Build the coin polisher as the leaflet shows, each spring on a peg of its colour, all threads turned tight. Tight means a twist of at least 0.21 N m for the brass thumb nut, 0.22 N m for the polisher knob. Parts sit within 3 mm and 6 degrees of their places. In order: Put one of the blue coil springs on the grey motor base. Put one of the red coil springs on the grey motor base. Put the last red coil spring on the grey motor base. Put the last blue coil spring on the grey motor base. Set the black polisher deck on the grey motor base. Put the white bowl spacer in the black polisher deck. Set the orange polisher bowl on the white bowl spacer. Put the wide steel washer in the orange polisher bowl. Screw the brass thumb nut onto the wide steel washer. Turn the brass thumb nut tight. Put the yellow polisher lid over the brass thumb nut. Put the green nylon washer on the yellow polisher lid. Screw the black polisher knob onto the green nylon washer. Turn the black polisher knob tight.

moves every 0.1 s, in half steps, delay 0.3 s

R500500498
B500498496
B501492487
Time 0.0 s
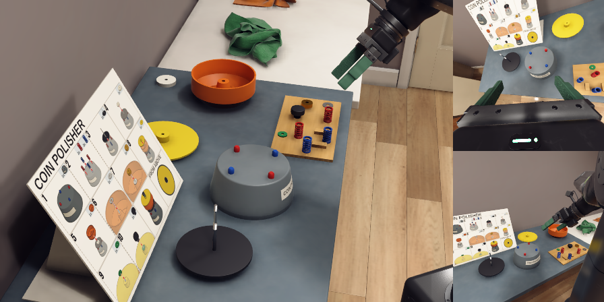C533 R562671582435573480505531595110e638603512

B501485473
B501477460
B501471448
B502465439
B502461431
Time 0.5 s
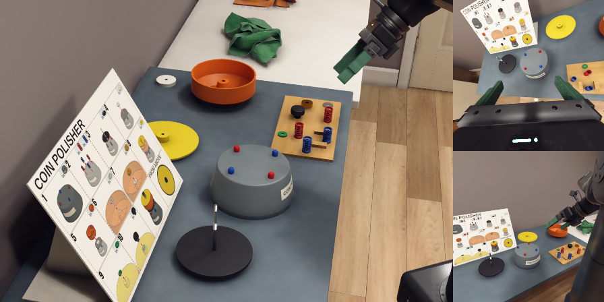C533 R563671590434573483510531594110e636603515

B501459427
B501458424
B501458424
B501459427
B501462433
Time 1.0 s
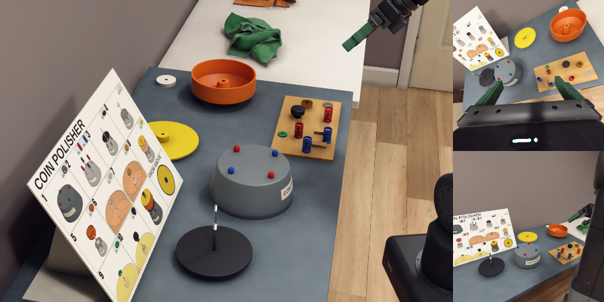C533 R575672628432573500533531589110e628603536

B501466441
B501472450
B501479462
B501486475
B501494488
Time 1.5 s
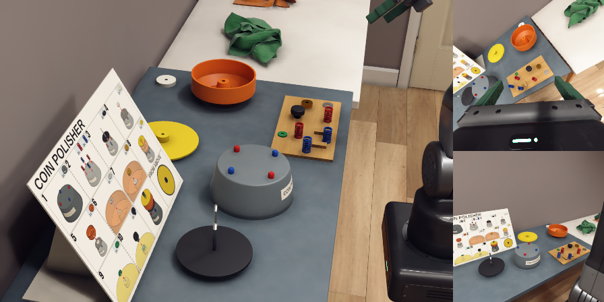C533 R597672662434573517554531578110e625603561

hold
hold
hold
hold
hold
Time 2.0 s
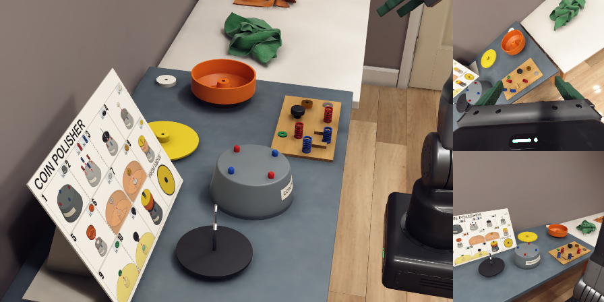C533 R604671669435573521559531574110e625603568

hold
R490504496502498500500
R480512494504494502494
R466524489506488504500
R452534485508484508484
R436546477510480510500
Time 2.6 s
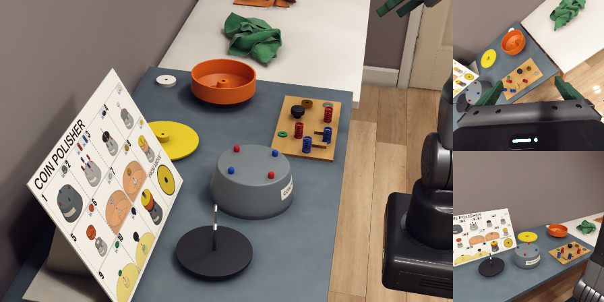C533 R603672669435573521559531575110e625603568

R425556469512476510491
R421562461514476510500
R421564457514476510491
R425564449514476510500
R429564445514478508490
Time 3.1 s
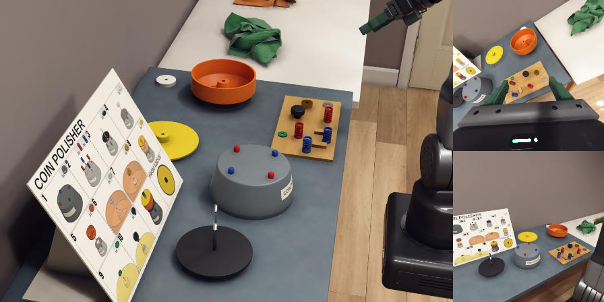C533 R589682665427567515544528586085e626603571

R435564439516480506500
R443566433516482504490
R451566427514482502500
R457566423512482500490
R465564421512484498500
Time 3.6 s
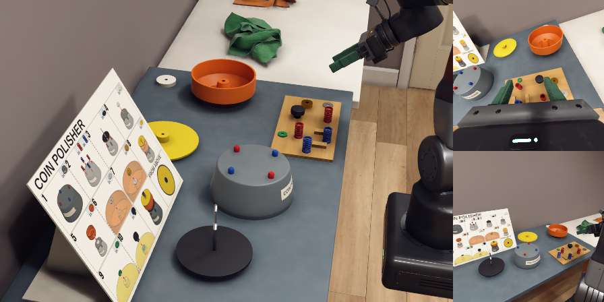C533 R569700652420560508523517596066e624603576

R475562422512486496492
R483554430512488496500
R489542444508490496500
R495528460506492496500
R498518474
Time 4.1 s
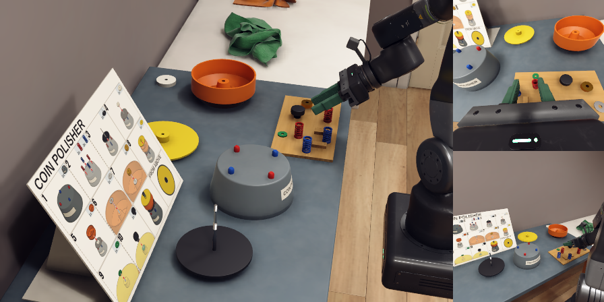C533 R558718631420560503508505600038e621603581

R500508488
R500502496500498500500
hold
hold
hold
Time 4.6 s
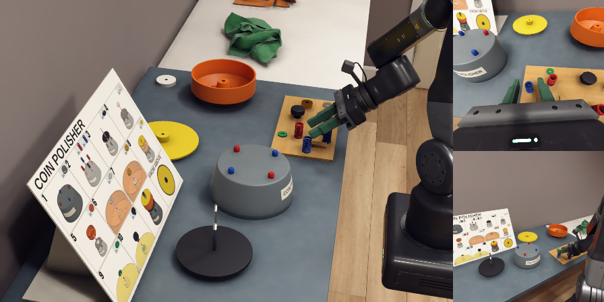C533 R557725622421562502503500600038e619603583

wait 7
R496508498
R494516498
R490530498
R486538498
R486536498
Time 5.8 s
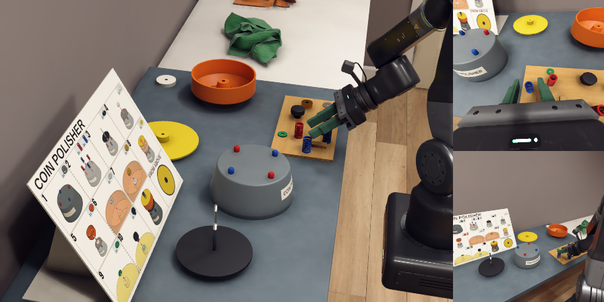C533 R557726622421562502502500600038e618604585

R490528498
R494518498
R496510500
hold
hold
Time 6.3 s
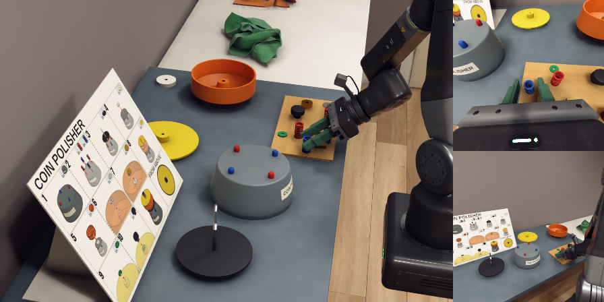C533 R553734622421562502502500600038e611607598

R500500498500500500462
hold
hold
hold
hold
hold
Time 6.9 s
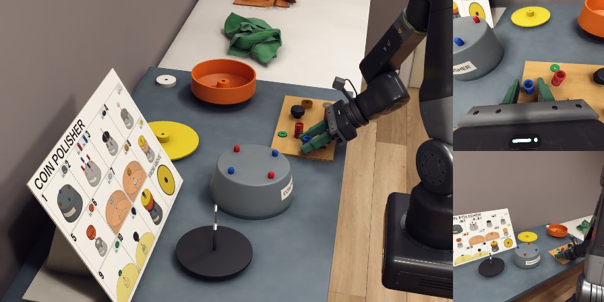C533 R553736622421562502502500600038e610608600

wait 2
R500492500
R500480500
R500464498
R500448498
R498430496
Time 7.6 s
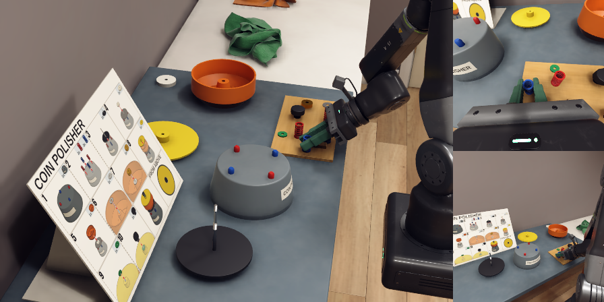C533 R553734622421562501502500600019e610607599

R496418492500498500500
R488420482500494500500
R476432472500492500500
R459450459500486500500
R449466443500480500500
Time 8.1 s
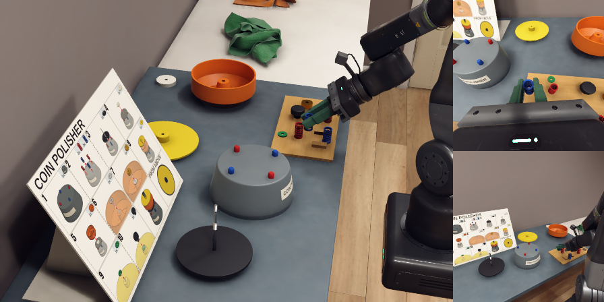C533 R552717621421562501501500600019e622603577

R439482431500476500500
R431492423500474500500
R427498419498472500500
R427500417498472502500
R429502417500470502500
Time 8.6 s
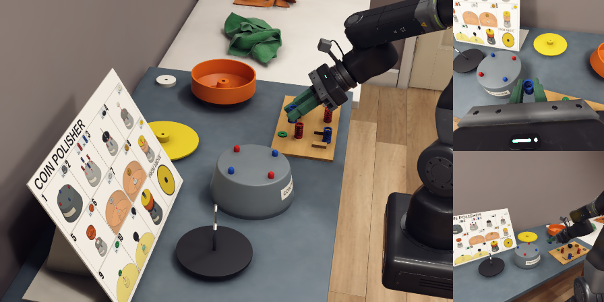C533 R539707607423562488484500599019e631603567

R431500417500470500500
R431500421500472500500
R435500425498474502500
R445500437498478502500
R457500451500482500500
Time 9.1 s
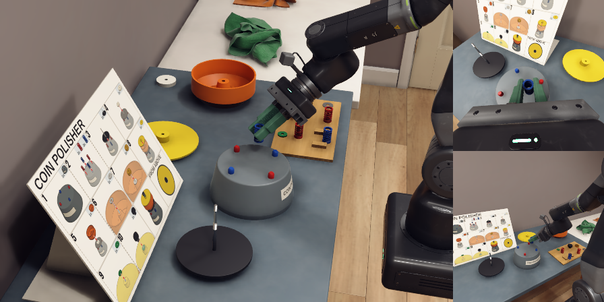C533 R520707585429562468459500591019e621603573

R471500467500488500500
R482500480500492500500
R492500490
hold
hold
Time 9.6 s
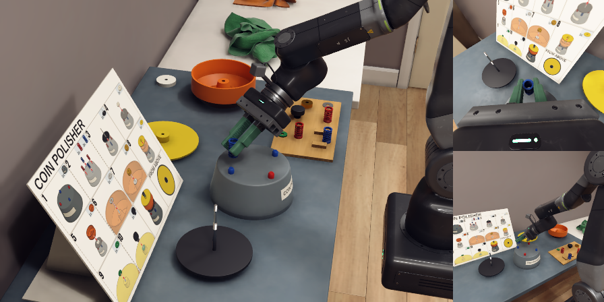C533 R508708571435562457445500583019e609604575

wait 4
R504498502
hold
R502500500
hold
hold
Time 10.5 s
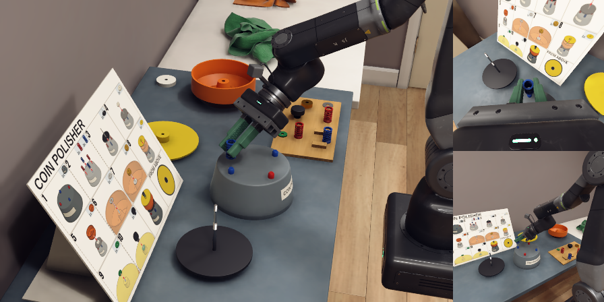C533 R507708571435562456444500583019e608604575

hold
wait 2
R500504500
R502512500
R502520500
R502526500
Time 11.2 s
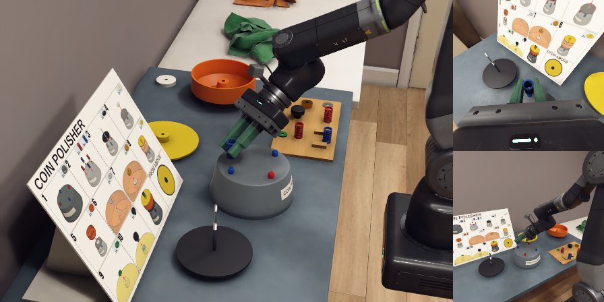C533 R507708571435562456444500583019e608604575

R502526500
R502520500
R502516500
R500514498
R500512498
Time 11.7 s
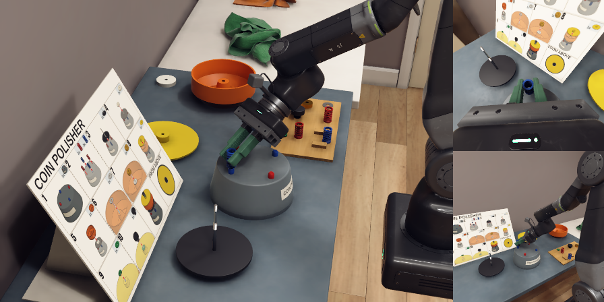C533 R507714571435562456444500583019e604605576

R502510500
R502508500
hold
R502502500
hold
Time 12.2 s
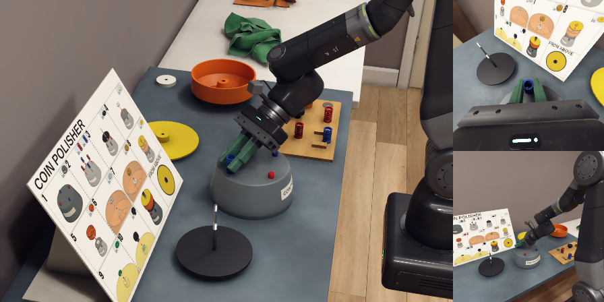C533 R507717571435562456444500583019e600606577

hold
R502500500500500500519
hold
hold
hold
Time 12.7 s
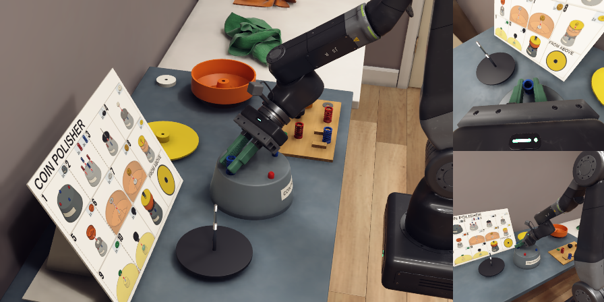C533 R507718570435562456444500583019e600606578

hold
hold
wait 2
R504494502
R506486504
R510472506
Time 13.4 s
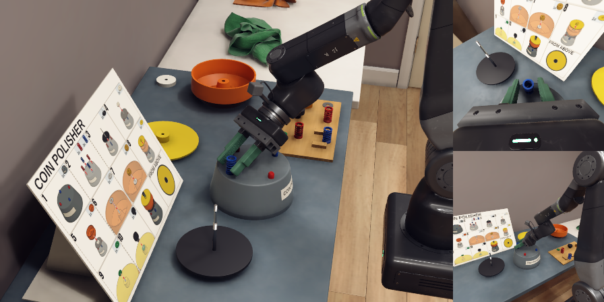C533 R507718571435562456444500583038e600606578

R512460510500502500500
R520456522500504500500
R527462534500508500500
R535476549500512500500
R541490561500516500500
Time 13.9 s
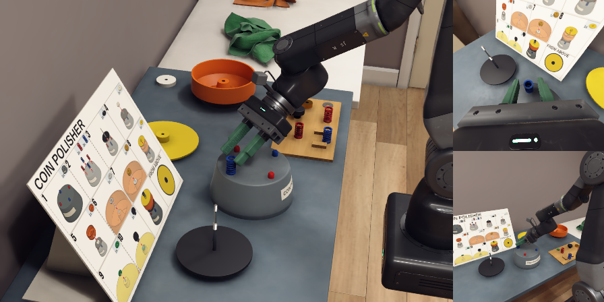C533 R510711572435562456444500583038e606605576

R549508573500520500500
R555522583500522500500
R558528587500522500500
R558530589500522500500
R558532589500524500500
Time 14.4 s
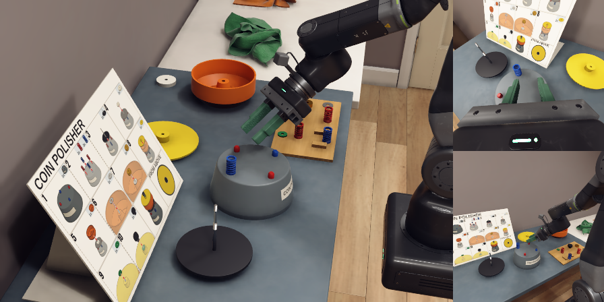C533 R521708588429562466457500590038e617603575

R558532589502524498500
R558530587502524498500
R558530587500524500500
R556530585500524500500
R553528581502522500500
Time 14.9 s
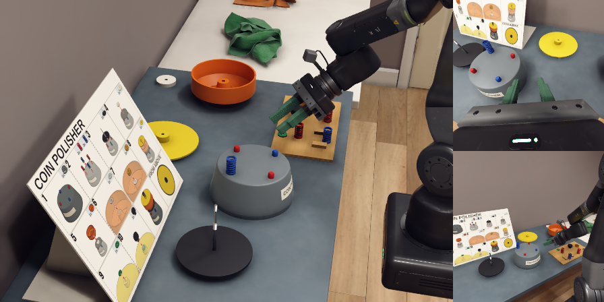C533 R537716612423562482477500597038e617603580

R545522569502518498500
R537518555500514498500
R525512536500510500500
R514508522500506500500
R506504508
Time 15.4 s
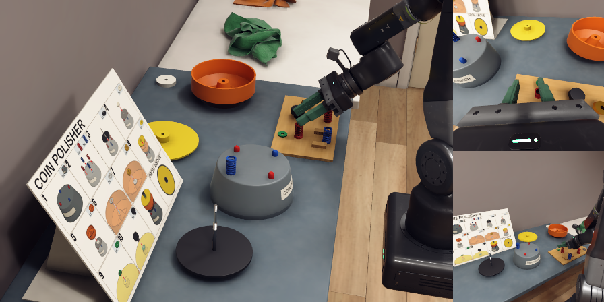C533 R551723633421562497496500600038e615605591

hold
R500500498
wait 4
R498498496
hold
hold
hold
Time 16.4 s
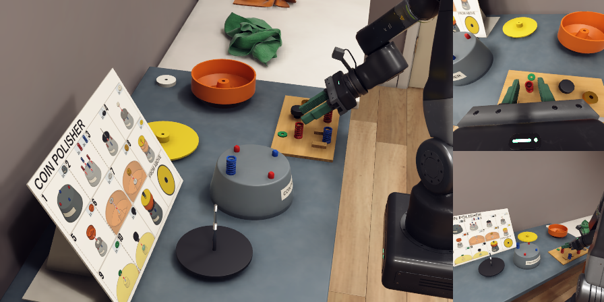C533 R554725638421562499499500600038e615606595

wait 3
R498508498
R494518500
R490530500500502500500
R488538500
R488536498
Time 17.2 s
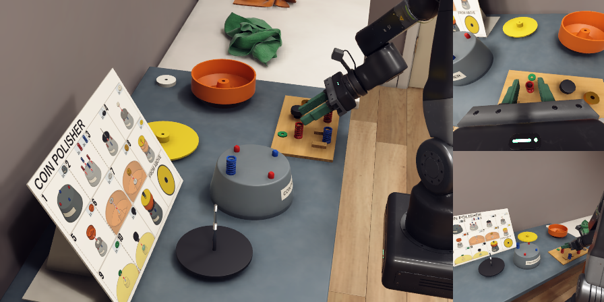C533 R553726637421562499499500600038e614606595

R490530498
R492518498
R496510498
hold
hold
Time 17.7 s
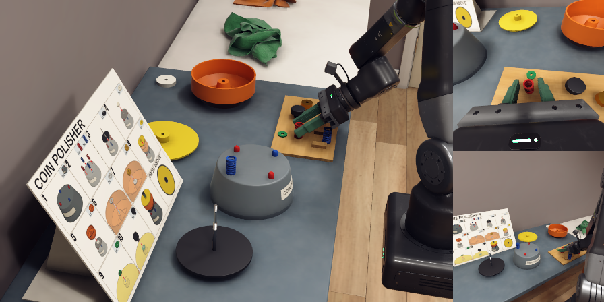C533 R550735637421562500500500600038e609610606

hold
R500498500500500500462
hold
R500500498
hold
hold
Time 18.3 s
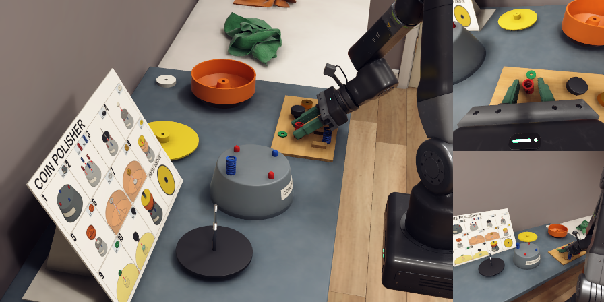C533 R550736638421562500500500600038e608610607

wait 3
R500492498
R498484496
R492474488502496500500
R484466480500494500500
R473458466500492500500
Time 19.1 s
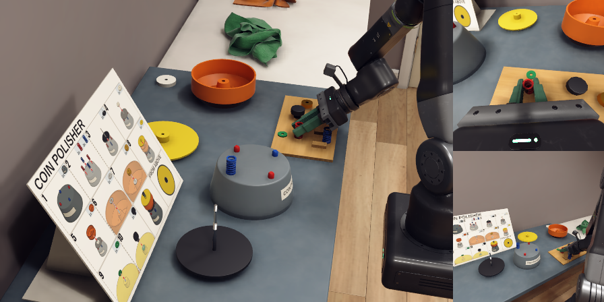C533 R550735638421562500500500600020e608610607

R463456453500488500500
R451458439500484500500
R441460429500482500500
R437462423500480502500
R437464423500480502500
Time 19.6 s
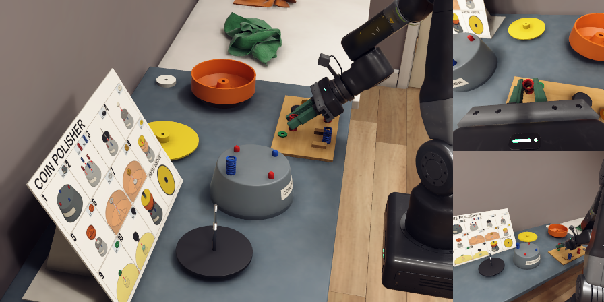C533 R544726631422562495494500600020e611606594

R437466421500480500500
R437466421500480500500
R439466425500480500500
R443468429498482502500
R451474441498484502500
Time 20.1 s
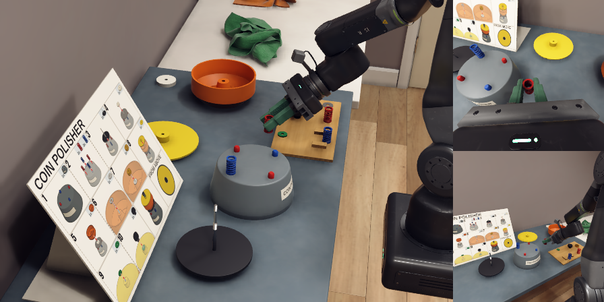C533 R527716611424562482476500597020e612604582

R463478453500488500500
R475484468500492500500
R486490480500494500500
R494496490
R498498496
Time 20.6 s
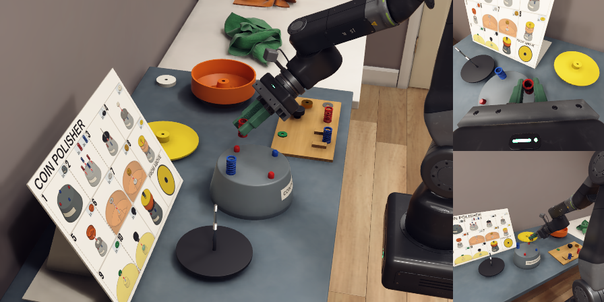C533 R513709594428562470462500592020e611604578

hold
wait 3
R502500502
hold
hold
hold
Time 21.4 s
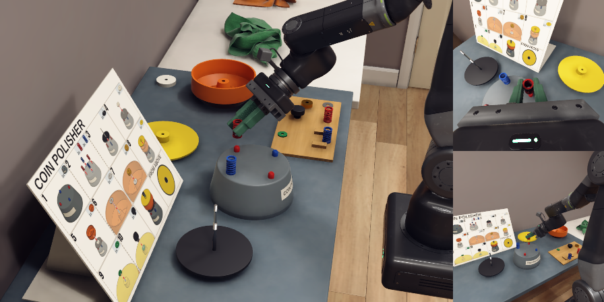C533 R511708591428562468459500591020e611604578

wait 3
R502506500
R502512500
R500520500
R500526502
R500526502
R502520500
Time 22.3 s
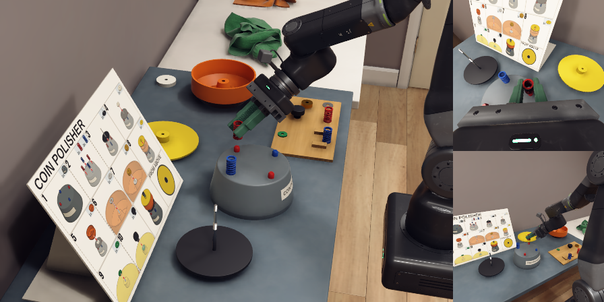C533 R511709591428562468459500591020e609604578

R502516498
R502514498
R500514500
R500510500
R502506500
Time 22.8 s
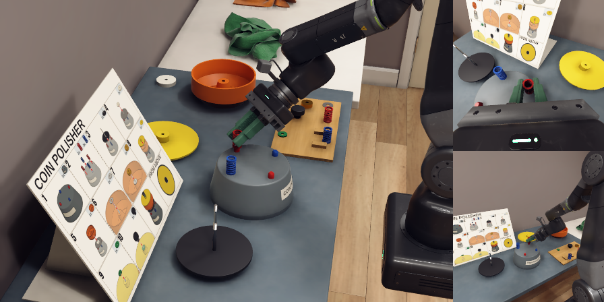C533 R511715592428562468459500591020e604605581

R502504500
hold
hold
R500502498500500500518
hold
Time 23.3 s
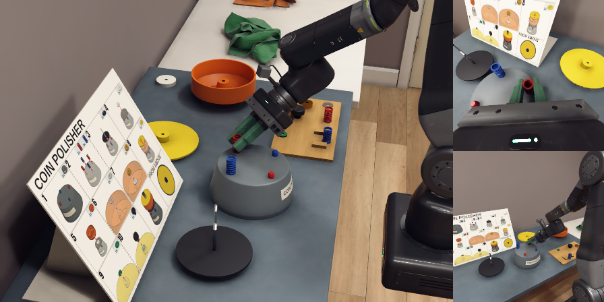C533 R511718592428562468459500591020e602606582

hold
hold
hold
hold
hold
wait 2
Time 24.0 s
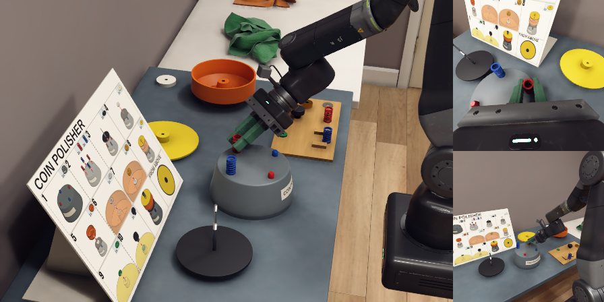C533 R511718592428562468459500591028e602606582

hold
R504494502
R506486502
R510472504
R514462508
R522458516500504500500
R530460527500508500500
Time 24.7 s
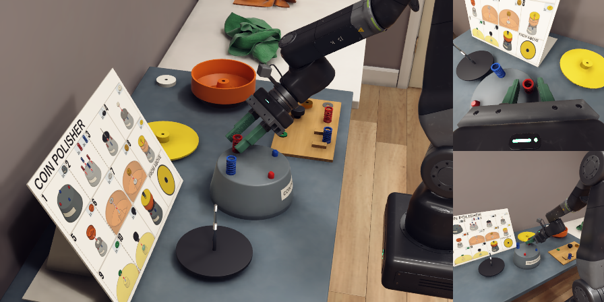C533 R511717592428562468459500591038e603605582

R541472539500512500500
R549486551500516500500
R557504563500520500500
R565516571500522500500
R569524575500524500500
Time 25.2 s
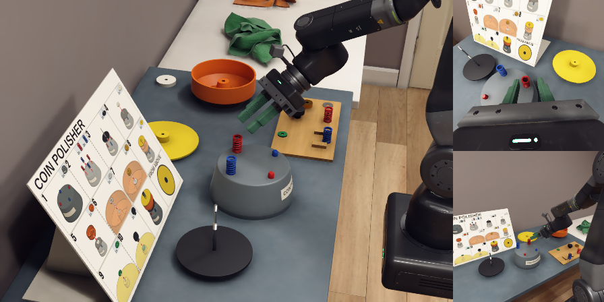C533 R518707598427562472464500593038e615603577

R571526575502524500500
R571528577502526500500
R571528577500526498500
R569526577500524498500
R571526575500524500500
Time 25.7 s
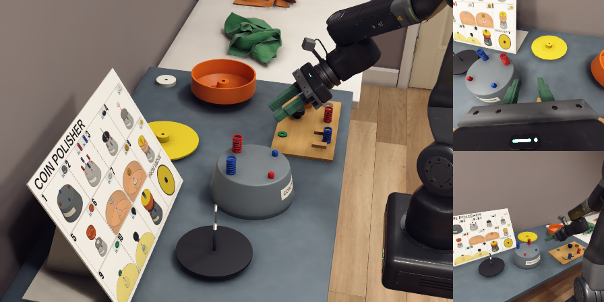C533 R536711617422561487484500599038e620603577

R571526577500524500500
R571526577500524500500
R567526575502524498500
R565526569502522498500
R555520557500520500500
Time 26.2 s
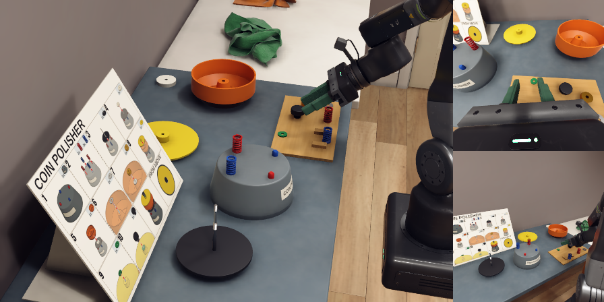C533 R555718637421561505507501600038e619604585

R543516545500516500500
R529510529502510498500
R518506520500506498500
R508502508500504500500
hold
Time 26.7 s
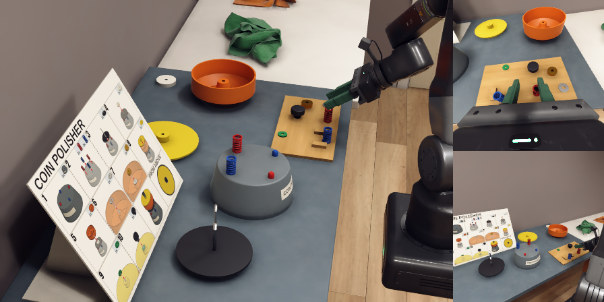C533 R571724654423561519525500597038e621606596

hold
hold
hold
hold
hold
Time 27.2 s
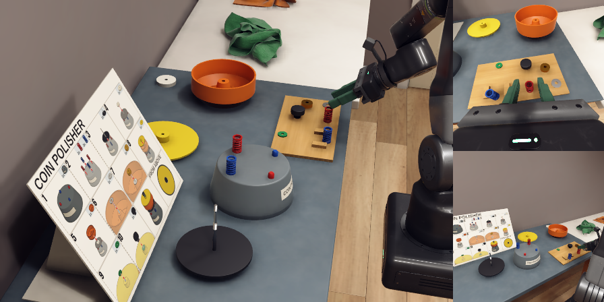C533 R574725657424562522528500596038e621606598

R498500498
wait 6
R496506498
R492516500
R490528502
R488538504
R488536502
R488528502
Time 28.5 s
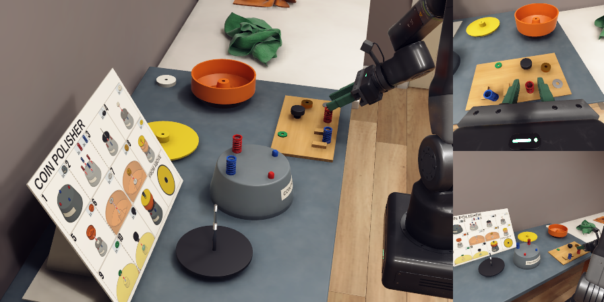C533 R573727657424562522528500596038e621607600

R492518500
R496510498
hold
hold
R500498500500500500462
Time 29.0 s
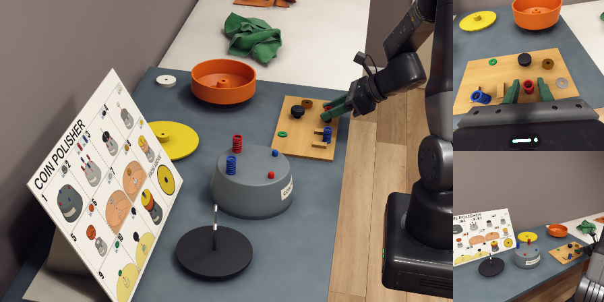C533 R570735658424562522528500596038e618610611

hold
R500500498
hold
hold
hold
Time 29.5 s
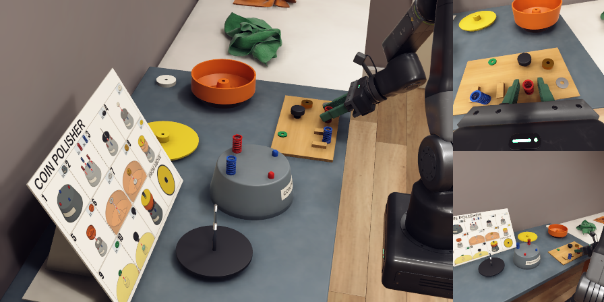C533 R570735658424562522528500596038e618611612

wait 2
R500492498
R498484496
R494474486500496500500
R490468476500494500500
R481462460502490500500
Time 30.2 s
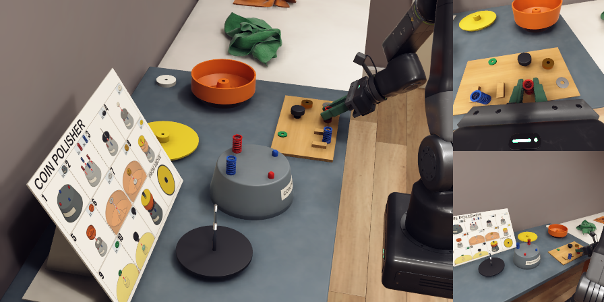C533 R570735658424562522528500596020e618610611

R475460444500486500500
R467464427500482500500
R460468415500480500500
R456470407500478500500
R456472403500476500500
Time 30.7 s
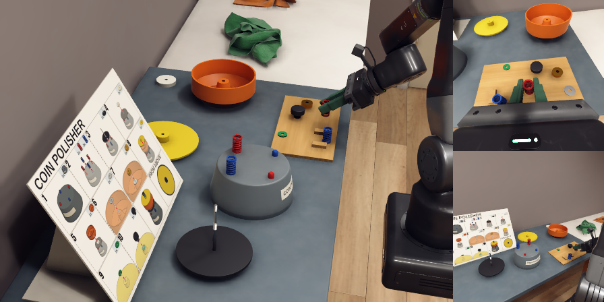C533 R566726650423562517521500598020e619606597

R456474403500474500500
R456474405498474500500
R456474405498476502500
R456474405500476502500
R456472403500476500500
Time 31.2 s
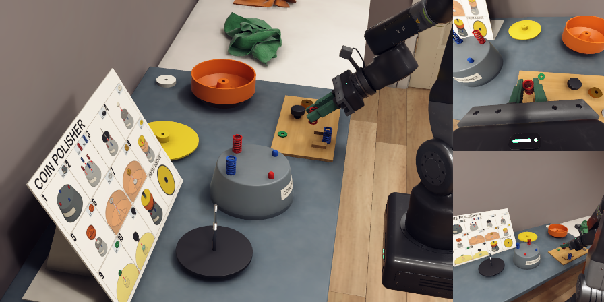C533 R555719626422562501501499600020e622603578

R456472405500476500500
R458472405498476500500
R456474405498476500500
R456474407500476502500
R458476409500476502500
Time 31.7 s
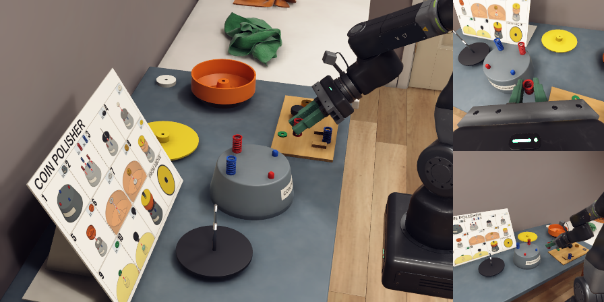C533 R543712600423562484479499598020e631603567

R463484417498478500500
R469492429498482500500
R475500446500486500500
R483504462500490500500
R490508480
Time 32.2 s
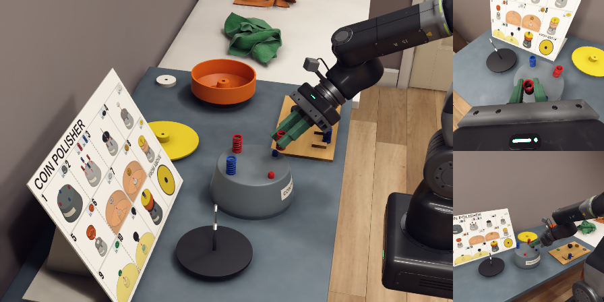C533 R532706576428562467459500591020e635603568

R496510492
hold
R500502500
hold
hold
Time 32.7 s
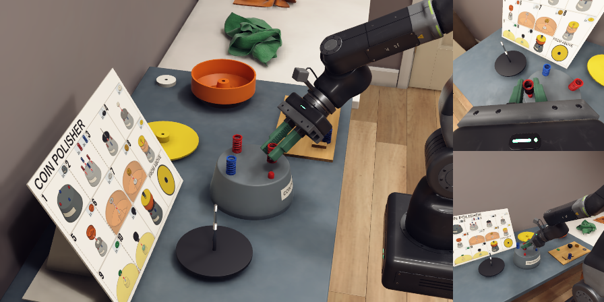C533 R528707567431562462452500588020e631603570

hold
hold
hold
R502500500
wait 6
R500506502
R500514502
R500522502
R500526500
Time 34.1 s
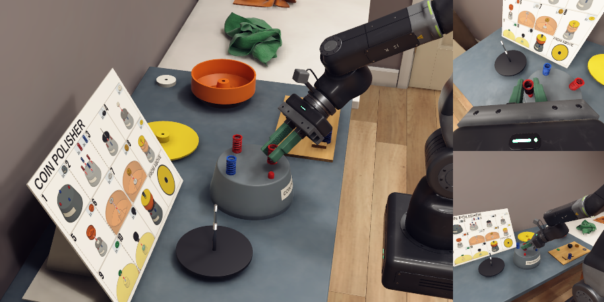C533 R528707567431562462452500588020e631603570

R500524500
R500520500
R502518500
R502516500
R500512500
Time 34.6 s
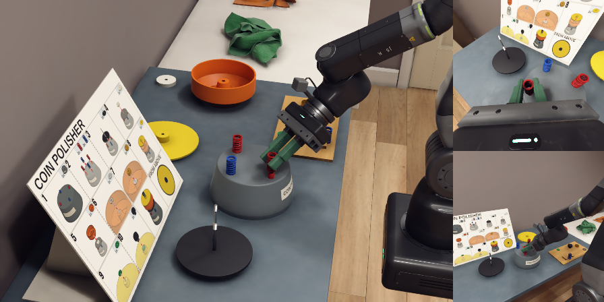C533 R528713567431562462452500588020e624603571

R500510500500498500500
R500508500
R500506500
hold
hold
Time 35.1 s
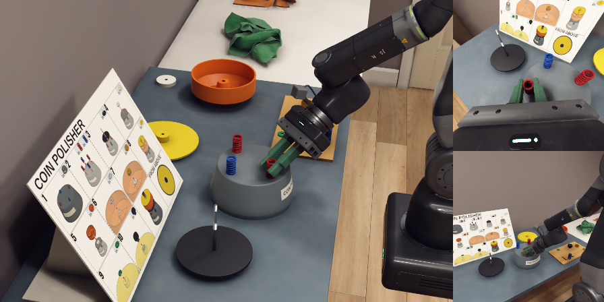C533 R528717567431562462452500588020e619603573

R500502500500500500518
hold
hold
R500500500
hold
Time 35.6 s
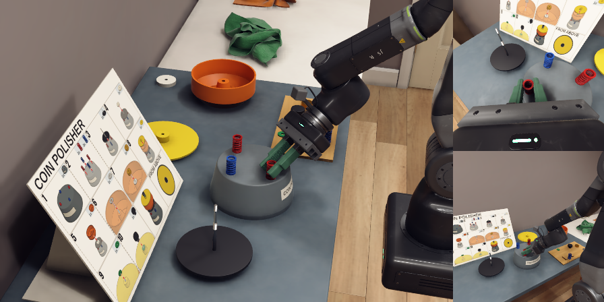C533 R528717567431561461451500587020e618603573

hold
R502492502
R506484504
R510472506
R512462510
R518458520
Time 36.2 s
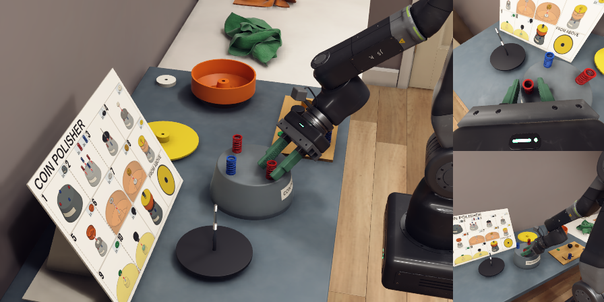C533 R528717567431562462451500587038e619603573

R525464532
R531476547
R537490561500498500500
R543508573
R549524583
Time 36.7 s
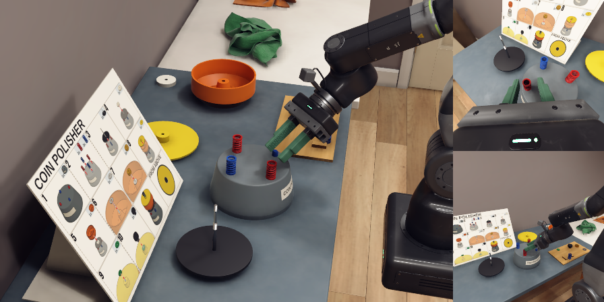C533 R532708572431561461451500587038e632603569

R552532587500498500500
R552532589
R552532589502498498500
R554532587502498498500
R554532587500496500500
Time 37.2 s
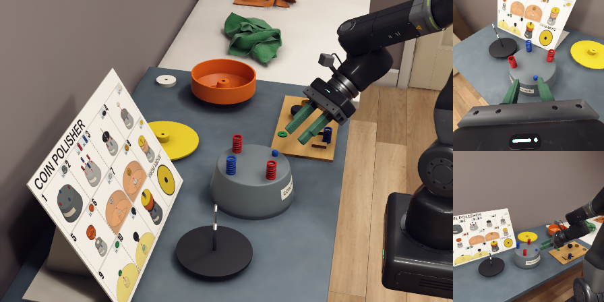C533 R545710592431561460450500587038e627603570

R552532589
R550530587
R547528579502498498500
R539526567
R531520553
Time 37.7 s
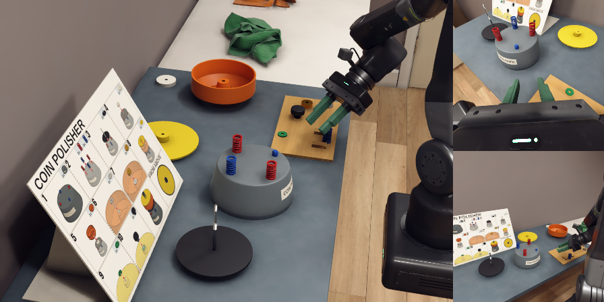C533 R559718615432561459448500585038e616605589

R523514536
R514508522
R504504510
R500502502
R500500498
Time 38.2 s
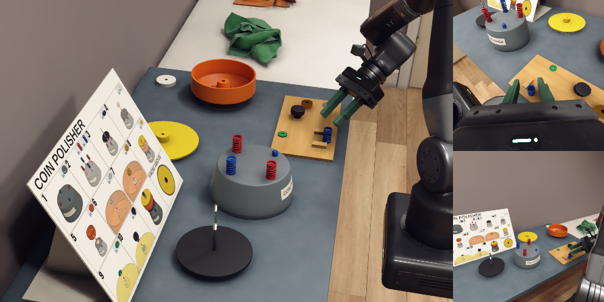C533 R569724632433562458447500585038e615609606

hold
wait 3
R498498496
hold
hold
R500500498
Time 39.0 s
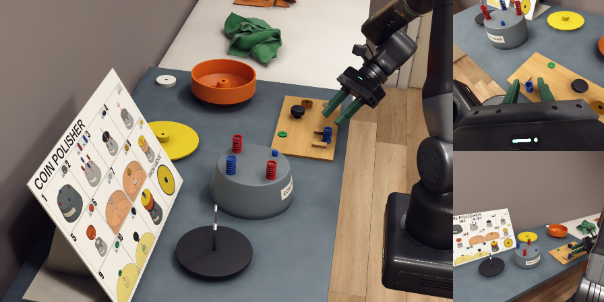C533 R570725634433562459447500585038e615609607

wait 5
R498508496
R496518494
R492530494
R488538492500498500500
R488536492
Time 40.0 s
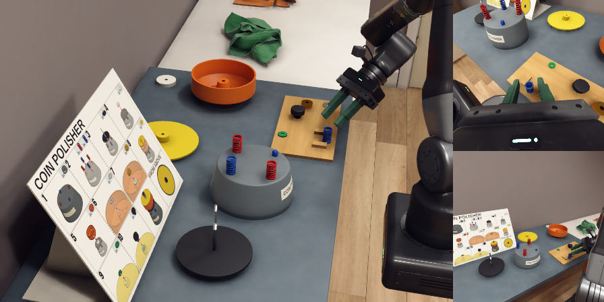C533 R570726633433562459447500585038e614609607

R492528492
R496518494
R498510494
R498504496
hold
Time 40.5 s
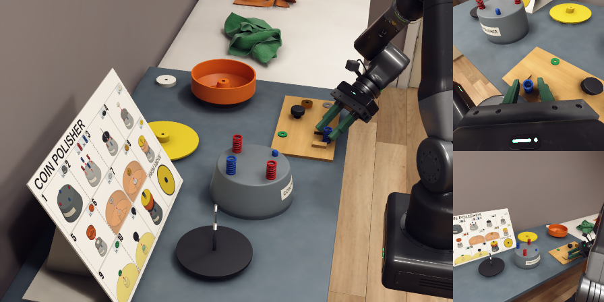C533 R567735632434562458447500585038e610613615

hold
R500500498500500500462
hold
hold
hold
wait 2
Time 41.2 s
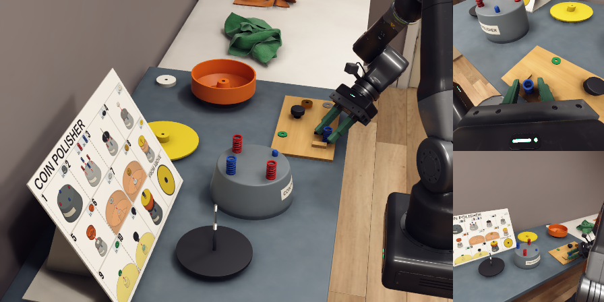C533 R567736631434562458447500585038e610614616

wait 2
R500492498
R500484496
R494474490500502500500
R486466480
R475460468500502500500
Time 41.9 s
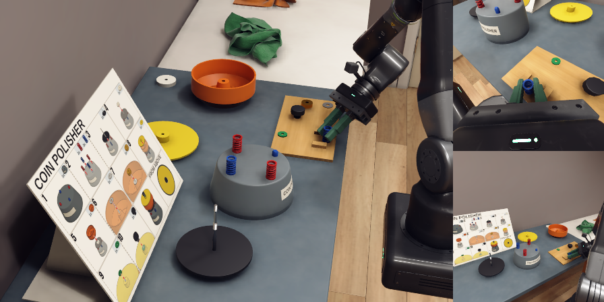C533 R567735631434562458447500585019e610614616

R467456457500504502500
R457456443500506502500
R449458433500506500500
R443462427500506500500
R441464425500506500500
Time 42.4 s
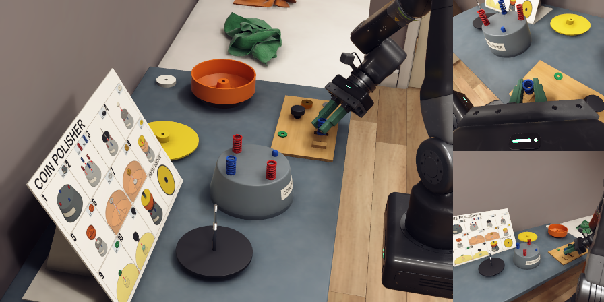C533 R561725624432562460449500586019e612608603

R441464425500508500500
R441464425500508502500
R443466427500506502500
R447468433500506500500
R455474443498506500500
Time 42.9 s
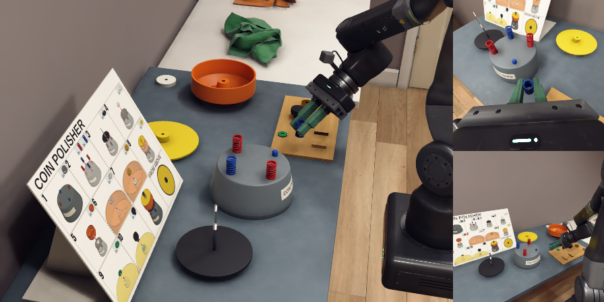C533 R545715604430562465455500589019e617603581

R463478455498504502500
R473484470500502502500
R484490482500502500500
R494496492500502500500
hold
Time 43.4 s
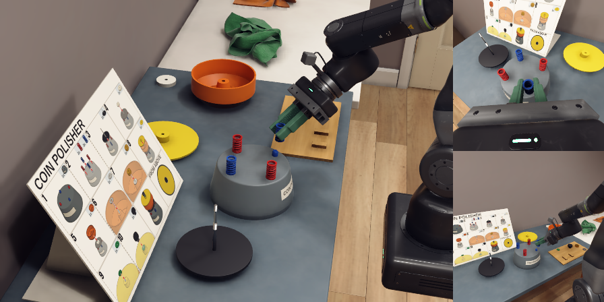C533 R533708589428562467459500591019e626603571

hold
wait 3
R500500502
hold
hold
hold
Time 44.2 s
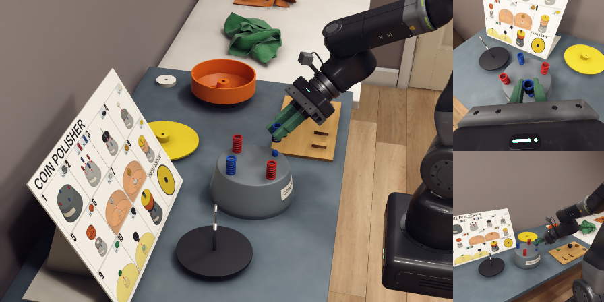C533 R531707588428562468460500592019e628603570

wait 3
R500506500
R500514500
R500522500
R500528500
R500526500
R500522502
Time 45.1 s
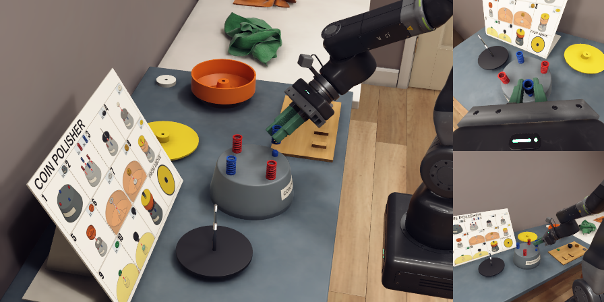C533 R531709588428562468460500592019e626603571

R502518502
R502516500
R500514498
R500510500
R500508500
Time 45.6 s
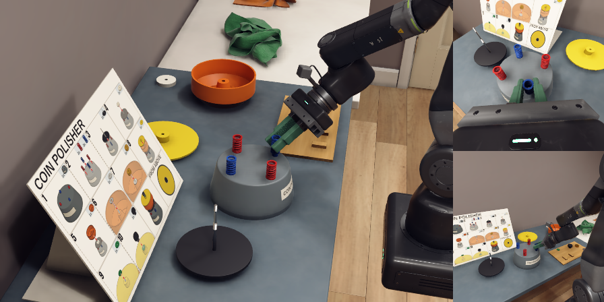C533 R531716588428562468460500592019e619603575

hold
R500502498
hold
hold
R500504498500500498519
hold
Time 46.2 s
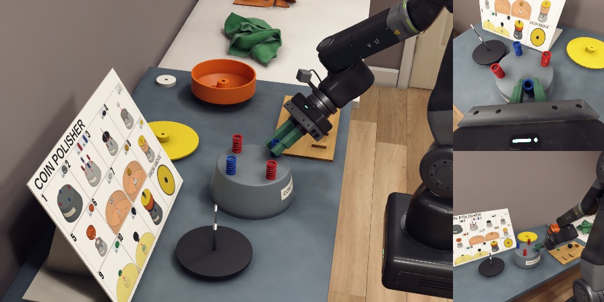C533 R531718588428562468460500592019e617603576

hold
hold
hold
hold
hold
R500498500
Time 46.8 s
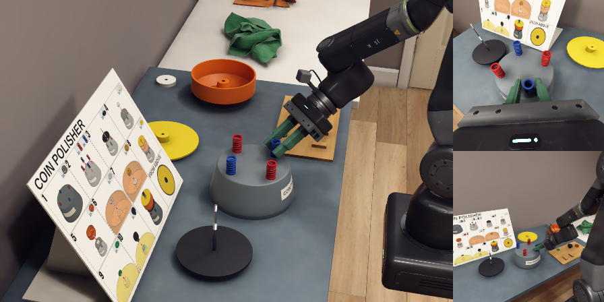C533 R531718588428562468460500592038e616603576

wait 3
R504494502
R506484502
R508468502
R508454502
R508442498500498500500
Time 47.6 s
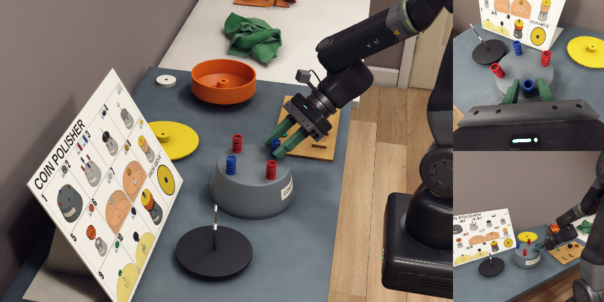C533 R531718588428562468460501592038e617603576

R502436490500496500500
R492444474502492500500
R479462456502488498500
R469488439502482498500
R461508425502478498500
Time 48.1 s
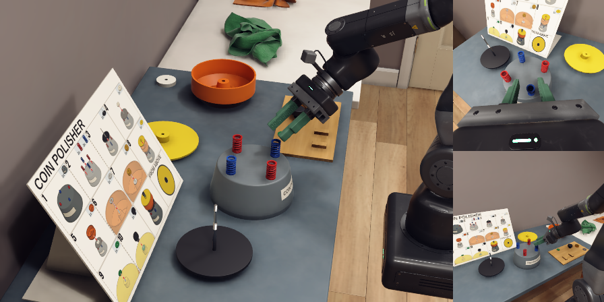C533 R533705588429562467459500591038e630603569

R456522413502476496500
R454530409502474496500
R454534407502472498500
R452534407502472498500
R456536409502474496500
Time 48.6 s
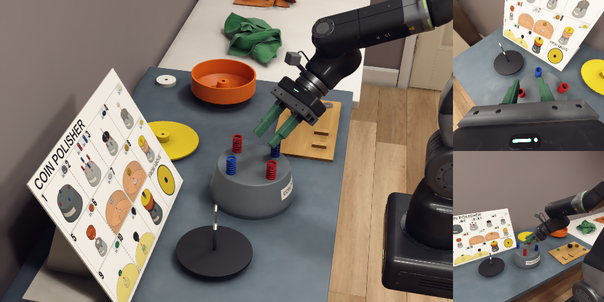C533 R525702571437565457444500583038e628603571

R458538415502476498500
R467544431502478498500
R473548446500484498500
R483546464500490500500
R492540478500494500500
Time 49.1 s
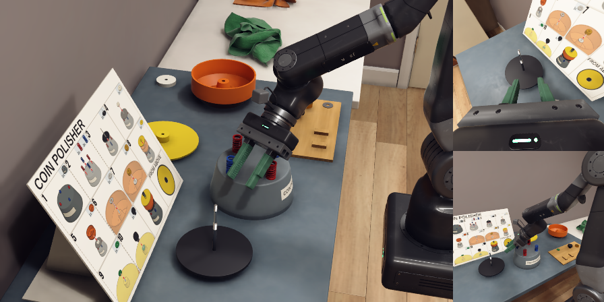C533 R512712546451568445426500567038e606604571

R496530490500496500500
R500520498
R502508502
R502502502
hold
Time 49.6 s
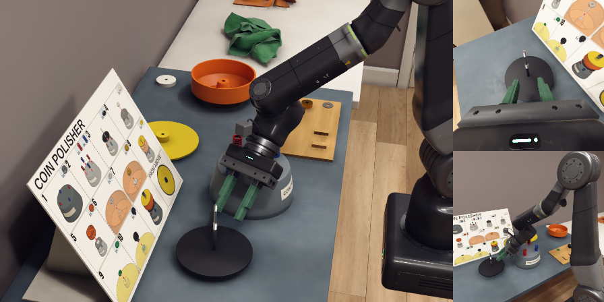C533 R508723537457569441419500559038e591608569

hold
hold
hold
R502498500
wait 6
R500502496
R494506488
R486512476
R481516468
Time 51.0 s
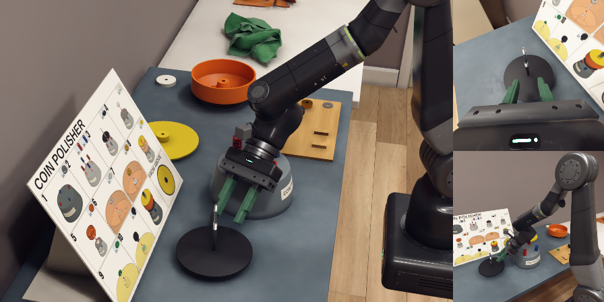C533 R508725537457569441419500559038e590609569

R479518466
R479518468
R484514474
R490510480
R494504488
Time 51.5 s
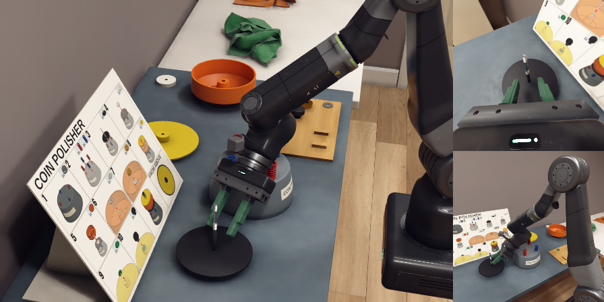C533 R504728531457569441419500559038e584611566

R496502494
hold
hold
R502498502500500500462
hold
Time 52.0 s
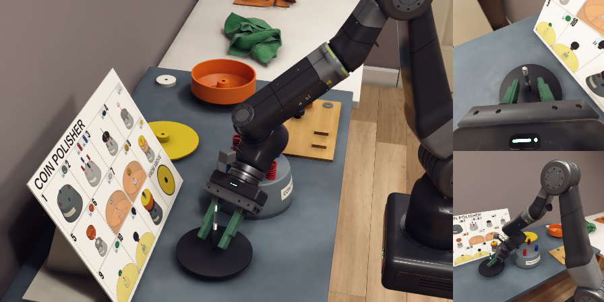C533 R500731526457569441419500559038e580613563

R502498500
hold
hold
hold
hold
hold
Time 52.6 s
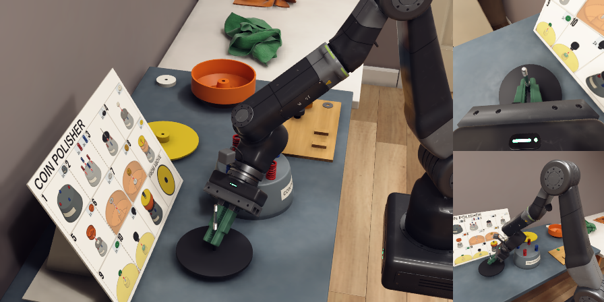C533 R500731526457569441419500559007e579613563

R502492502
R502486502498500498500
R500476502496498492500
R498468502494496486500
R496458504490494480500
R494450504488492476500
R492448506486492472500
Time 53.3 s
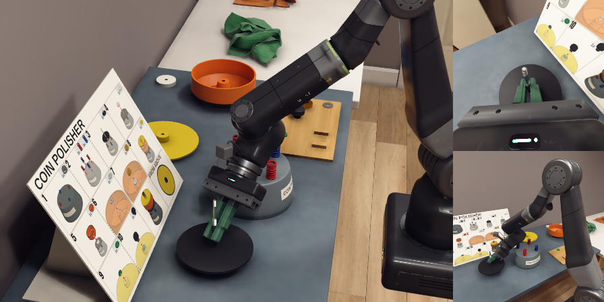C533 R500728526461569440419505558007e581613564

R494448506483492470500
R492446506481492470500
R492444506479492470500
R492444506477492470500
R492446504476494472500
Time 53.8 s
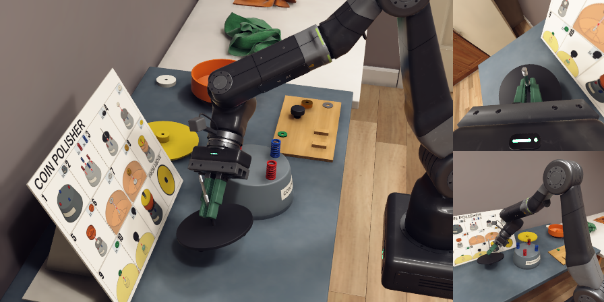C533 R498715527482568429420532550007e580613566

R490446504476494474500
R492446504476496476500
R494454506480496478500
R496464504484496482500
R496474502488498488500
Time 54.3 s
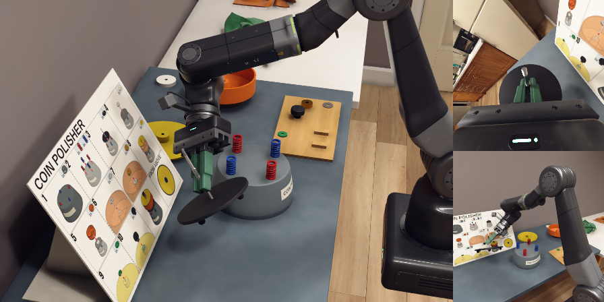C533 R495701529503553415429561535007e572617570

R498482502492500494500
hold
hold
R502498500
hold
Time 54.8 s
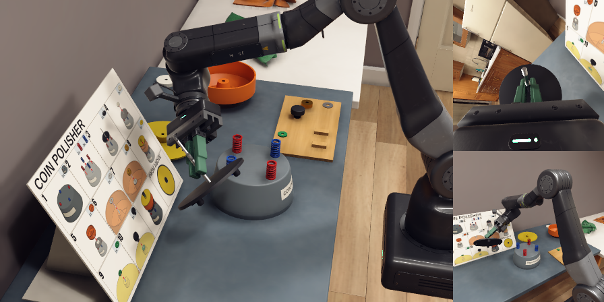C533 R494693530511542410437573526007e568619573

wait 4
R504492502
R506486506502500500500
R510484514506502502500
R514484524510506506500
R521486534516508510500
R527490546522510514500
R531498553524512516500
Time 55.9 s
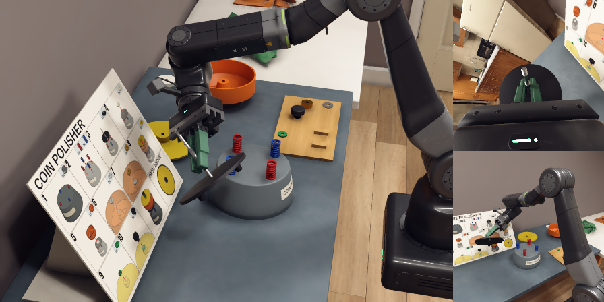C533 R495691531509545411436571529007e570618573

R533502559526514518500
R533506561526516518500
R533504561526516520500
R533504561526518520500
R533504561524518522500
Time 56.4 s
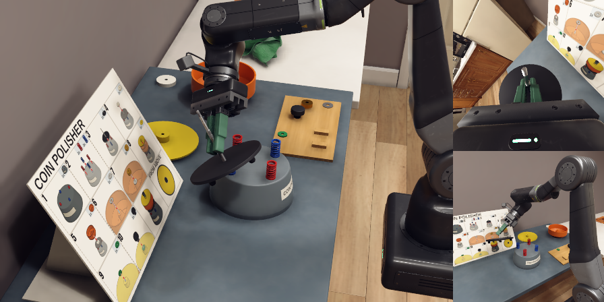C533 R502691545492563423432553550007e586610574

R535504561520520524500
R533502561518520524500
R533500561516520524500
R531502561516522524500
R529506555514520522500
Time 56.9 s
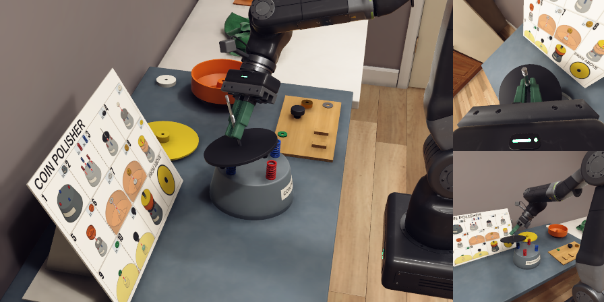C533 R511692561466573441435526571007e608604573

R525510548510516520500
R519516536506514516500
R512516526506510512500
R508514514
R504512506502502502500
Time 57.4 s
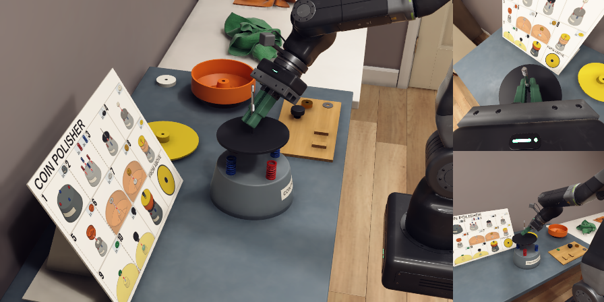C533 R518694576442570458445504583007e625603571

R500508502
hold
hold
R502498500
hold
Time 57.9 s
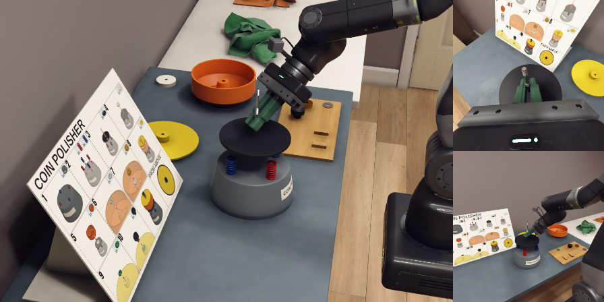C533 R519698579438569462448500585007e626603571

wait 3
R500504500
R500510500
R500518502
R500520502
R500518500
R502516500
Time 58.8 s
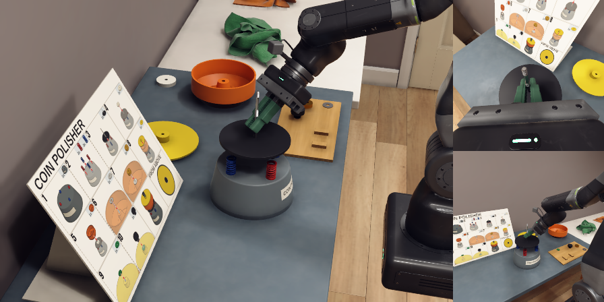C533 R519699579438569462448500585007e625603571

R502514500
R502512500
R500508500
R500504500
hold
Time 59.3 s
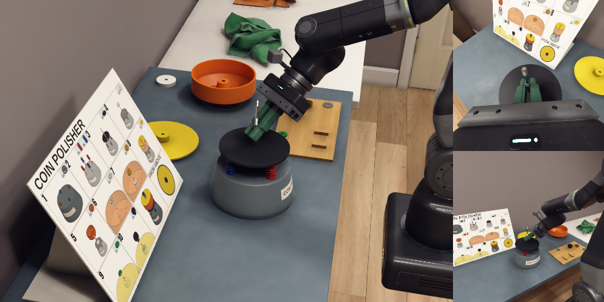C533 R519704579438569462448500585007e621603572

hold
R502502500500500500533
hold
hold
hold
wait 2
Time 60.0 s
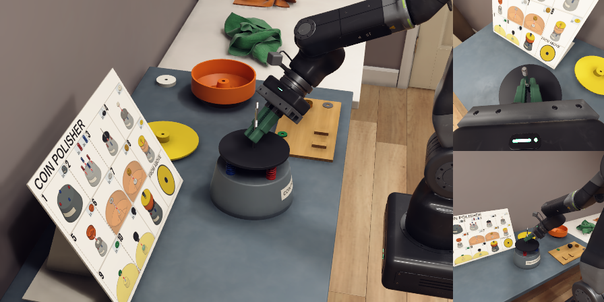C533 R519705579438569462448500585015e620603573

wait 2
R506498502
R512496506
R524494514
R534492521
R544486527
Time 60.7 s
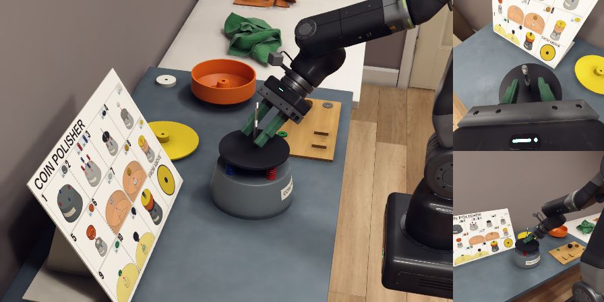C533 R520705579438569462448500585040e621603573

R551478531
R549466529
R540452523
R528432517
R516416512
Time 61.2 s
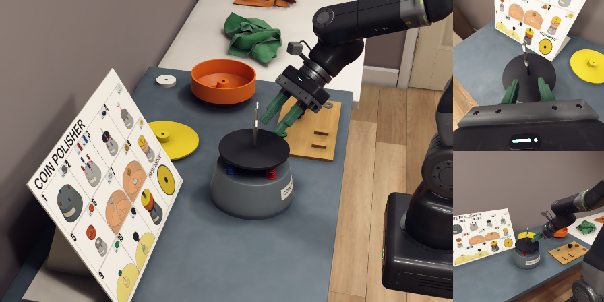C533 R531701586438569462448500585040e629603570

R506406506500498500500
R498406504500494500500
R490424510500484500500
R482446520498474500504
R475474530500460500500
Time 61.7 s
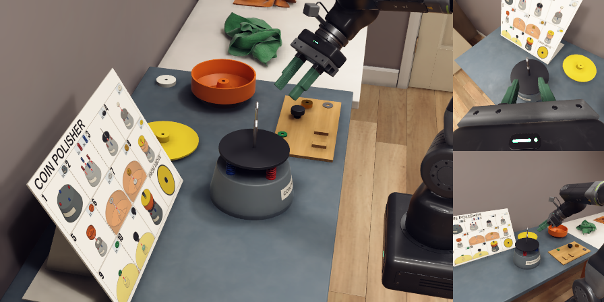C533 R536680590438569462447500585040e643604562

R473498538502450498507
R471518547506442496500
R469528553512438494510
R469534555520438494500
R471534555528442492513
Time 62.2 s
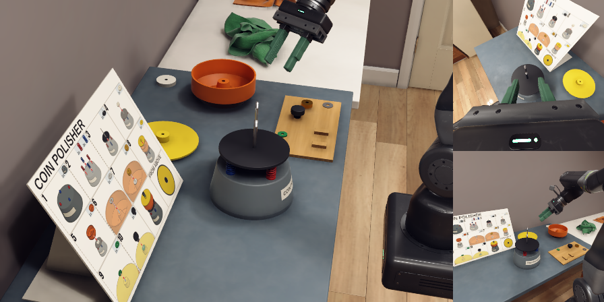C533 R531671597455570444422500563040e629603569

R475532552534444493500
R475530552538446495500
R475530554542448499500
R471530557544450503504
R469528557542448507500
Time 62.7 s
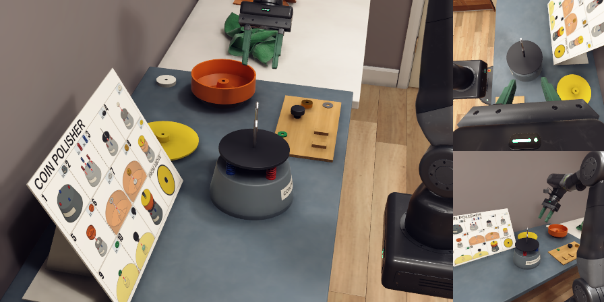C533 R524680612492585448401498512053e601606586

R469528559538446507504
R465528561532442509500
R463528561524440510503
R461530563516436510500
R459530563510434508503
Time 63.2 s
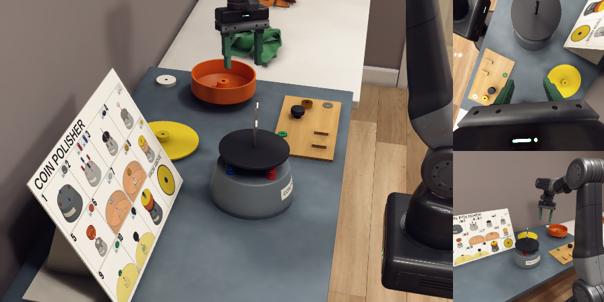C533 R515688628506598482408499462061e588611588

R459532563506434506500
R459532561504432504503
R457530561502432502500
R457530561500432500503
R459532561500432498500
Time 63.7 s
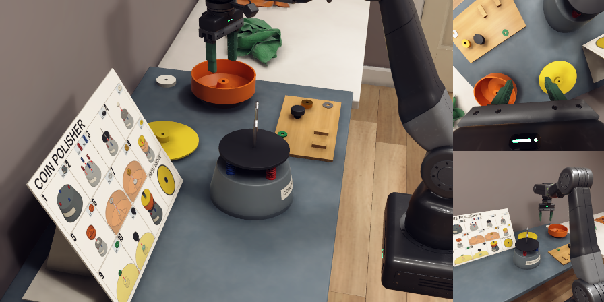C533 R504697645505600497446500416070e576617594

R463530561502434494500
R465528559504436488500
R467528559506436480500
R469526557510440474500
R471524557515444470500
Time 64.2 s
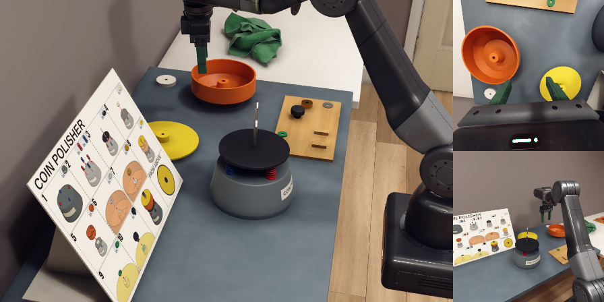C533 R493705662509600501505501400073e561630605

R473522554521446466500
R475520552525450464500
R475516552531452463500
R475514552535454465500
R471514553535452469500
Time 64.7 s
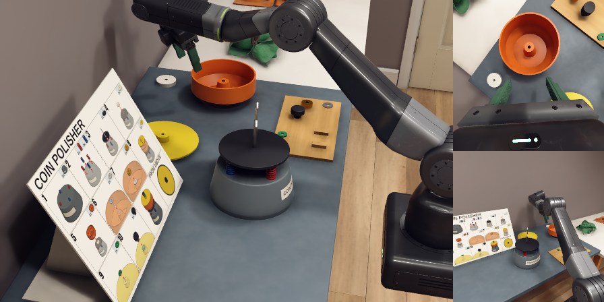C533 R484712678531592523556502417073e543653611

R467514557536450473500
R463518557534448479500
R461524555530446483500
R465532547524452490500
R471540537518462496500
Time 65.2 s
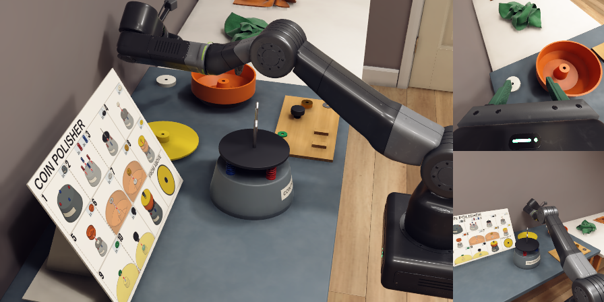C533 R476717694535569564587502451073e534668610

R478542524512472498500
R488538514508482498500
R496528504
R500518500
R502508498
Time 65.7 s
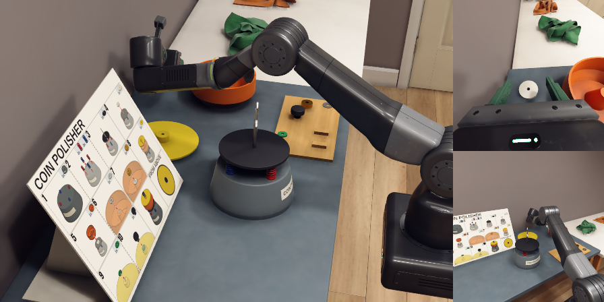C533 R468727704514554583599499484073e535667612

hold
hold
hold
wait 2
R502496496
hold
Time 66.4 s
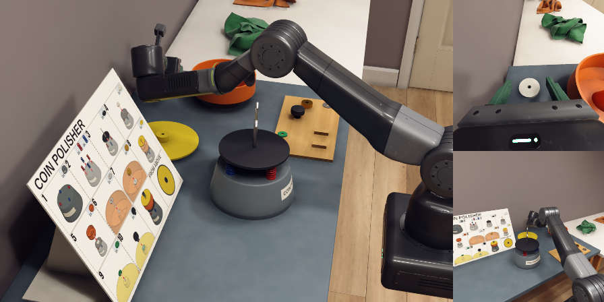C533 R468731704513553584599499485073e535669613

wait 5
R502504502
R502512506
R504524510
R504530514
R504528514
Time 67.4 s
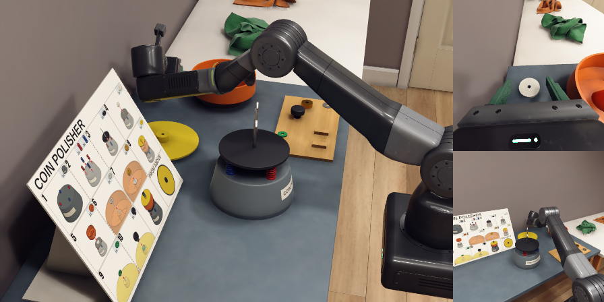C533 R468731704513553584599499485073e535669613

R504520510
R504514506
R502508502
hold
hold
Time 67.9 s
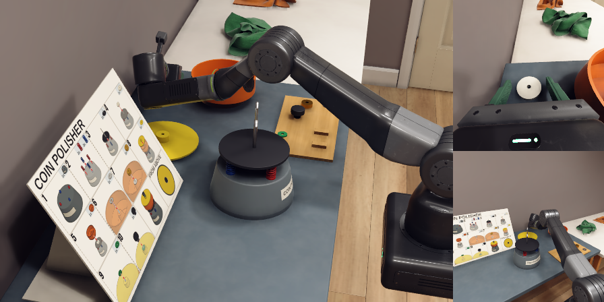C533 R468738708513553584599499485073e534674615

R502496498500500502460
R502498498500500500460
R502498498500500500460
hold
R502496498500500500460
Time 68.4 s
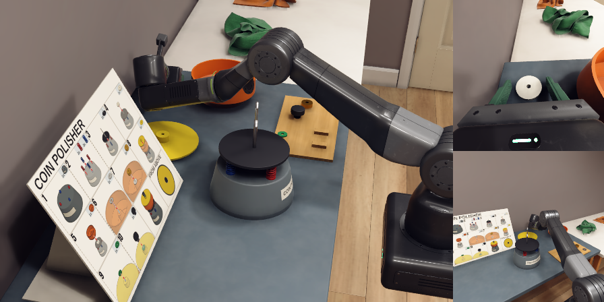C533 R468739708512553584599500485073e534675616

R502496498500500500490
R502498498500500500490
R502498498500500500490
hold
hold
hold
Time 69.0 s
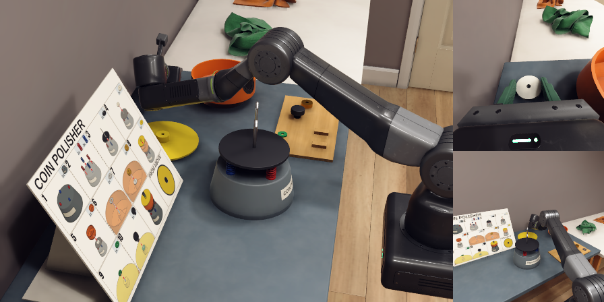C533 R468739708513553584599499485051e534675616

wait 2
R502490500
R502478500
R502462498
R502446496
R500426496
R500408498
R504400496
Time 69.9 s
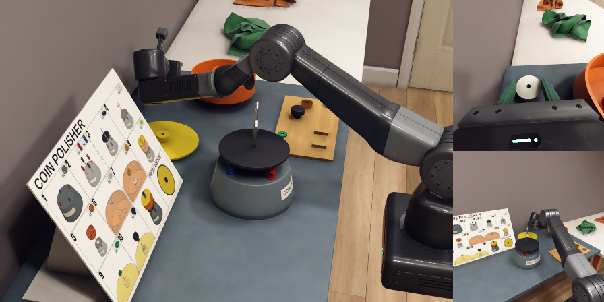C533 R468734708513553584599499486051e535673615

R506400490502498500500
R512410476502494500500
R519422462500492500500
R527438446500488500500
R533454429500486500500
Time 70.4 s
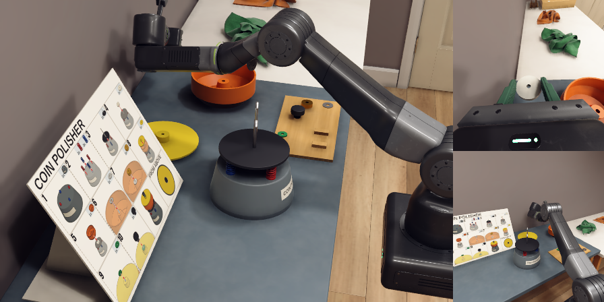C533 R469710707512553584599499487051e538662613

R538464415500482500500
R542470409498480500500
R544476405498480500500
R546478405500482500500
R544476405500480500500
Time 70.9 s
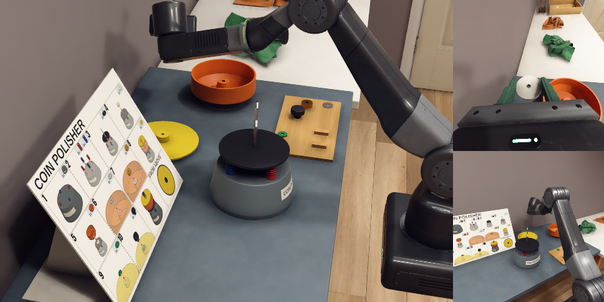C533 R477696690500552585600500500051e551638602

R544476405498480500500
R544476405498480500500
R544476405500480500500
R544476405500480498500
R544476405500480498500
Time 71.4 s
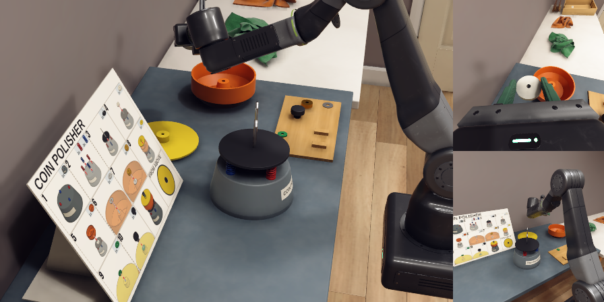C533 R488690664484553583598500519051e571619588

R544474405498480500500
R544474405498480500500
R544476405500480500500
R544476405500480500500
R544476405498480500500
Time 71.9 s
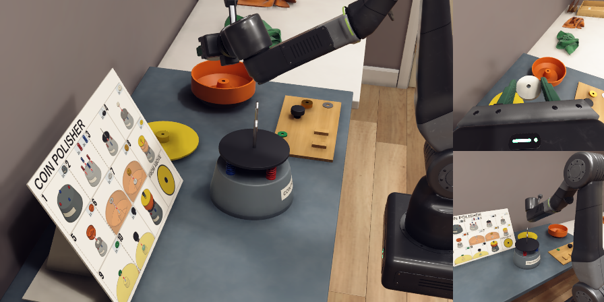C533 R500684638468553579593500538051e592608577

R544476405498480500500
R542476405500480500500
R542476407500480498500
R538484415500482498500
R533494427500484500500
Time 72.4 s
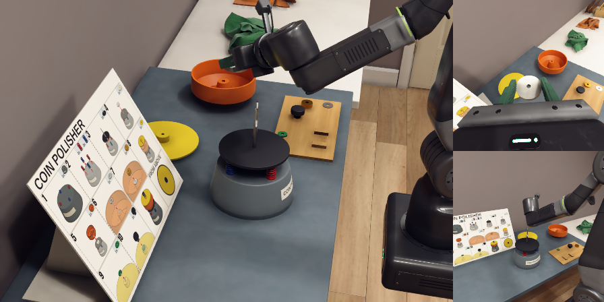C533 R511678612454553571584500554051e615603571

R523502444498488500500
R515506460498492500500
R508510476
R504510490500498500500
R500506498
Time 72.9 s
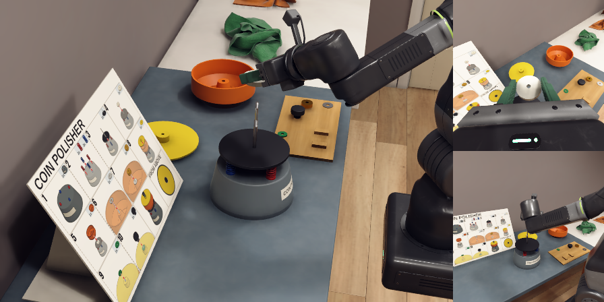C533 R520676593444553564575500566051e631603573

R500502500
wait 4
R500500502
R498502502
hold
hold
hold
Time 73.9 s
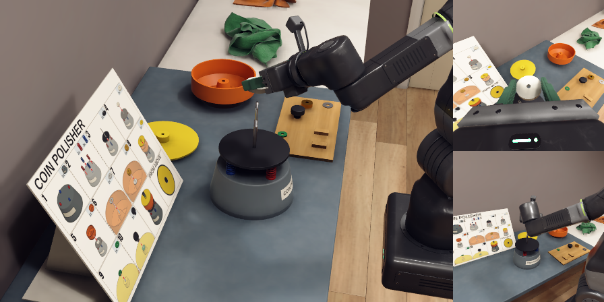C533 R521677591443553563574500567051e631603573

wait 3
R500500492
R500500482
R499502470
R499506466500500498500
R500508472
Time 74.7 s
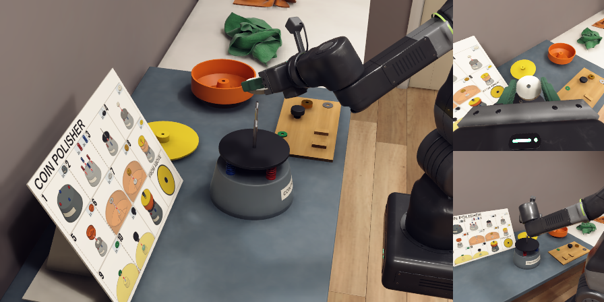C533 R521678590443553563574500567051e631603573

R498510482
R500510492
R500514498
R500518500
R500524500
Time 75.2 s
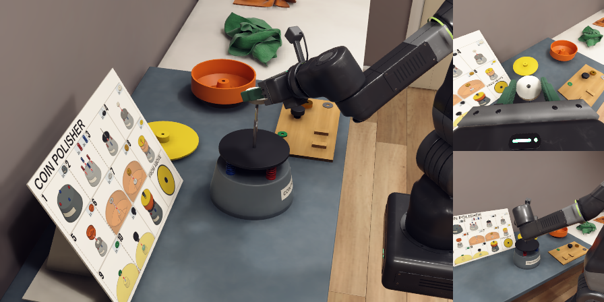C533 R520680583444553563574499567051e627603572

R502530500
R502536502
R500534502
R500530502
R500526500
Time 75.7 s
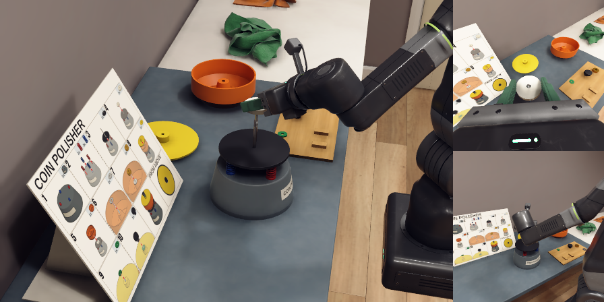C533 R521686583444553563574499567051e624603570

R502524500
R500526500
R500532500
R500538500
R502540500
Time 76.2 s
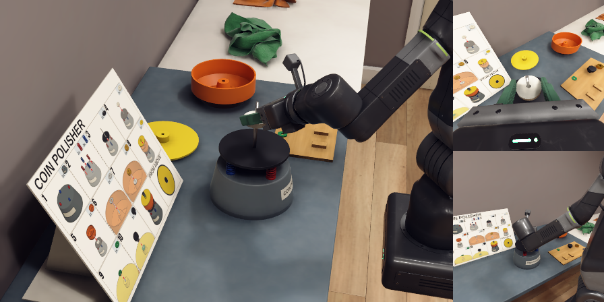C533 R521694583444553563574499567051e618603568

R502542502
R502540502
R500532500
R500522500
R500514500
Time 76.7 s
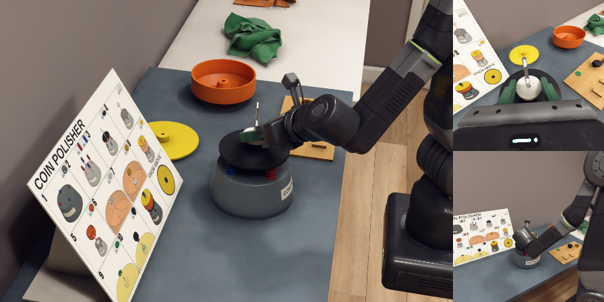C533 R521704583444553563574499567051e610604565

R502508502
hold
hold
hold
R500502500500500500523
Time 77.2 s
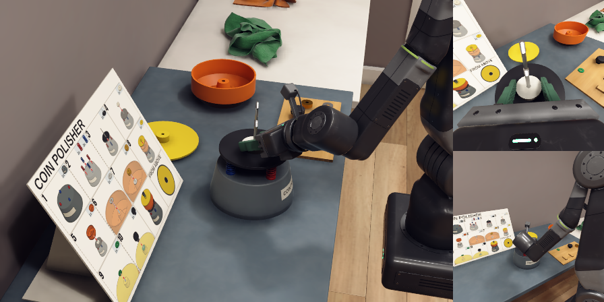C533 R521709583443553563574500567051e604605563

hold
hold
hold
R502500502
hold
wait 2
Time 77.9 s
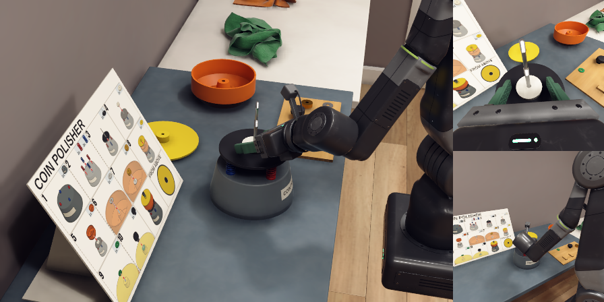C533 R521709583443553563574500567074e604605563

R504496496
R508490492
R514480486
R520470480
R524454476
R522440478
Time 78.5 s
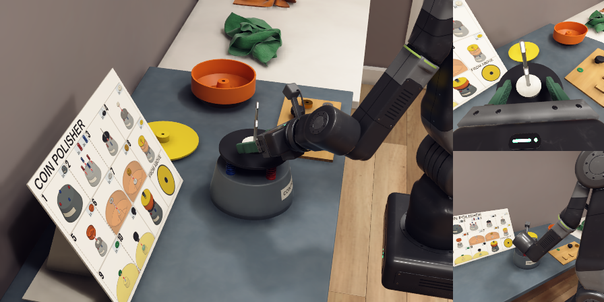C533 R522708582443553563574500567074e606605563

R518424484
R512412490
R506404496
R500404504
R496422518498502498500
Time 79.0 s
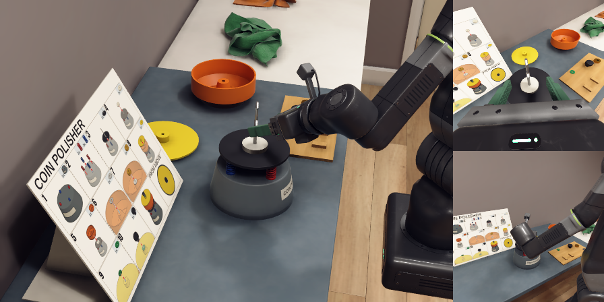C533 R527692576443553563574500567074e620603568

R493444536496506496497
R489474554496508496500
R487498568496510496500
R483522582494512494500
R482536592492514494497
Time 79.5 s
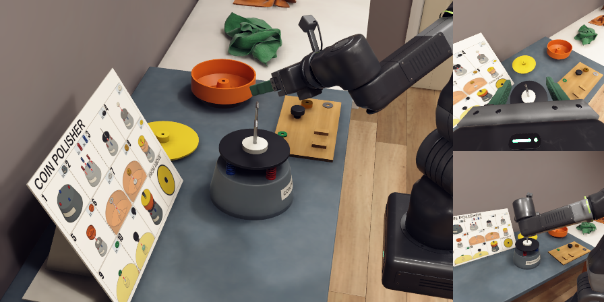C533 R526672581446556563576500565074e634603576

R482544598490514494500
R482546598490514494500
R482546598490514494500
R484546596492514494496
R484544596492514494500
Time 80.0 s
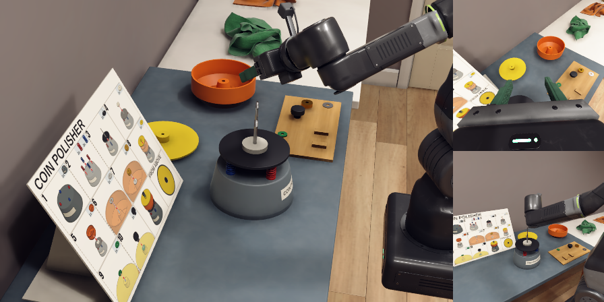C533 R522680605457564564583500556068e630603572

R482544596490514494500
R482546596490514494500
R482546596490514496496
R482546596490514496500
R484544596490512494500
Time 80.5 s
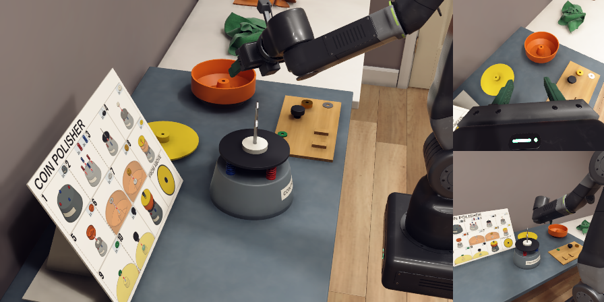C533 R517692631469572562589500545064e613603573

R482544596490512496500
R482544596490514496500
R482546594490514496500
R484544592490514496500
R484542590490514498500
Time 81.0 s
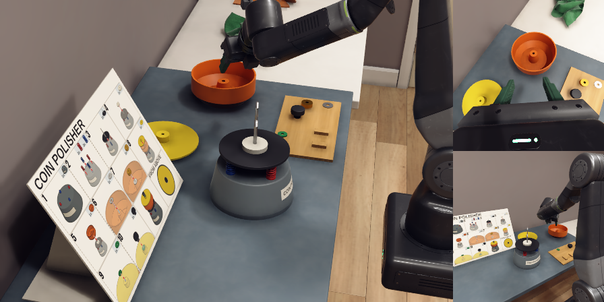C533 R513704657479579558594500534060e594608583

R484538586490514498500
R487532574492510498500
R491524558494508498500
R495516538496506498500
R496510522498504500500
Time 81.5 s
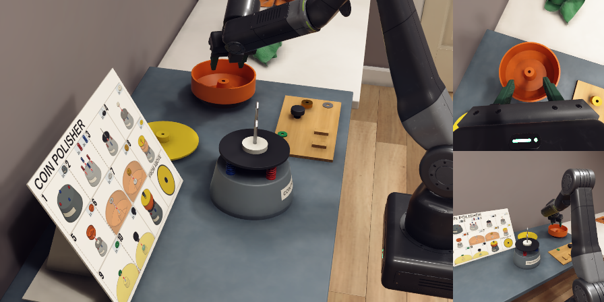C533 R508715682489585552598500521060e577618599

R500504508
R500498502500500500500
hold
R502498498
hold
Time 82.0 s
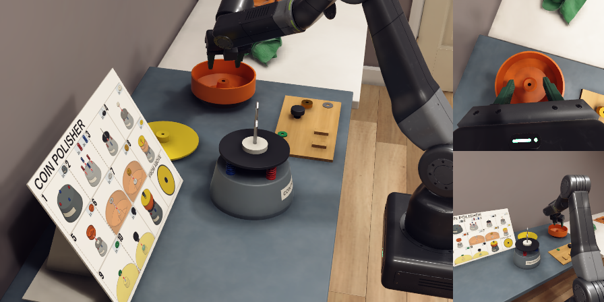C533 R507719689491587549598500518060e571624606

hold
R502496496
R502496494
hold
hold
hold
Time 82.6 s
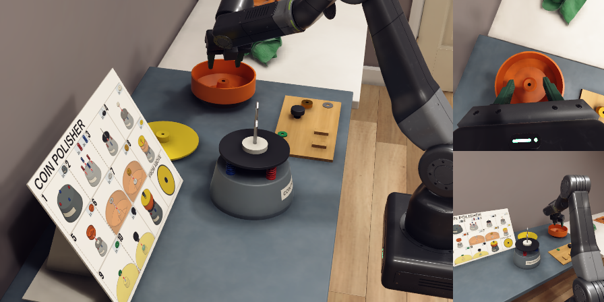C533 R507719689491587549598500518060e571624606

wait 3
R502504500
R502514500
R502528500
R502540502
R502544502
R502542502
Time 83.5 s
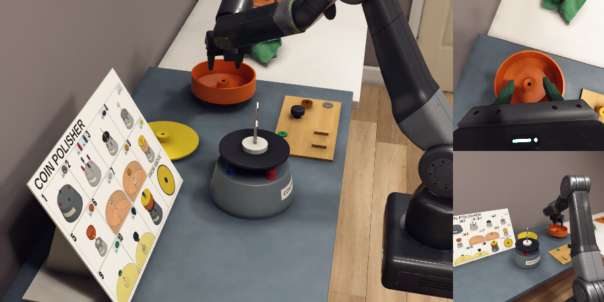C533 R507720689491587549598500518060e571624606

R502534500
R500524500
R500514500
R502508500
hold
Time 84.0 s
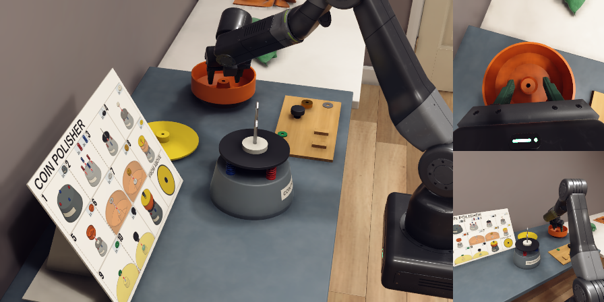C533 R507731690491587549598499518060e567628609

hold
R502498496500500500460
R500498498500500500460
R500498498500500500460
hold
R502498498500500500460
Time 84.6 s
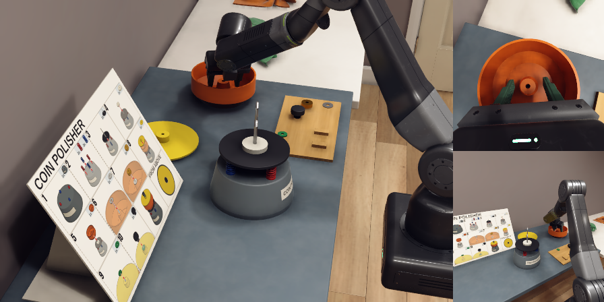C533 R507734690492587549598500518060e566629610

R502498498500500500464
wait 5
R502492494
R504484490
R504470476502496502500
R505460462502492502500
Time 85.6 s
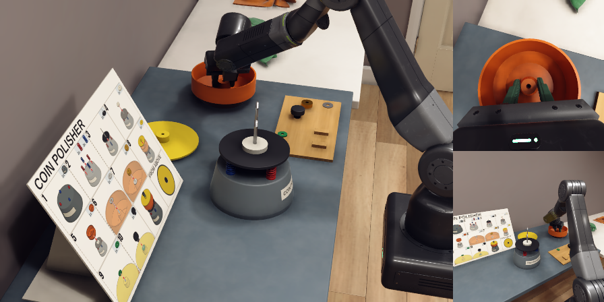C533 R507734690492587549598499518036e566630610

R509446444500490500500
R511440430500488500500
R513434418500486500500
R512434412500484500500
R512434410500484500500
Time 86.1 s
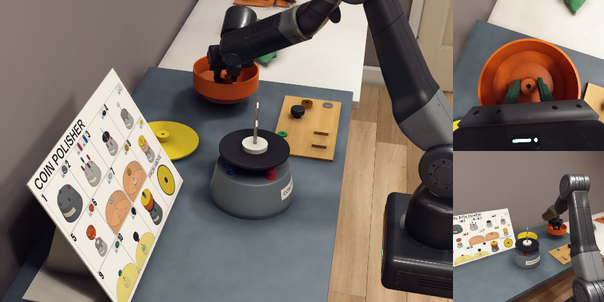C533 R508724681488587549597500524036e571623604

R512436410500484500500
R514436408498484498500
R514434408498484498500
R512434410500484500500
R514434410500484500500
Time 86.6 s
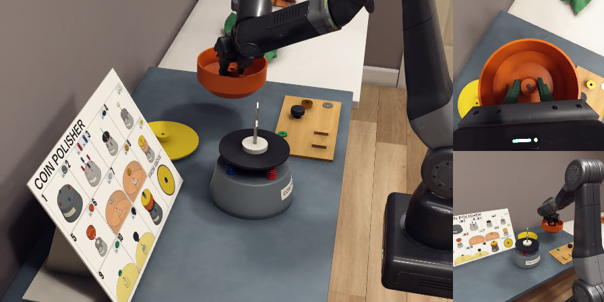C533 R511707657481586547593500538036e586611588

R514434410500484500500
R512434410500484500500
R512436410498482500500
R512434408498482500500
R512434410500484500500
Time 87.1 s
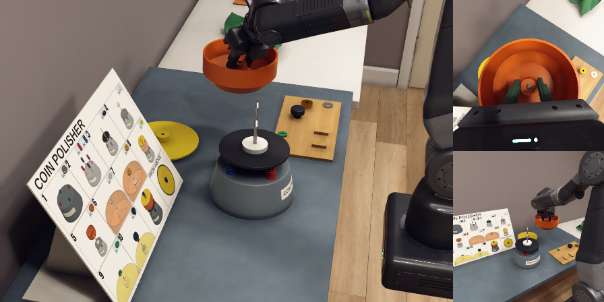C533 R514690633475587543586499551036e605605576

R512434410500484500500
R512434410500484500500
R512434410498484500500
R510436410498484500500
R510444414500484500500
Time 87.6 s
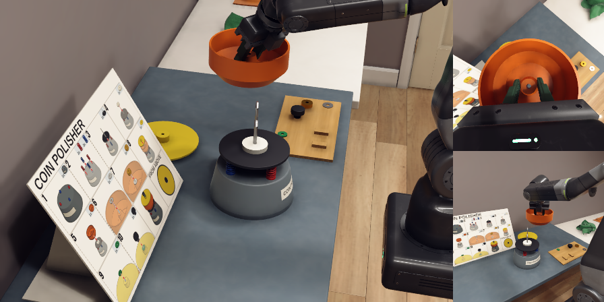C533 R517673609469587539577499564036e622603571

R509462424500486500500
R507482438498488500500
R505508456498492500500
R504530472500494500500
R502544486
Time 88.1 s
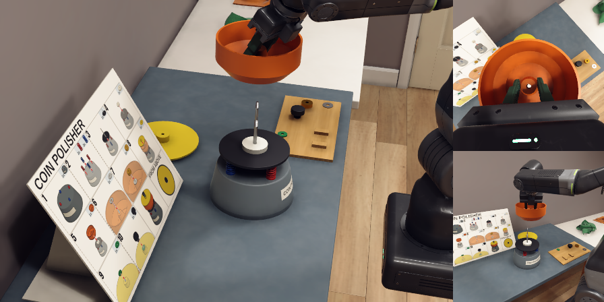C533 R520660587464587534568499574036e632603573

R500546494
R500536500
R500522500
R502508500
hold
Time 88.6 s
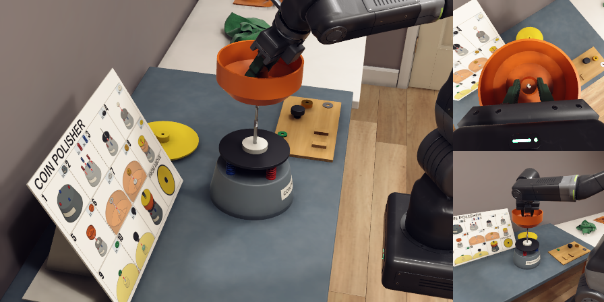C533 R521670581462587533565499576036e632603573

hold
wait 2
R500500502
hold
R500500502
R500498502
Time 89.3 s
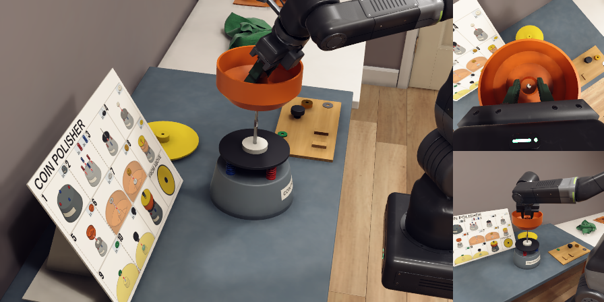C533 R521672582462587533565500576036e632603573

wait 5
R502504500
R502510502
R502514502
R502518502
R502522500
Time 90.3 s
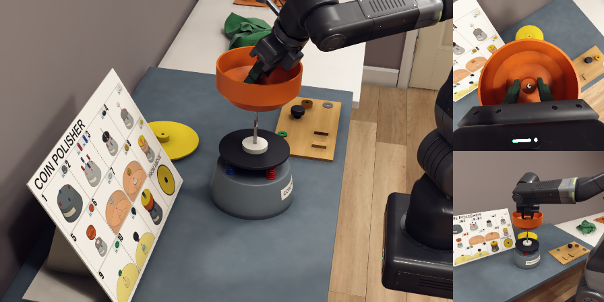C533 R520673582462587532565500576036e631603573

R502524500
R502530500
R502536500
R500534500
R500528500
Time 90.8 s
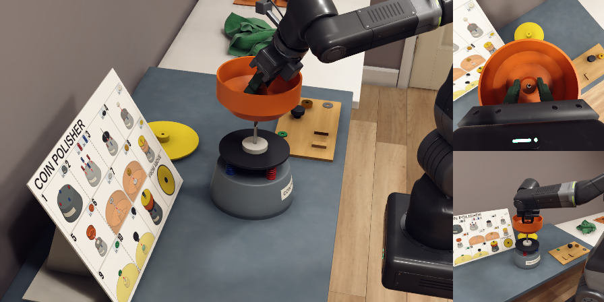C533 R521679582462587532565500576036e630603572

R502524500
R502524500
R502530500
R500536500
R500540500
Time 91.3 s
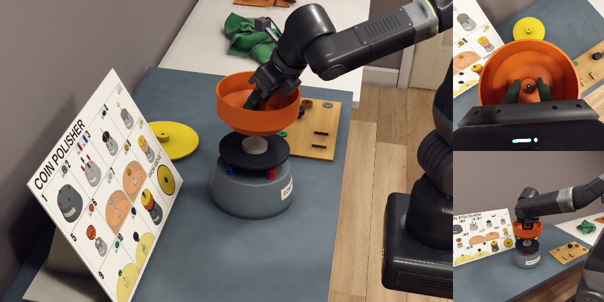C533 R521687582462587533565500576036e627603572

R502540500
R502534500
R502524500
R502514500
R500506500
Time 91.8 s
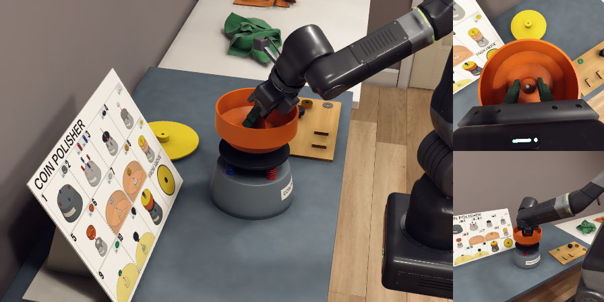C533 R521698582462587533565499576036e623603570

hold
hold
R500502500500500500524
hold
hold
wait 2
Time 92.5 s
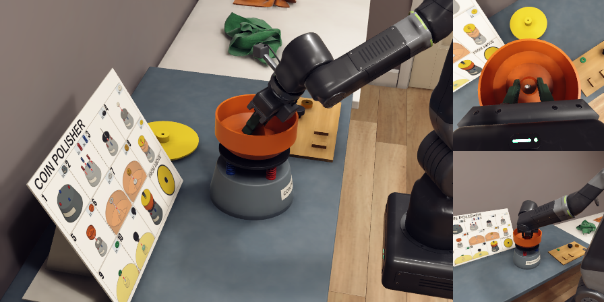C533 R521701582462587533565499576036e621603570

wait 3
R502492500
R504484500
R504470498
R504456496
R506438496
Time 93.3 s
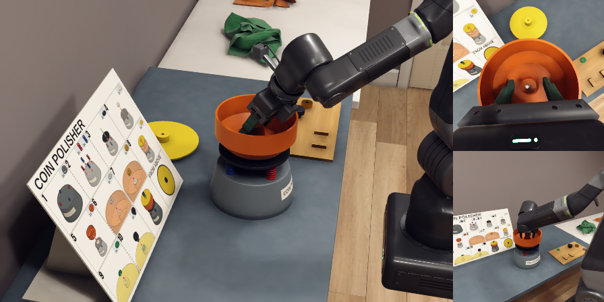C533 R521701582463587533565499576060e621603570

R506422498
R504412498
R504410502500502498500
R508422512498504498500
R514442526496506498497
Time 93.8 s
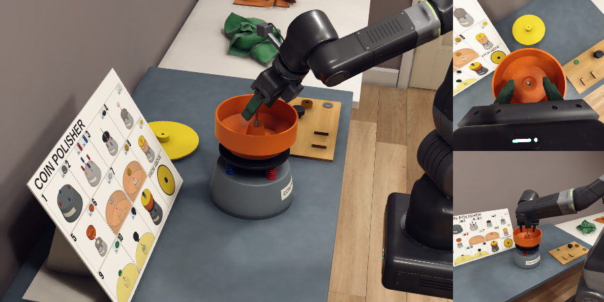C533 R522687581462587533565500576060e629603572

R523472544496512496500
R531500557494516494500
R539528569492520492500
R543546577492522492495
R545554583492524492500
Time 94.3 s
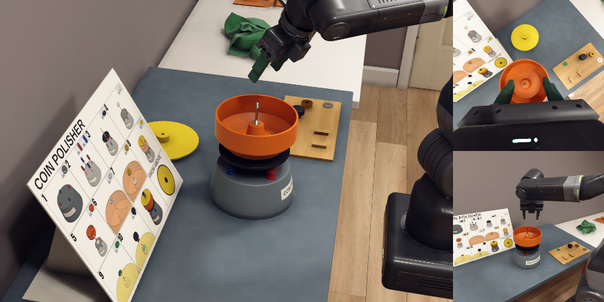C533 R525669586466588532569500573060e635603573

R547554583492524492500
R547556583492524492500
R545556583490524492495
R545556583490524492500
R545556581490524494500
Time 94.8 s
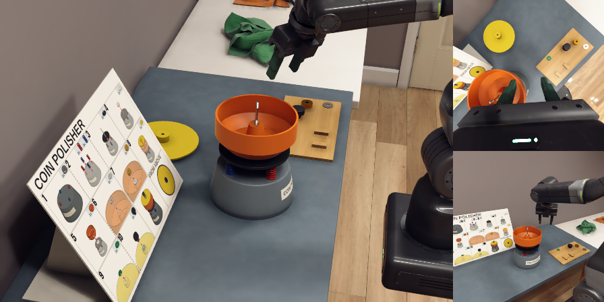C533 R537681607478593530582501557052e636603571

R545556581490524494500
R545554583490522494495
R545554583490522494500
R545556581488524496500
R543556581488524496500
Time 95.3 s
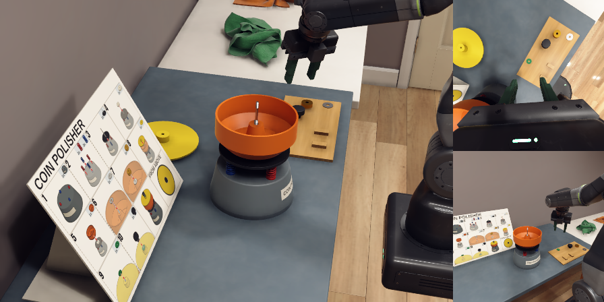C533 R549696629490597523592500538047e627603571

R543554583490524496500
R543554581490524498500
R543554579488524498500
R543554577488522498500
R539550575490520498500
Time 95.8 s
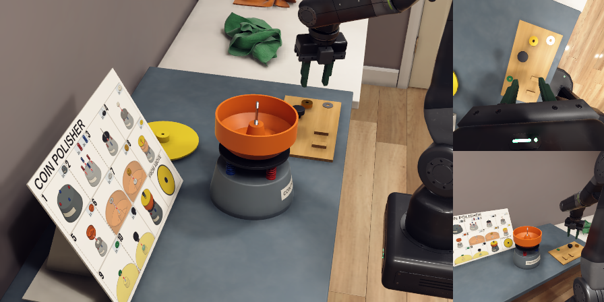C533 R562711651497599513599500517042e612604582

R533542563492518498500
R527532550494516500500
R521522532496510500500
R514512518498506498500
R506504508
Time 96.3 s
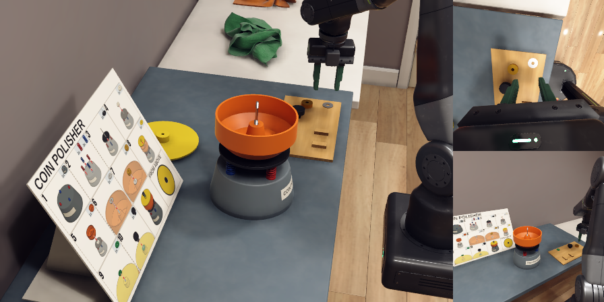C533 R572725671500600502600500497042e602610602

hold
R500500498500500500500
hold
hold
hold
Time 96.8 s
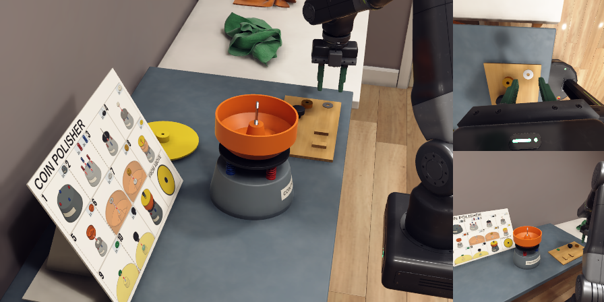C533 R576728677501600500600499492042e601612608

hold
hold
hold
hold
R500498496
R500498494
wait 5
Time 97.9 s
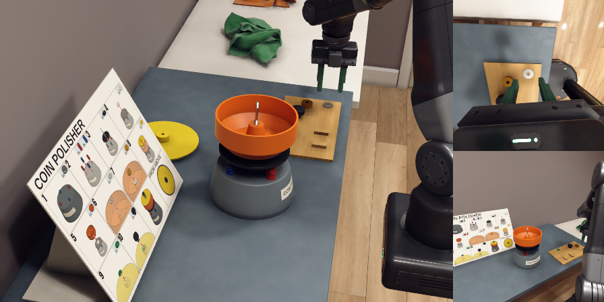C533 R575728676501600500600499492042e601612608

hold
R502506498
R502516500
R502532500
R500542500
R500538500
R500530500
R502518500
R502510498
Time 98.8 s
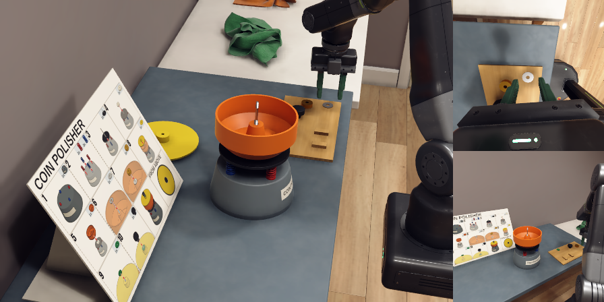C533 R576735677501600500600499492042e599614612

hold
hold
R500498498500500500460
R500498498500500500460
R500498498500500500460
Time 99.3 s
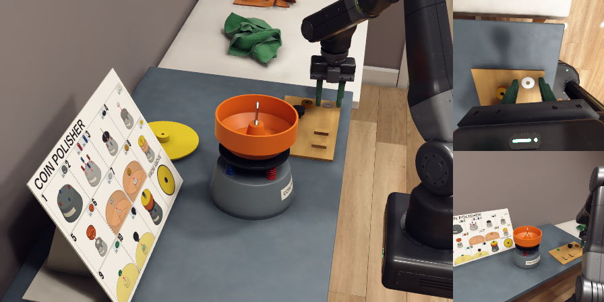C533 R576740677501600500600499492042e597616614

hold
R500500498500500502471
R502508496
hold
hold
hold
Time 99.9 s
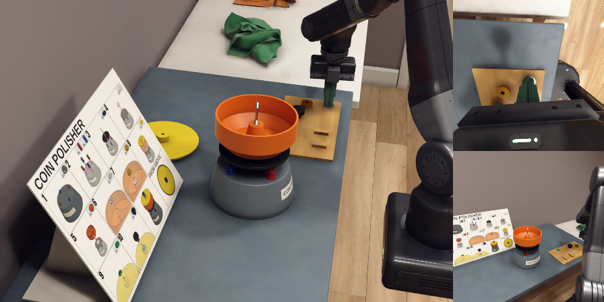C533 R576739677500600500600500492000e597616614

hold
R500496498
R500488498
R500476498
R500466496502500500540
R502462496500500500540
R502464496500500500540
R500470498500500500540
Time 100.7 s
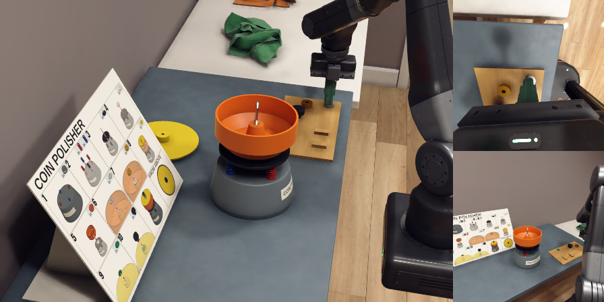C533 R576737677500600500600500492000e598615613

R500478496500500500540
R500488496
hold
hold
hold
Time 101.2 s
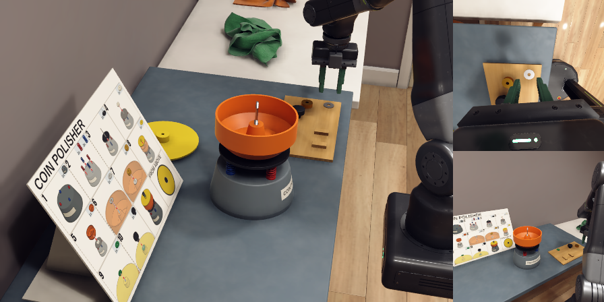C533 R576729676500600500600500492042e601612608

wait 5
R502504498
R502512500
R502522500
R502530500
R502534500
R502532500
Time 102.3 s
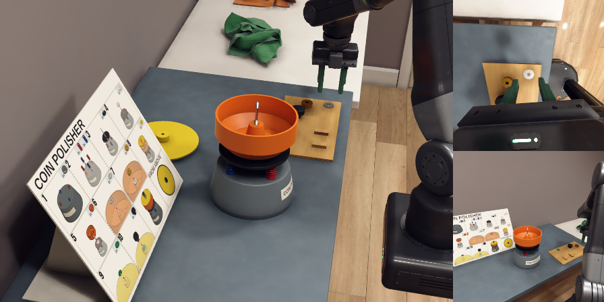C533 R576730676500600500600500492042e601613609

R502526498
R500518498
R500510498
R500506498
hold
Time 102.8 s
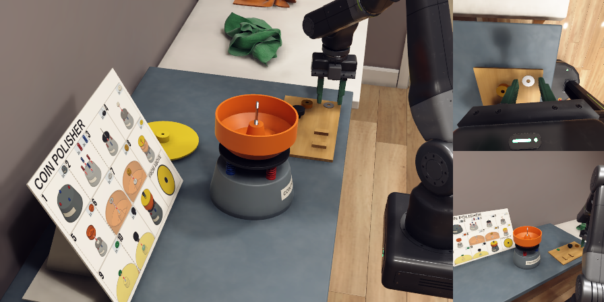C533 R576738677500600500600500492042e598615614

hold
R500500498500500500460
R500500498500500500460
R500500498500500500460
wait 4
R502500498500500500473
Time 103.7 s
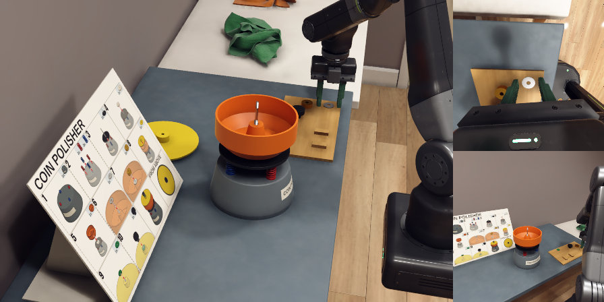C533 R576740677500600500600500492041e597616615

hold
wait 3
R500492498
R500482496
R498464492502498500500
R494450486500496500500
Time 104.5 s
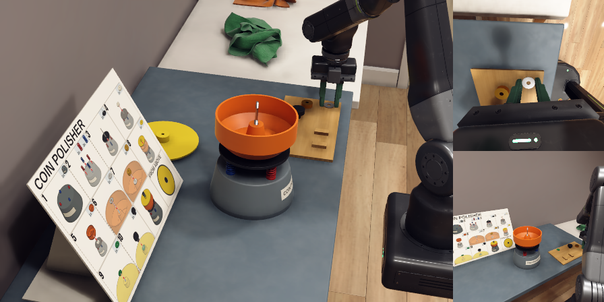C533 R576740677500600500600500492027e597616615

R486438472500490500500
R477434458500486500500
R469436439500480500500
R461442425500474500500
R455446417500470500500
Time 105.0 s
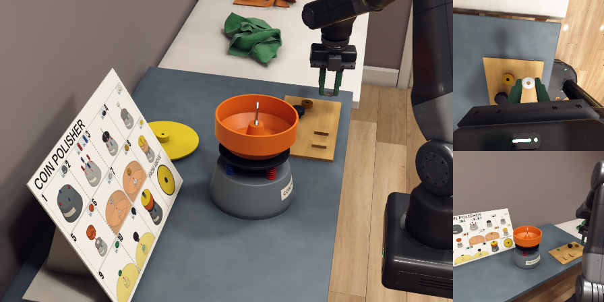C533 R574728673500600500600500497027e601612607

R452448415498470500500
R454450413498470500500
R452450411498468500500
R452450411498468500500
R450450413500468500500
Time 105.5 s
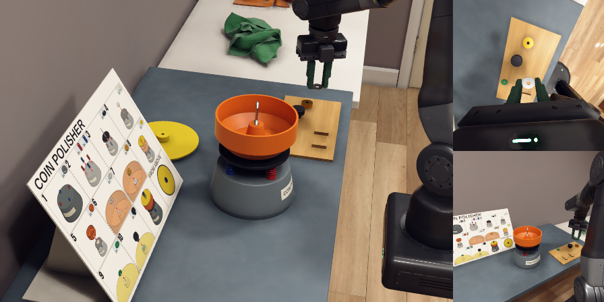C533 R562713652500600500598499522027e607606589

R450450413500468500500
R450450411498468502500
R452450413498470502500
R452450413498470500500
R450450413498468500500
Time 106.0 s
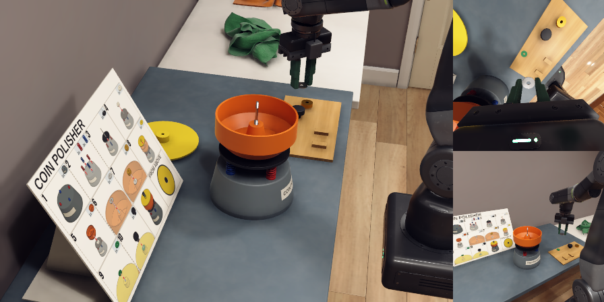C533 R549700629501600501587499550027e615603577

R450450413498468500500
R450450413498468500500
R450450413498470500500
R450452413498470500500
R455454419500470500500
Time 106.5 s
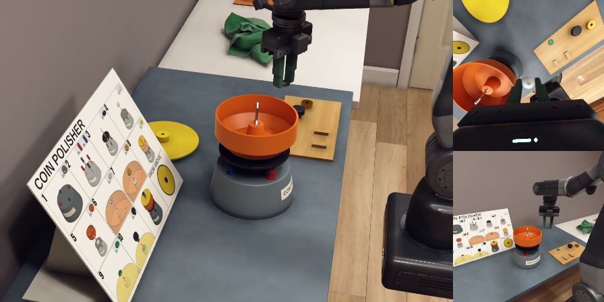C533 R536686606501600500569499573027e619603573

R461462431500474500500
R469470445498480502500
R479478462498488502500
R488486476498492500500
R494494488
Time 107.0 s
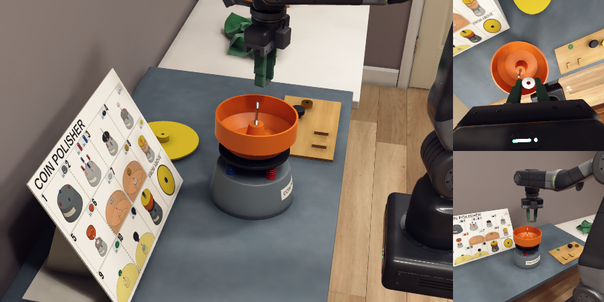C533 R524675585501600501548499588027e615603571

hold
hold
R502498502
hold
hold
hold
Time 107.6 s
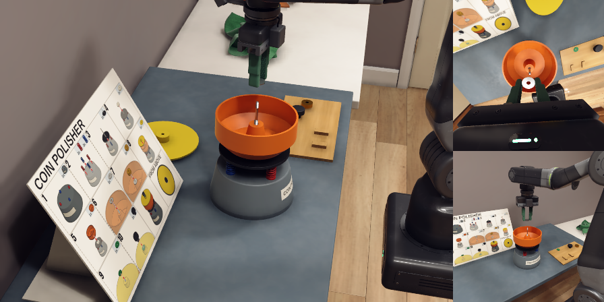C533 R522672580501600500543500590027e613603570

hold
hold
hold
R502500502
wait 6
R502508500
R502516502
R502528502
R502538502
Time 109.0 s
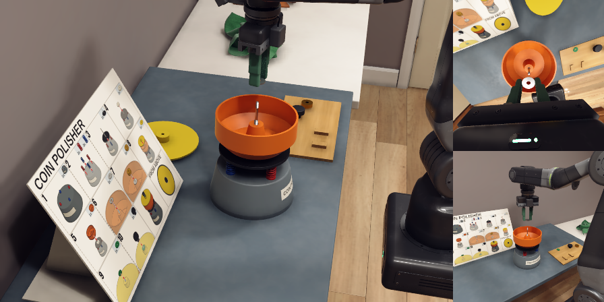C533 R522672581501600500543500590027e613603570

R502540500
R502536500
R502528502
R502522502
R502524500
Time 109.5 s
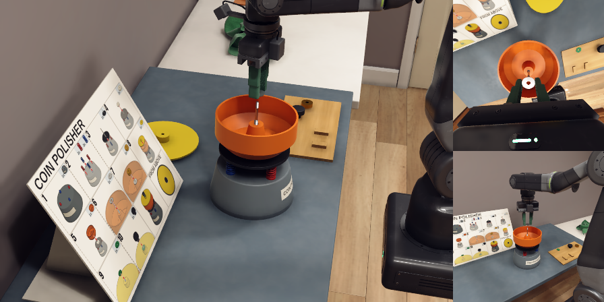C533 R522680581501600500543500590027e612603570

R502530500
R502534500
R502536500
R500530500
R502524500
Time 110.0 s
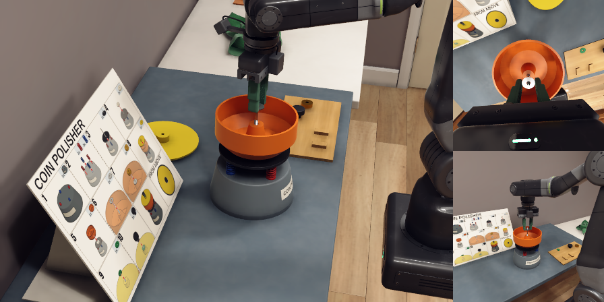C533 R522688581501600500543500590027e610604570

R502516500
R502512500
R502508500
R502506500
hold
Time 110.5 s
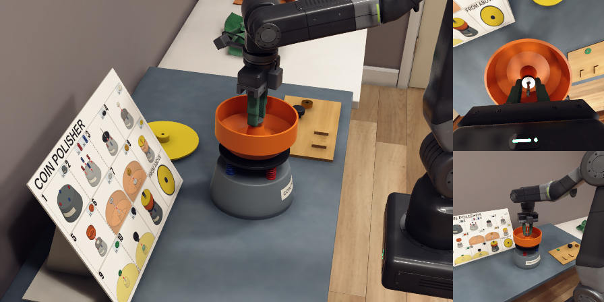C533 R522695581501600500543500590027e608604570

hold
R500500500500500500515
hold
hold
hold
hold
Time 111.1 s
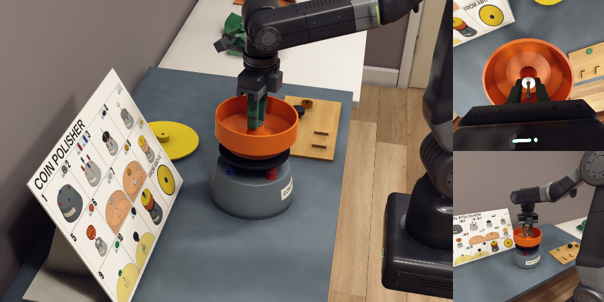C533 R522697581500600500543500590027e607604570

hold
R502492500
R502484500
R502470500
R502458500
R502440500
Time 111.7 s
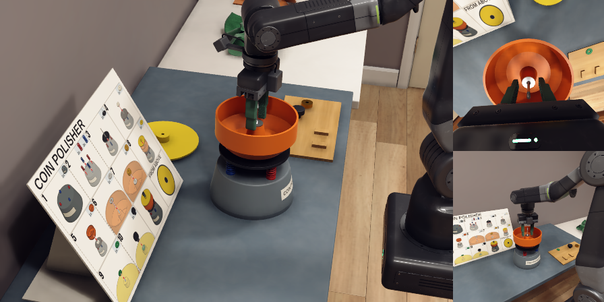C533 R522696581500600500543500590042e607604570

R502428502
R502420504
R504424510500502500500
R508442522500506500500
R517464536500510500500
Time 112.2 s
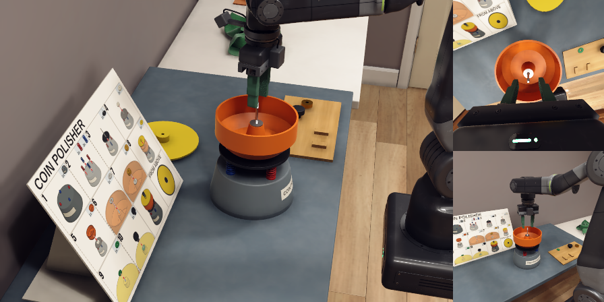C533 R522681581500600500543500590042e612603570

R523494552500516500500
R529520567502520500500
R531542577502522498500
R535552583500522500500
R536556585500524500500
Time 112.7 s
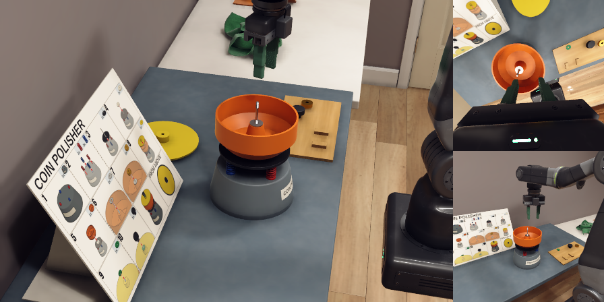C533 R526672590500600500552500586042e616603571

R538556585502524500503
R535556583502524500500
R536556585500524500500
R536556585500524500500
R538558585502524500500
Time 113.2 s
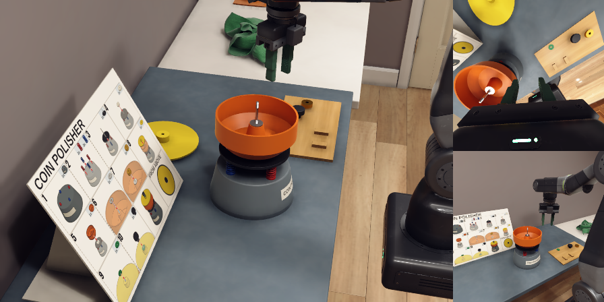C533 R536686613500600500569500573042e616603574

R535556583502524500500
R535556583502524500500
R536556585502524500500
R536558585502524500500
R536558585502524500500
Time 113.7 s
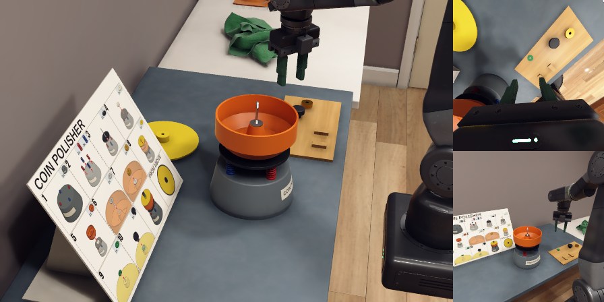C533 R545701636500600499583500555045e610604580

R535556583502524500500
R535554581502524500500
R533550577502524498500
R527542566500520498500
R521534552500514500500
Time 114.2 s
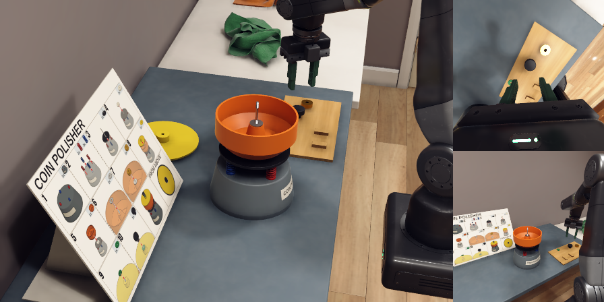C533 R555717659500600500594500535045e601608593

R517524534502510500500
R510514520502506500500
R504504508
R502500500
hold
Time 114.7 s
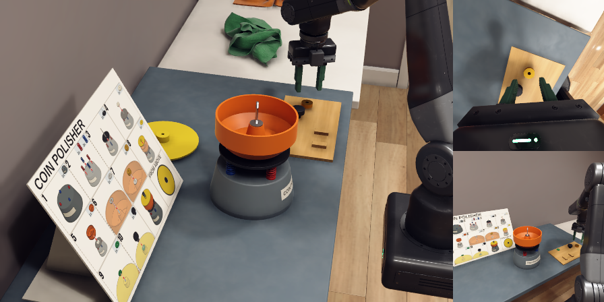C533 R561727674501600499598499521045e595613607

hold
hold
hold
hold
R500498496
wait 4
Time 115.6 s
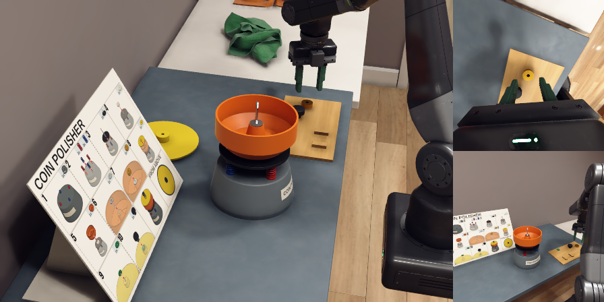C533 R561727674501600500598500521045e595614608

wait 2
R502506498
R502516498
R502530498
R500540500
R500538500
R500530498
R502518498
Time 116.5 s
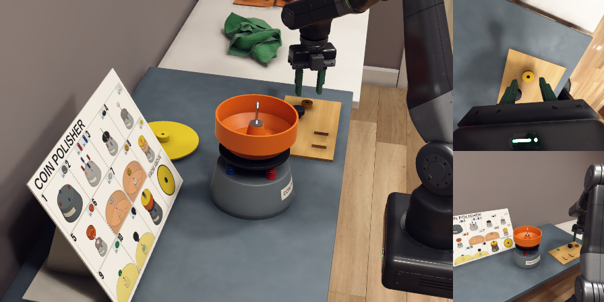C533 R562731674501600500598500521045e594615609

R502510498
hold
hold
R500498498500500500460
R500498498500500500460
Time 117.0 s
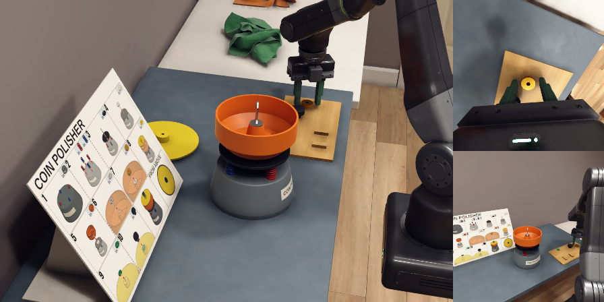C533 R561738674501600500598500521045e591617613

R500498498500500500460
R502498498502500500468
hold
hold
hold
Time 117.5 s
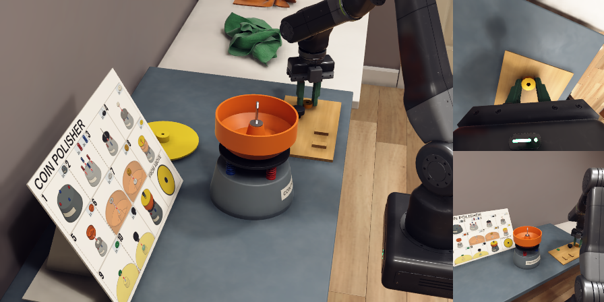C533 R561738674501600500598499521028e591617613

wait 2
R500490498
R500482496
R498466492
R498452486500498500500
R492442474500492500500
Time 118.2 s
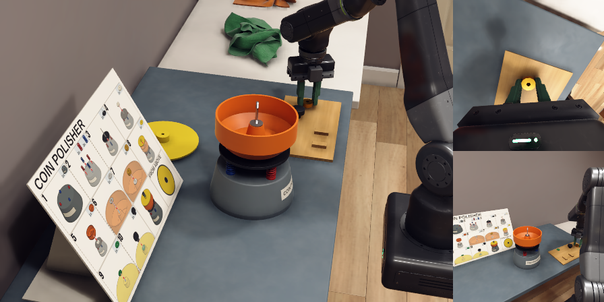C533 R561737674501600500598499521028e591617612

R485436462498488500500
R479436444498484500500
R475438430500480500500
R471442421500476500500
R466446415500474500500
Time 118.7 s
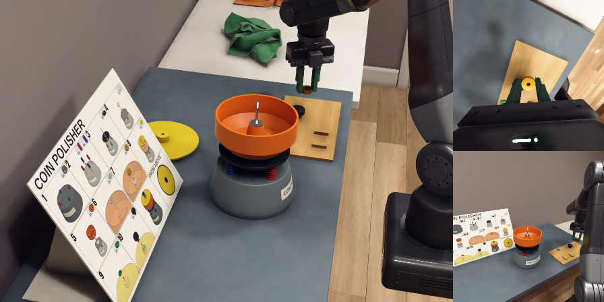C533 R559724668501600500596499527028e596612604

R464448413498472500500
R464448413498472500500
R464448413498474500500
R466450413498474502500
R466450413500474502500
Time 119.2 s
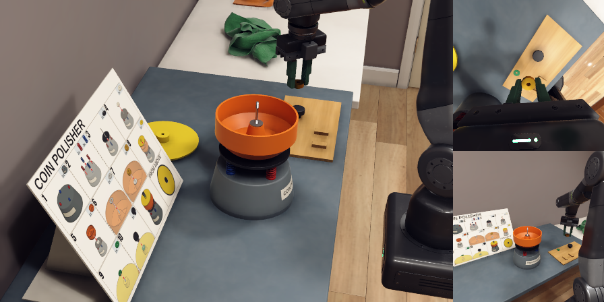C533 R550709646501600500587499549028e604606588

R464448413500474500500
R464448413498472500500
R464448415498472500500
R464448415498474500500
R464450413498474500500
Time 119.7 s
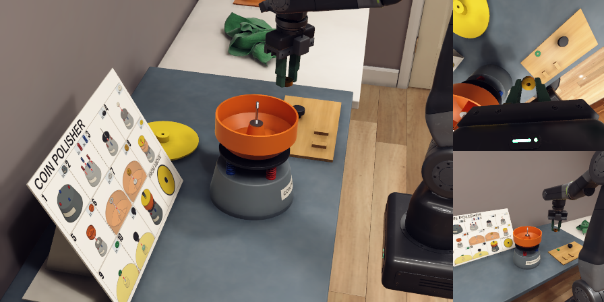C533 R540695623501600501573499569028e612604577

R464448413498474500500
R464448415498474500500
R467450417498474500500
R467454423500474500500
R473462434500478500500
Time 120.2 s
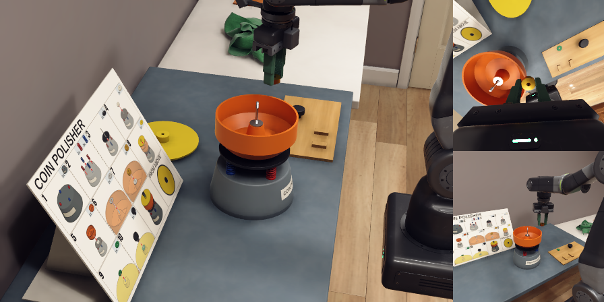C533 R530681600501600500553499585028e616603573

R479470446498484500500
R485478464498490502500
R492486478500494500500
R496492490500496500500
hold
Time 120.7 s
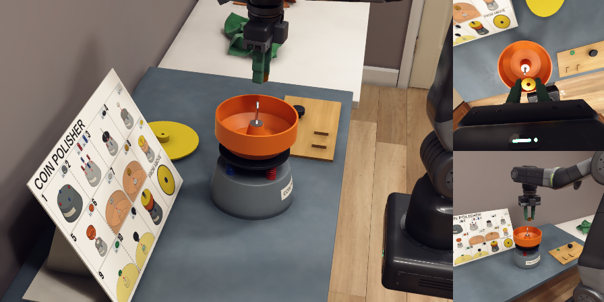C533 R523671582501600500536500593028e614603571

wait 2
R502500500
hold
R502500502
R502500504
R502500502
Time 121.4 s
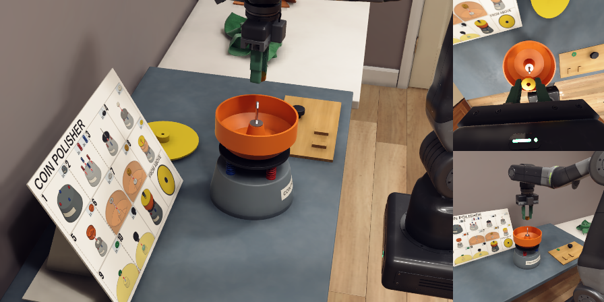C533 R522670580500600500534500594028e613603570

hold
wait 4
R502506500
R502514502
R502528502
R502536502
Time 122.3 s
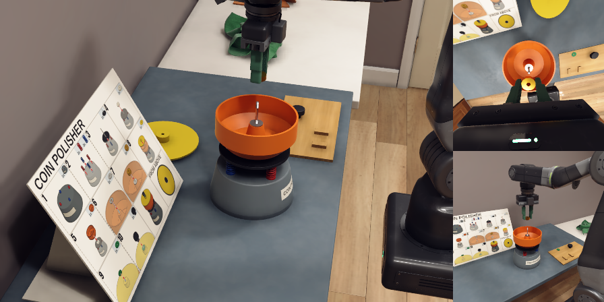C533 R522670581500600500534500594028e613603570

R504540502
R502538502
R502530500
R502524500
R502522500
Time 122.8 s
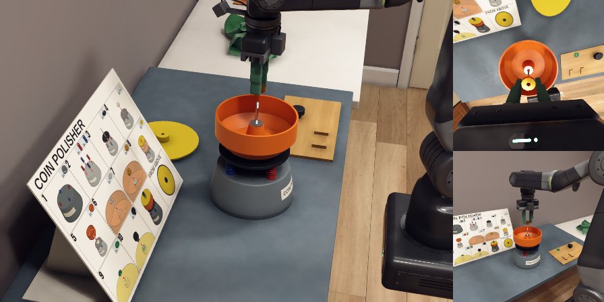C533 R522678581501600500534500594028e613603570

R502526500
R502530500
R500532500
R502528500
R502522500
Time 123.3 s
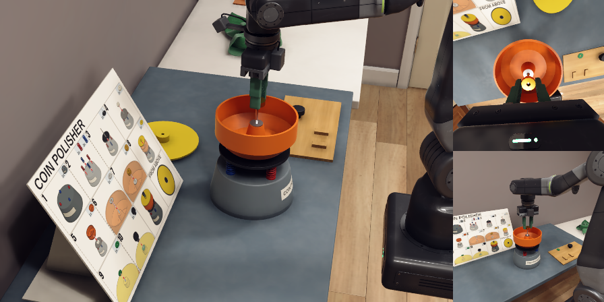C533 R523686581501600500534500594028e611604570

R502516500
R500512500
R500508500
R502506500
hold
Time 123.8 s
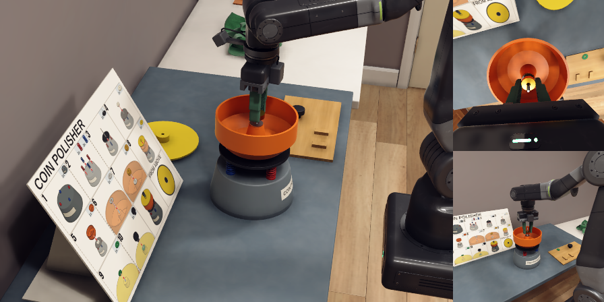C533 R523693581500600500534500594028e609604570

hold
R502502502500524500500
R502502502500552500500
R502502500500580500500
R502502500500602500500
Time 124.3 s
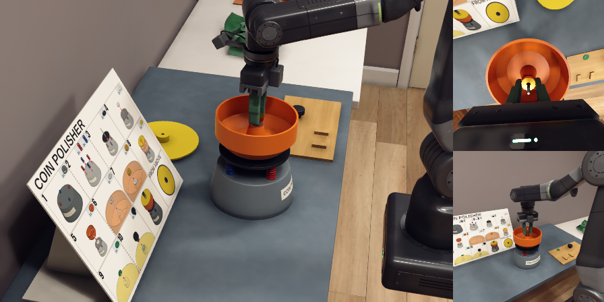C533 R522694581500600500535500594027e609604570

R502502500500612500500
R502502502500614500500
R502502502500616500500
R502502502502616500500
R502502500502616500500
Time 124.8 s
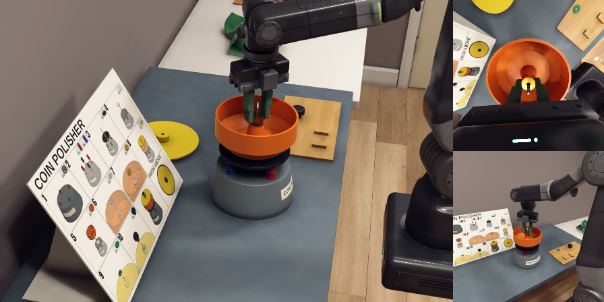C533 R522694581500600500593500536027e609604570

R502502500500616500500
R502502500500616500500
R502502502500616500500
R502502502500616500500
R502502502500616500500
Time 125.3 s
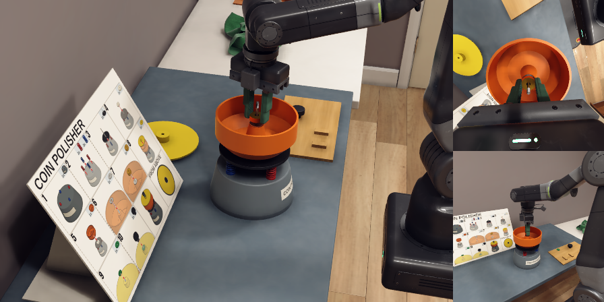C533 R522694581500600500577500436027e609604570

R502502500500614500500
R502502500500614500500
R502502500500616500500
R502502500500616500500
R502502500500616500500
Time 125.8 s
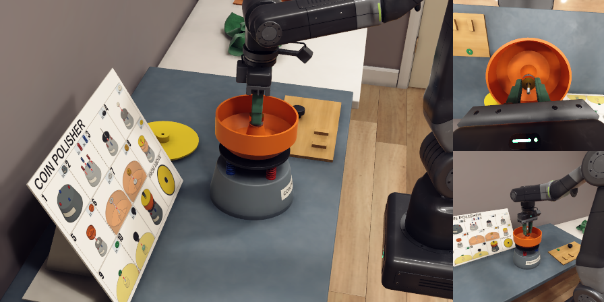C533 R522694581500600500483500401027e609604570

R502500500500616500500
R502500500500616500500
R502500500500616500500
R502500500500614500500
R502500500500614500500
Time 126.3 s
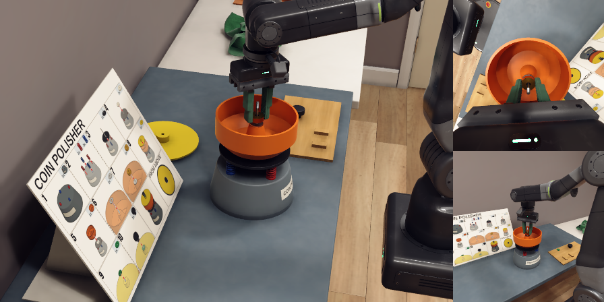C533 R522694581500600500405500468027e609604570

R502500500500614498500
R502500500500610498500
R502500500500590500500
R502500500500566500500
R502500500500536498500
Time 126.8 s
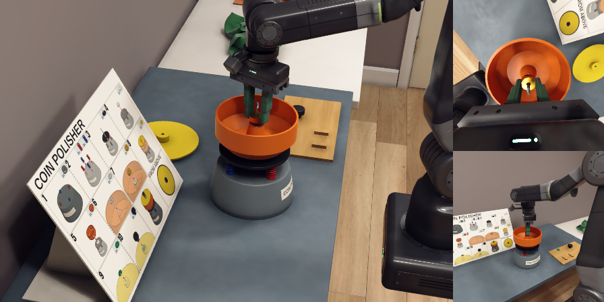C533 R522694581500600500425500566027e609604570

hold
R502500500500502500500
hold
hold
R502500500500500500511
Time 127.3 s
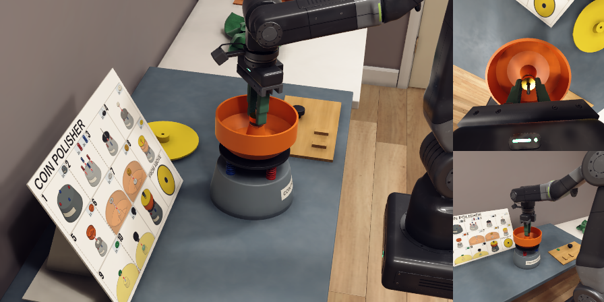C533 R522694581500600500458500591027e609604570

hold
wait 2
R500500500500496500500
R500500500500476500500
R502500502500452500500
R502498502500422500500
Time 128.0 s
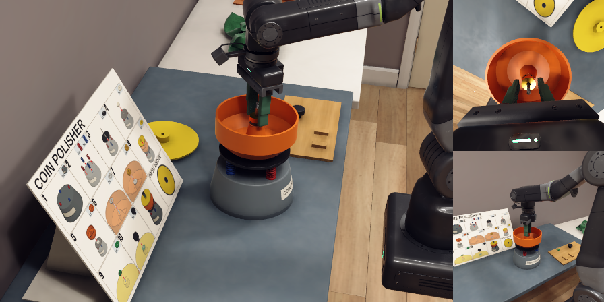C533 R522694581500600500458500591038e609604570

R502498500500398500500
R500498500500388500500
R500500500500386500500
R500500500500386500500
R502500500500386498500
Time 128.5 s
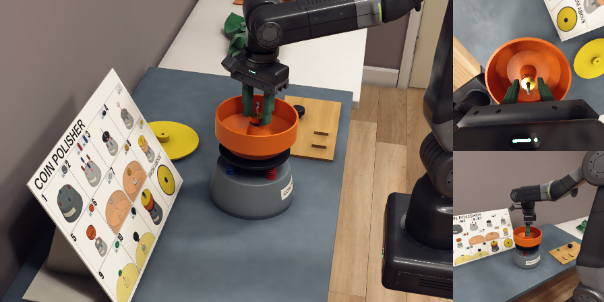C533 R522694581500600500417500555038e609604570

R502498500500386498500
R500500500498386500500
R502500500498386500500
R502500500500386500500
R502498500500386500500
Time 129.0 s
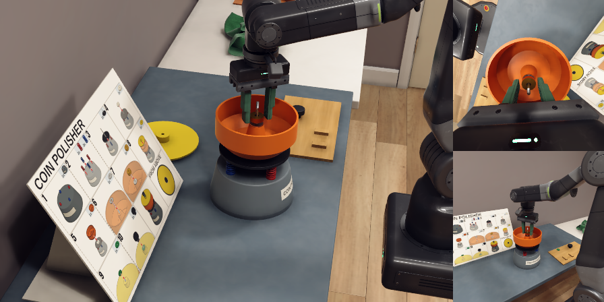C533 R522694581501600500411501455038e608604570

R500498500500386500500
R500498500500386500500
R502500500500386500500
R502500500500386500500
R502500500500386500500
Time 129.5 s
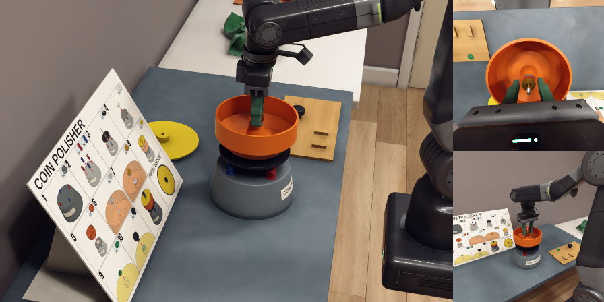C533 R522694581500600500496500400038e608604570

R500500500500386500500
R502498500500386500500
R502498500500386500500
R502500500500386500500
R500500500500388500500
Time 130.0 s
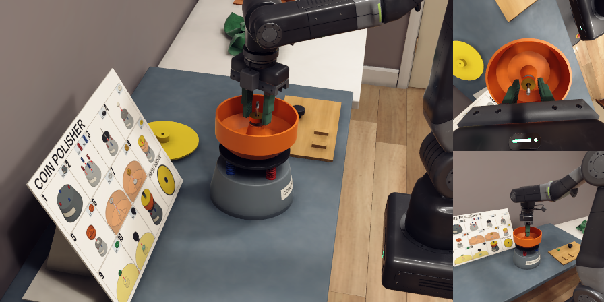C533 R522694581500600500585500447038e608604570

R502500500500388500500
R502498500500386500500
R502498500500390500500
R500500500500410500500
R502500500500434498462
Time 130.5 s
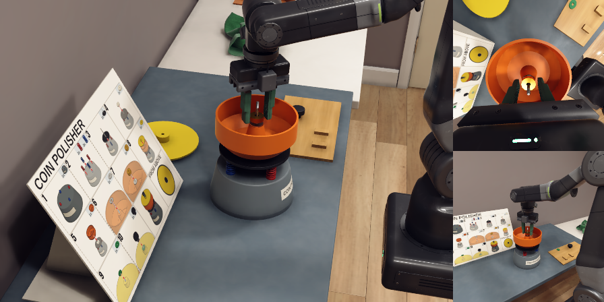C533 R522694581500600500588500547038e609604570

R502500500500464498500
R500498500498488500500
hold
hold
R502500502
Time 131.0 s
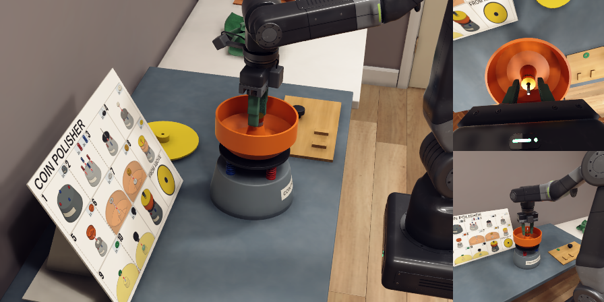C533 R522694581501600501535499594038e608604570

R502500502500504500500
R502500502500524500500
R502500500500548500500
R502500500502578500500
R502500500502602500500
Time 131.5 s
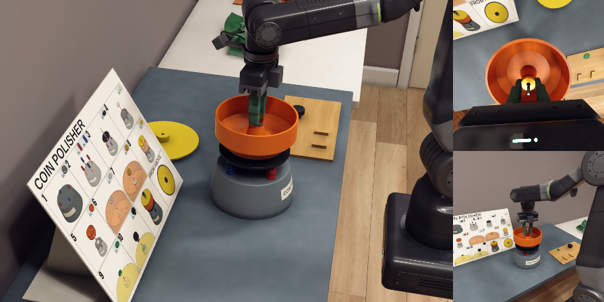C533 R522694581501600500537500593027e608604570

R502500500500612500500
R502500500502614500500
R502500500502614500500
R502500500502614500500
R502500500500614500500
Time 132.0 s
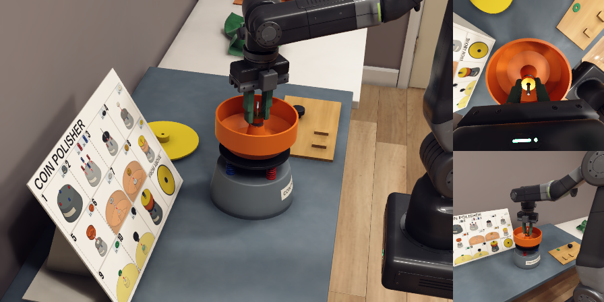C533 R522694581500600499594500535027e608604570

R502500500500614500500
R502500500500614500500
R502500500500614500500
R502500500500614500500
R502500500500614498500
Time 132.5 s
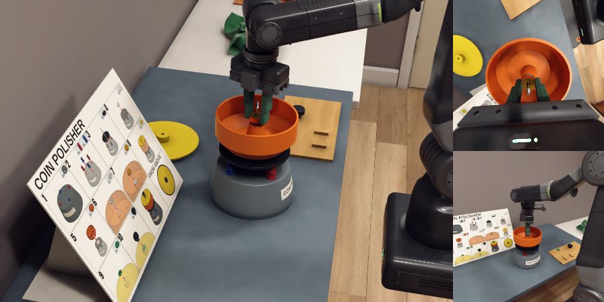C533 R522694581500600500577500436027e609604570

R502500500500614498500
R502500500500614500500
R502500500500614500500
R502500500500614500500
R502500500500614500500
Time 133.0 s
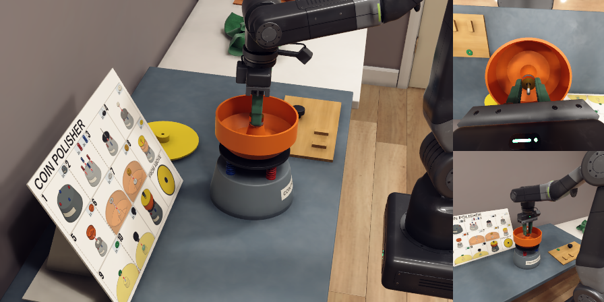C533 R522694581500600500482500402027e608604570

R502500500500614500500
R502500500500614500500
R502500500500614500500
R502500500500614500500
R502500500500614500500
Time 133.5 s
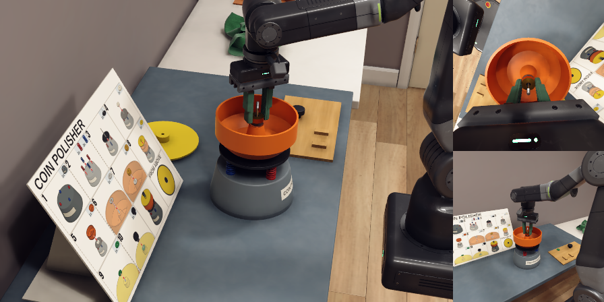C533 R522694581500600500405500468027e609604570

R502500500500614498500
R502500500500610498500
R502500500500590500500
R502500500500566500500
R502500500500536498500
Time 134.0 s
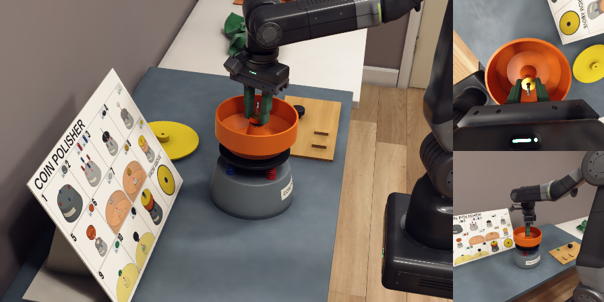C533 R522694581500600500425500566027e609604570

hold
hold
R502500500500500500511
hold
hold
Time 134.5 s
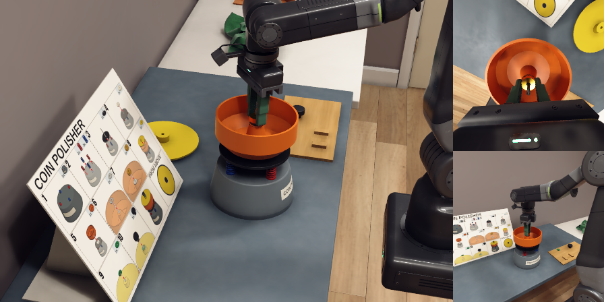C533 R522694581500600500457500591027e609604570

hold
hold
hold
R500498500500496500500
R500498500500476500500
R502500500500452500500
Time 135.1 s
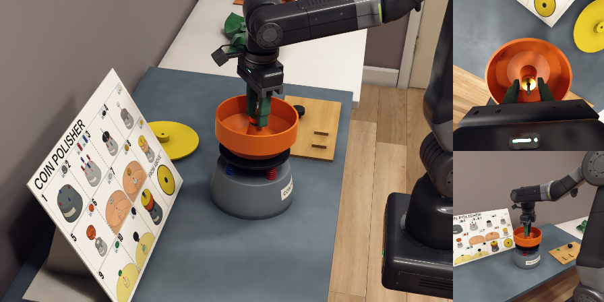C533 R522695581500600500458500591038e609604570

R502500502500422500500
R502498502500398500500
R500498500500388500500
R500500500500386500500
R500500500500386500500
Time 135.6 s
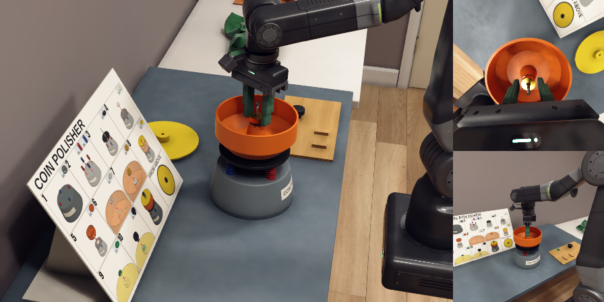C533 R522695581500600500423500563038e609604570

R502500500500386500500
R502498500500386500500
R502498500500386498500
R500498500500388498500
R500500500498388500500
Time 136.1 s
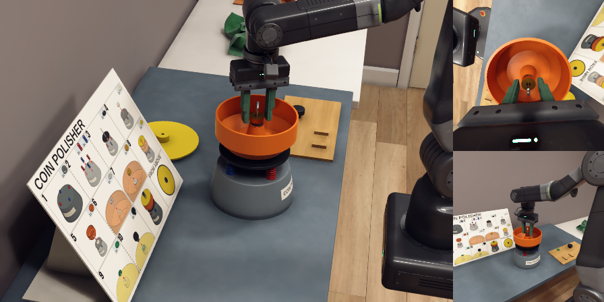C533 R522695581500600500407500464038e609604570

R502500500498386500500
R502500500500386500500
R502500500500386500500
R500500500500386500500
R500498500500386500500
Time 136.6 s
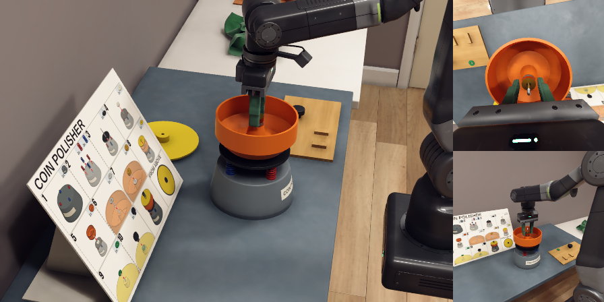C533 R522695581500600500485500401038e608604570

R502498500500386500500
R502498500500386500500
R502500500500386500500
R502500500500386500500
R502500500498386500500
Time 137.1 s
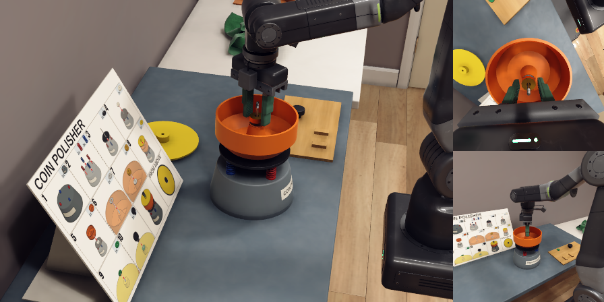C533 R522694581501600500579500438038e608604570

R502498500498386500500
R500500500500386500500
R500500500500386500500
R502500500500390500500
R502498500500410500500
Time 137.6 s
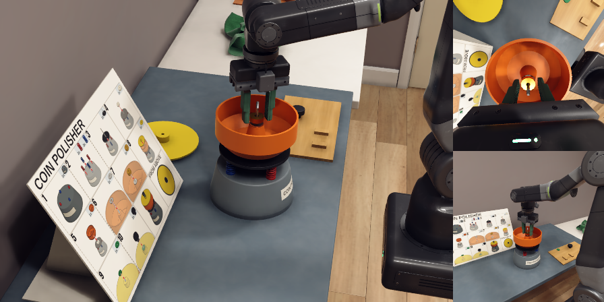C533 R522694581501600500592500539038e608604570

R502498500500434500462
R500498500500464500500
hold
R502500500
hold
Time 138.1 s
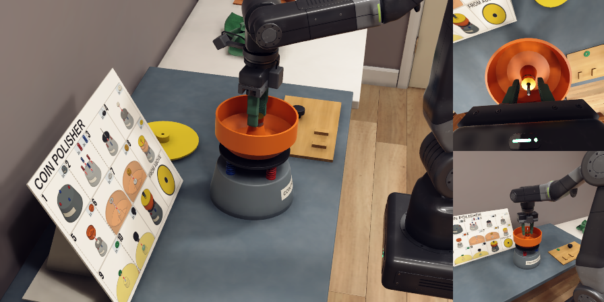C533 R522694581501600500536499593038e608604570

hold
R502500500500504500500
R502500500500524500500
R502500500500548500500
R502500500500578500500
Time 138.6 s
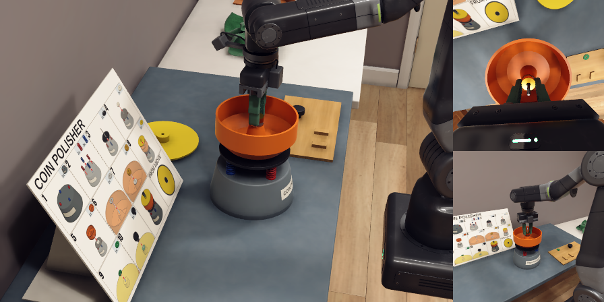C533 R522694581501600500534499594027e608604570

R502500500500602502500
R502500500500612502500
R502500500500614500500
R502500500500614500500
R502500500500614500500
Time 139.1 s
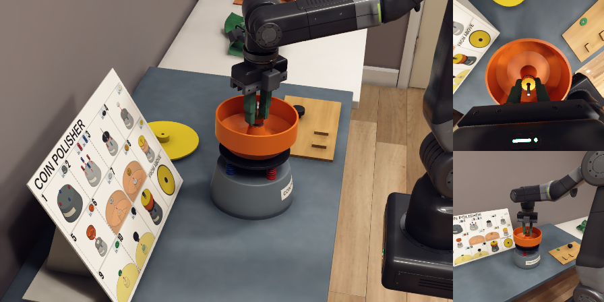C533 R522694581500600500584500554027e608604570

R502500500500614500500
R502500500502614500500
R502500500502614500500
R502500500500614500500
R500500500500614500500
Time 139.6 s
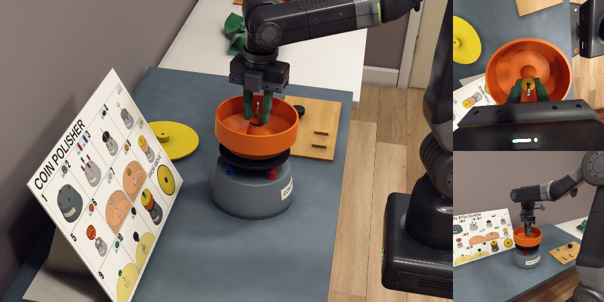C533 R522695581500600500588500453027e608604570

R500500500502614500500
R500500502502614500500
R502500502500614500500
R502500502502614500500
R502500500502614500500
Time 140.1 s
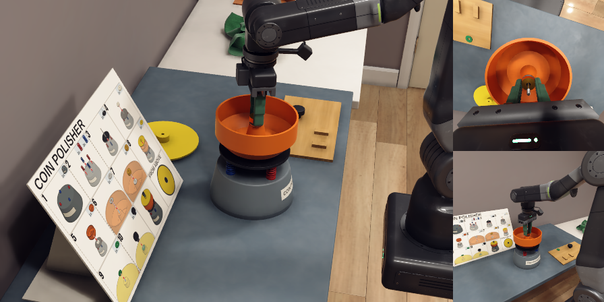C533 R522695581500600500503500400027e608604570

R502500500502616500500
R502500500502614500500
R502500502502614500500
R502500502502614500500
R502500502500614498500
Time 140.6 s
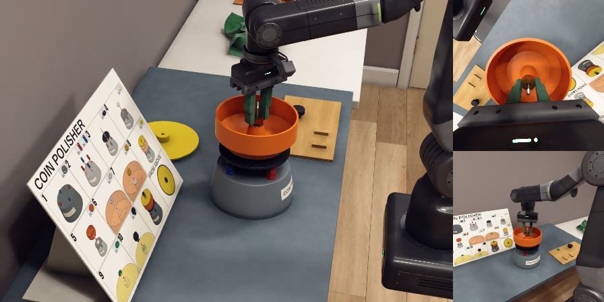C533 R522695581500600500414500449027e608604570

R502500502500614498500
R502500500502614498500
R502500500502610500500
R502500500500592500500
R502500500500566500500
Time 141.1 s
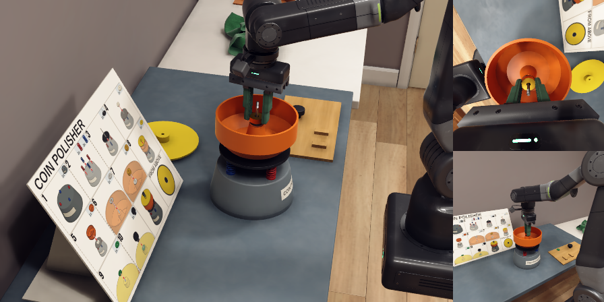C533 R522695581500600500413500549027e608604570

R502500500500536500500
hold
hold
hold
R502500500500500500511
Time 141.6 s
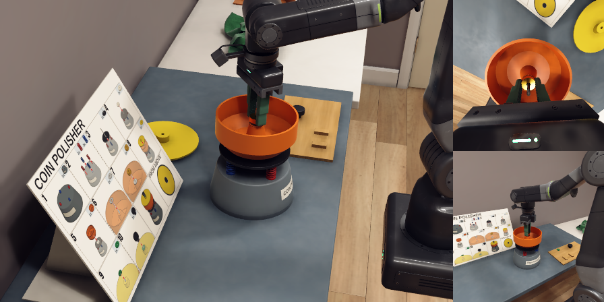C533 R522695581500600500458500591027e608604570

hold
hold
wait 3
R500498502500486500500
R500498502500464500500
R502500500500436500500
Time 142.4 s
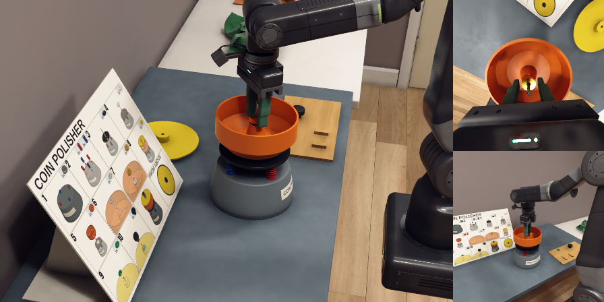C533 R522695581500600500458500591038e608604570

R502500500500410500500
R502500500500394500500
R500498500500388500500
R500498500500386500500
R500500500500386500500
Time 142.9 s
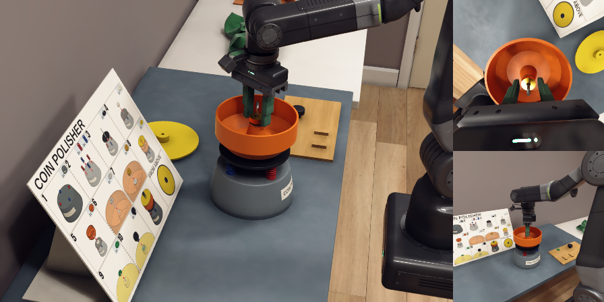C533 R522695581500600500423500564038e608604570

R502500500500386498500
R502500500500386498500
R500498500498386500500
R502500500498386500500
R502500500500386500500
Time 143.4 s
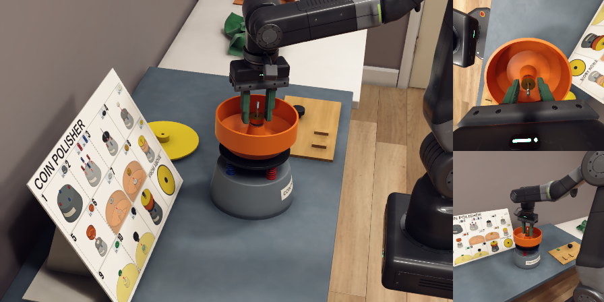C533 R522695581500600501406501465038e608604570

R502500500500386500500
R500498500500386500500
R500498500500386500500
R502500500500386500500
R502500500500386500500
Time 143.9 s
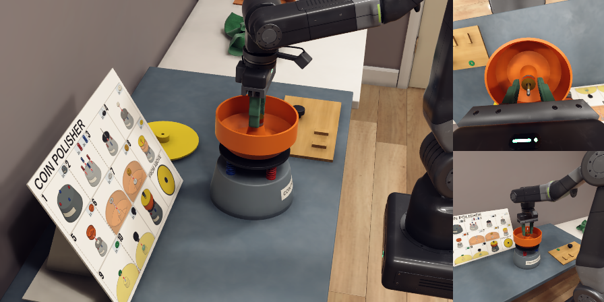C533 R522695581500600500485500401038e608604570

R502498500500386500500
R502498500500386500500
R502500500500386500500
R500500500500386500500
R500500500500386500500
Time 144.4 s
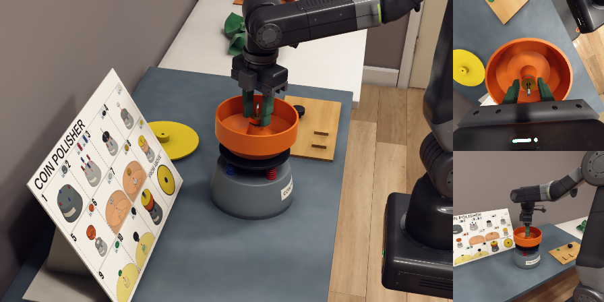C533 R522695581500600500579500438038e608604570

R502498500500386500500
R502498500500386500500
R502498500500386500500
R502500500500398500500
R502500500500422500500
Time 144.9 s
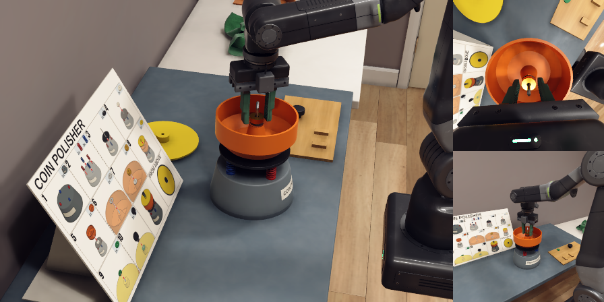C533 R522695581500600500592500538038e608604570

R502500500500450500462
R500500502500478500500
hold
hold
R502498500
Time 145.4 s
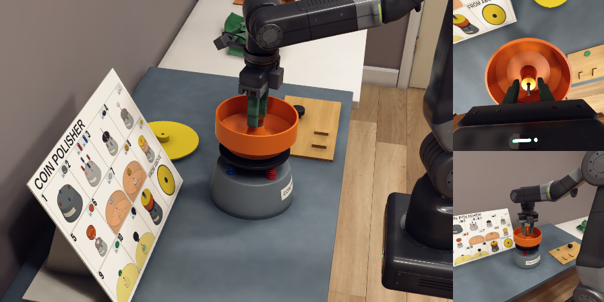C533 R522695581500600500537500593038e608604570

hold
R502498500500512500500
R502498500500534500500
R502498500500564500500
R502498500500592500500
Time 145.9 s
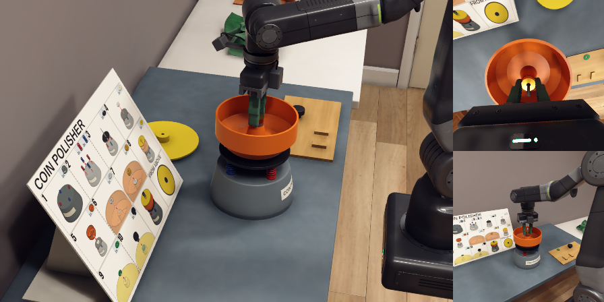C533 R522695581500600500535500594027e608604570

R502498500500608500500
R502498500500614500500
R502498500500614500500
R502498500500614500500
R502498500500614500500
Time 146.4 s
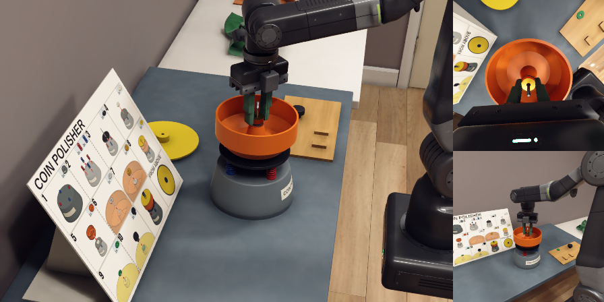C533 R522695581500600500590499545027e608604570

R500498500500614500500
R500498500500614500500
R500498500502614500500
R502498500502614500500
R502498500500614500500
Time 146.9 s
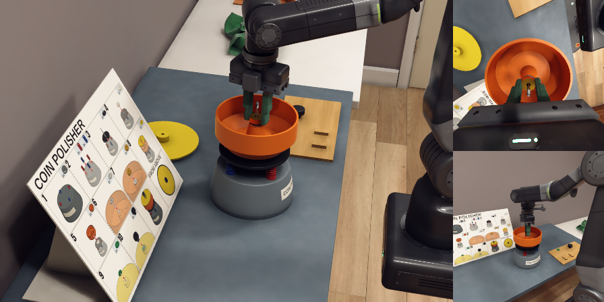C533 R522695581500600500583499444027e608604570

R502498500500614500500
R502498500502614500500
R502498502502614500500
R502498502500614500500
R502498502500614500500
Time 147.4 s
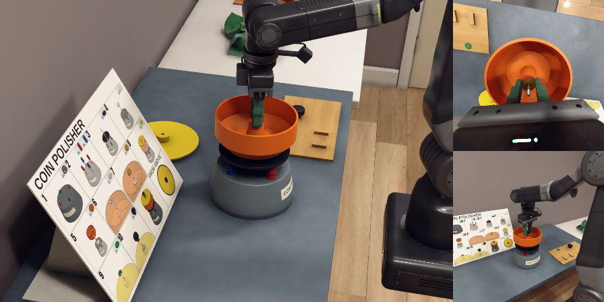C533 R522695581500600500492500400027e608604570

R502498502502614498500
R502498500502614498500
R502498500502614498500
R502500502502614500500
R502500502500614500500
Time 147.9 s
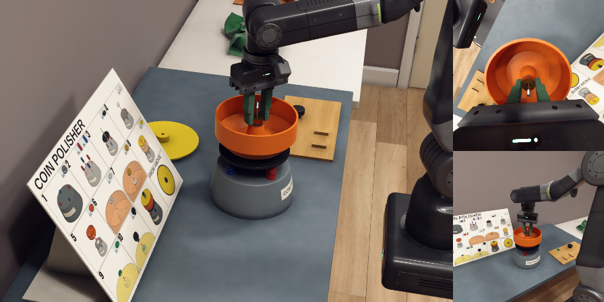C533 R522695581500600500409500458027e608604570

R502498500500614498500
R502498500500614498500
R502500500500602500500
R504500500500580500500
R502498500500550498500
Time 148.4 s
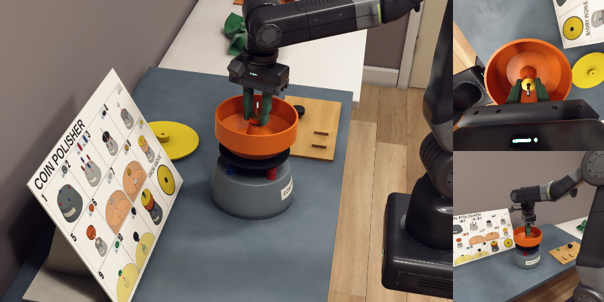C533 R522695581500600500419500558027e608604570

R502498500500522498500
hold
hold
hold
hold
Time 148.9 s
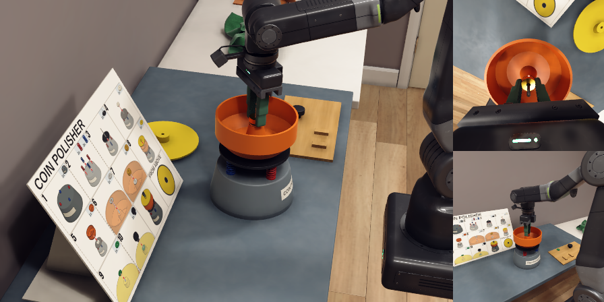C533 R522695581500600500458500591027e608604570

hold
R504496500
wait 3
R502496500500500500511
hold
hold
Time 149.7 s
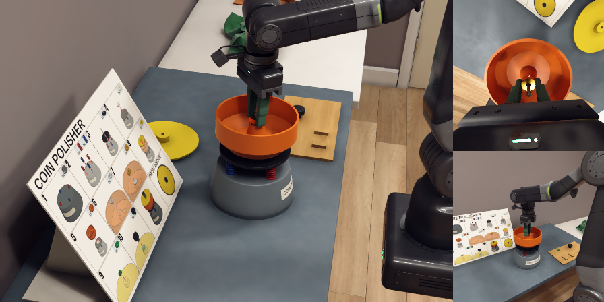C533 R522695581500600500458500591027e608604570

hold
hold
hold
R502500502500488500500
R502500502500464500500
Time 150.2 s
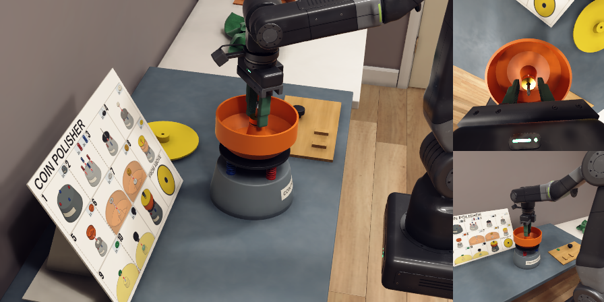C533 R522695581500600500458500591038e609604570

R500500500500434500500
R500500500500406500500
R500500500500388500500
R502500500500384498500
R502498500500382498500
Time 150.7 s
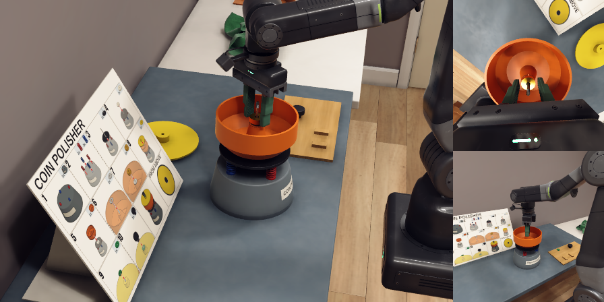C533 R522695581500600500429500570038e608604570

R502498500498382500500
R502500500498382500500
R500500500500382500500
R500500500500382500500
R502498500500384500500
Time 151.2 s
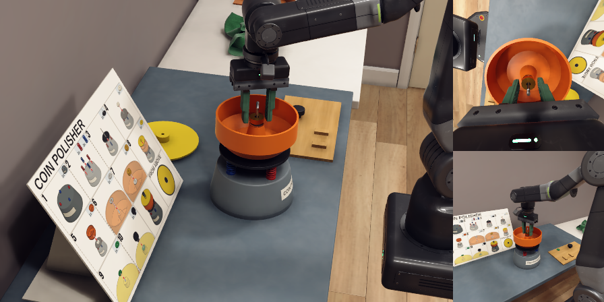C533 R522695581500600500405500470038e608604570

R502498500500384500500
R502498500500382500500
R500500500500382500500
R500500500500382500500
R502500500500382500500
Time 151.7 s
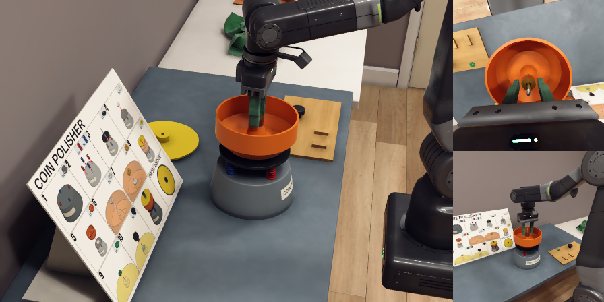C533 R522695581500600500482500402038e608604570

R502500500500382500500
R502498500500396500500
R500498500500420498500
R502498500500448500462
R502500500500476500500
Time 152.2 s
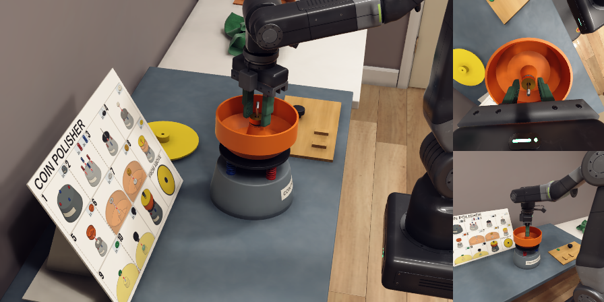C533 R522695581500600500579500438038e608604570

hold
hold
hold
hold
R500500500500512500500
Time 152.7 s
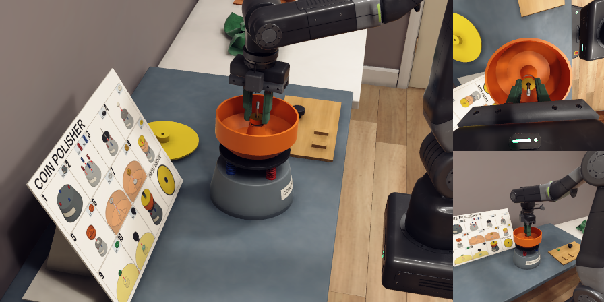C533 R522695581501600500594500466027e608604570

R500500500500534500500
R500500500500562500500
R500500500500586500500
R500500500500602500500
R500500500500608500500
R500500500500608500500
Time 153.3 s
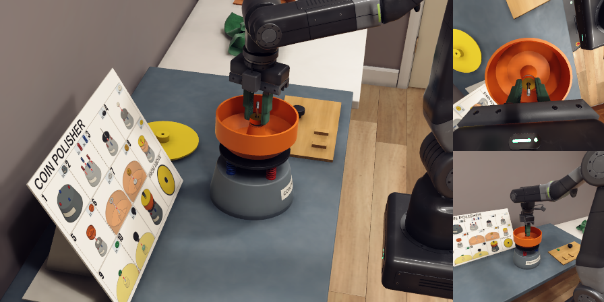C533 R522695581501600500583500444027e608604570

R500500502502608500500
R500500502502608500500
R500500502502608500500
R502500502502608500500
R502500502502608500500
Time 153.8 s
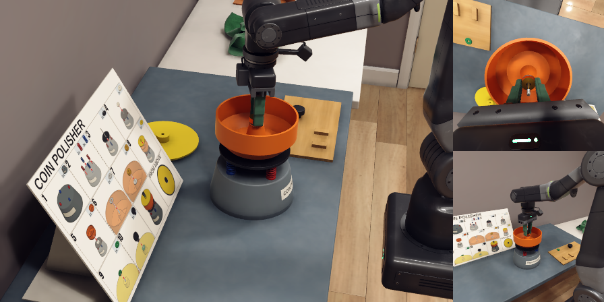C533 R522695581501600500500500400027e608604570

R502500500502608500500
R502500500502608500500
R502500502502602500500
R502500502502590500500
R502500502502576498500
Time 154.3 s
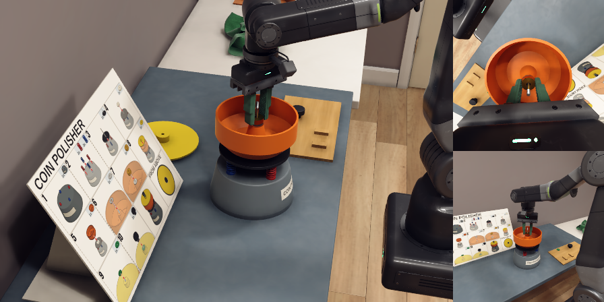C533 R522695581500600499416500446027e608604570

R502500500500562498500
R502500500500546500500
R502500500500534500500
R502500500500522500500
hold
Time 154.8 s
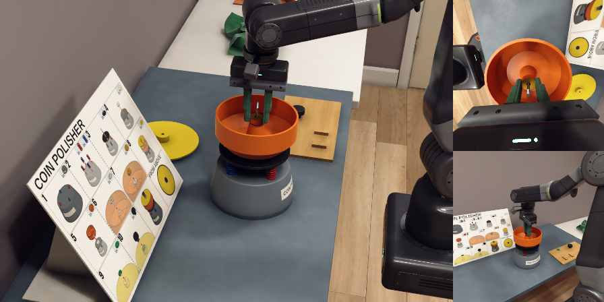C533 R522695581500600500402500521027e608604570

hold
R502500500500510498500
R502500500500522498500
R502500502500526500500
R502500502500524500500
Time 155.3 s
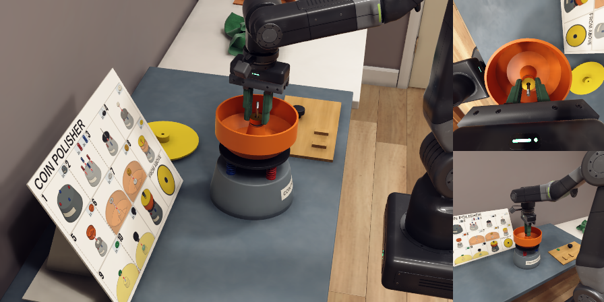C533 R522695581500600500407500537027e608604570

R502500502500516500500
hold
hold
hold
hold
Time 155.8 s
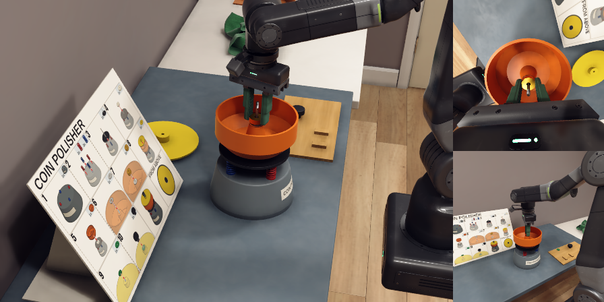C533 R522695581500600500415500552027e608604570

hold
R502500500500500498500
R502500500500498498518
hold
R502500502500498500500
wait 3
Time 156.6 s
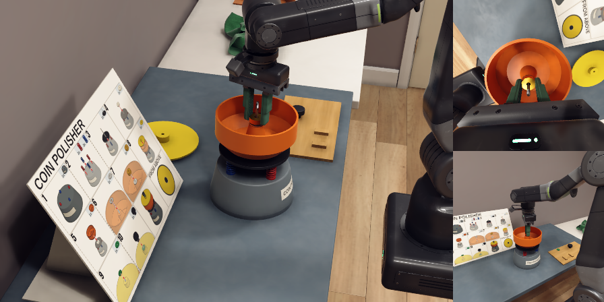C533 R522695581500600500415500552027e608604570

hold
hold
hold
hold
R502492500
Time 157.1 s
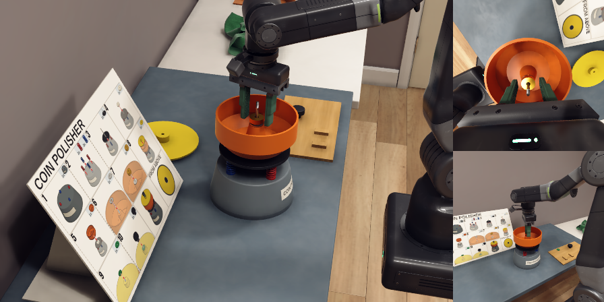C533 R522695581500600500414500551045e608604570

R502484500
R502470500
R500458500
R500440500
R500426500
R500418502500502500500
R496422506498504502500
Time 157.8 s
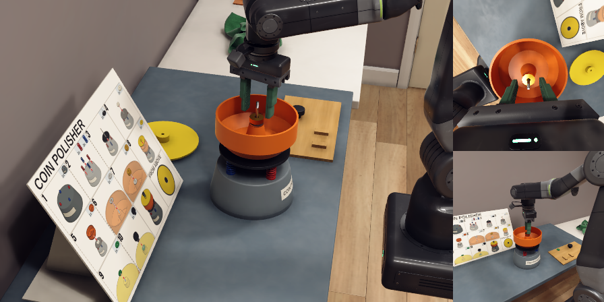C533 R522689581500600500414500551045e610604570

R486442514494506504500
R476464522488508508503
R465496531484512510500
R457520541480516514500
R451538547478518518500
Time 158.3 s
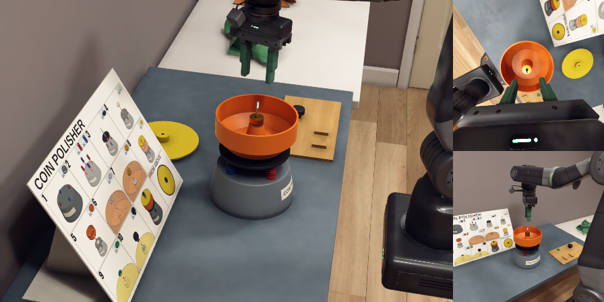C533 R521670583498600498416500554045e613603571

R449548551476520520504
R447554553476522520500
R445554553478522522500
R445552553478522522500
R445550553478520524500
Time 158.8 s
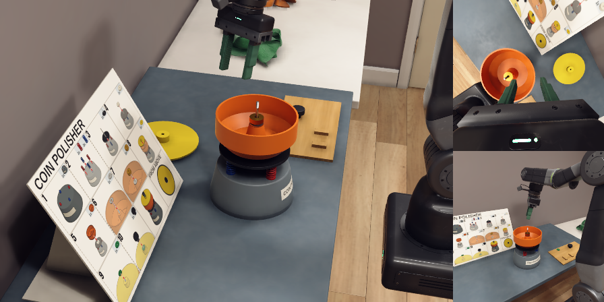C533 R509676594483597481424500565049e606604574

R445550555480520526500
R445550555482522526503
R445550555482522526500
R445550555484520526500
R447548555484520526500
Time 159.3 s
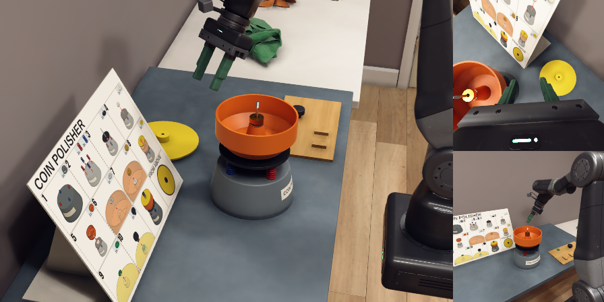C533 R494690608458585468439500579049e594608583

R449550553486520526500
R455554547488518524500
R465560537490514520500
R476564526494510514500
R486566518496508510500
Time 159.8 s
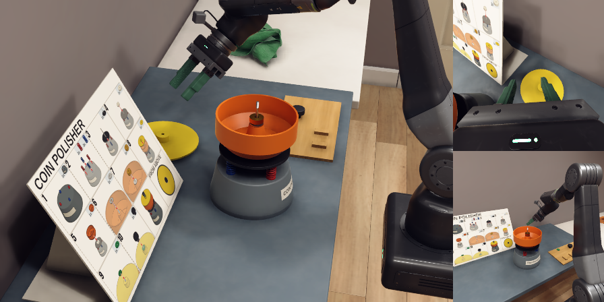C533 R479704624434567467455500589052e582615595

R492560506498504506500
R498550500
R502534498
R504522498
hold
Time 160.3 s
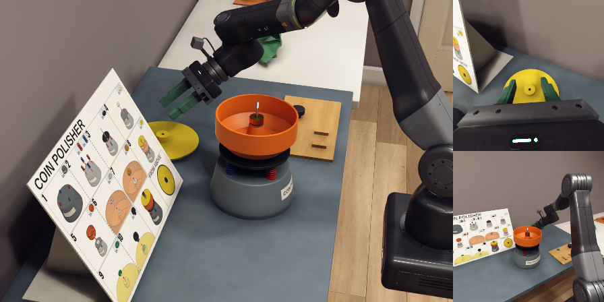C533 R472721631423556470463500593052e572623606

hold
hold
hold
R500498498
R500498496
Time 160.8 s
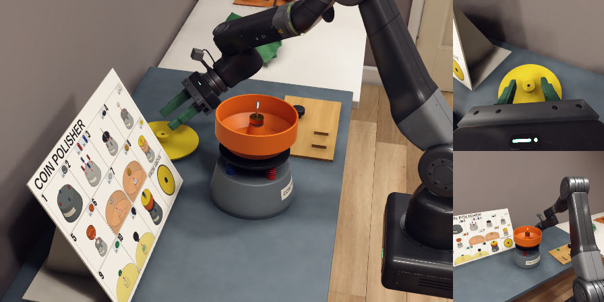C533 R472727631423556470463500593052e569626608

hold
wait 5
R498506498
R496516496
R492528494
R490534492
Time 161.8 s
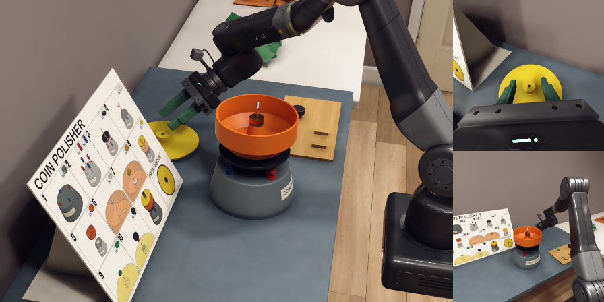C533 R472727630423556470463500593052e569626608

R490532492
R492526494
R496516496
R498508496
hold
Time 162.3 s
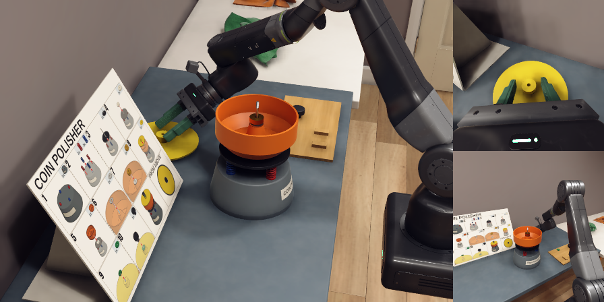C533 R469735629423556470463500593052e565630609

R500500498
R500498500500500500460
R502498498500500500460
R502498498500500500460
hold
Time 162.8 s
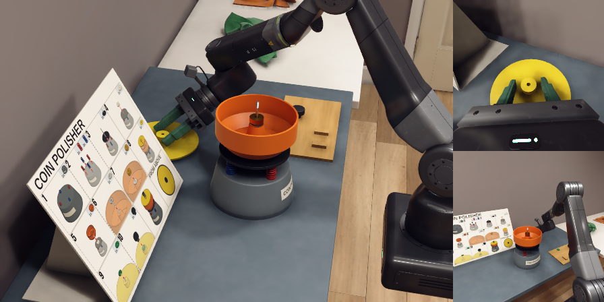C533 R469737629423556470463500593052e563631610

R500498498500500500460
R502498498500500500490
R502498498500500500490
R502498500500500500490
hold
hold
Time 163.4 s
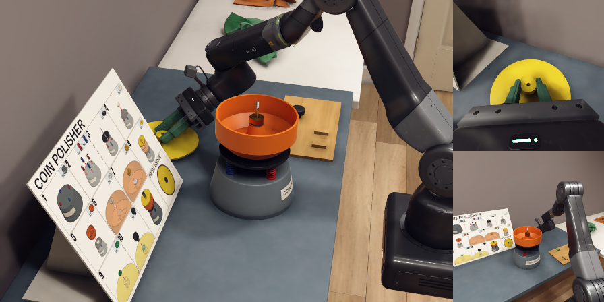C533 R469737629423556470463500593031e563631610

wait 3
R502490498
R502480498
R502460498
R502442498
R502420498
R502406498
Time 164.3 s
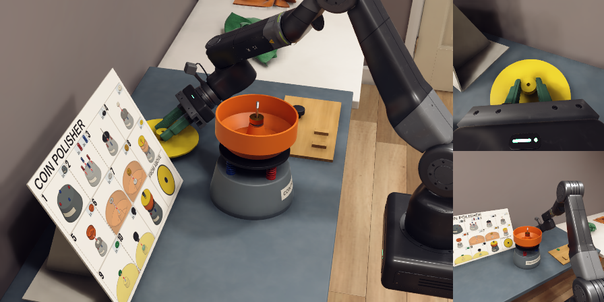C533 R469734629423557470463500593031e564631610

R504398496
R510396494
R522402488500498502500
R536410481500496502500
R554422473500494500500
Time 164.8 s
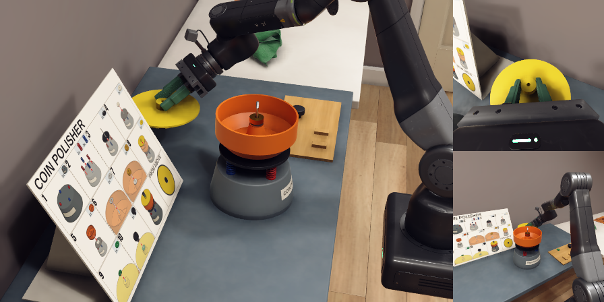C533 R469711629423557469463500593031e573621603

R567428467500494500500
R579436461500492500500
R585440458500492500500
R585442458500492500500
R585444458500490500500
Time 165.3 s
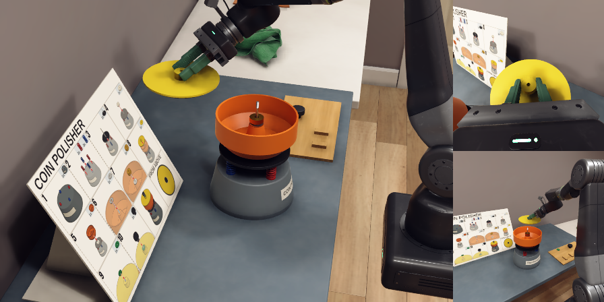C533 R482690622424556467459500591031e590611593

R579454461500492500500
R567468465500492500500
R552480473
R538490481500496500500
R522502488
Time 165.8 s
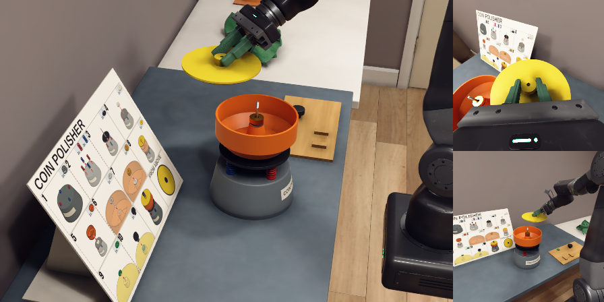C533 R504676612427556462453499588031e611604581

R510508494
hold
hold
hold
hold
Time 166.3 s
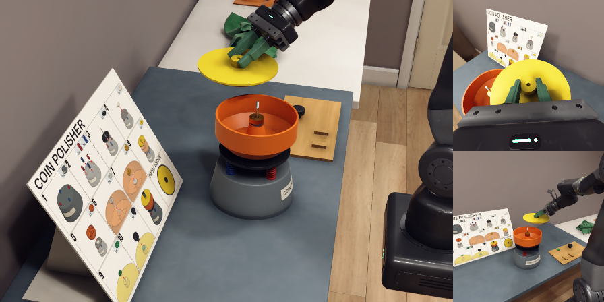C533 R511675608428556460451500587031e618603576

hold
R500500500
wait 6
R504500490
R508500478
R515498460
R521498444
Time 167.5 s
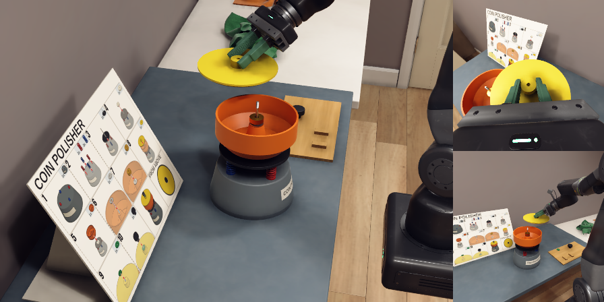C533 R511675608428556460451500587031e618603576

R525498436500500498500
R525498432
R525500434
R525500438
R521502448
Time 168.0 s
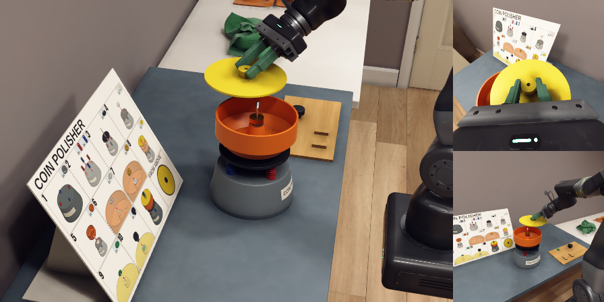C533 R515676595428557460451500587031e626603571

R515504460
R508506476
R504508488
R502508496
hold
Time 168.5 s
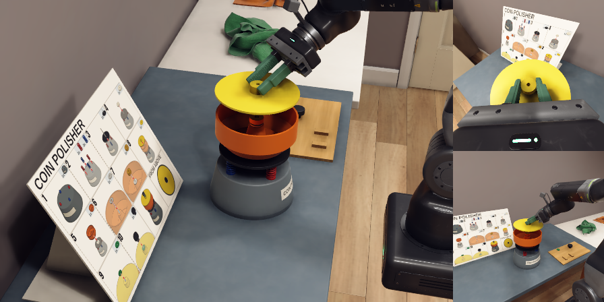C533 R520676581428557460451500587031e638603566

R500502500
hold
hold
hold
hold
R500500500
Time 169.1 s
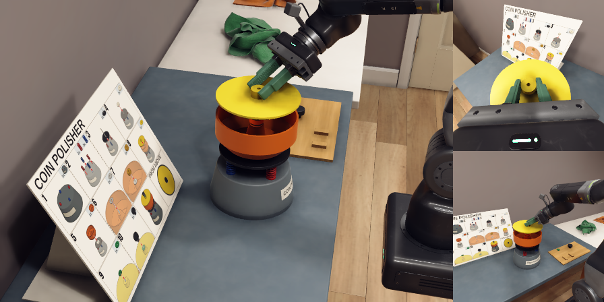C533 R521678580428557460451500587031e639603566

R500502500
R500506500
R500512500
R500520500
R500528500
R500532500
R502530500
R502524500
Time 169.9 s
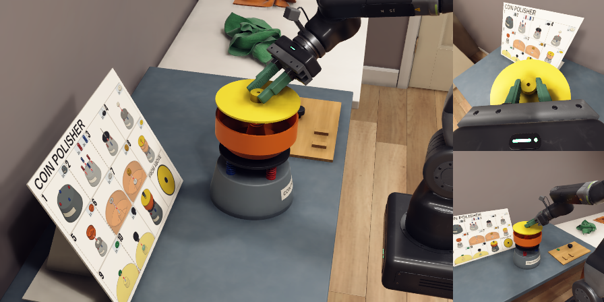C533 R521681580428557460451500587031e637603567

R500514500
R500508500
hold
hold
R500502498500500500521
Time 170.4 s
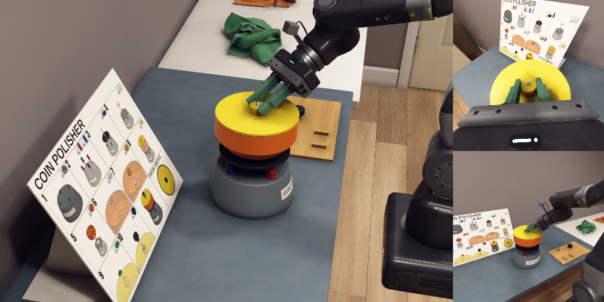C533 R521688580428557460451500587031e633603568

hold
hold
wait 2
R500500500
hold
hold
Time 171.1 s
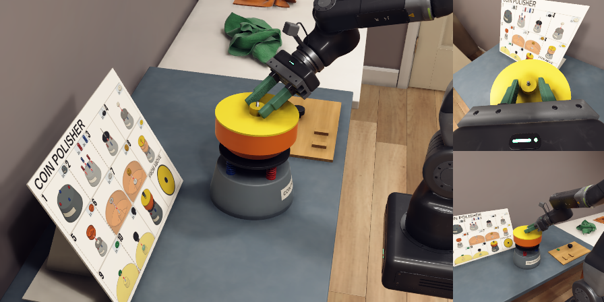C533 R521688580428556459451500587051e633603568

hold
R502494502
R506484502
R508468504
R508452504
R508432504
R508418504500498498500
R506418508502498498500
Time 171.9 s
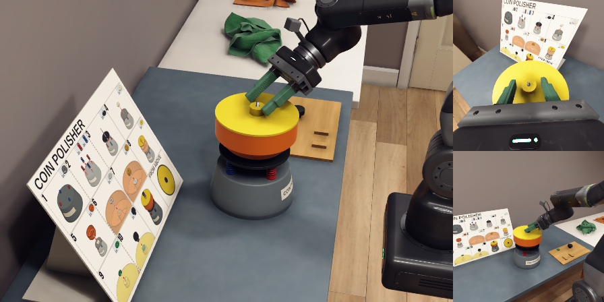C533 R522685581428556459451500587052e636603567

R506430514504496496500
R508458522506492490500
R511488532510488486496
R515526546514482482500
R519556554516478478493
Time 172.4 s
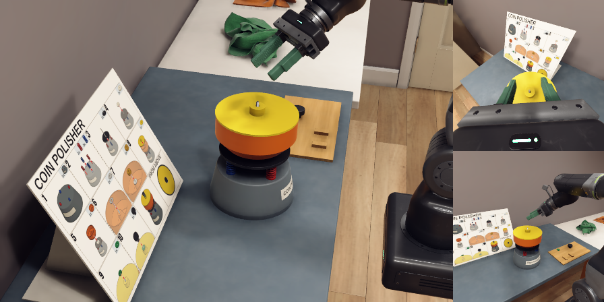C533 R524665583430558459449500586052e644604564

R521574562520478476500
R521580564522478476497
R523580566522476476500
R523580566524476476500
R523580568526476478500
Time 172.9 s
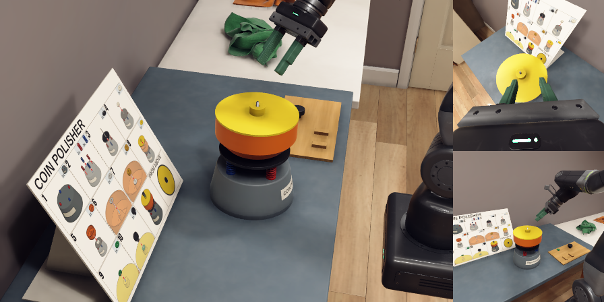C533 R528673595449575458436500577045e632603568

R523580568528476480496
R523578568528476482500
R523578568528476482500
R523578568530478483500
R521576568530478485500
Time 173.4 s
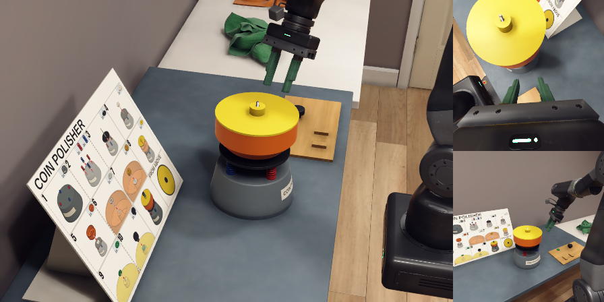C533 R535695613475591468420500560038e615603578

R521574564528478486500
R517570556526480488500
R513562542520486492500
R509548530516490496500
R506534518510494498500
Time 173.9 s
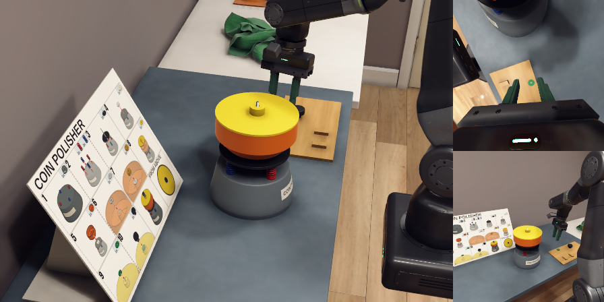C533 R541716632495599488409500542038e601607586

R504520506
R502510500502500500500
hold
hold
hold
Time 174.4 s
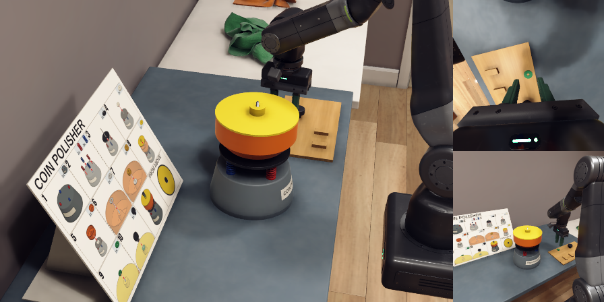C533 R543728639500600500406501534038e593609590

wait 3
R502508500
R502518500
R502532500
R502540500
R502538500
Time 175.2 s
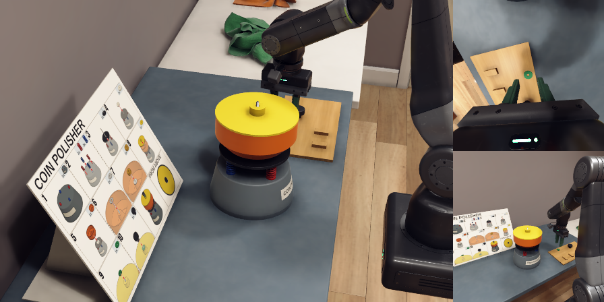C533 R543729639500600500406500534038e593610590

R502530498
R502520498
R502510498
hold
hold
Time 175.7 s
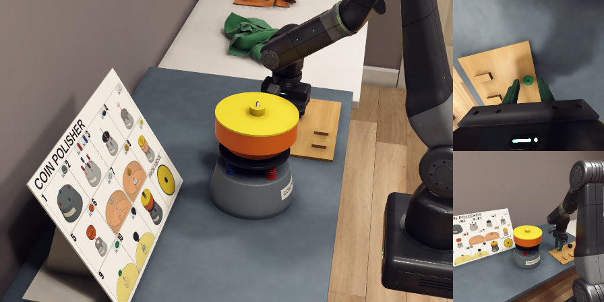C533 R543738639501600500406501534038e587612594

R502500500500500500462
hold
hold
hold
hold
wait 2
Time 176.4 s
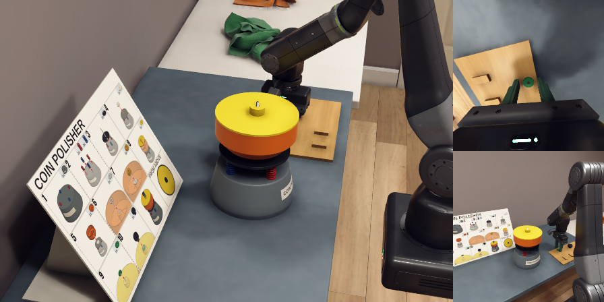C533 R543740639501600500406501534038e586613594

hold
R500490498
R500480498
R502460498
R502442498
R502420498
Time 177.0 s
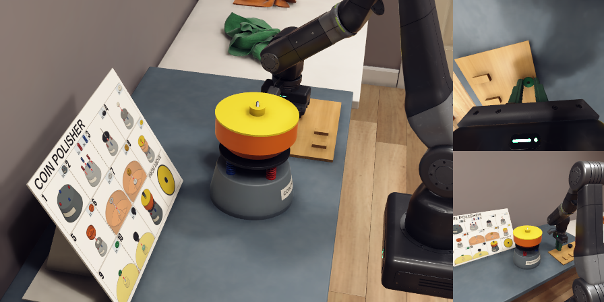C533 R543738639501600500406501534022e587612594

R500406498
R500398496500496500500
R498400492500492500500
R496410484500486500500
R492424474500476500500
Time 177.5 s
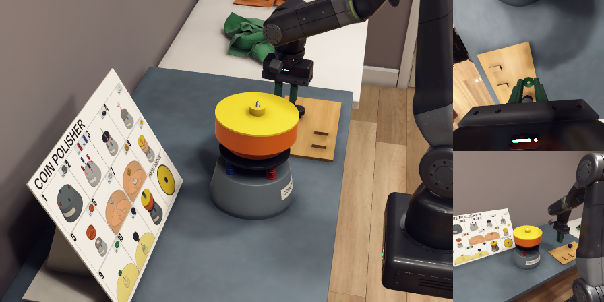C533 R543719639500600500406500534022e597608588

R487440462500466500500
R485454454500456500500
R483462448498450500500
R481466444498448498500
R479468442500446500500
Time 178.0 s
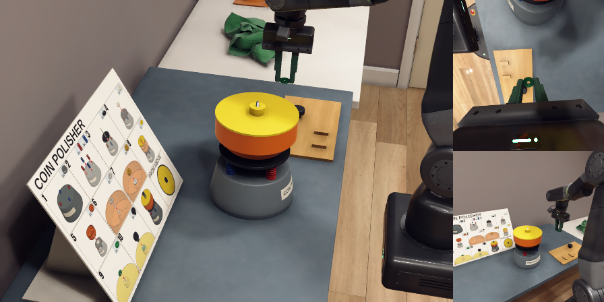C533 R541698633500600501401500512022e608605581

R481470442500444500500
R481468442498446500500
R481468444498446500500
R481468444500446500500
R481468444500446500500
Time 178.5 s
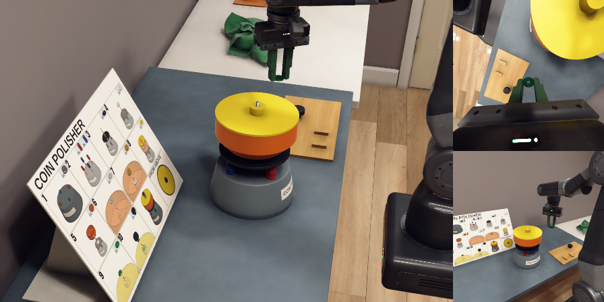C533 R535690618501600500407501462022e612604576

R481468442498446500500
R481468442498446500500
R481468444500446500500
R481468444500444500500
R481468444498444500500
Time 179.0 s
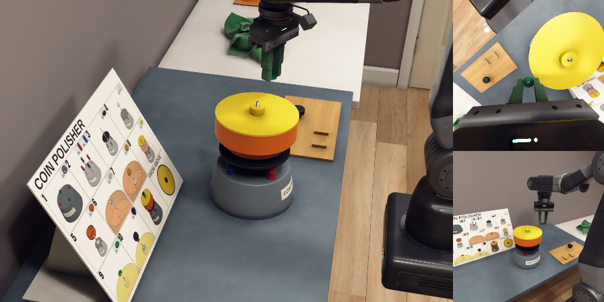C533 R530681603501600500437501422022e615603573

R481470444498446500500
R483478448498452500500
R485486456500458500500
R487496466500466500500
R492502476500476500500
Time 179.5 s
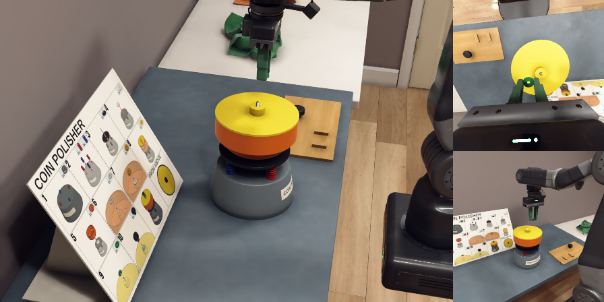C533 R524673588501600500484500401022e614603571

R496508486498486500500
R500510494
R500508498500498500500
hold
hold
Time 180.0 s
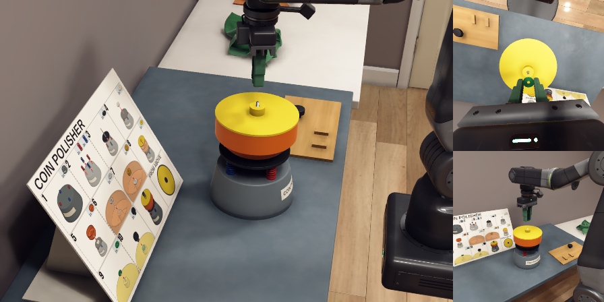C533 R522673581501600500508500400022e613603570

hold
hold
hold
R504498502
hold
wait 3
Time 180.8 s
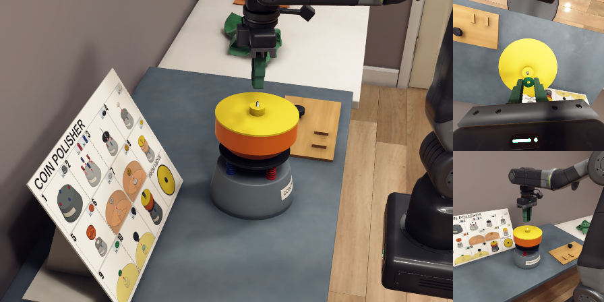C533 R522673581501600500508500400022e612603570

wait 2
R502506500
R502514500
R502526500
R502534502500500502500
R502534502
R502530502
R502524500
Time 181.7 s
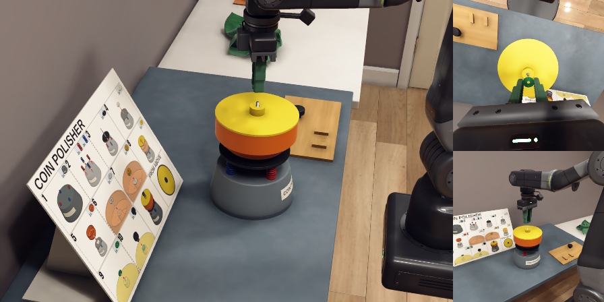C533 R522677581501600500508500400022e612603570

R502516500
R502512500
R502512500
R500508500
R500504500
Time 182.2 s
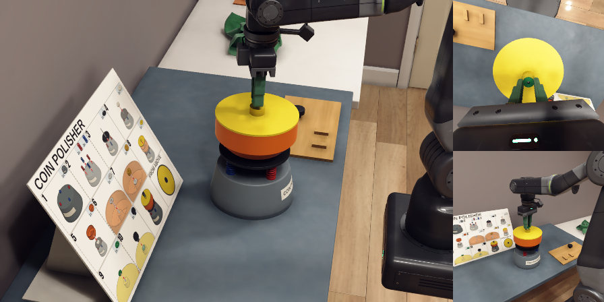C533 R522684581500600500508500400022e611604570

hold
hold
R502500500500500500516
hold
hold
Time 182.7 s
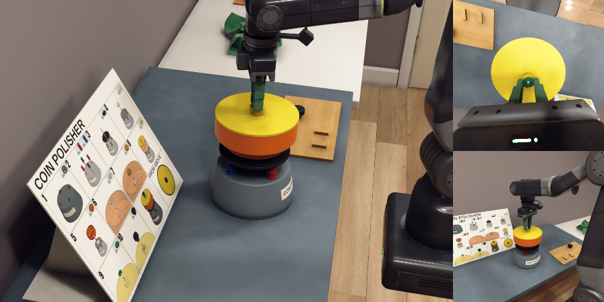C533 R522686581500600500508500400022e611604570

hold
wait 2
R502492500
R502482500
R502466500
R500452502
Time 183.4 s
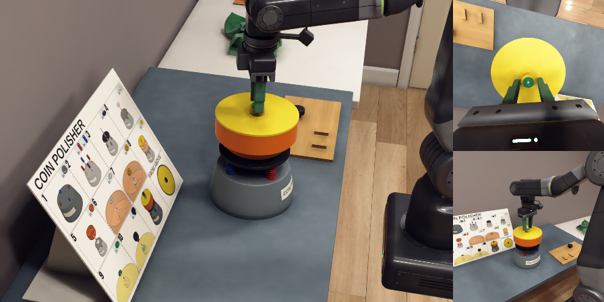C533 R522686581500600500508500400038e611604570

R502438504
R504430508
R508442520500496500500
R513464534500492500503
R521498550500490500500
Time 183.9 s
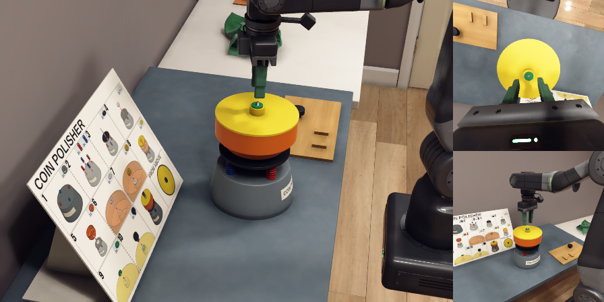C533 R522676581500600500508500400038e613603570

R525526562500490500505
R529548573500488500500
R531560579502484500500
R533566581502484500500
R533566581500484500505
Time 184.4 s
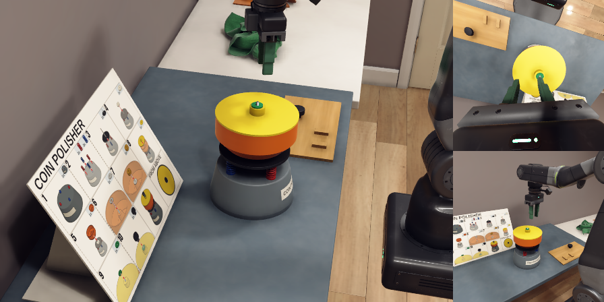C533 R526671592500600500515500401043e616603572

R531566581500484500500
R531566581502484500500
R533566581502486500500
R533566581502486498500
R531564581502484498500
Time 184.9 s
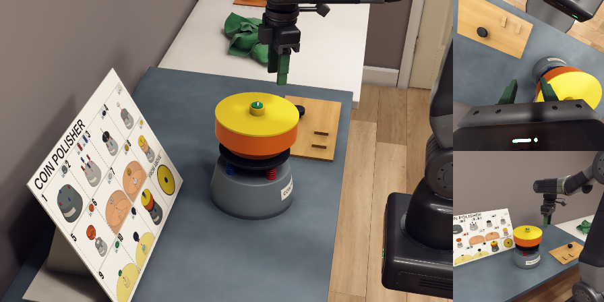C533 R535688613500600499529499404048e614603574

R531564581500484500503
R533566581500484500500
R533566579502484500500
R531564577502486500500
R529560573502486500500
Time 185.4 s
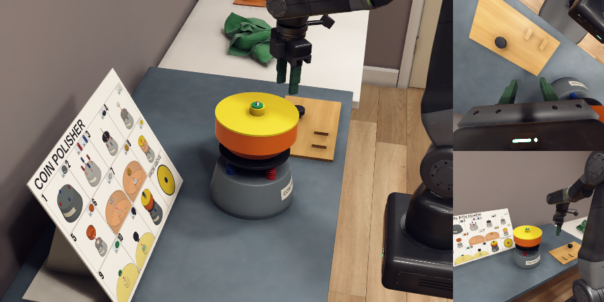C533 R544706635500600499543499410048e606605582

R525550564502488500500
R519540552502490500500
R515528536
R510516520500496500500
R504506508
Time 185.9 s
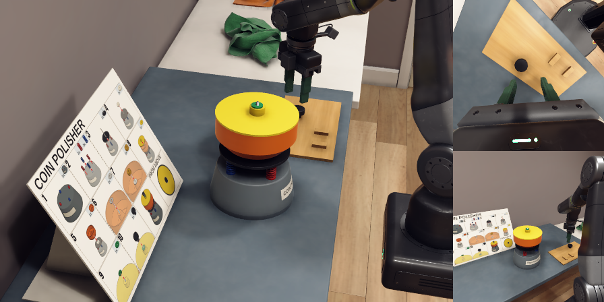C533 R552722656501600500554499416051e597609596

hold
hold
hold
hold
hold
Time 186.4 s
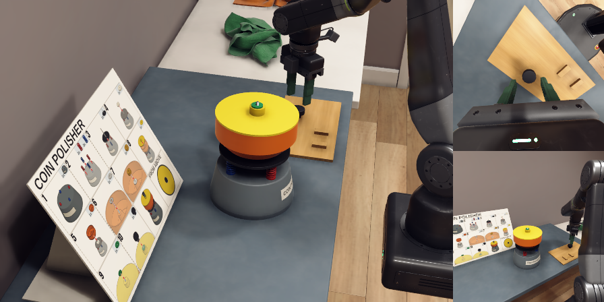C533 R554727661500600500557499418051e594612601

R500498496
hold
R502498496
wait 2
R500498498
hold
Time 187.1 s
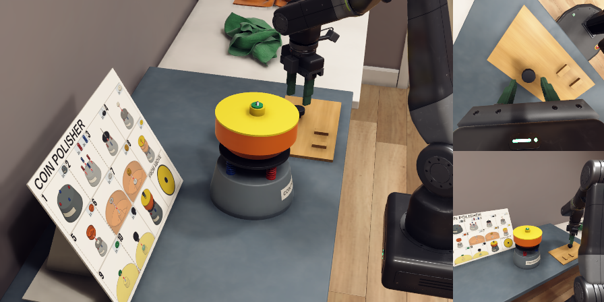C533 R554727661501600500557499418051e594611600

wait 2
R502506498
R502516498
R502528498
R502536500
R502534500
R502526498
R502516498
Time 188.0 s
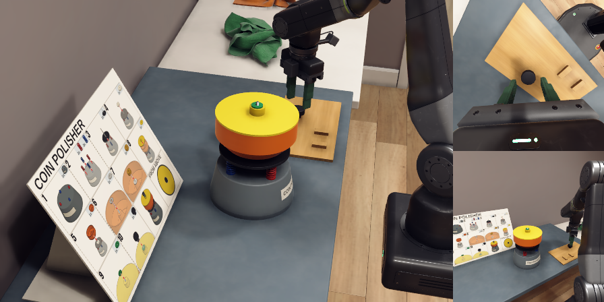C533 R554730661501600500557499418051e593612602

R500510498
hold
hold
R502498498502500500460
R502498498502500500460
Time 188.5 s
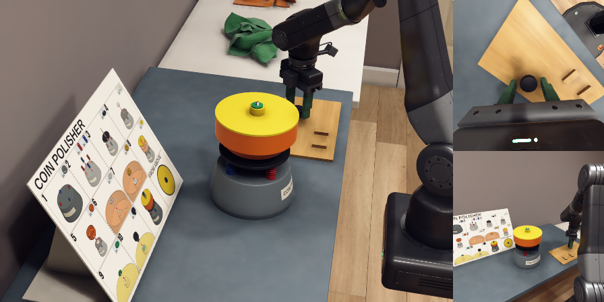C533 R554737661501600500557499418051e590614605

R502498498500500500460
hold
R500498498500500500464
hold
hold
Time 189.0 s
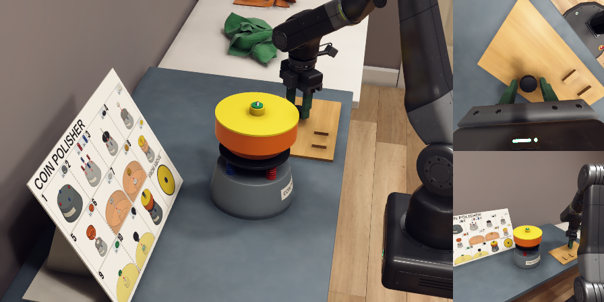C533 R554737661501600500557500418036e590614605

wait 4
R502492498
R502482496500498500500
R498468490500494500500
R494458482500486500500
R489448470500476500500
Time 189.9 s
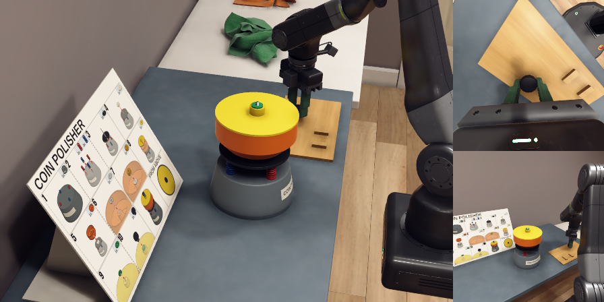C533 R554736661501600500557500418034e590614604

R485442460500468500500
R483440448500460500500
R479442440500452500500
R477444434498448500500
R477446434498448500500
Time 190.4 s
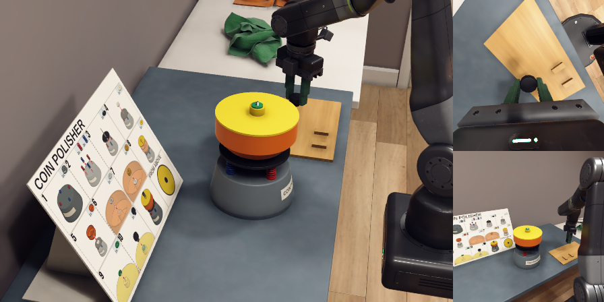C533 R551723654501600500573500431034e596610596

R477446436498448500500
R477446436500448500500
R477446436500448500500
R477446434498448500500
R475444436498448502500
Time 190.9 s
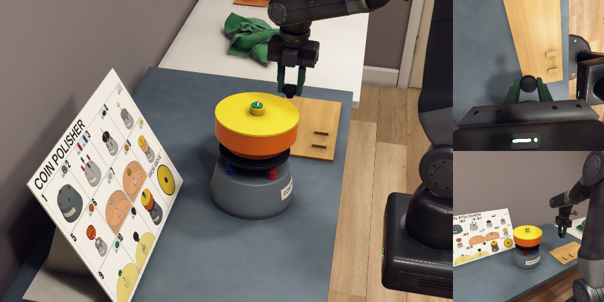C533 R545709637501600500596499473034e604606584

R475446436498448502500
R477446436498448500500
R475446436500448500500
R475446436500450500500
R477446436498450500500
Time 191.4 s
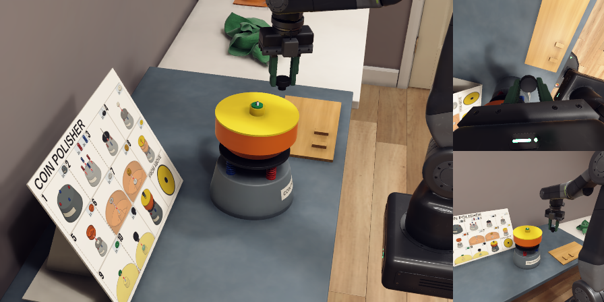C533 R538694620500600500598500522034e612604576

R477446436498448500500
R477446436498448500500
R475446436500448500500
R477448438500448500500
R479460444498454500500
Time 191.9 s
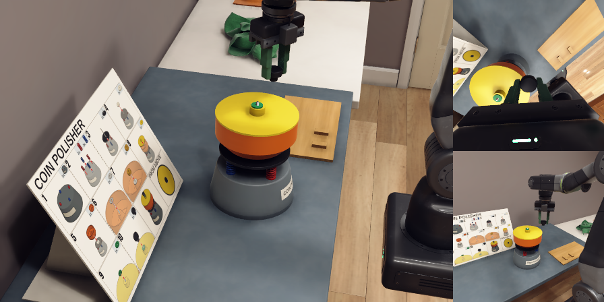C533 R531679603501600500576499565034e616603573

R481472450498460500500
R485484462498468500500
R490492472500478500500
R496502484500488500500
R500506492500494500500
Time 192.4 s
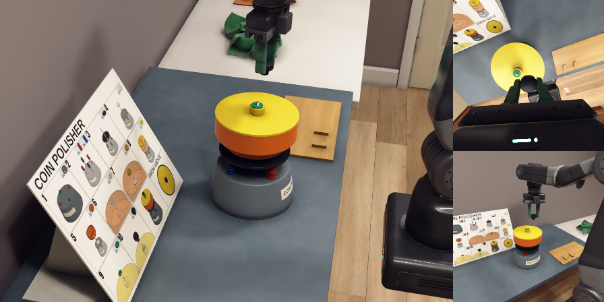C533 R525669588500600500542500591034e616603571

hold
R500502500
hold
hold
hold
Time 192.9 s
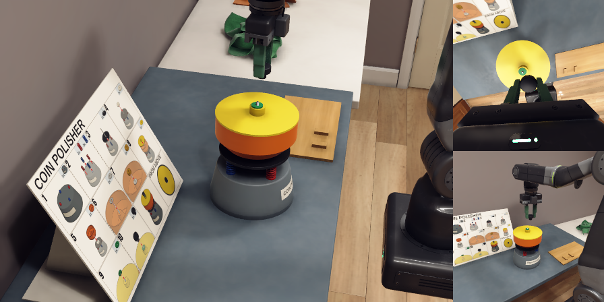C533 R524669585501600500534500594034e615603571

hold
R502500502
R502500504
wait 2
R502498500
hold
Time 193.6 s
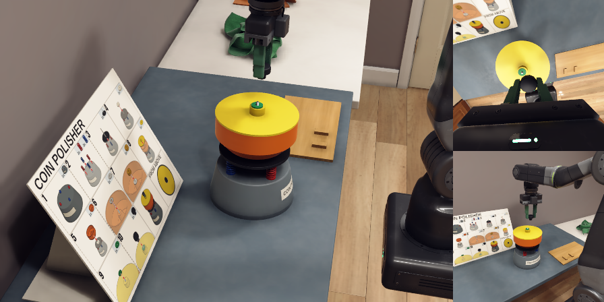C533 R524669585501600500534500594034e614603571

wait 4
R500508498
R500520494
R498532488
R496538484
R496534484
R498524486
R498518490
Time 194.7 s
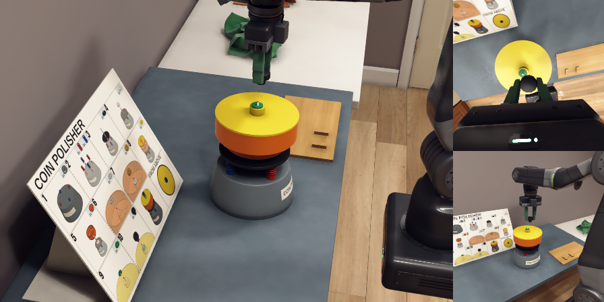C533 R523673584501600500534499594034e614603571

R500514494
R500512498
R502510500
R502508500
R502504500
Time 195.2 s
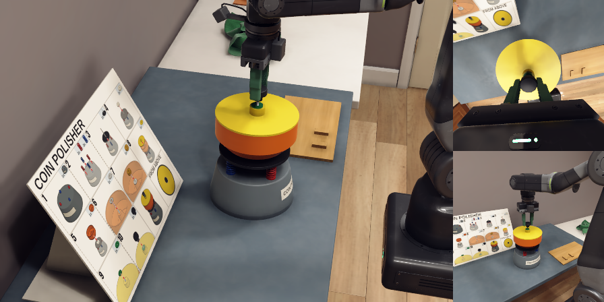C533 R522680581501600500534499594034e612603570

R502502500
R502502500500500500500
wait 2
R500502500500522500500
R500502500500550500500
R500502500500580500500
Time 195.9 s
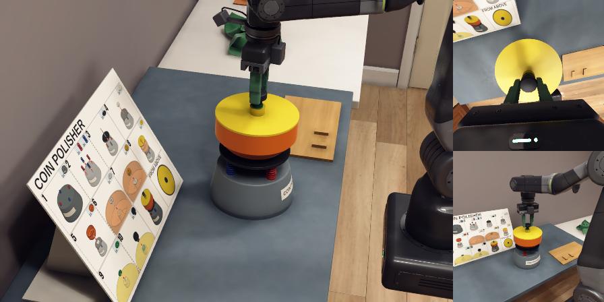C533 R522682581500600500534500594034e612603570

R500502500500602500500
R500502500500614500500
R500502500502616500500
R500502500502616500500
R500502500500616500500
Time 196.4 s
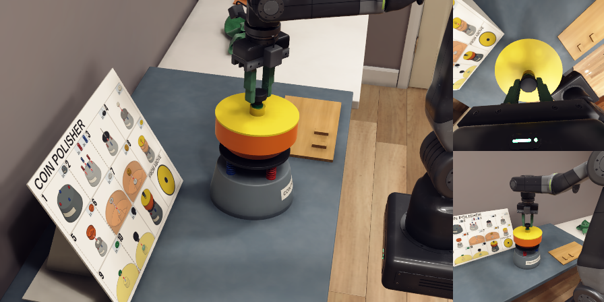C533 R522682581500600500583500555034e612603570

R500502500500616500500
R500502500500616500500
R500502500500616500500
R500502500500616500500
R500502500500614500500
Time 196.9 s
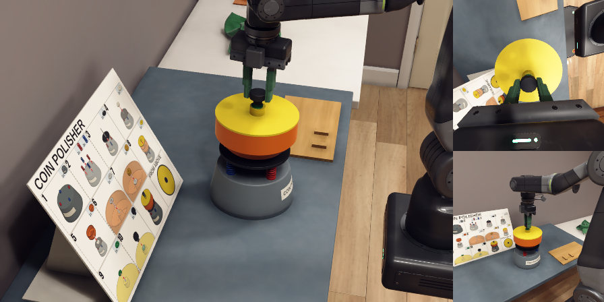C533 R522682581500600500589500454034e612603570

R500502500500614500500
R500502500500616500500
R500502500500616500500
R500502500500616500500
R500502500500616500500
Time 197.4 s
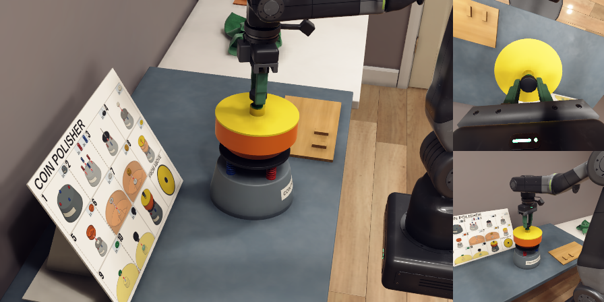C533 R522682581500600500504500400034e612603570

R500502500500616500500
R500502498500616500500
R500502498500616500500
R500502498500616500500
R500502500500616500500
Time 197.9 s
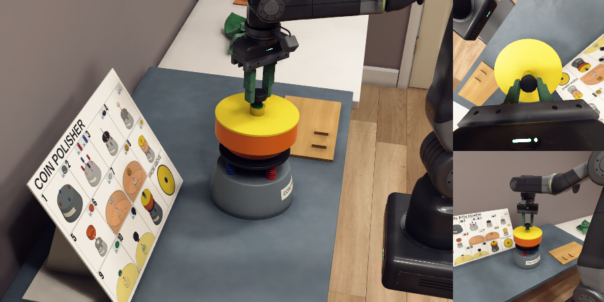C533 R522682581500600500415500448034e612603570

R500502498500616500500
R500502498500616500500
R500500498500610500500
R500500500500592500500
R500500500500566500500
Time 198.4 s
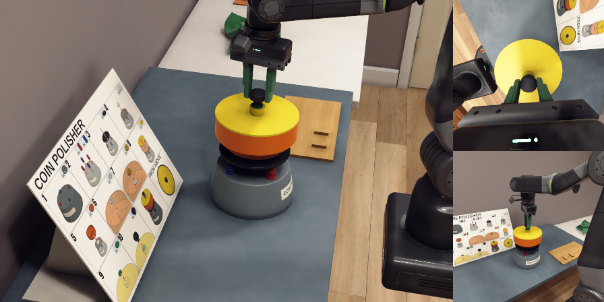C533 R522682581500600500413500549034e612603570

R500500500500536500500
hold
hold
hold
R500500500500500500510
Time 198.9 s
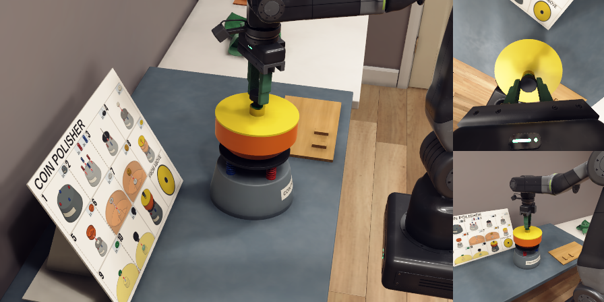C533 R522682581500600500458500591034e612603570

hold
hold
hold
R500500500500486500500
R502500500500464500500
R502500500500434500500
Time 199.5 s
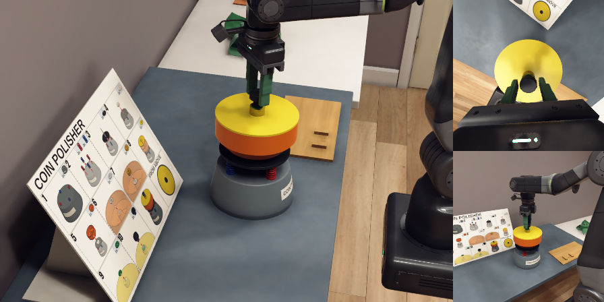C533 R522682581500600500458500591044e612603570

R502498500500406500500
R500498500500390500500
R500500500500384500500
R502500500500382498500
R502500500500382498500
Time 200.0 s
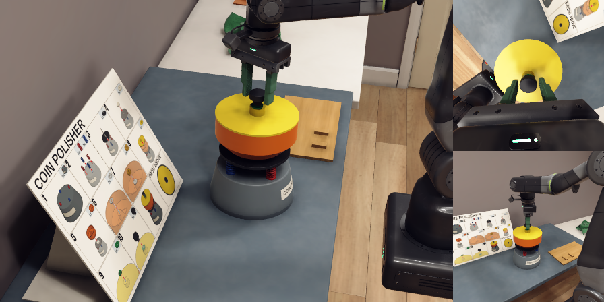C533 R522682581500600500416500554044e612603570

R502500500498382500500
R502498500498382500500
R502498500500382500500
R500500500500382500500
R500500500500384500500
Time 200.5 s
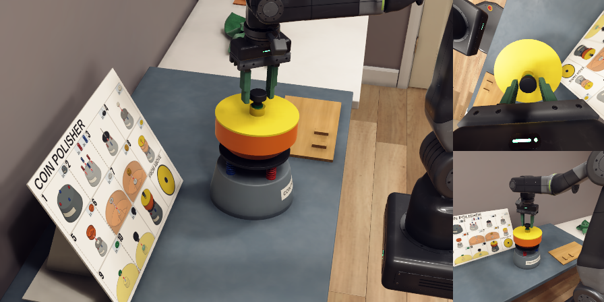C533 R522682581500600500413500450044e612603570

R500500500500384500500
R502498500500382500500
R502498500500382500500
R502500500500382500500
R502500500500382500500
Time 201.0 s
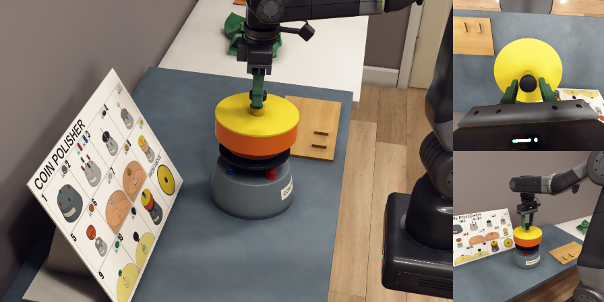C533 R522682581500600500504500400044e612603570

R502500500500382500500
R500498502500382500500
R500500502500384500500
R502500500500384500500
R502500500500382500500
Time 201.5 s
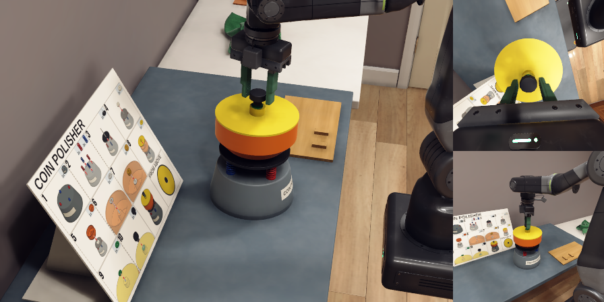C533 R522682581500600500591500458044e612603570

R502498500500382500500
R500498500500396500500
R500498500500418500500
R502500500500448500460
R502500500500478500460
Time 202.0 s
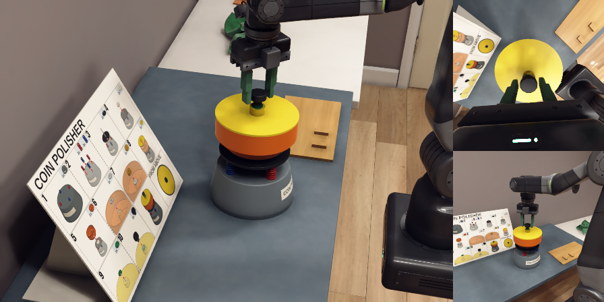C533 R522682581500600500580500560044e612603570

R502500500500494500460
hold
R500500500500500500460
hold
R500498500500514500500
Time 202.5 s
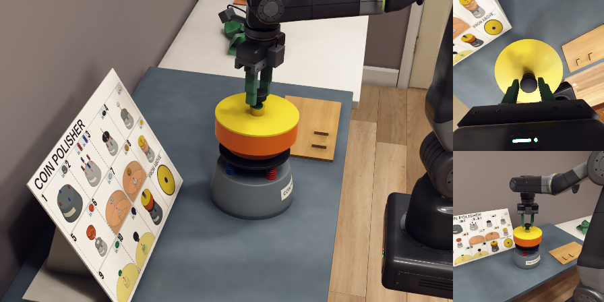C533 R522682581500600500557500582035e612603570

R500498500500538500500
R500498500500566500500
R502500500500594500500
R502500500500612500500
R500500500500616500500
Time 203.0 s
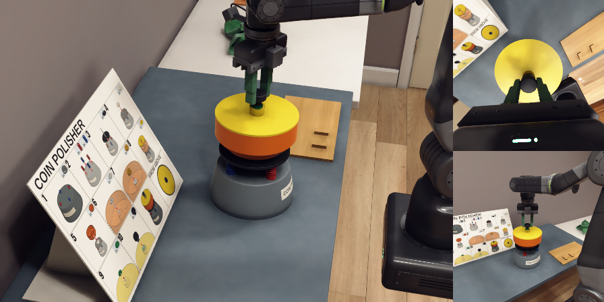C533 R522682581500600500571500570034e612604570

R500500500500618500500
R500500500500618500500
R500500500502618500500
R500500500502618500500
R500500500500618500500
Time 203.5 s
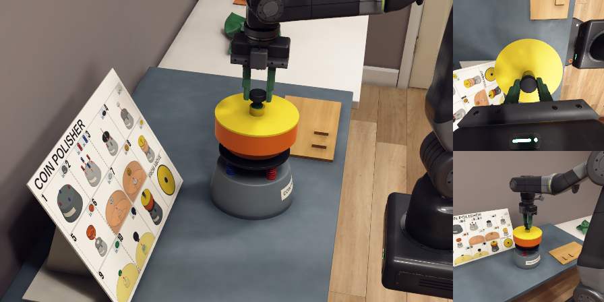C533 R522682581500600500597500474034e612603570

R500500500500618500500
R500500500500618500500
R500500500502616500500
R500500500502616500500
R500500500502618500500
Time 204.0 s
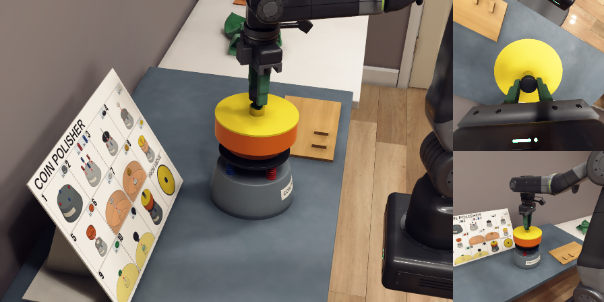C533 R522682581501600500522500402034e611604570

R502500502502618500500
R502500502502618500500
R502500500502618500500
R500500500502618500500
R500500500502618498500
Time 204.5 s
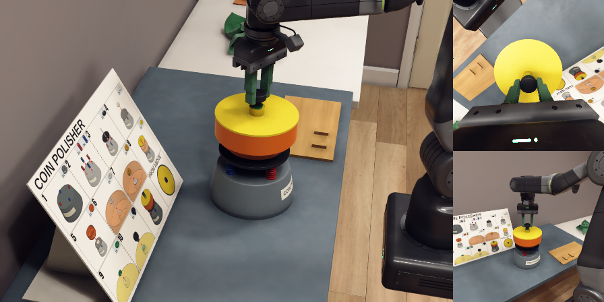C533 R522682581500600499424500435034e612603570

R502500500500618498500
R502500500500618500500
R502500500500618500500
R502500500500604498500
R502500500500582498500
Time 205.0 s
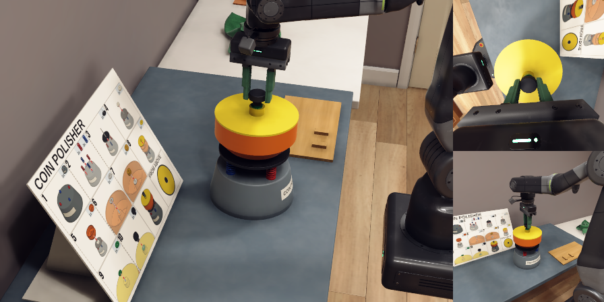C533 R522682581500600500407500538034e612603570

R502500500500552498500
R502500500500524498500
hold
hold
R502500500500498500510
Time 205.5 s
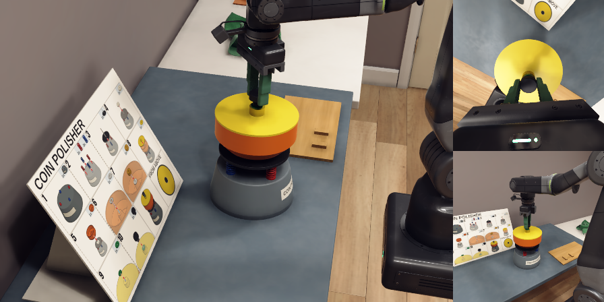C533 R522682581500600500457500590034e612603570

hold
hold
hold
hold
hold
R500498500500496500500
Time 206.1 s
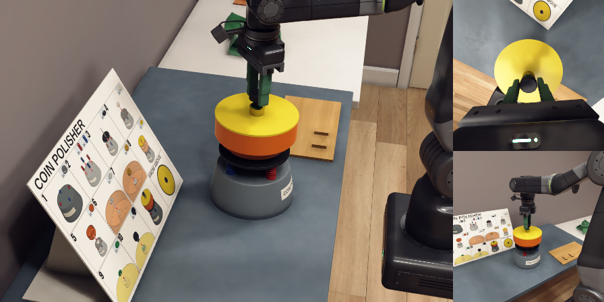C533 R522682581500600500457500591044e612603570

R500498500500476500500
R502500500500452500500
R502500500498420500500
R502498500498396500500
R500498502500384500500
R500500502500382500500
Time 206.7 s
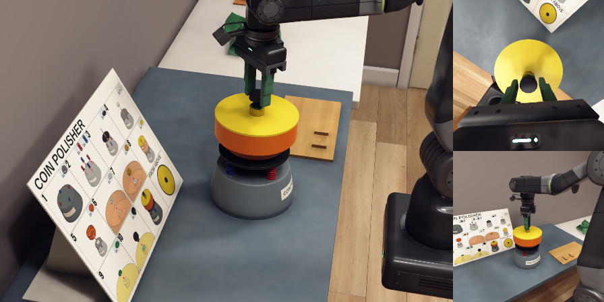C533 R522682581500600500442500581044e612603570

R502500500500382500500
R502498500500382500500
R502498500500382500500
R500500500500384500500
R500500500500384500500
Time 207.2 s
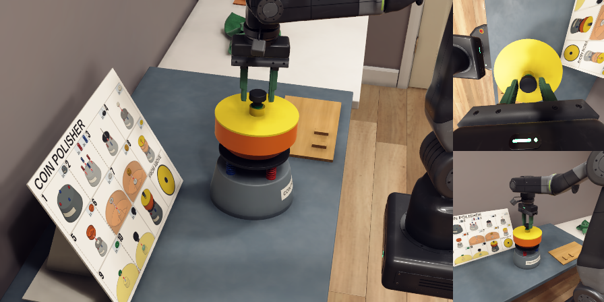C533 R522683581500600500400500491044e612603570

R502500500500382498500
R502500500500382498500
R502500500498382500500
R502498500498382500500
R502498500500382500500
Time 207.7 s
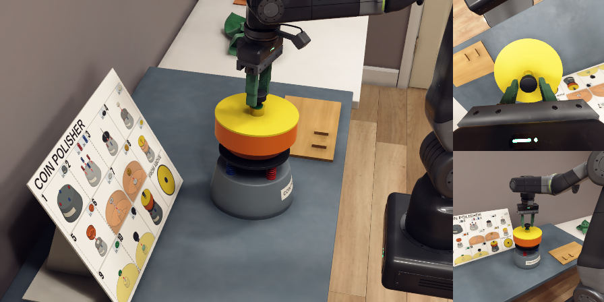C533 R522682581500600500461500408044e612603570

R500500500500382500500
R500500500500382500500
R500498500500384500500
R502498500500384500500
R502500500500382500500
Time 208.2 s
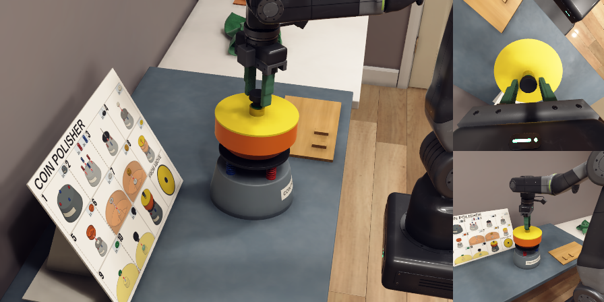C533 R522682581501600500564500423044e612604570

R502500500498382500500
R502498500498382500500
R500498502500386500500
R500500500500406500500
R502500500500432500460
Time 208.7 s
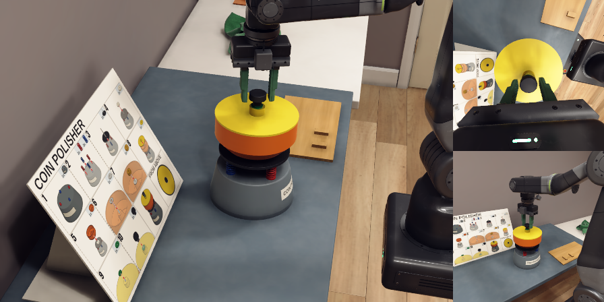C533 R522682581501600500598499521044e611604570

R502500500500464500460
R502498500500488500460
hold
hold
hold
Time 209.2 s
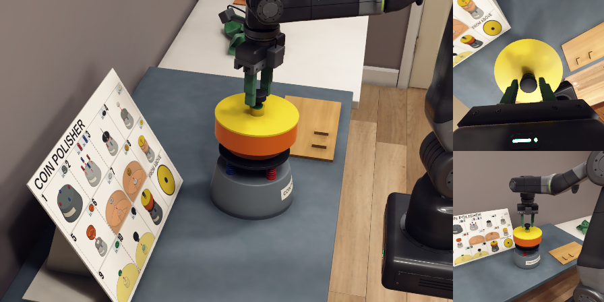C533 R522682581501600500558499582044e611604570

hold
R500500500500500502460
R500500500500504502500
R500500500500524500500
R500500500500550500500
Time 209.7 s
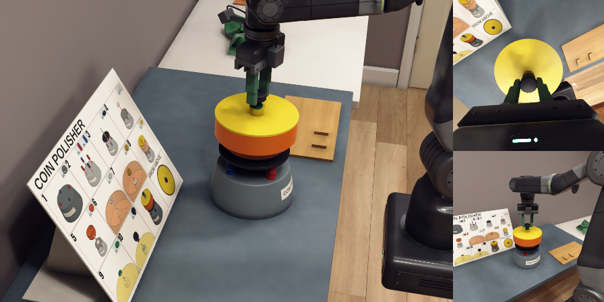C533 R522682581501600500557499582034e611604570

R502500500500582500500
R502500500500606500500
R500500500500616500500
R500500500500616500500
R502500500500616500500
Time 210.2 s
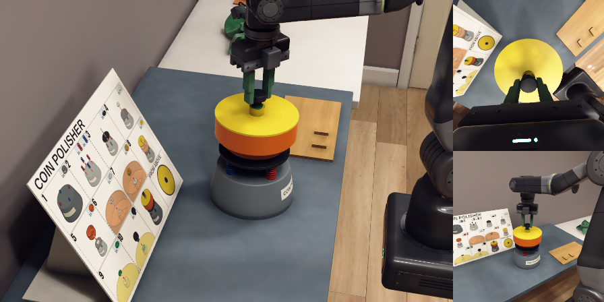C533 R522682581501600500588499548034e611604570

R502500500502618500500
R502500500502618500500
R502500500502618500500
R502500500502618500500
R502500500502618500500
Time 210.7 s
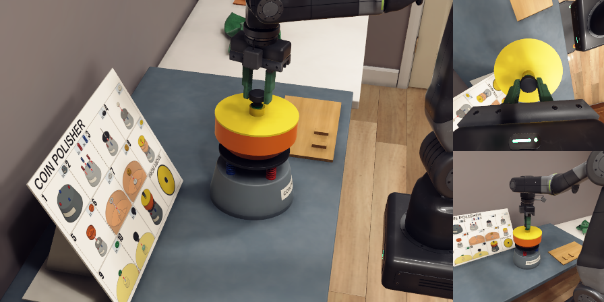C533 R522682581501600500584499445034e611604570

R502500502502618500500
R502500502502618500500
R502500500502618500500
R502500500502616500500
R502500500502616498500
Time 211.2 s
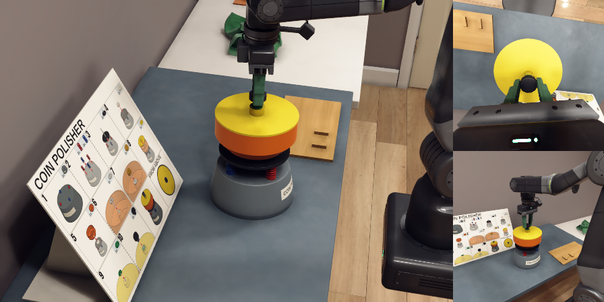C533 R522682581500600499490499401034e612603570

R502500500502618498500
R502500500502618498500
R502500500502618498500
R502500500500618498500
R502500500500618498500
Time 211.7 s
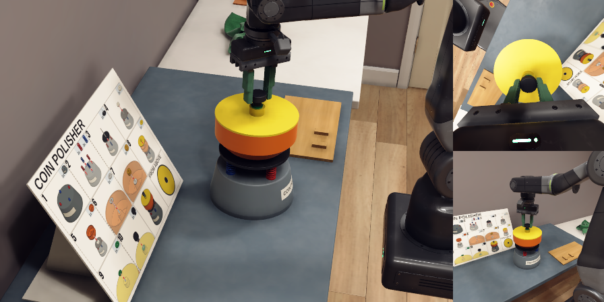C533 R522682581500600500407500463034e612603570

R502500500500618498500
R502500500500614498500
R502500500500594498500
R502500500500568498500
R502500500500536498500
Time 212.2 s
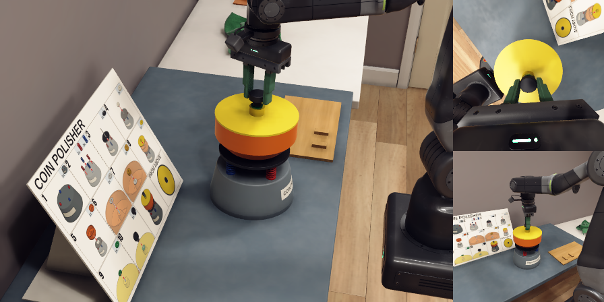C533 R522683581500600500424500565034e612603570

hold
hold
R500500500498500498510
hold
hold
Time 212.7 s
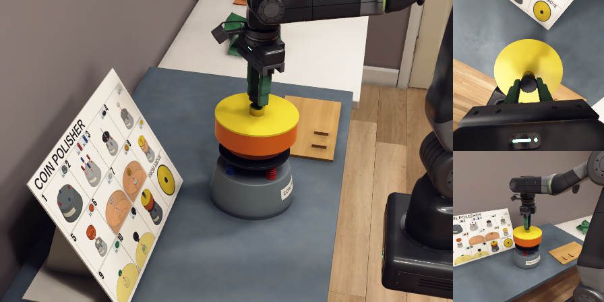C533 R522683581500600501457499590034e612603570

hold
hold
R502500500500500500500
R502500500500496500500
R502498500500476500500
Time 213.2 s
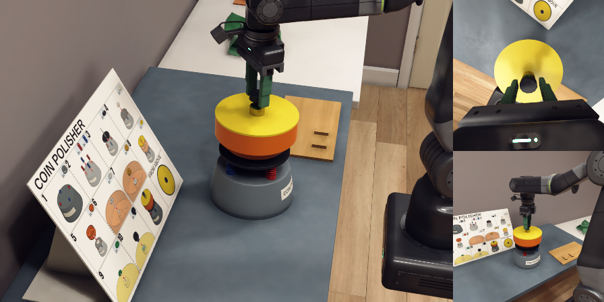C533 R522683581501600500457500590044e611604570

R502498500500450500500
R502498500500420500500
R500500500498396500500
R500500500498384500500
R502500502500382500500
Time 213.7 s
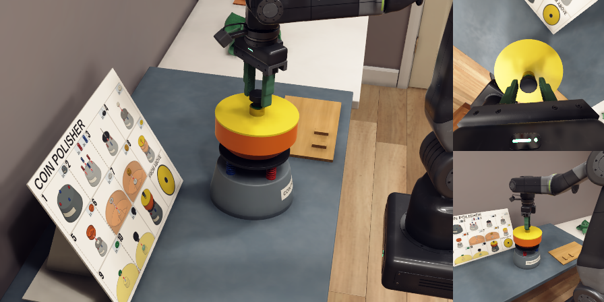C533 R522683581501600500435500576044e611604570

R502498500500382500500
R502498500498382500500
R500500500498382500500
R500500500500384500500
R502500500500384500500
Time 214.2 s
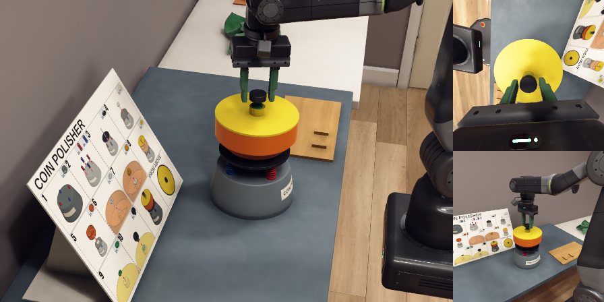C533 R522683581501600500402501480044e611604570

R502498500500382500500
R502498500500382500500
R502500500500382500500
R502500500500382500500
R500500500498382500500
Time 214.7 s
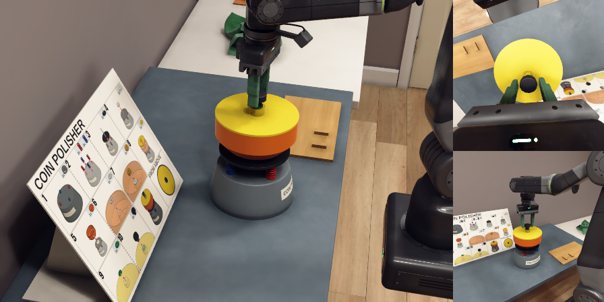C533 R522683581500600500472500404044e612603570

R500500500498382500500
R500500502500384500500
R502498502500384500500
R502498500500382500500
R502498500500382500500
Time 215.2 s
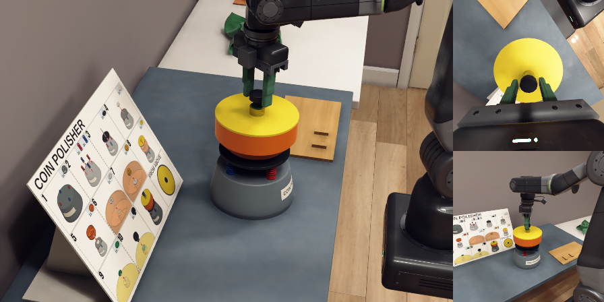C533 R522683581500600500573499431044e611604570

R502500500500382500500
R500500500500382500500
R500500500500386500500
R502498500498408500500
R502498500498432500460
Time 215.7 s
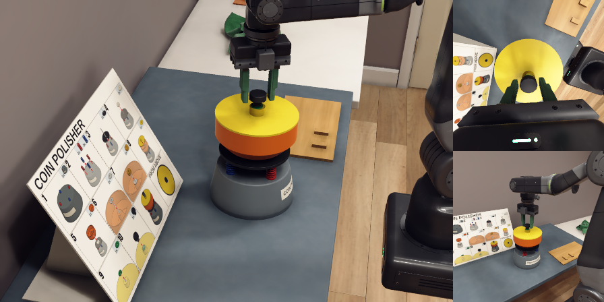C533 R522683581501600500595499533044e611604570

R502498500500464502460
R500500500500488500460
R502500500500498500500
hold
R502500500500500500465
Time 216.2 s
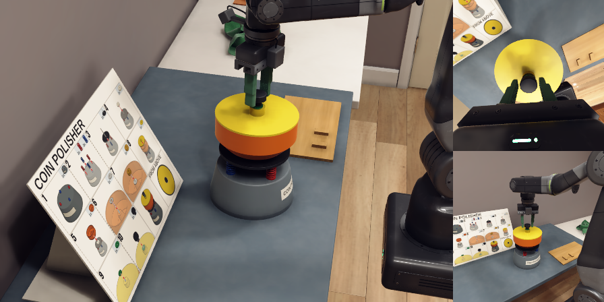C533 R522683581500600500557500582044e612603570

R502500500500504500500
R502500500500526500500
R502500500500550500500
R502500500500580500500
R502500500500604500500
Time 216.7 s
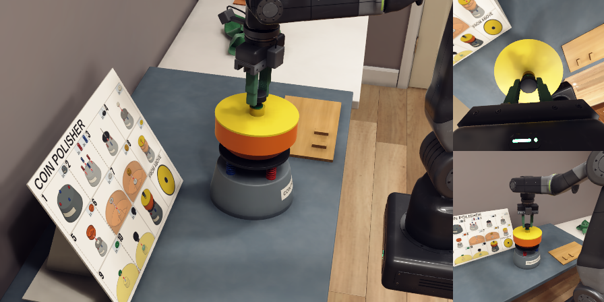C533 R522683581501600500559500581034e611604570

R502500500502616500500
R502500500502618500500
R500500500502618500500
R500500500500618500500
R500500500500618500500
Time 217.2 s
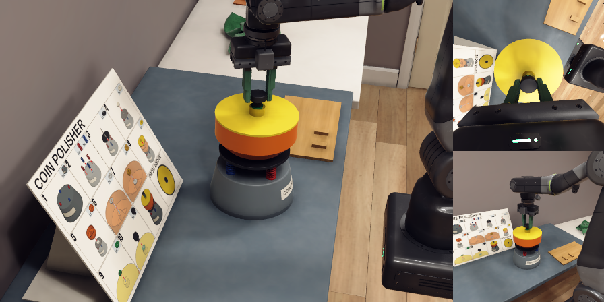C533 R522683581500600500600500508034e612603570

R500500500500618500500
R500500500502618500500
R500500500502618500500
R500500500502618500500
R500500500502618500500
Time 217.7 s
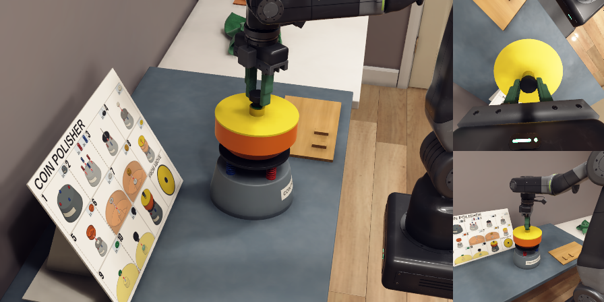C533 R522683581500600500553500415034e612603570

R500500500502618500500
R500500502502618500500
R500500502502618500500
R502500502502618500500
R502500500502618500500
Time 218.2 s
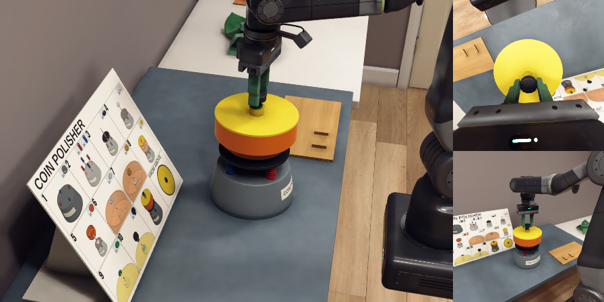C533 R522683581500600500449500414034e612604570

R502500500502618498500
R502500500500618498500
R502500500500618498500
R502500500500618498500
R502500500500614498500
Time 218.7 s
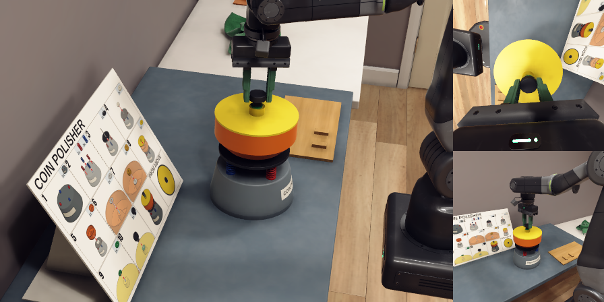C533 R522683581500600500400500506034e612603570

R502500500500592498500
R502500500500568498500
R502500500500538498500
hold
hold
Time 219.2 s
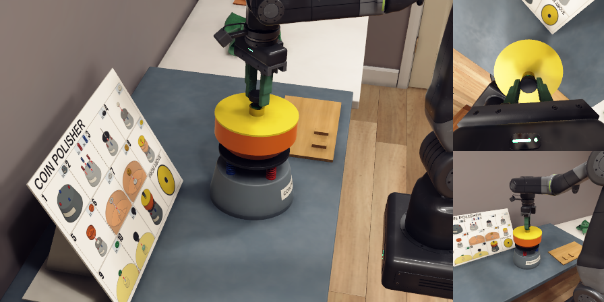C533 R522683581500600500448500585034e612603570

R502500500500500500510
hold
hold
hold
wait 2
R502498500500496500500
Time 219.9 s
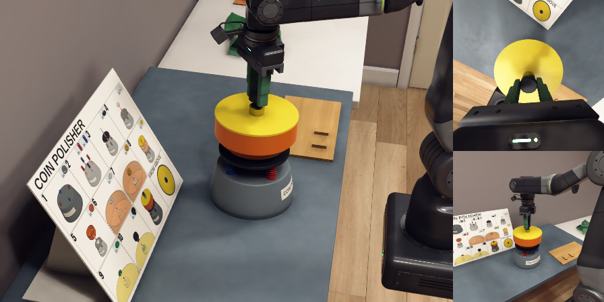C533 R522683581500600500458500591034e611604570

R502498500498476500500
R502498500498450500500
R500500500500420500500
R500500500500398500500
R502500500500388500500
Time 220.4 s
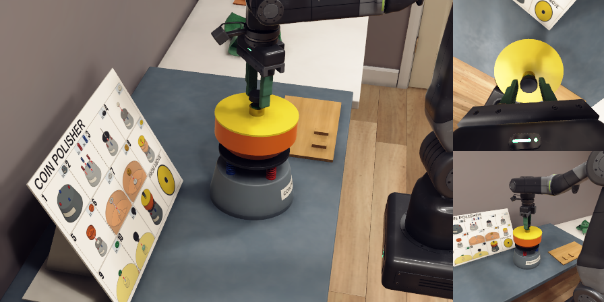C533 R522683581500600500451500587044e612603570

R502498502500384500500
R502498500500384500500
R500500500500384500500
R500500500498384500500
R502500500498386500500
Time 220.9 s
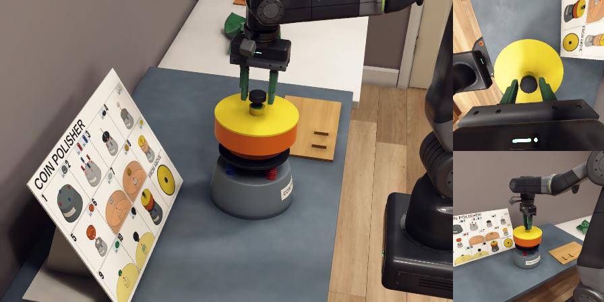C533 R522683581500600500401500515044e612603570

R502500500500386500500
R502498500500384500500
R502498500500384500500
R500500500500384500500
R500500500500384500500
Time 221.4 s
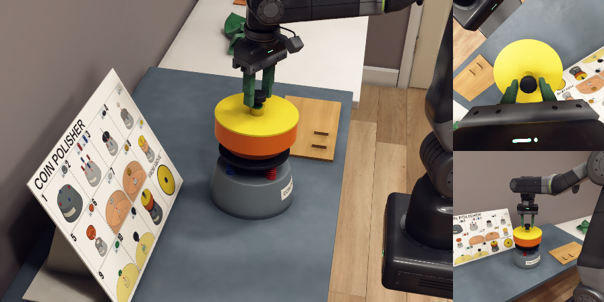C533 R522683581500600500439500421044e612603570

R500500500500386500500
R502498502500386500500
R502498500500384500500
R502500500500384500500
R502500500500384500500
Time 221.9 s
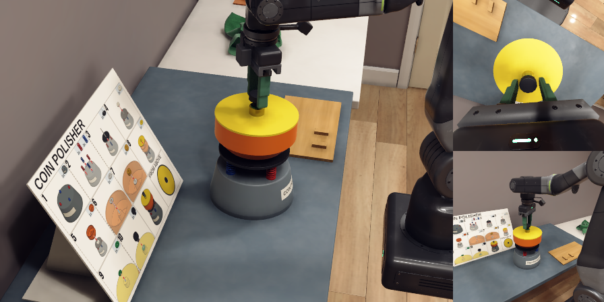C533 R522683581500600500541500409044e611604570

R502500500500384500500
R500498500500388500500
R500498500500408500500
R502500500500434500460
R502500500500464500460
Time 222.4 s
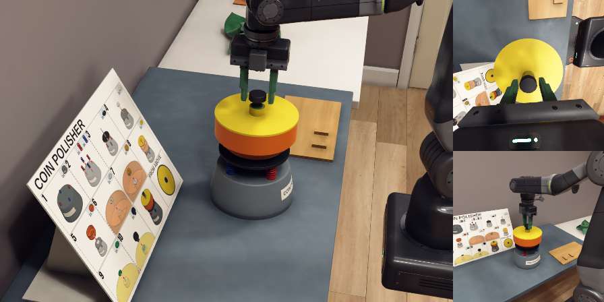C533 R522683581500600500600500492044e611604570

R502500500500488500460
hold
R500500500500502500490
R500500500500500500490
R502500500500504500490
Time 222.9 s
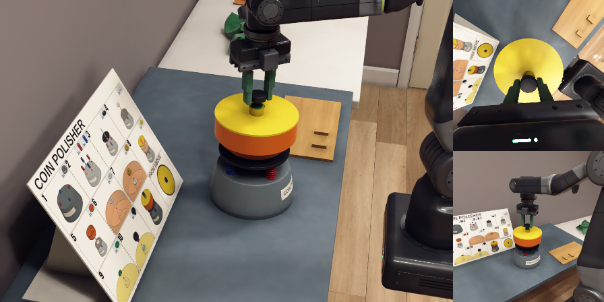C533 R522683581500600500590499543034e611604570

R502500500500524500500
R502500500500548500500
R502500500500578500500
R502500500500602500500
R502500500500612500500
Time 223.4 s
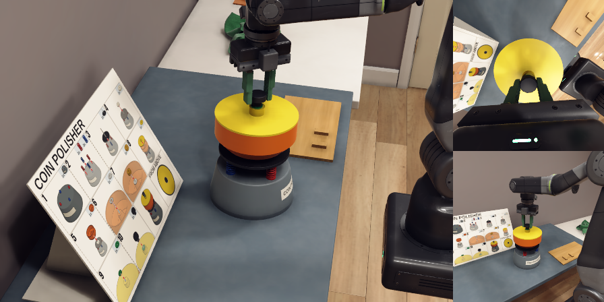C533 R522683581501600500593499536034e611604570

R502500500500612500500
R502500500500612500500
R502500500502614500500
R502500500502614500500
R502500500502614500500
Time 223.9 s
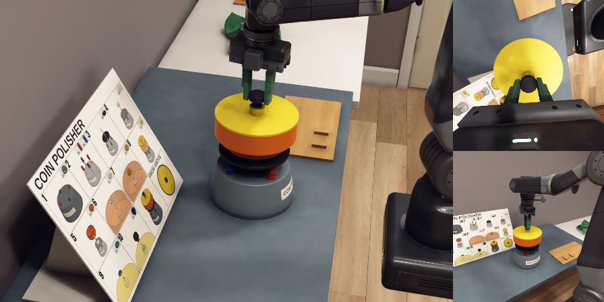C533 R522683581501600500587499450034e611604570

R502500500502612500500
R502500500502612500500
R502500500502614500500
R502500500502614500500
R502500500502614500500
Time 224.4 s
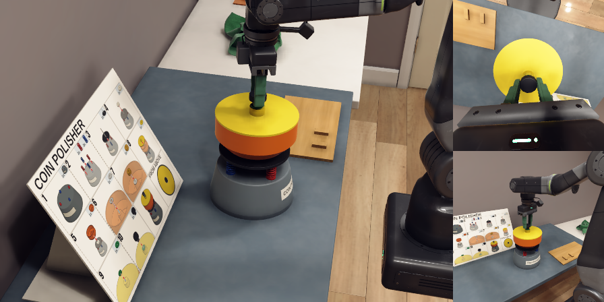C533 R522683581500600500500500400034e611604570

R502500500500614500500
R502500500500612498500
R502500500500610498500
R502500500502602498500
R502500500500590498500
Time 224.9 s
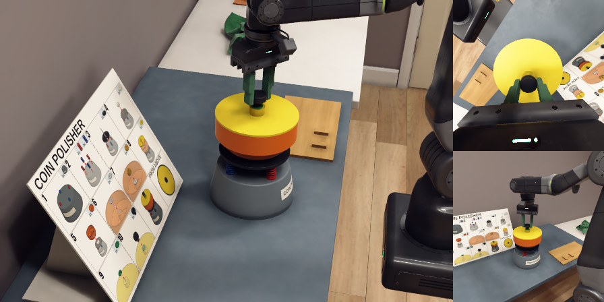C533 R522683581500600500413500451034e612603570

R500500500500572498500
R502500500500556498500
R502500500500542498500
R502500500500530498500
R502500500500518498500
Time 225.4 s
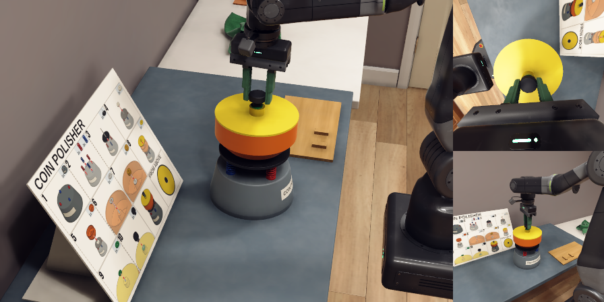C533 R522683581500600500406500534034e612603570

hold
hold
hold
hold
hold
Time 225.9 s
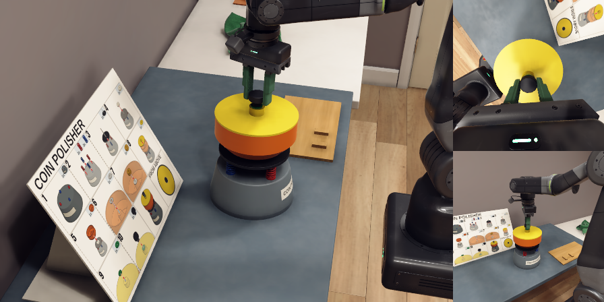C533 R522683581500600500416500555034e612603570

R502500500500500500500
R502500500500498500517
hold
R500500500500498498500
hold
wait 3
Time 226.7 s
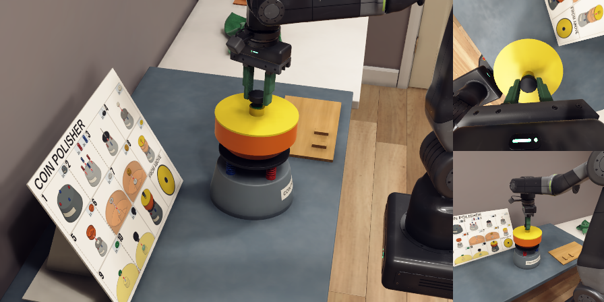C533 R522683581500600501416500554034e612603570

hold
R502490500
R502480500
R506464500
R512450498500500500507
R526442498
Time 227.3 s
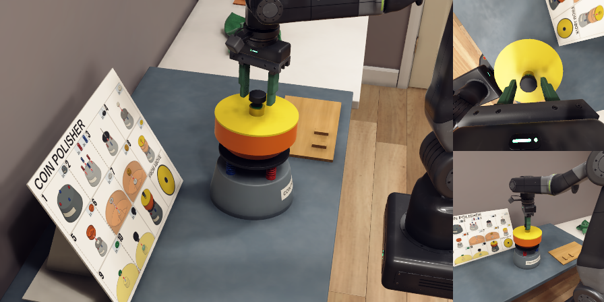C533 R522682581501600500415500553051e611604570

R542438497500500500519
R560440495
R570446493498500500510
R568456495
R558466495500500500500
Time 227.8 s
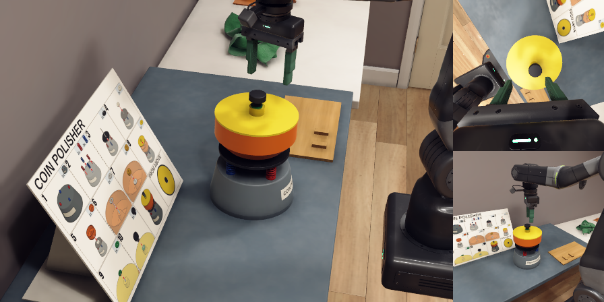C533 R529668580500600500416500553070e619603571

R542478497
R526486498
R510494498
hold
R500500500
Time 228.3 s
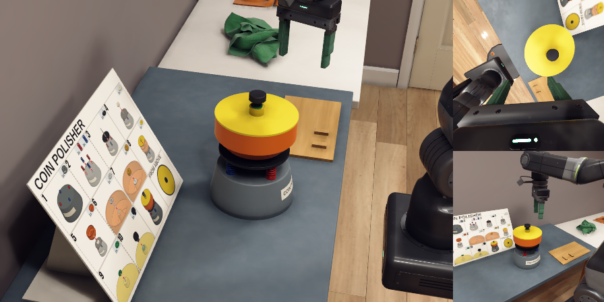C533 R544658579500600500415500553080e635603572

hold
hold
hold
hold
hold
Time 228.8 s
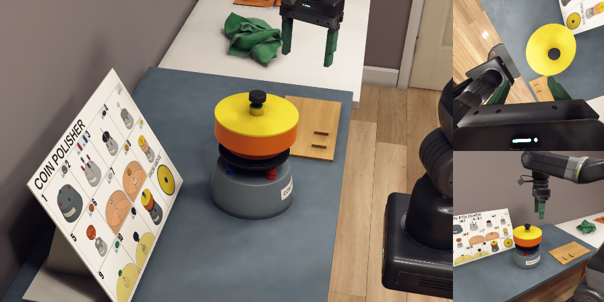C533 R545658579500600500415500553080e636603572

hold
hold
hold
hold
hold
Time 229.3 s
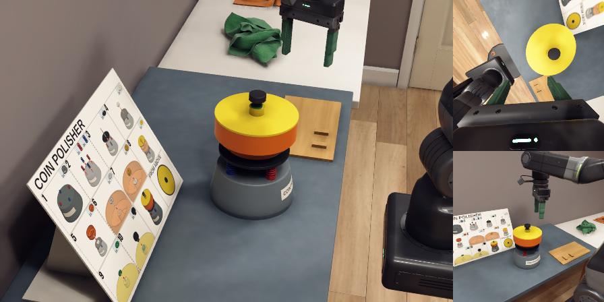C533 R545658579500600500415500553080e636603572

done
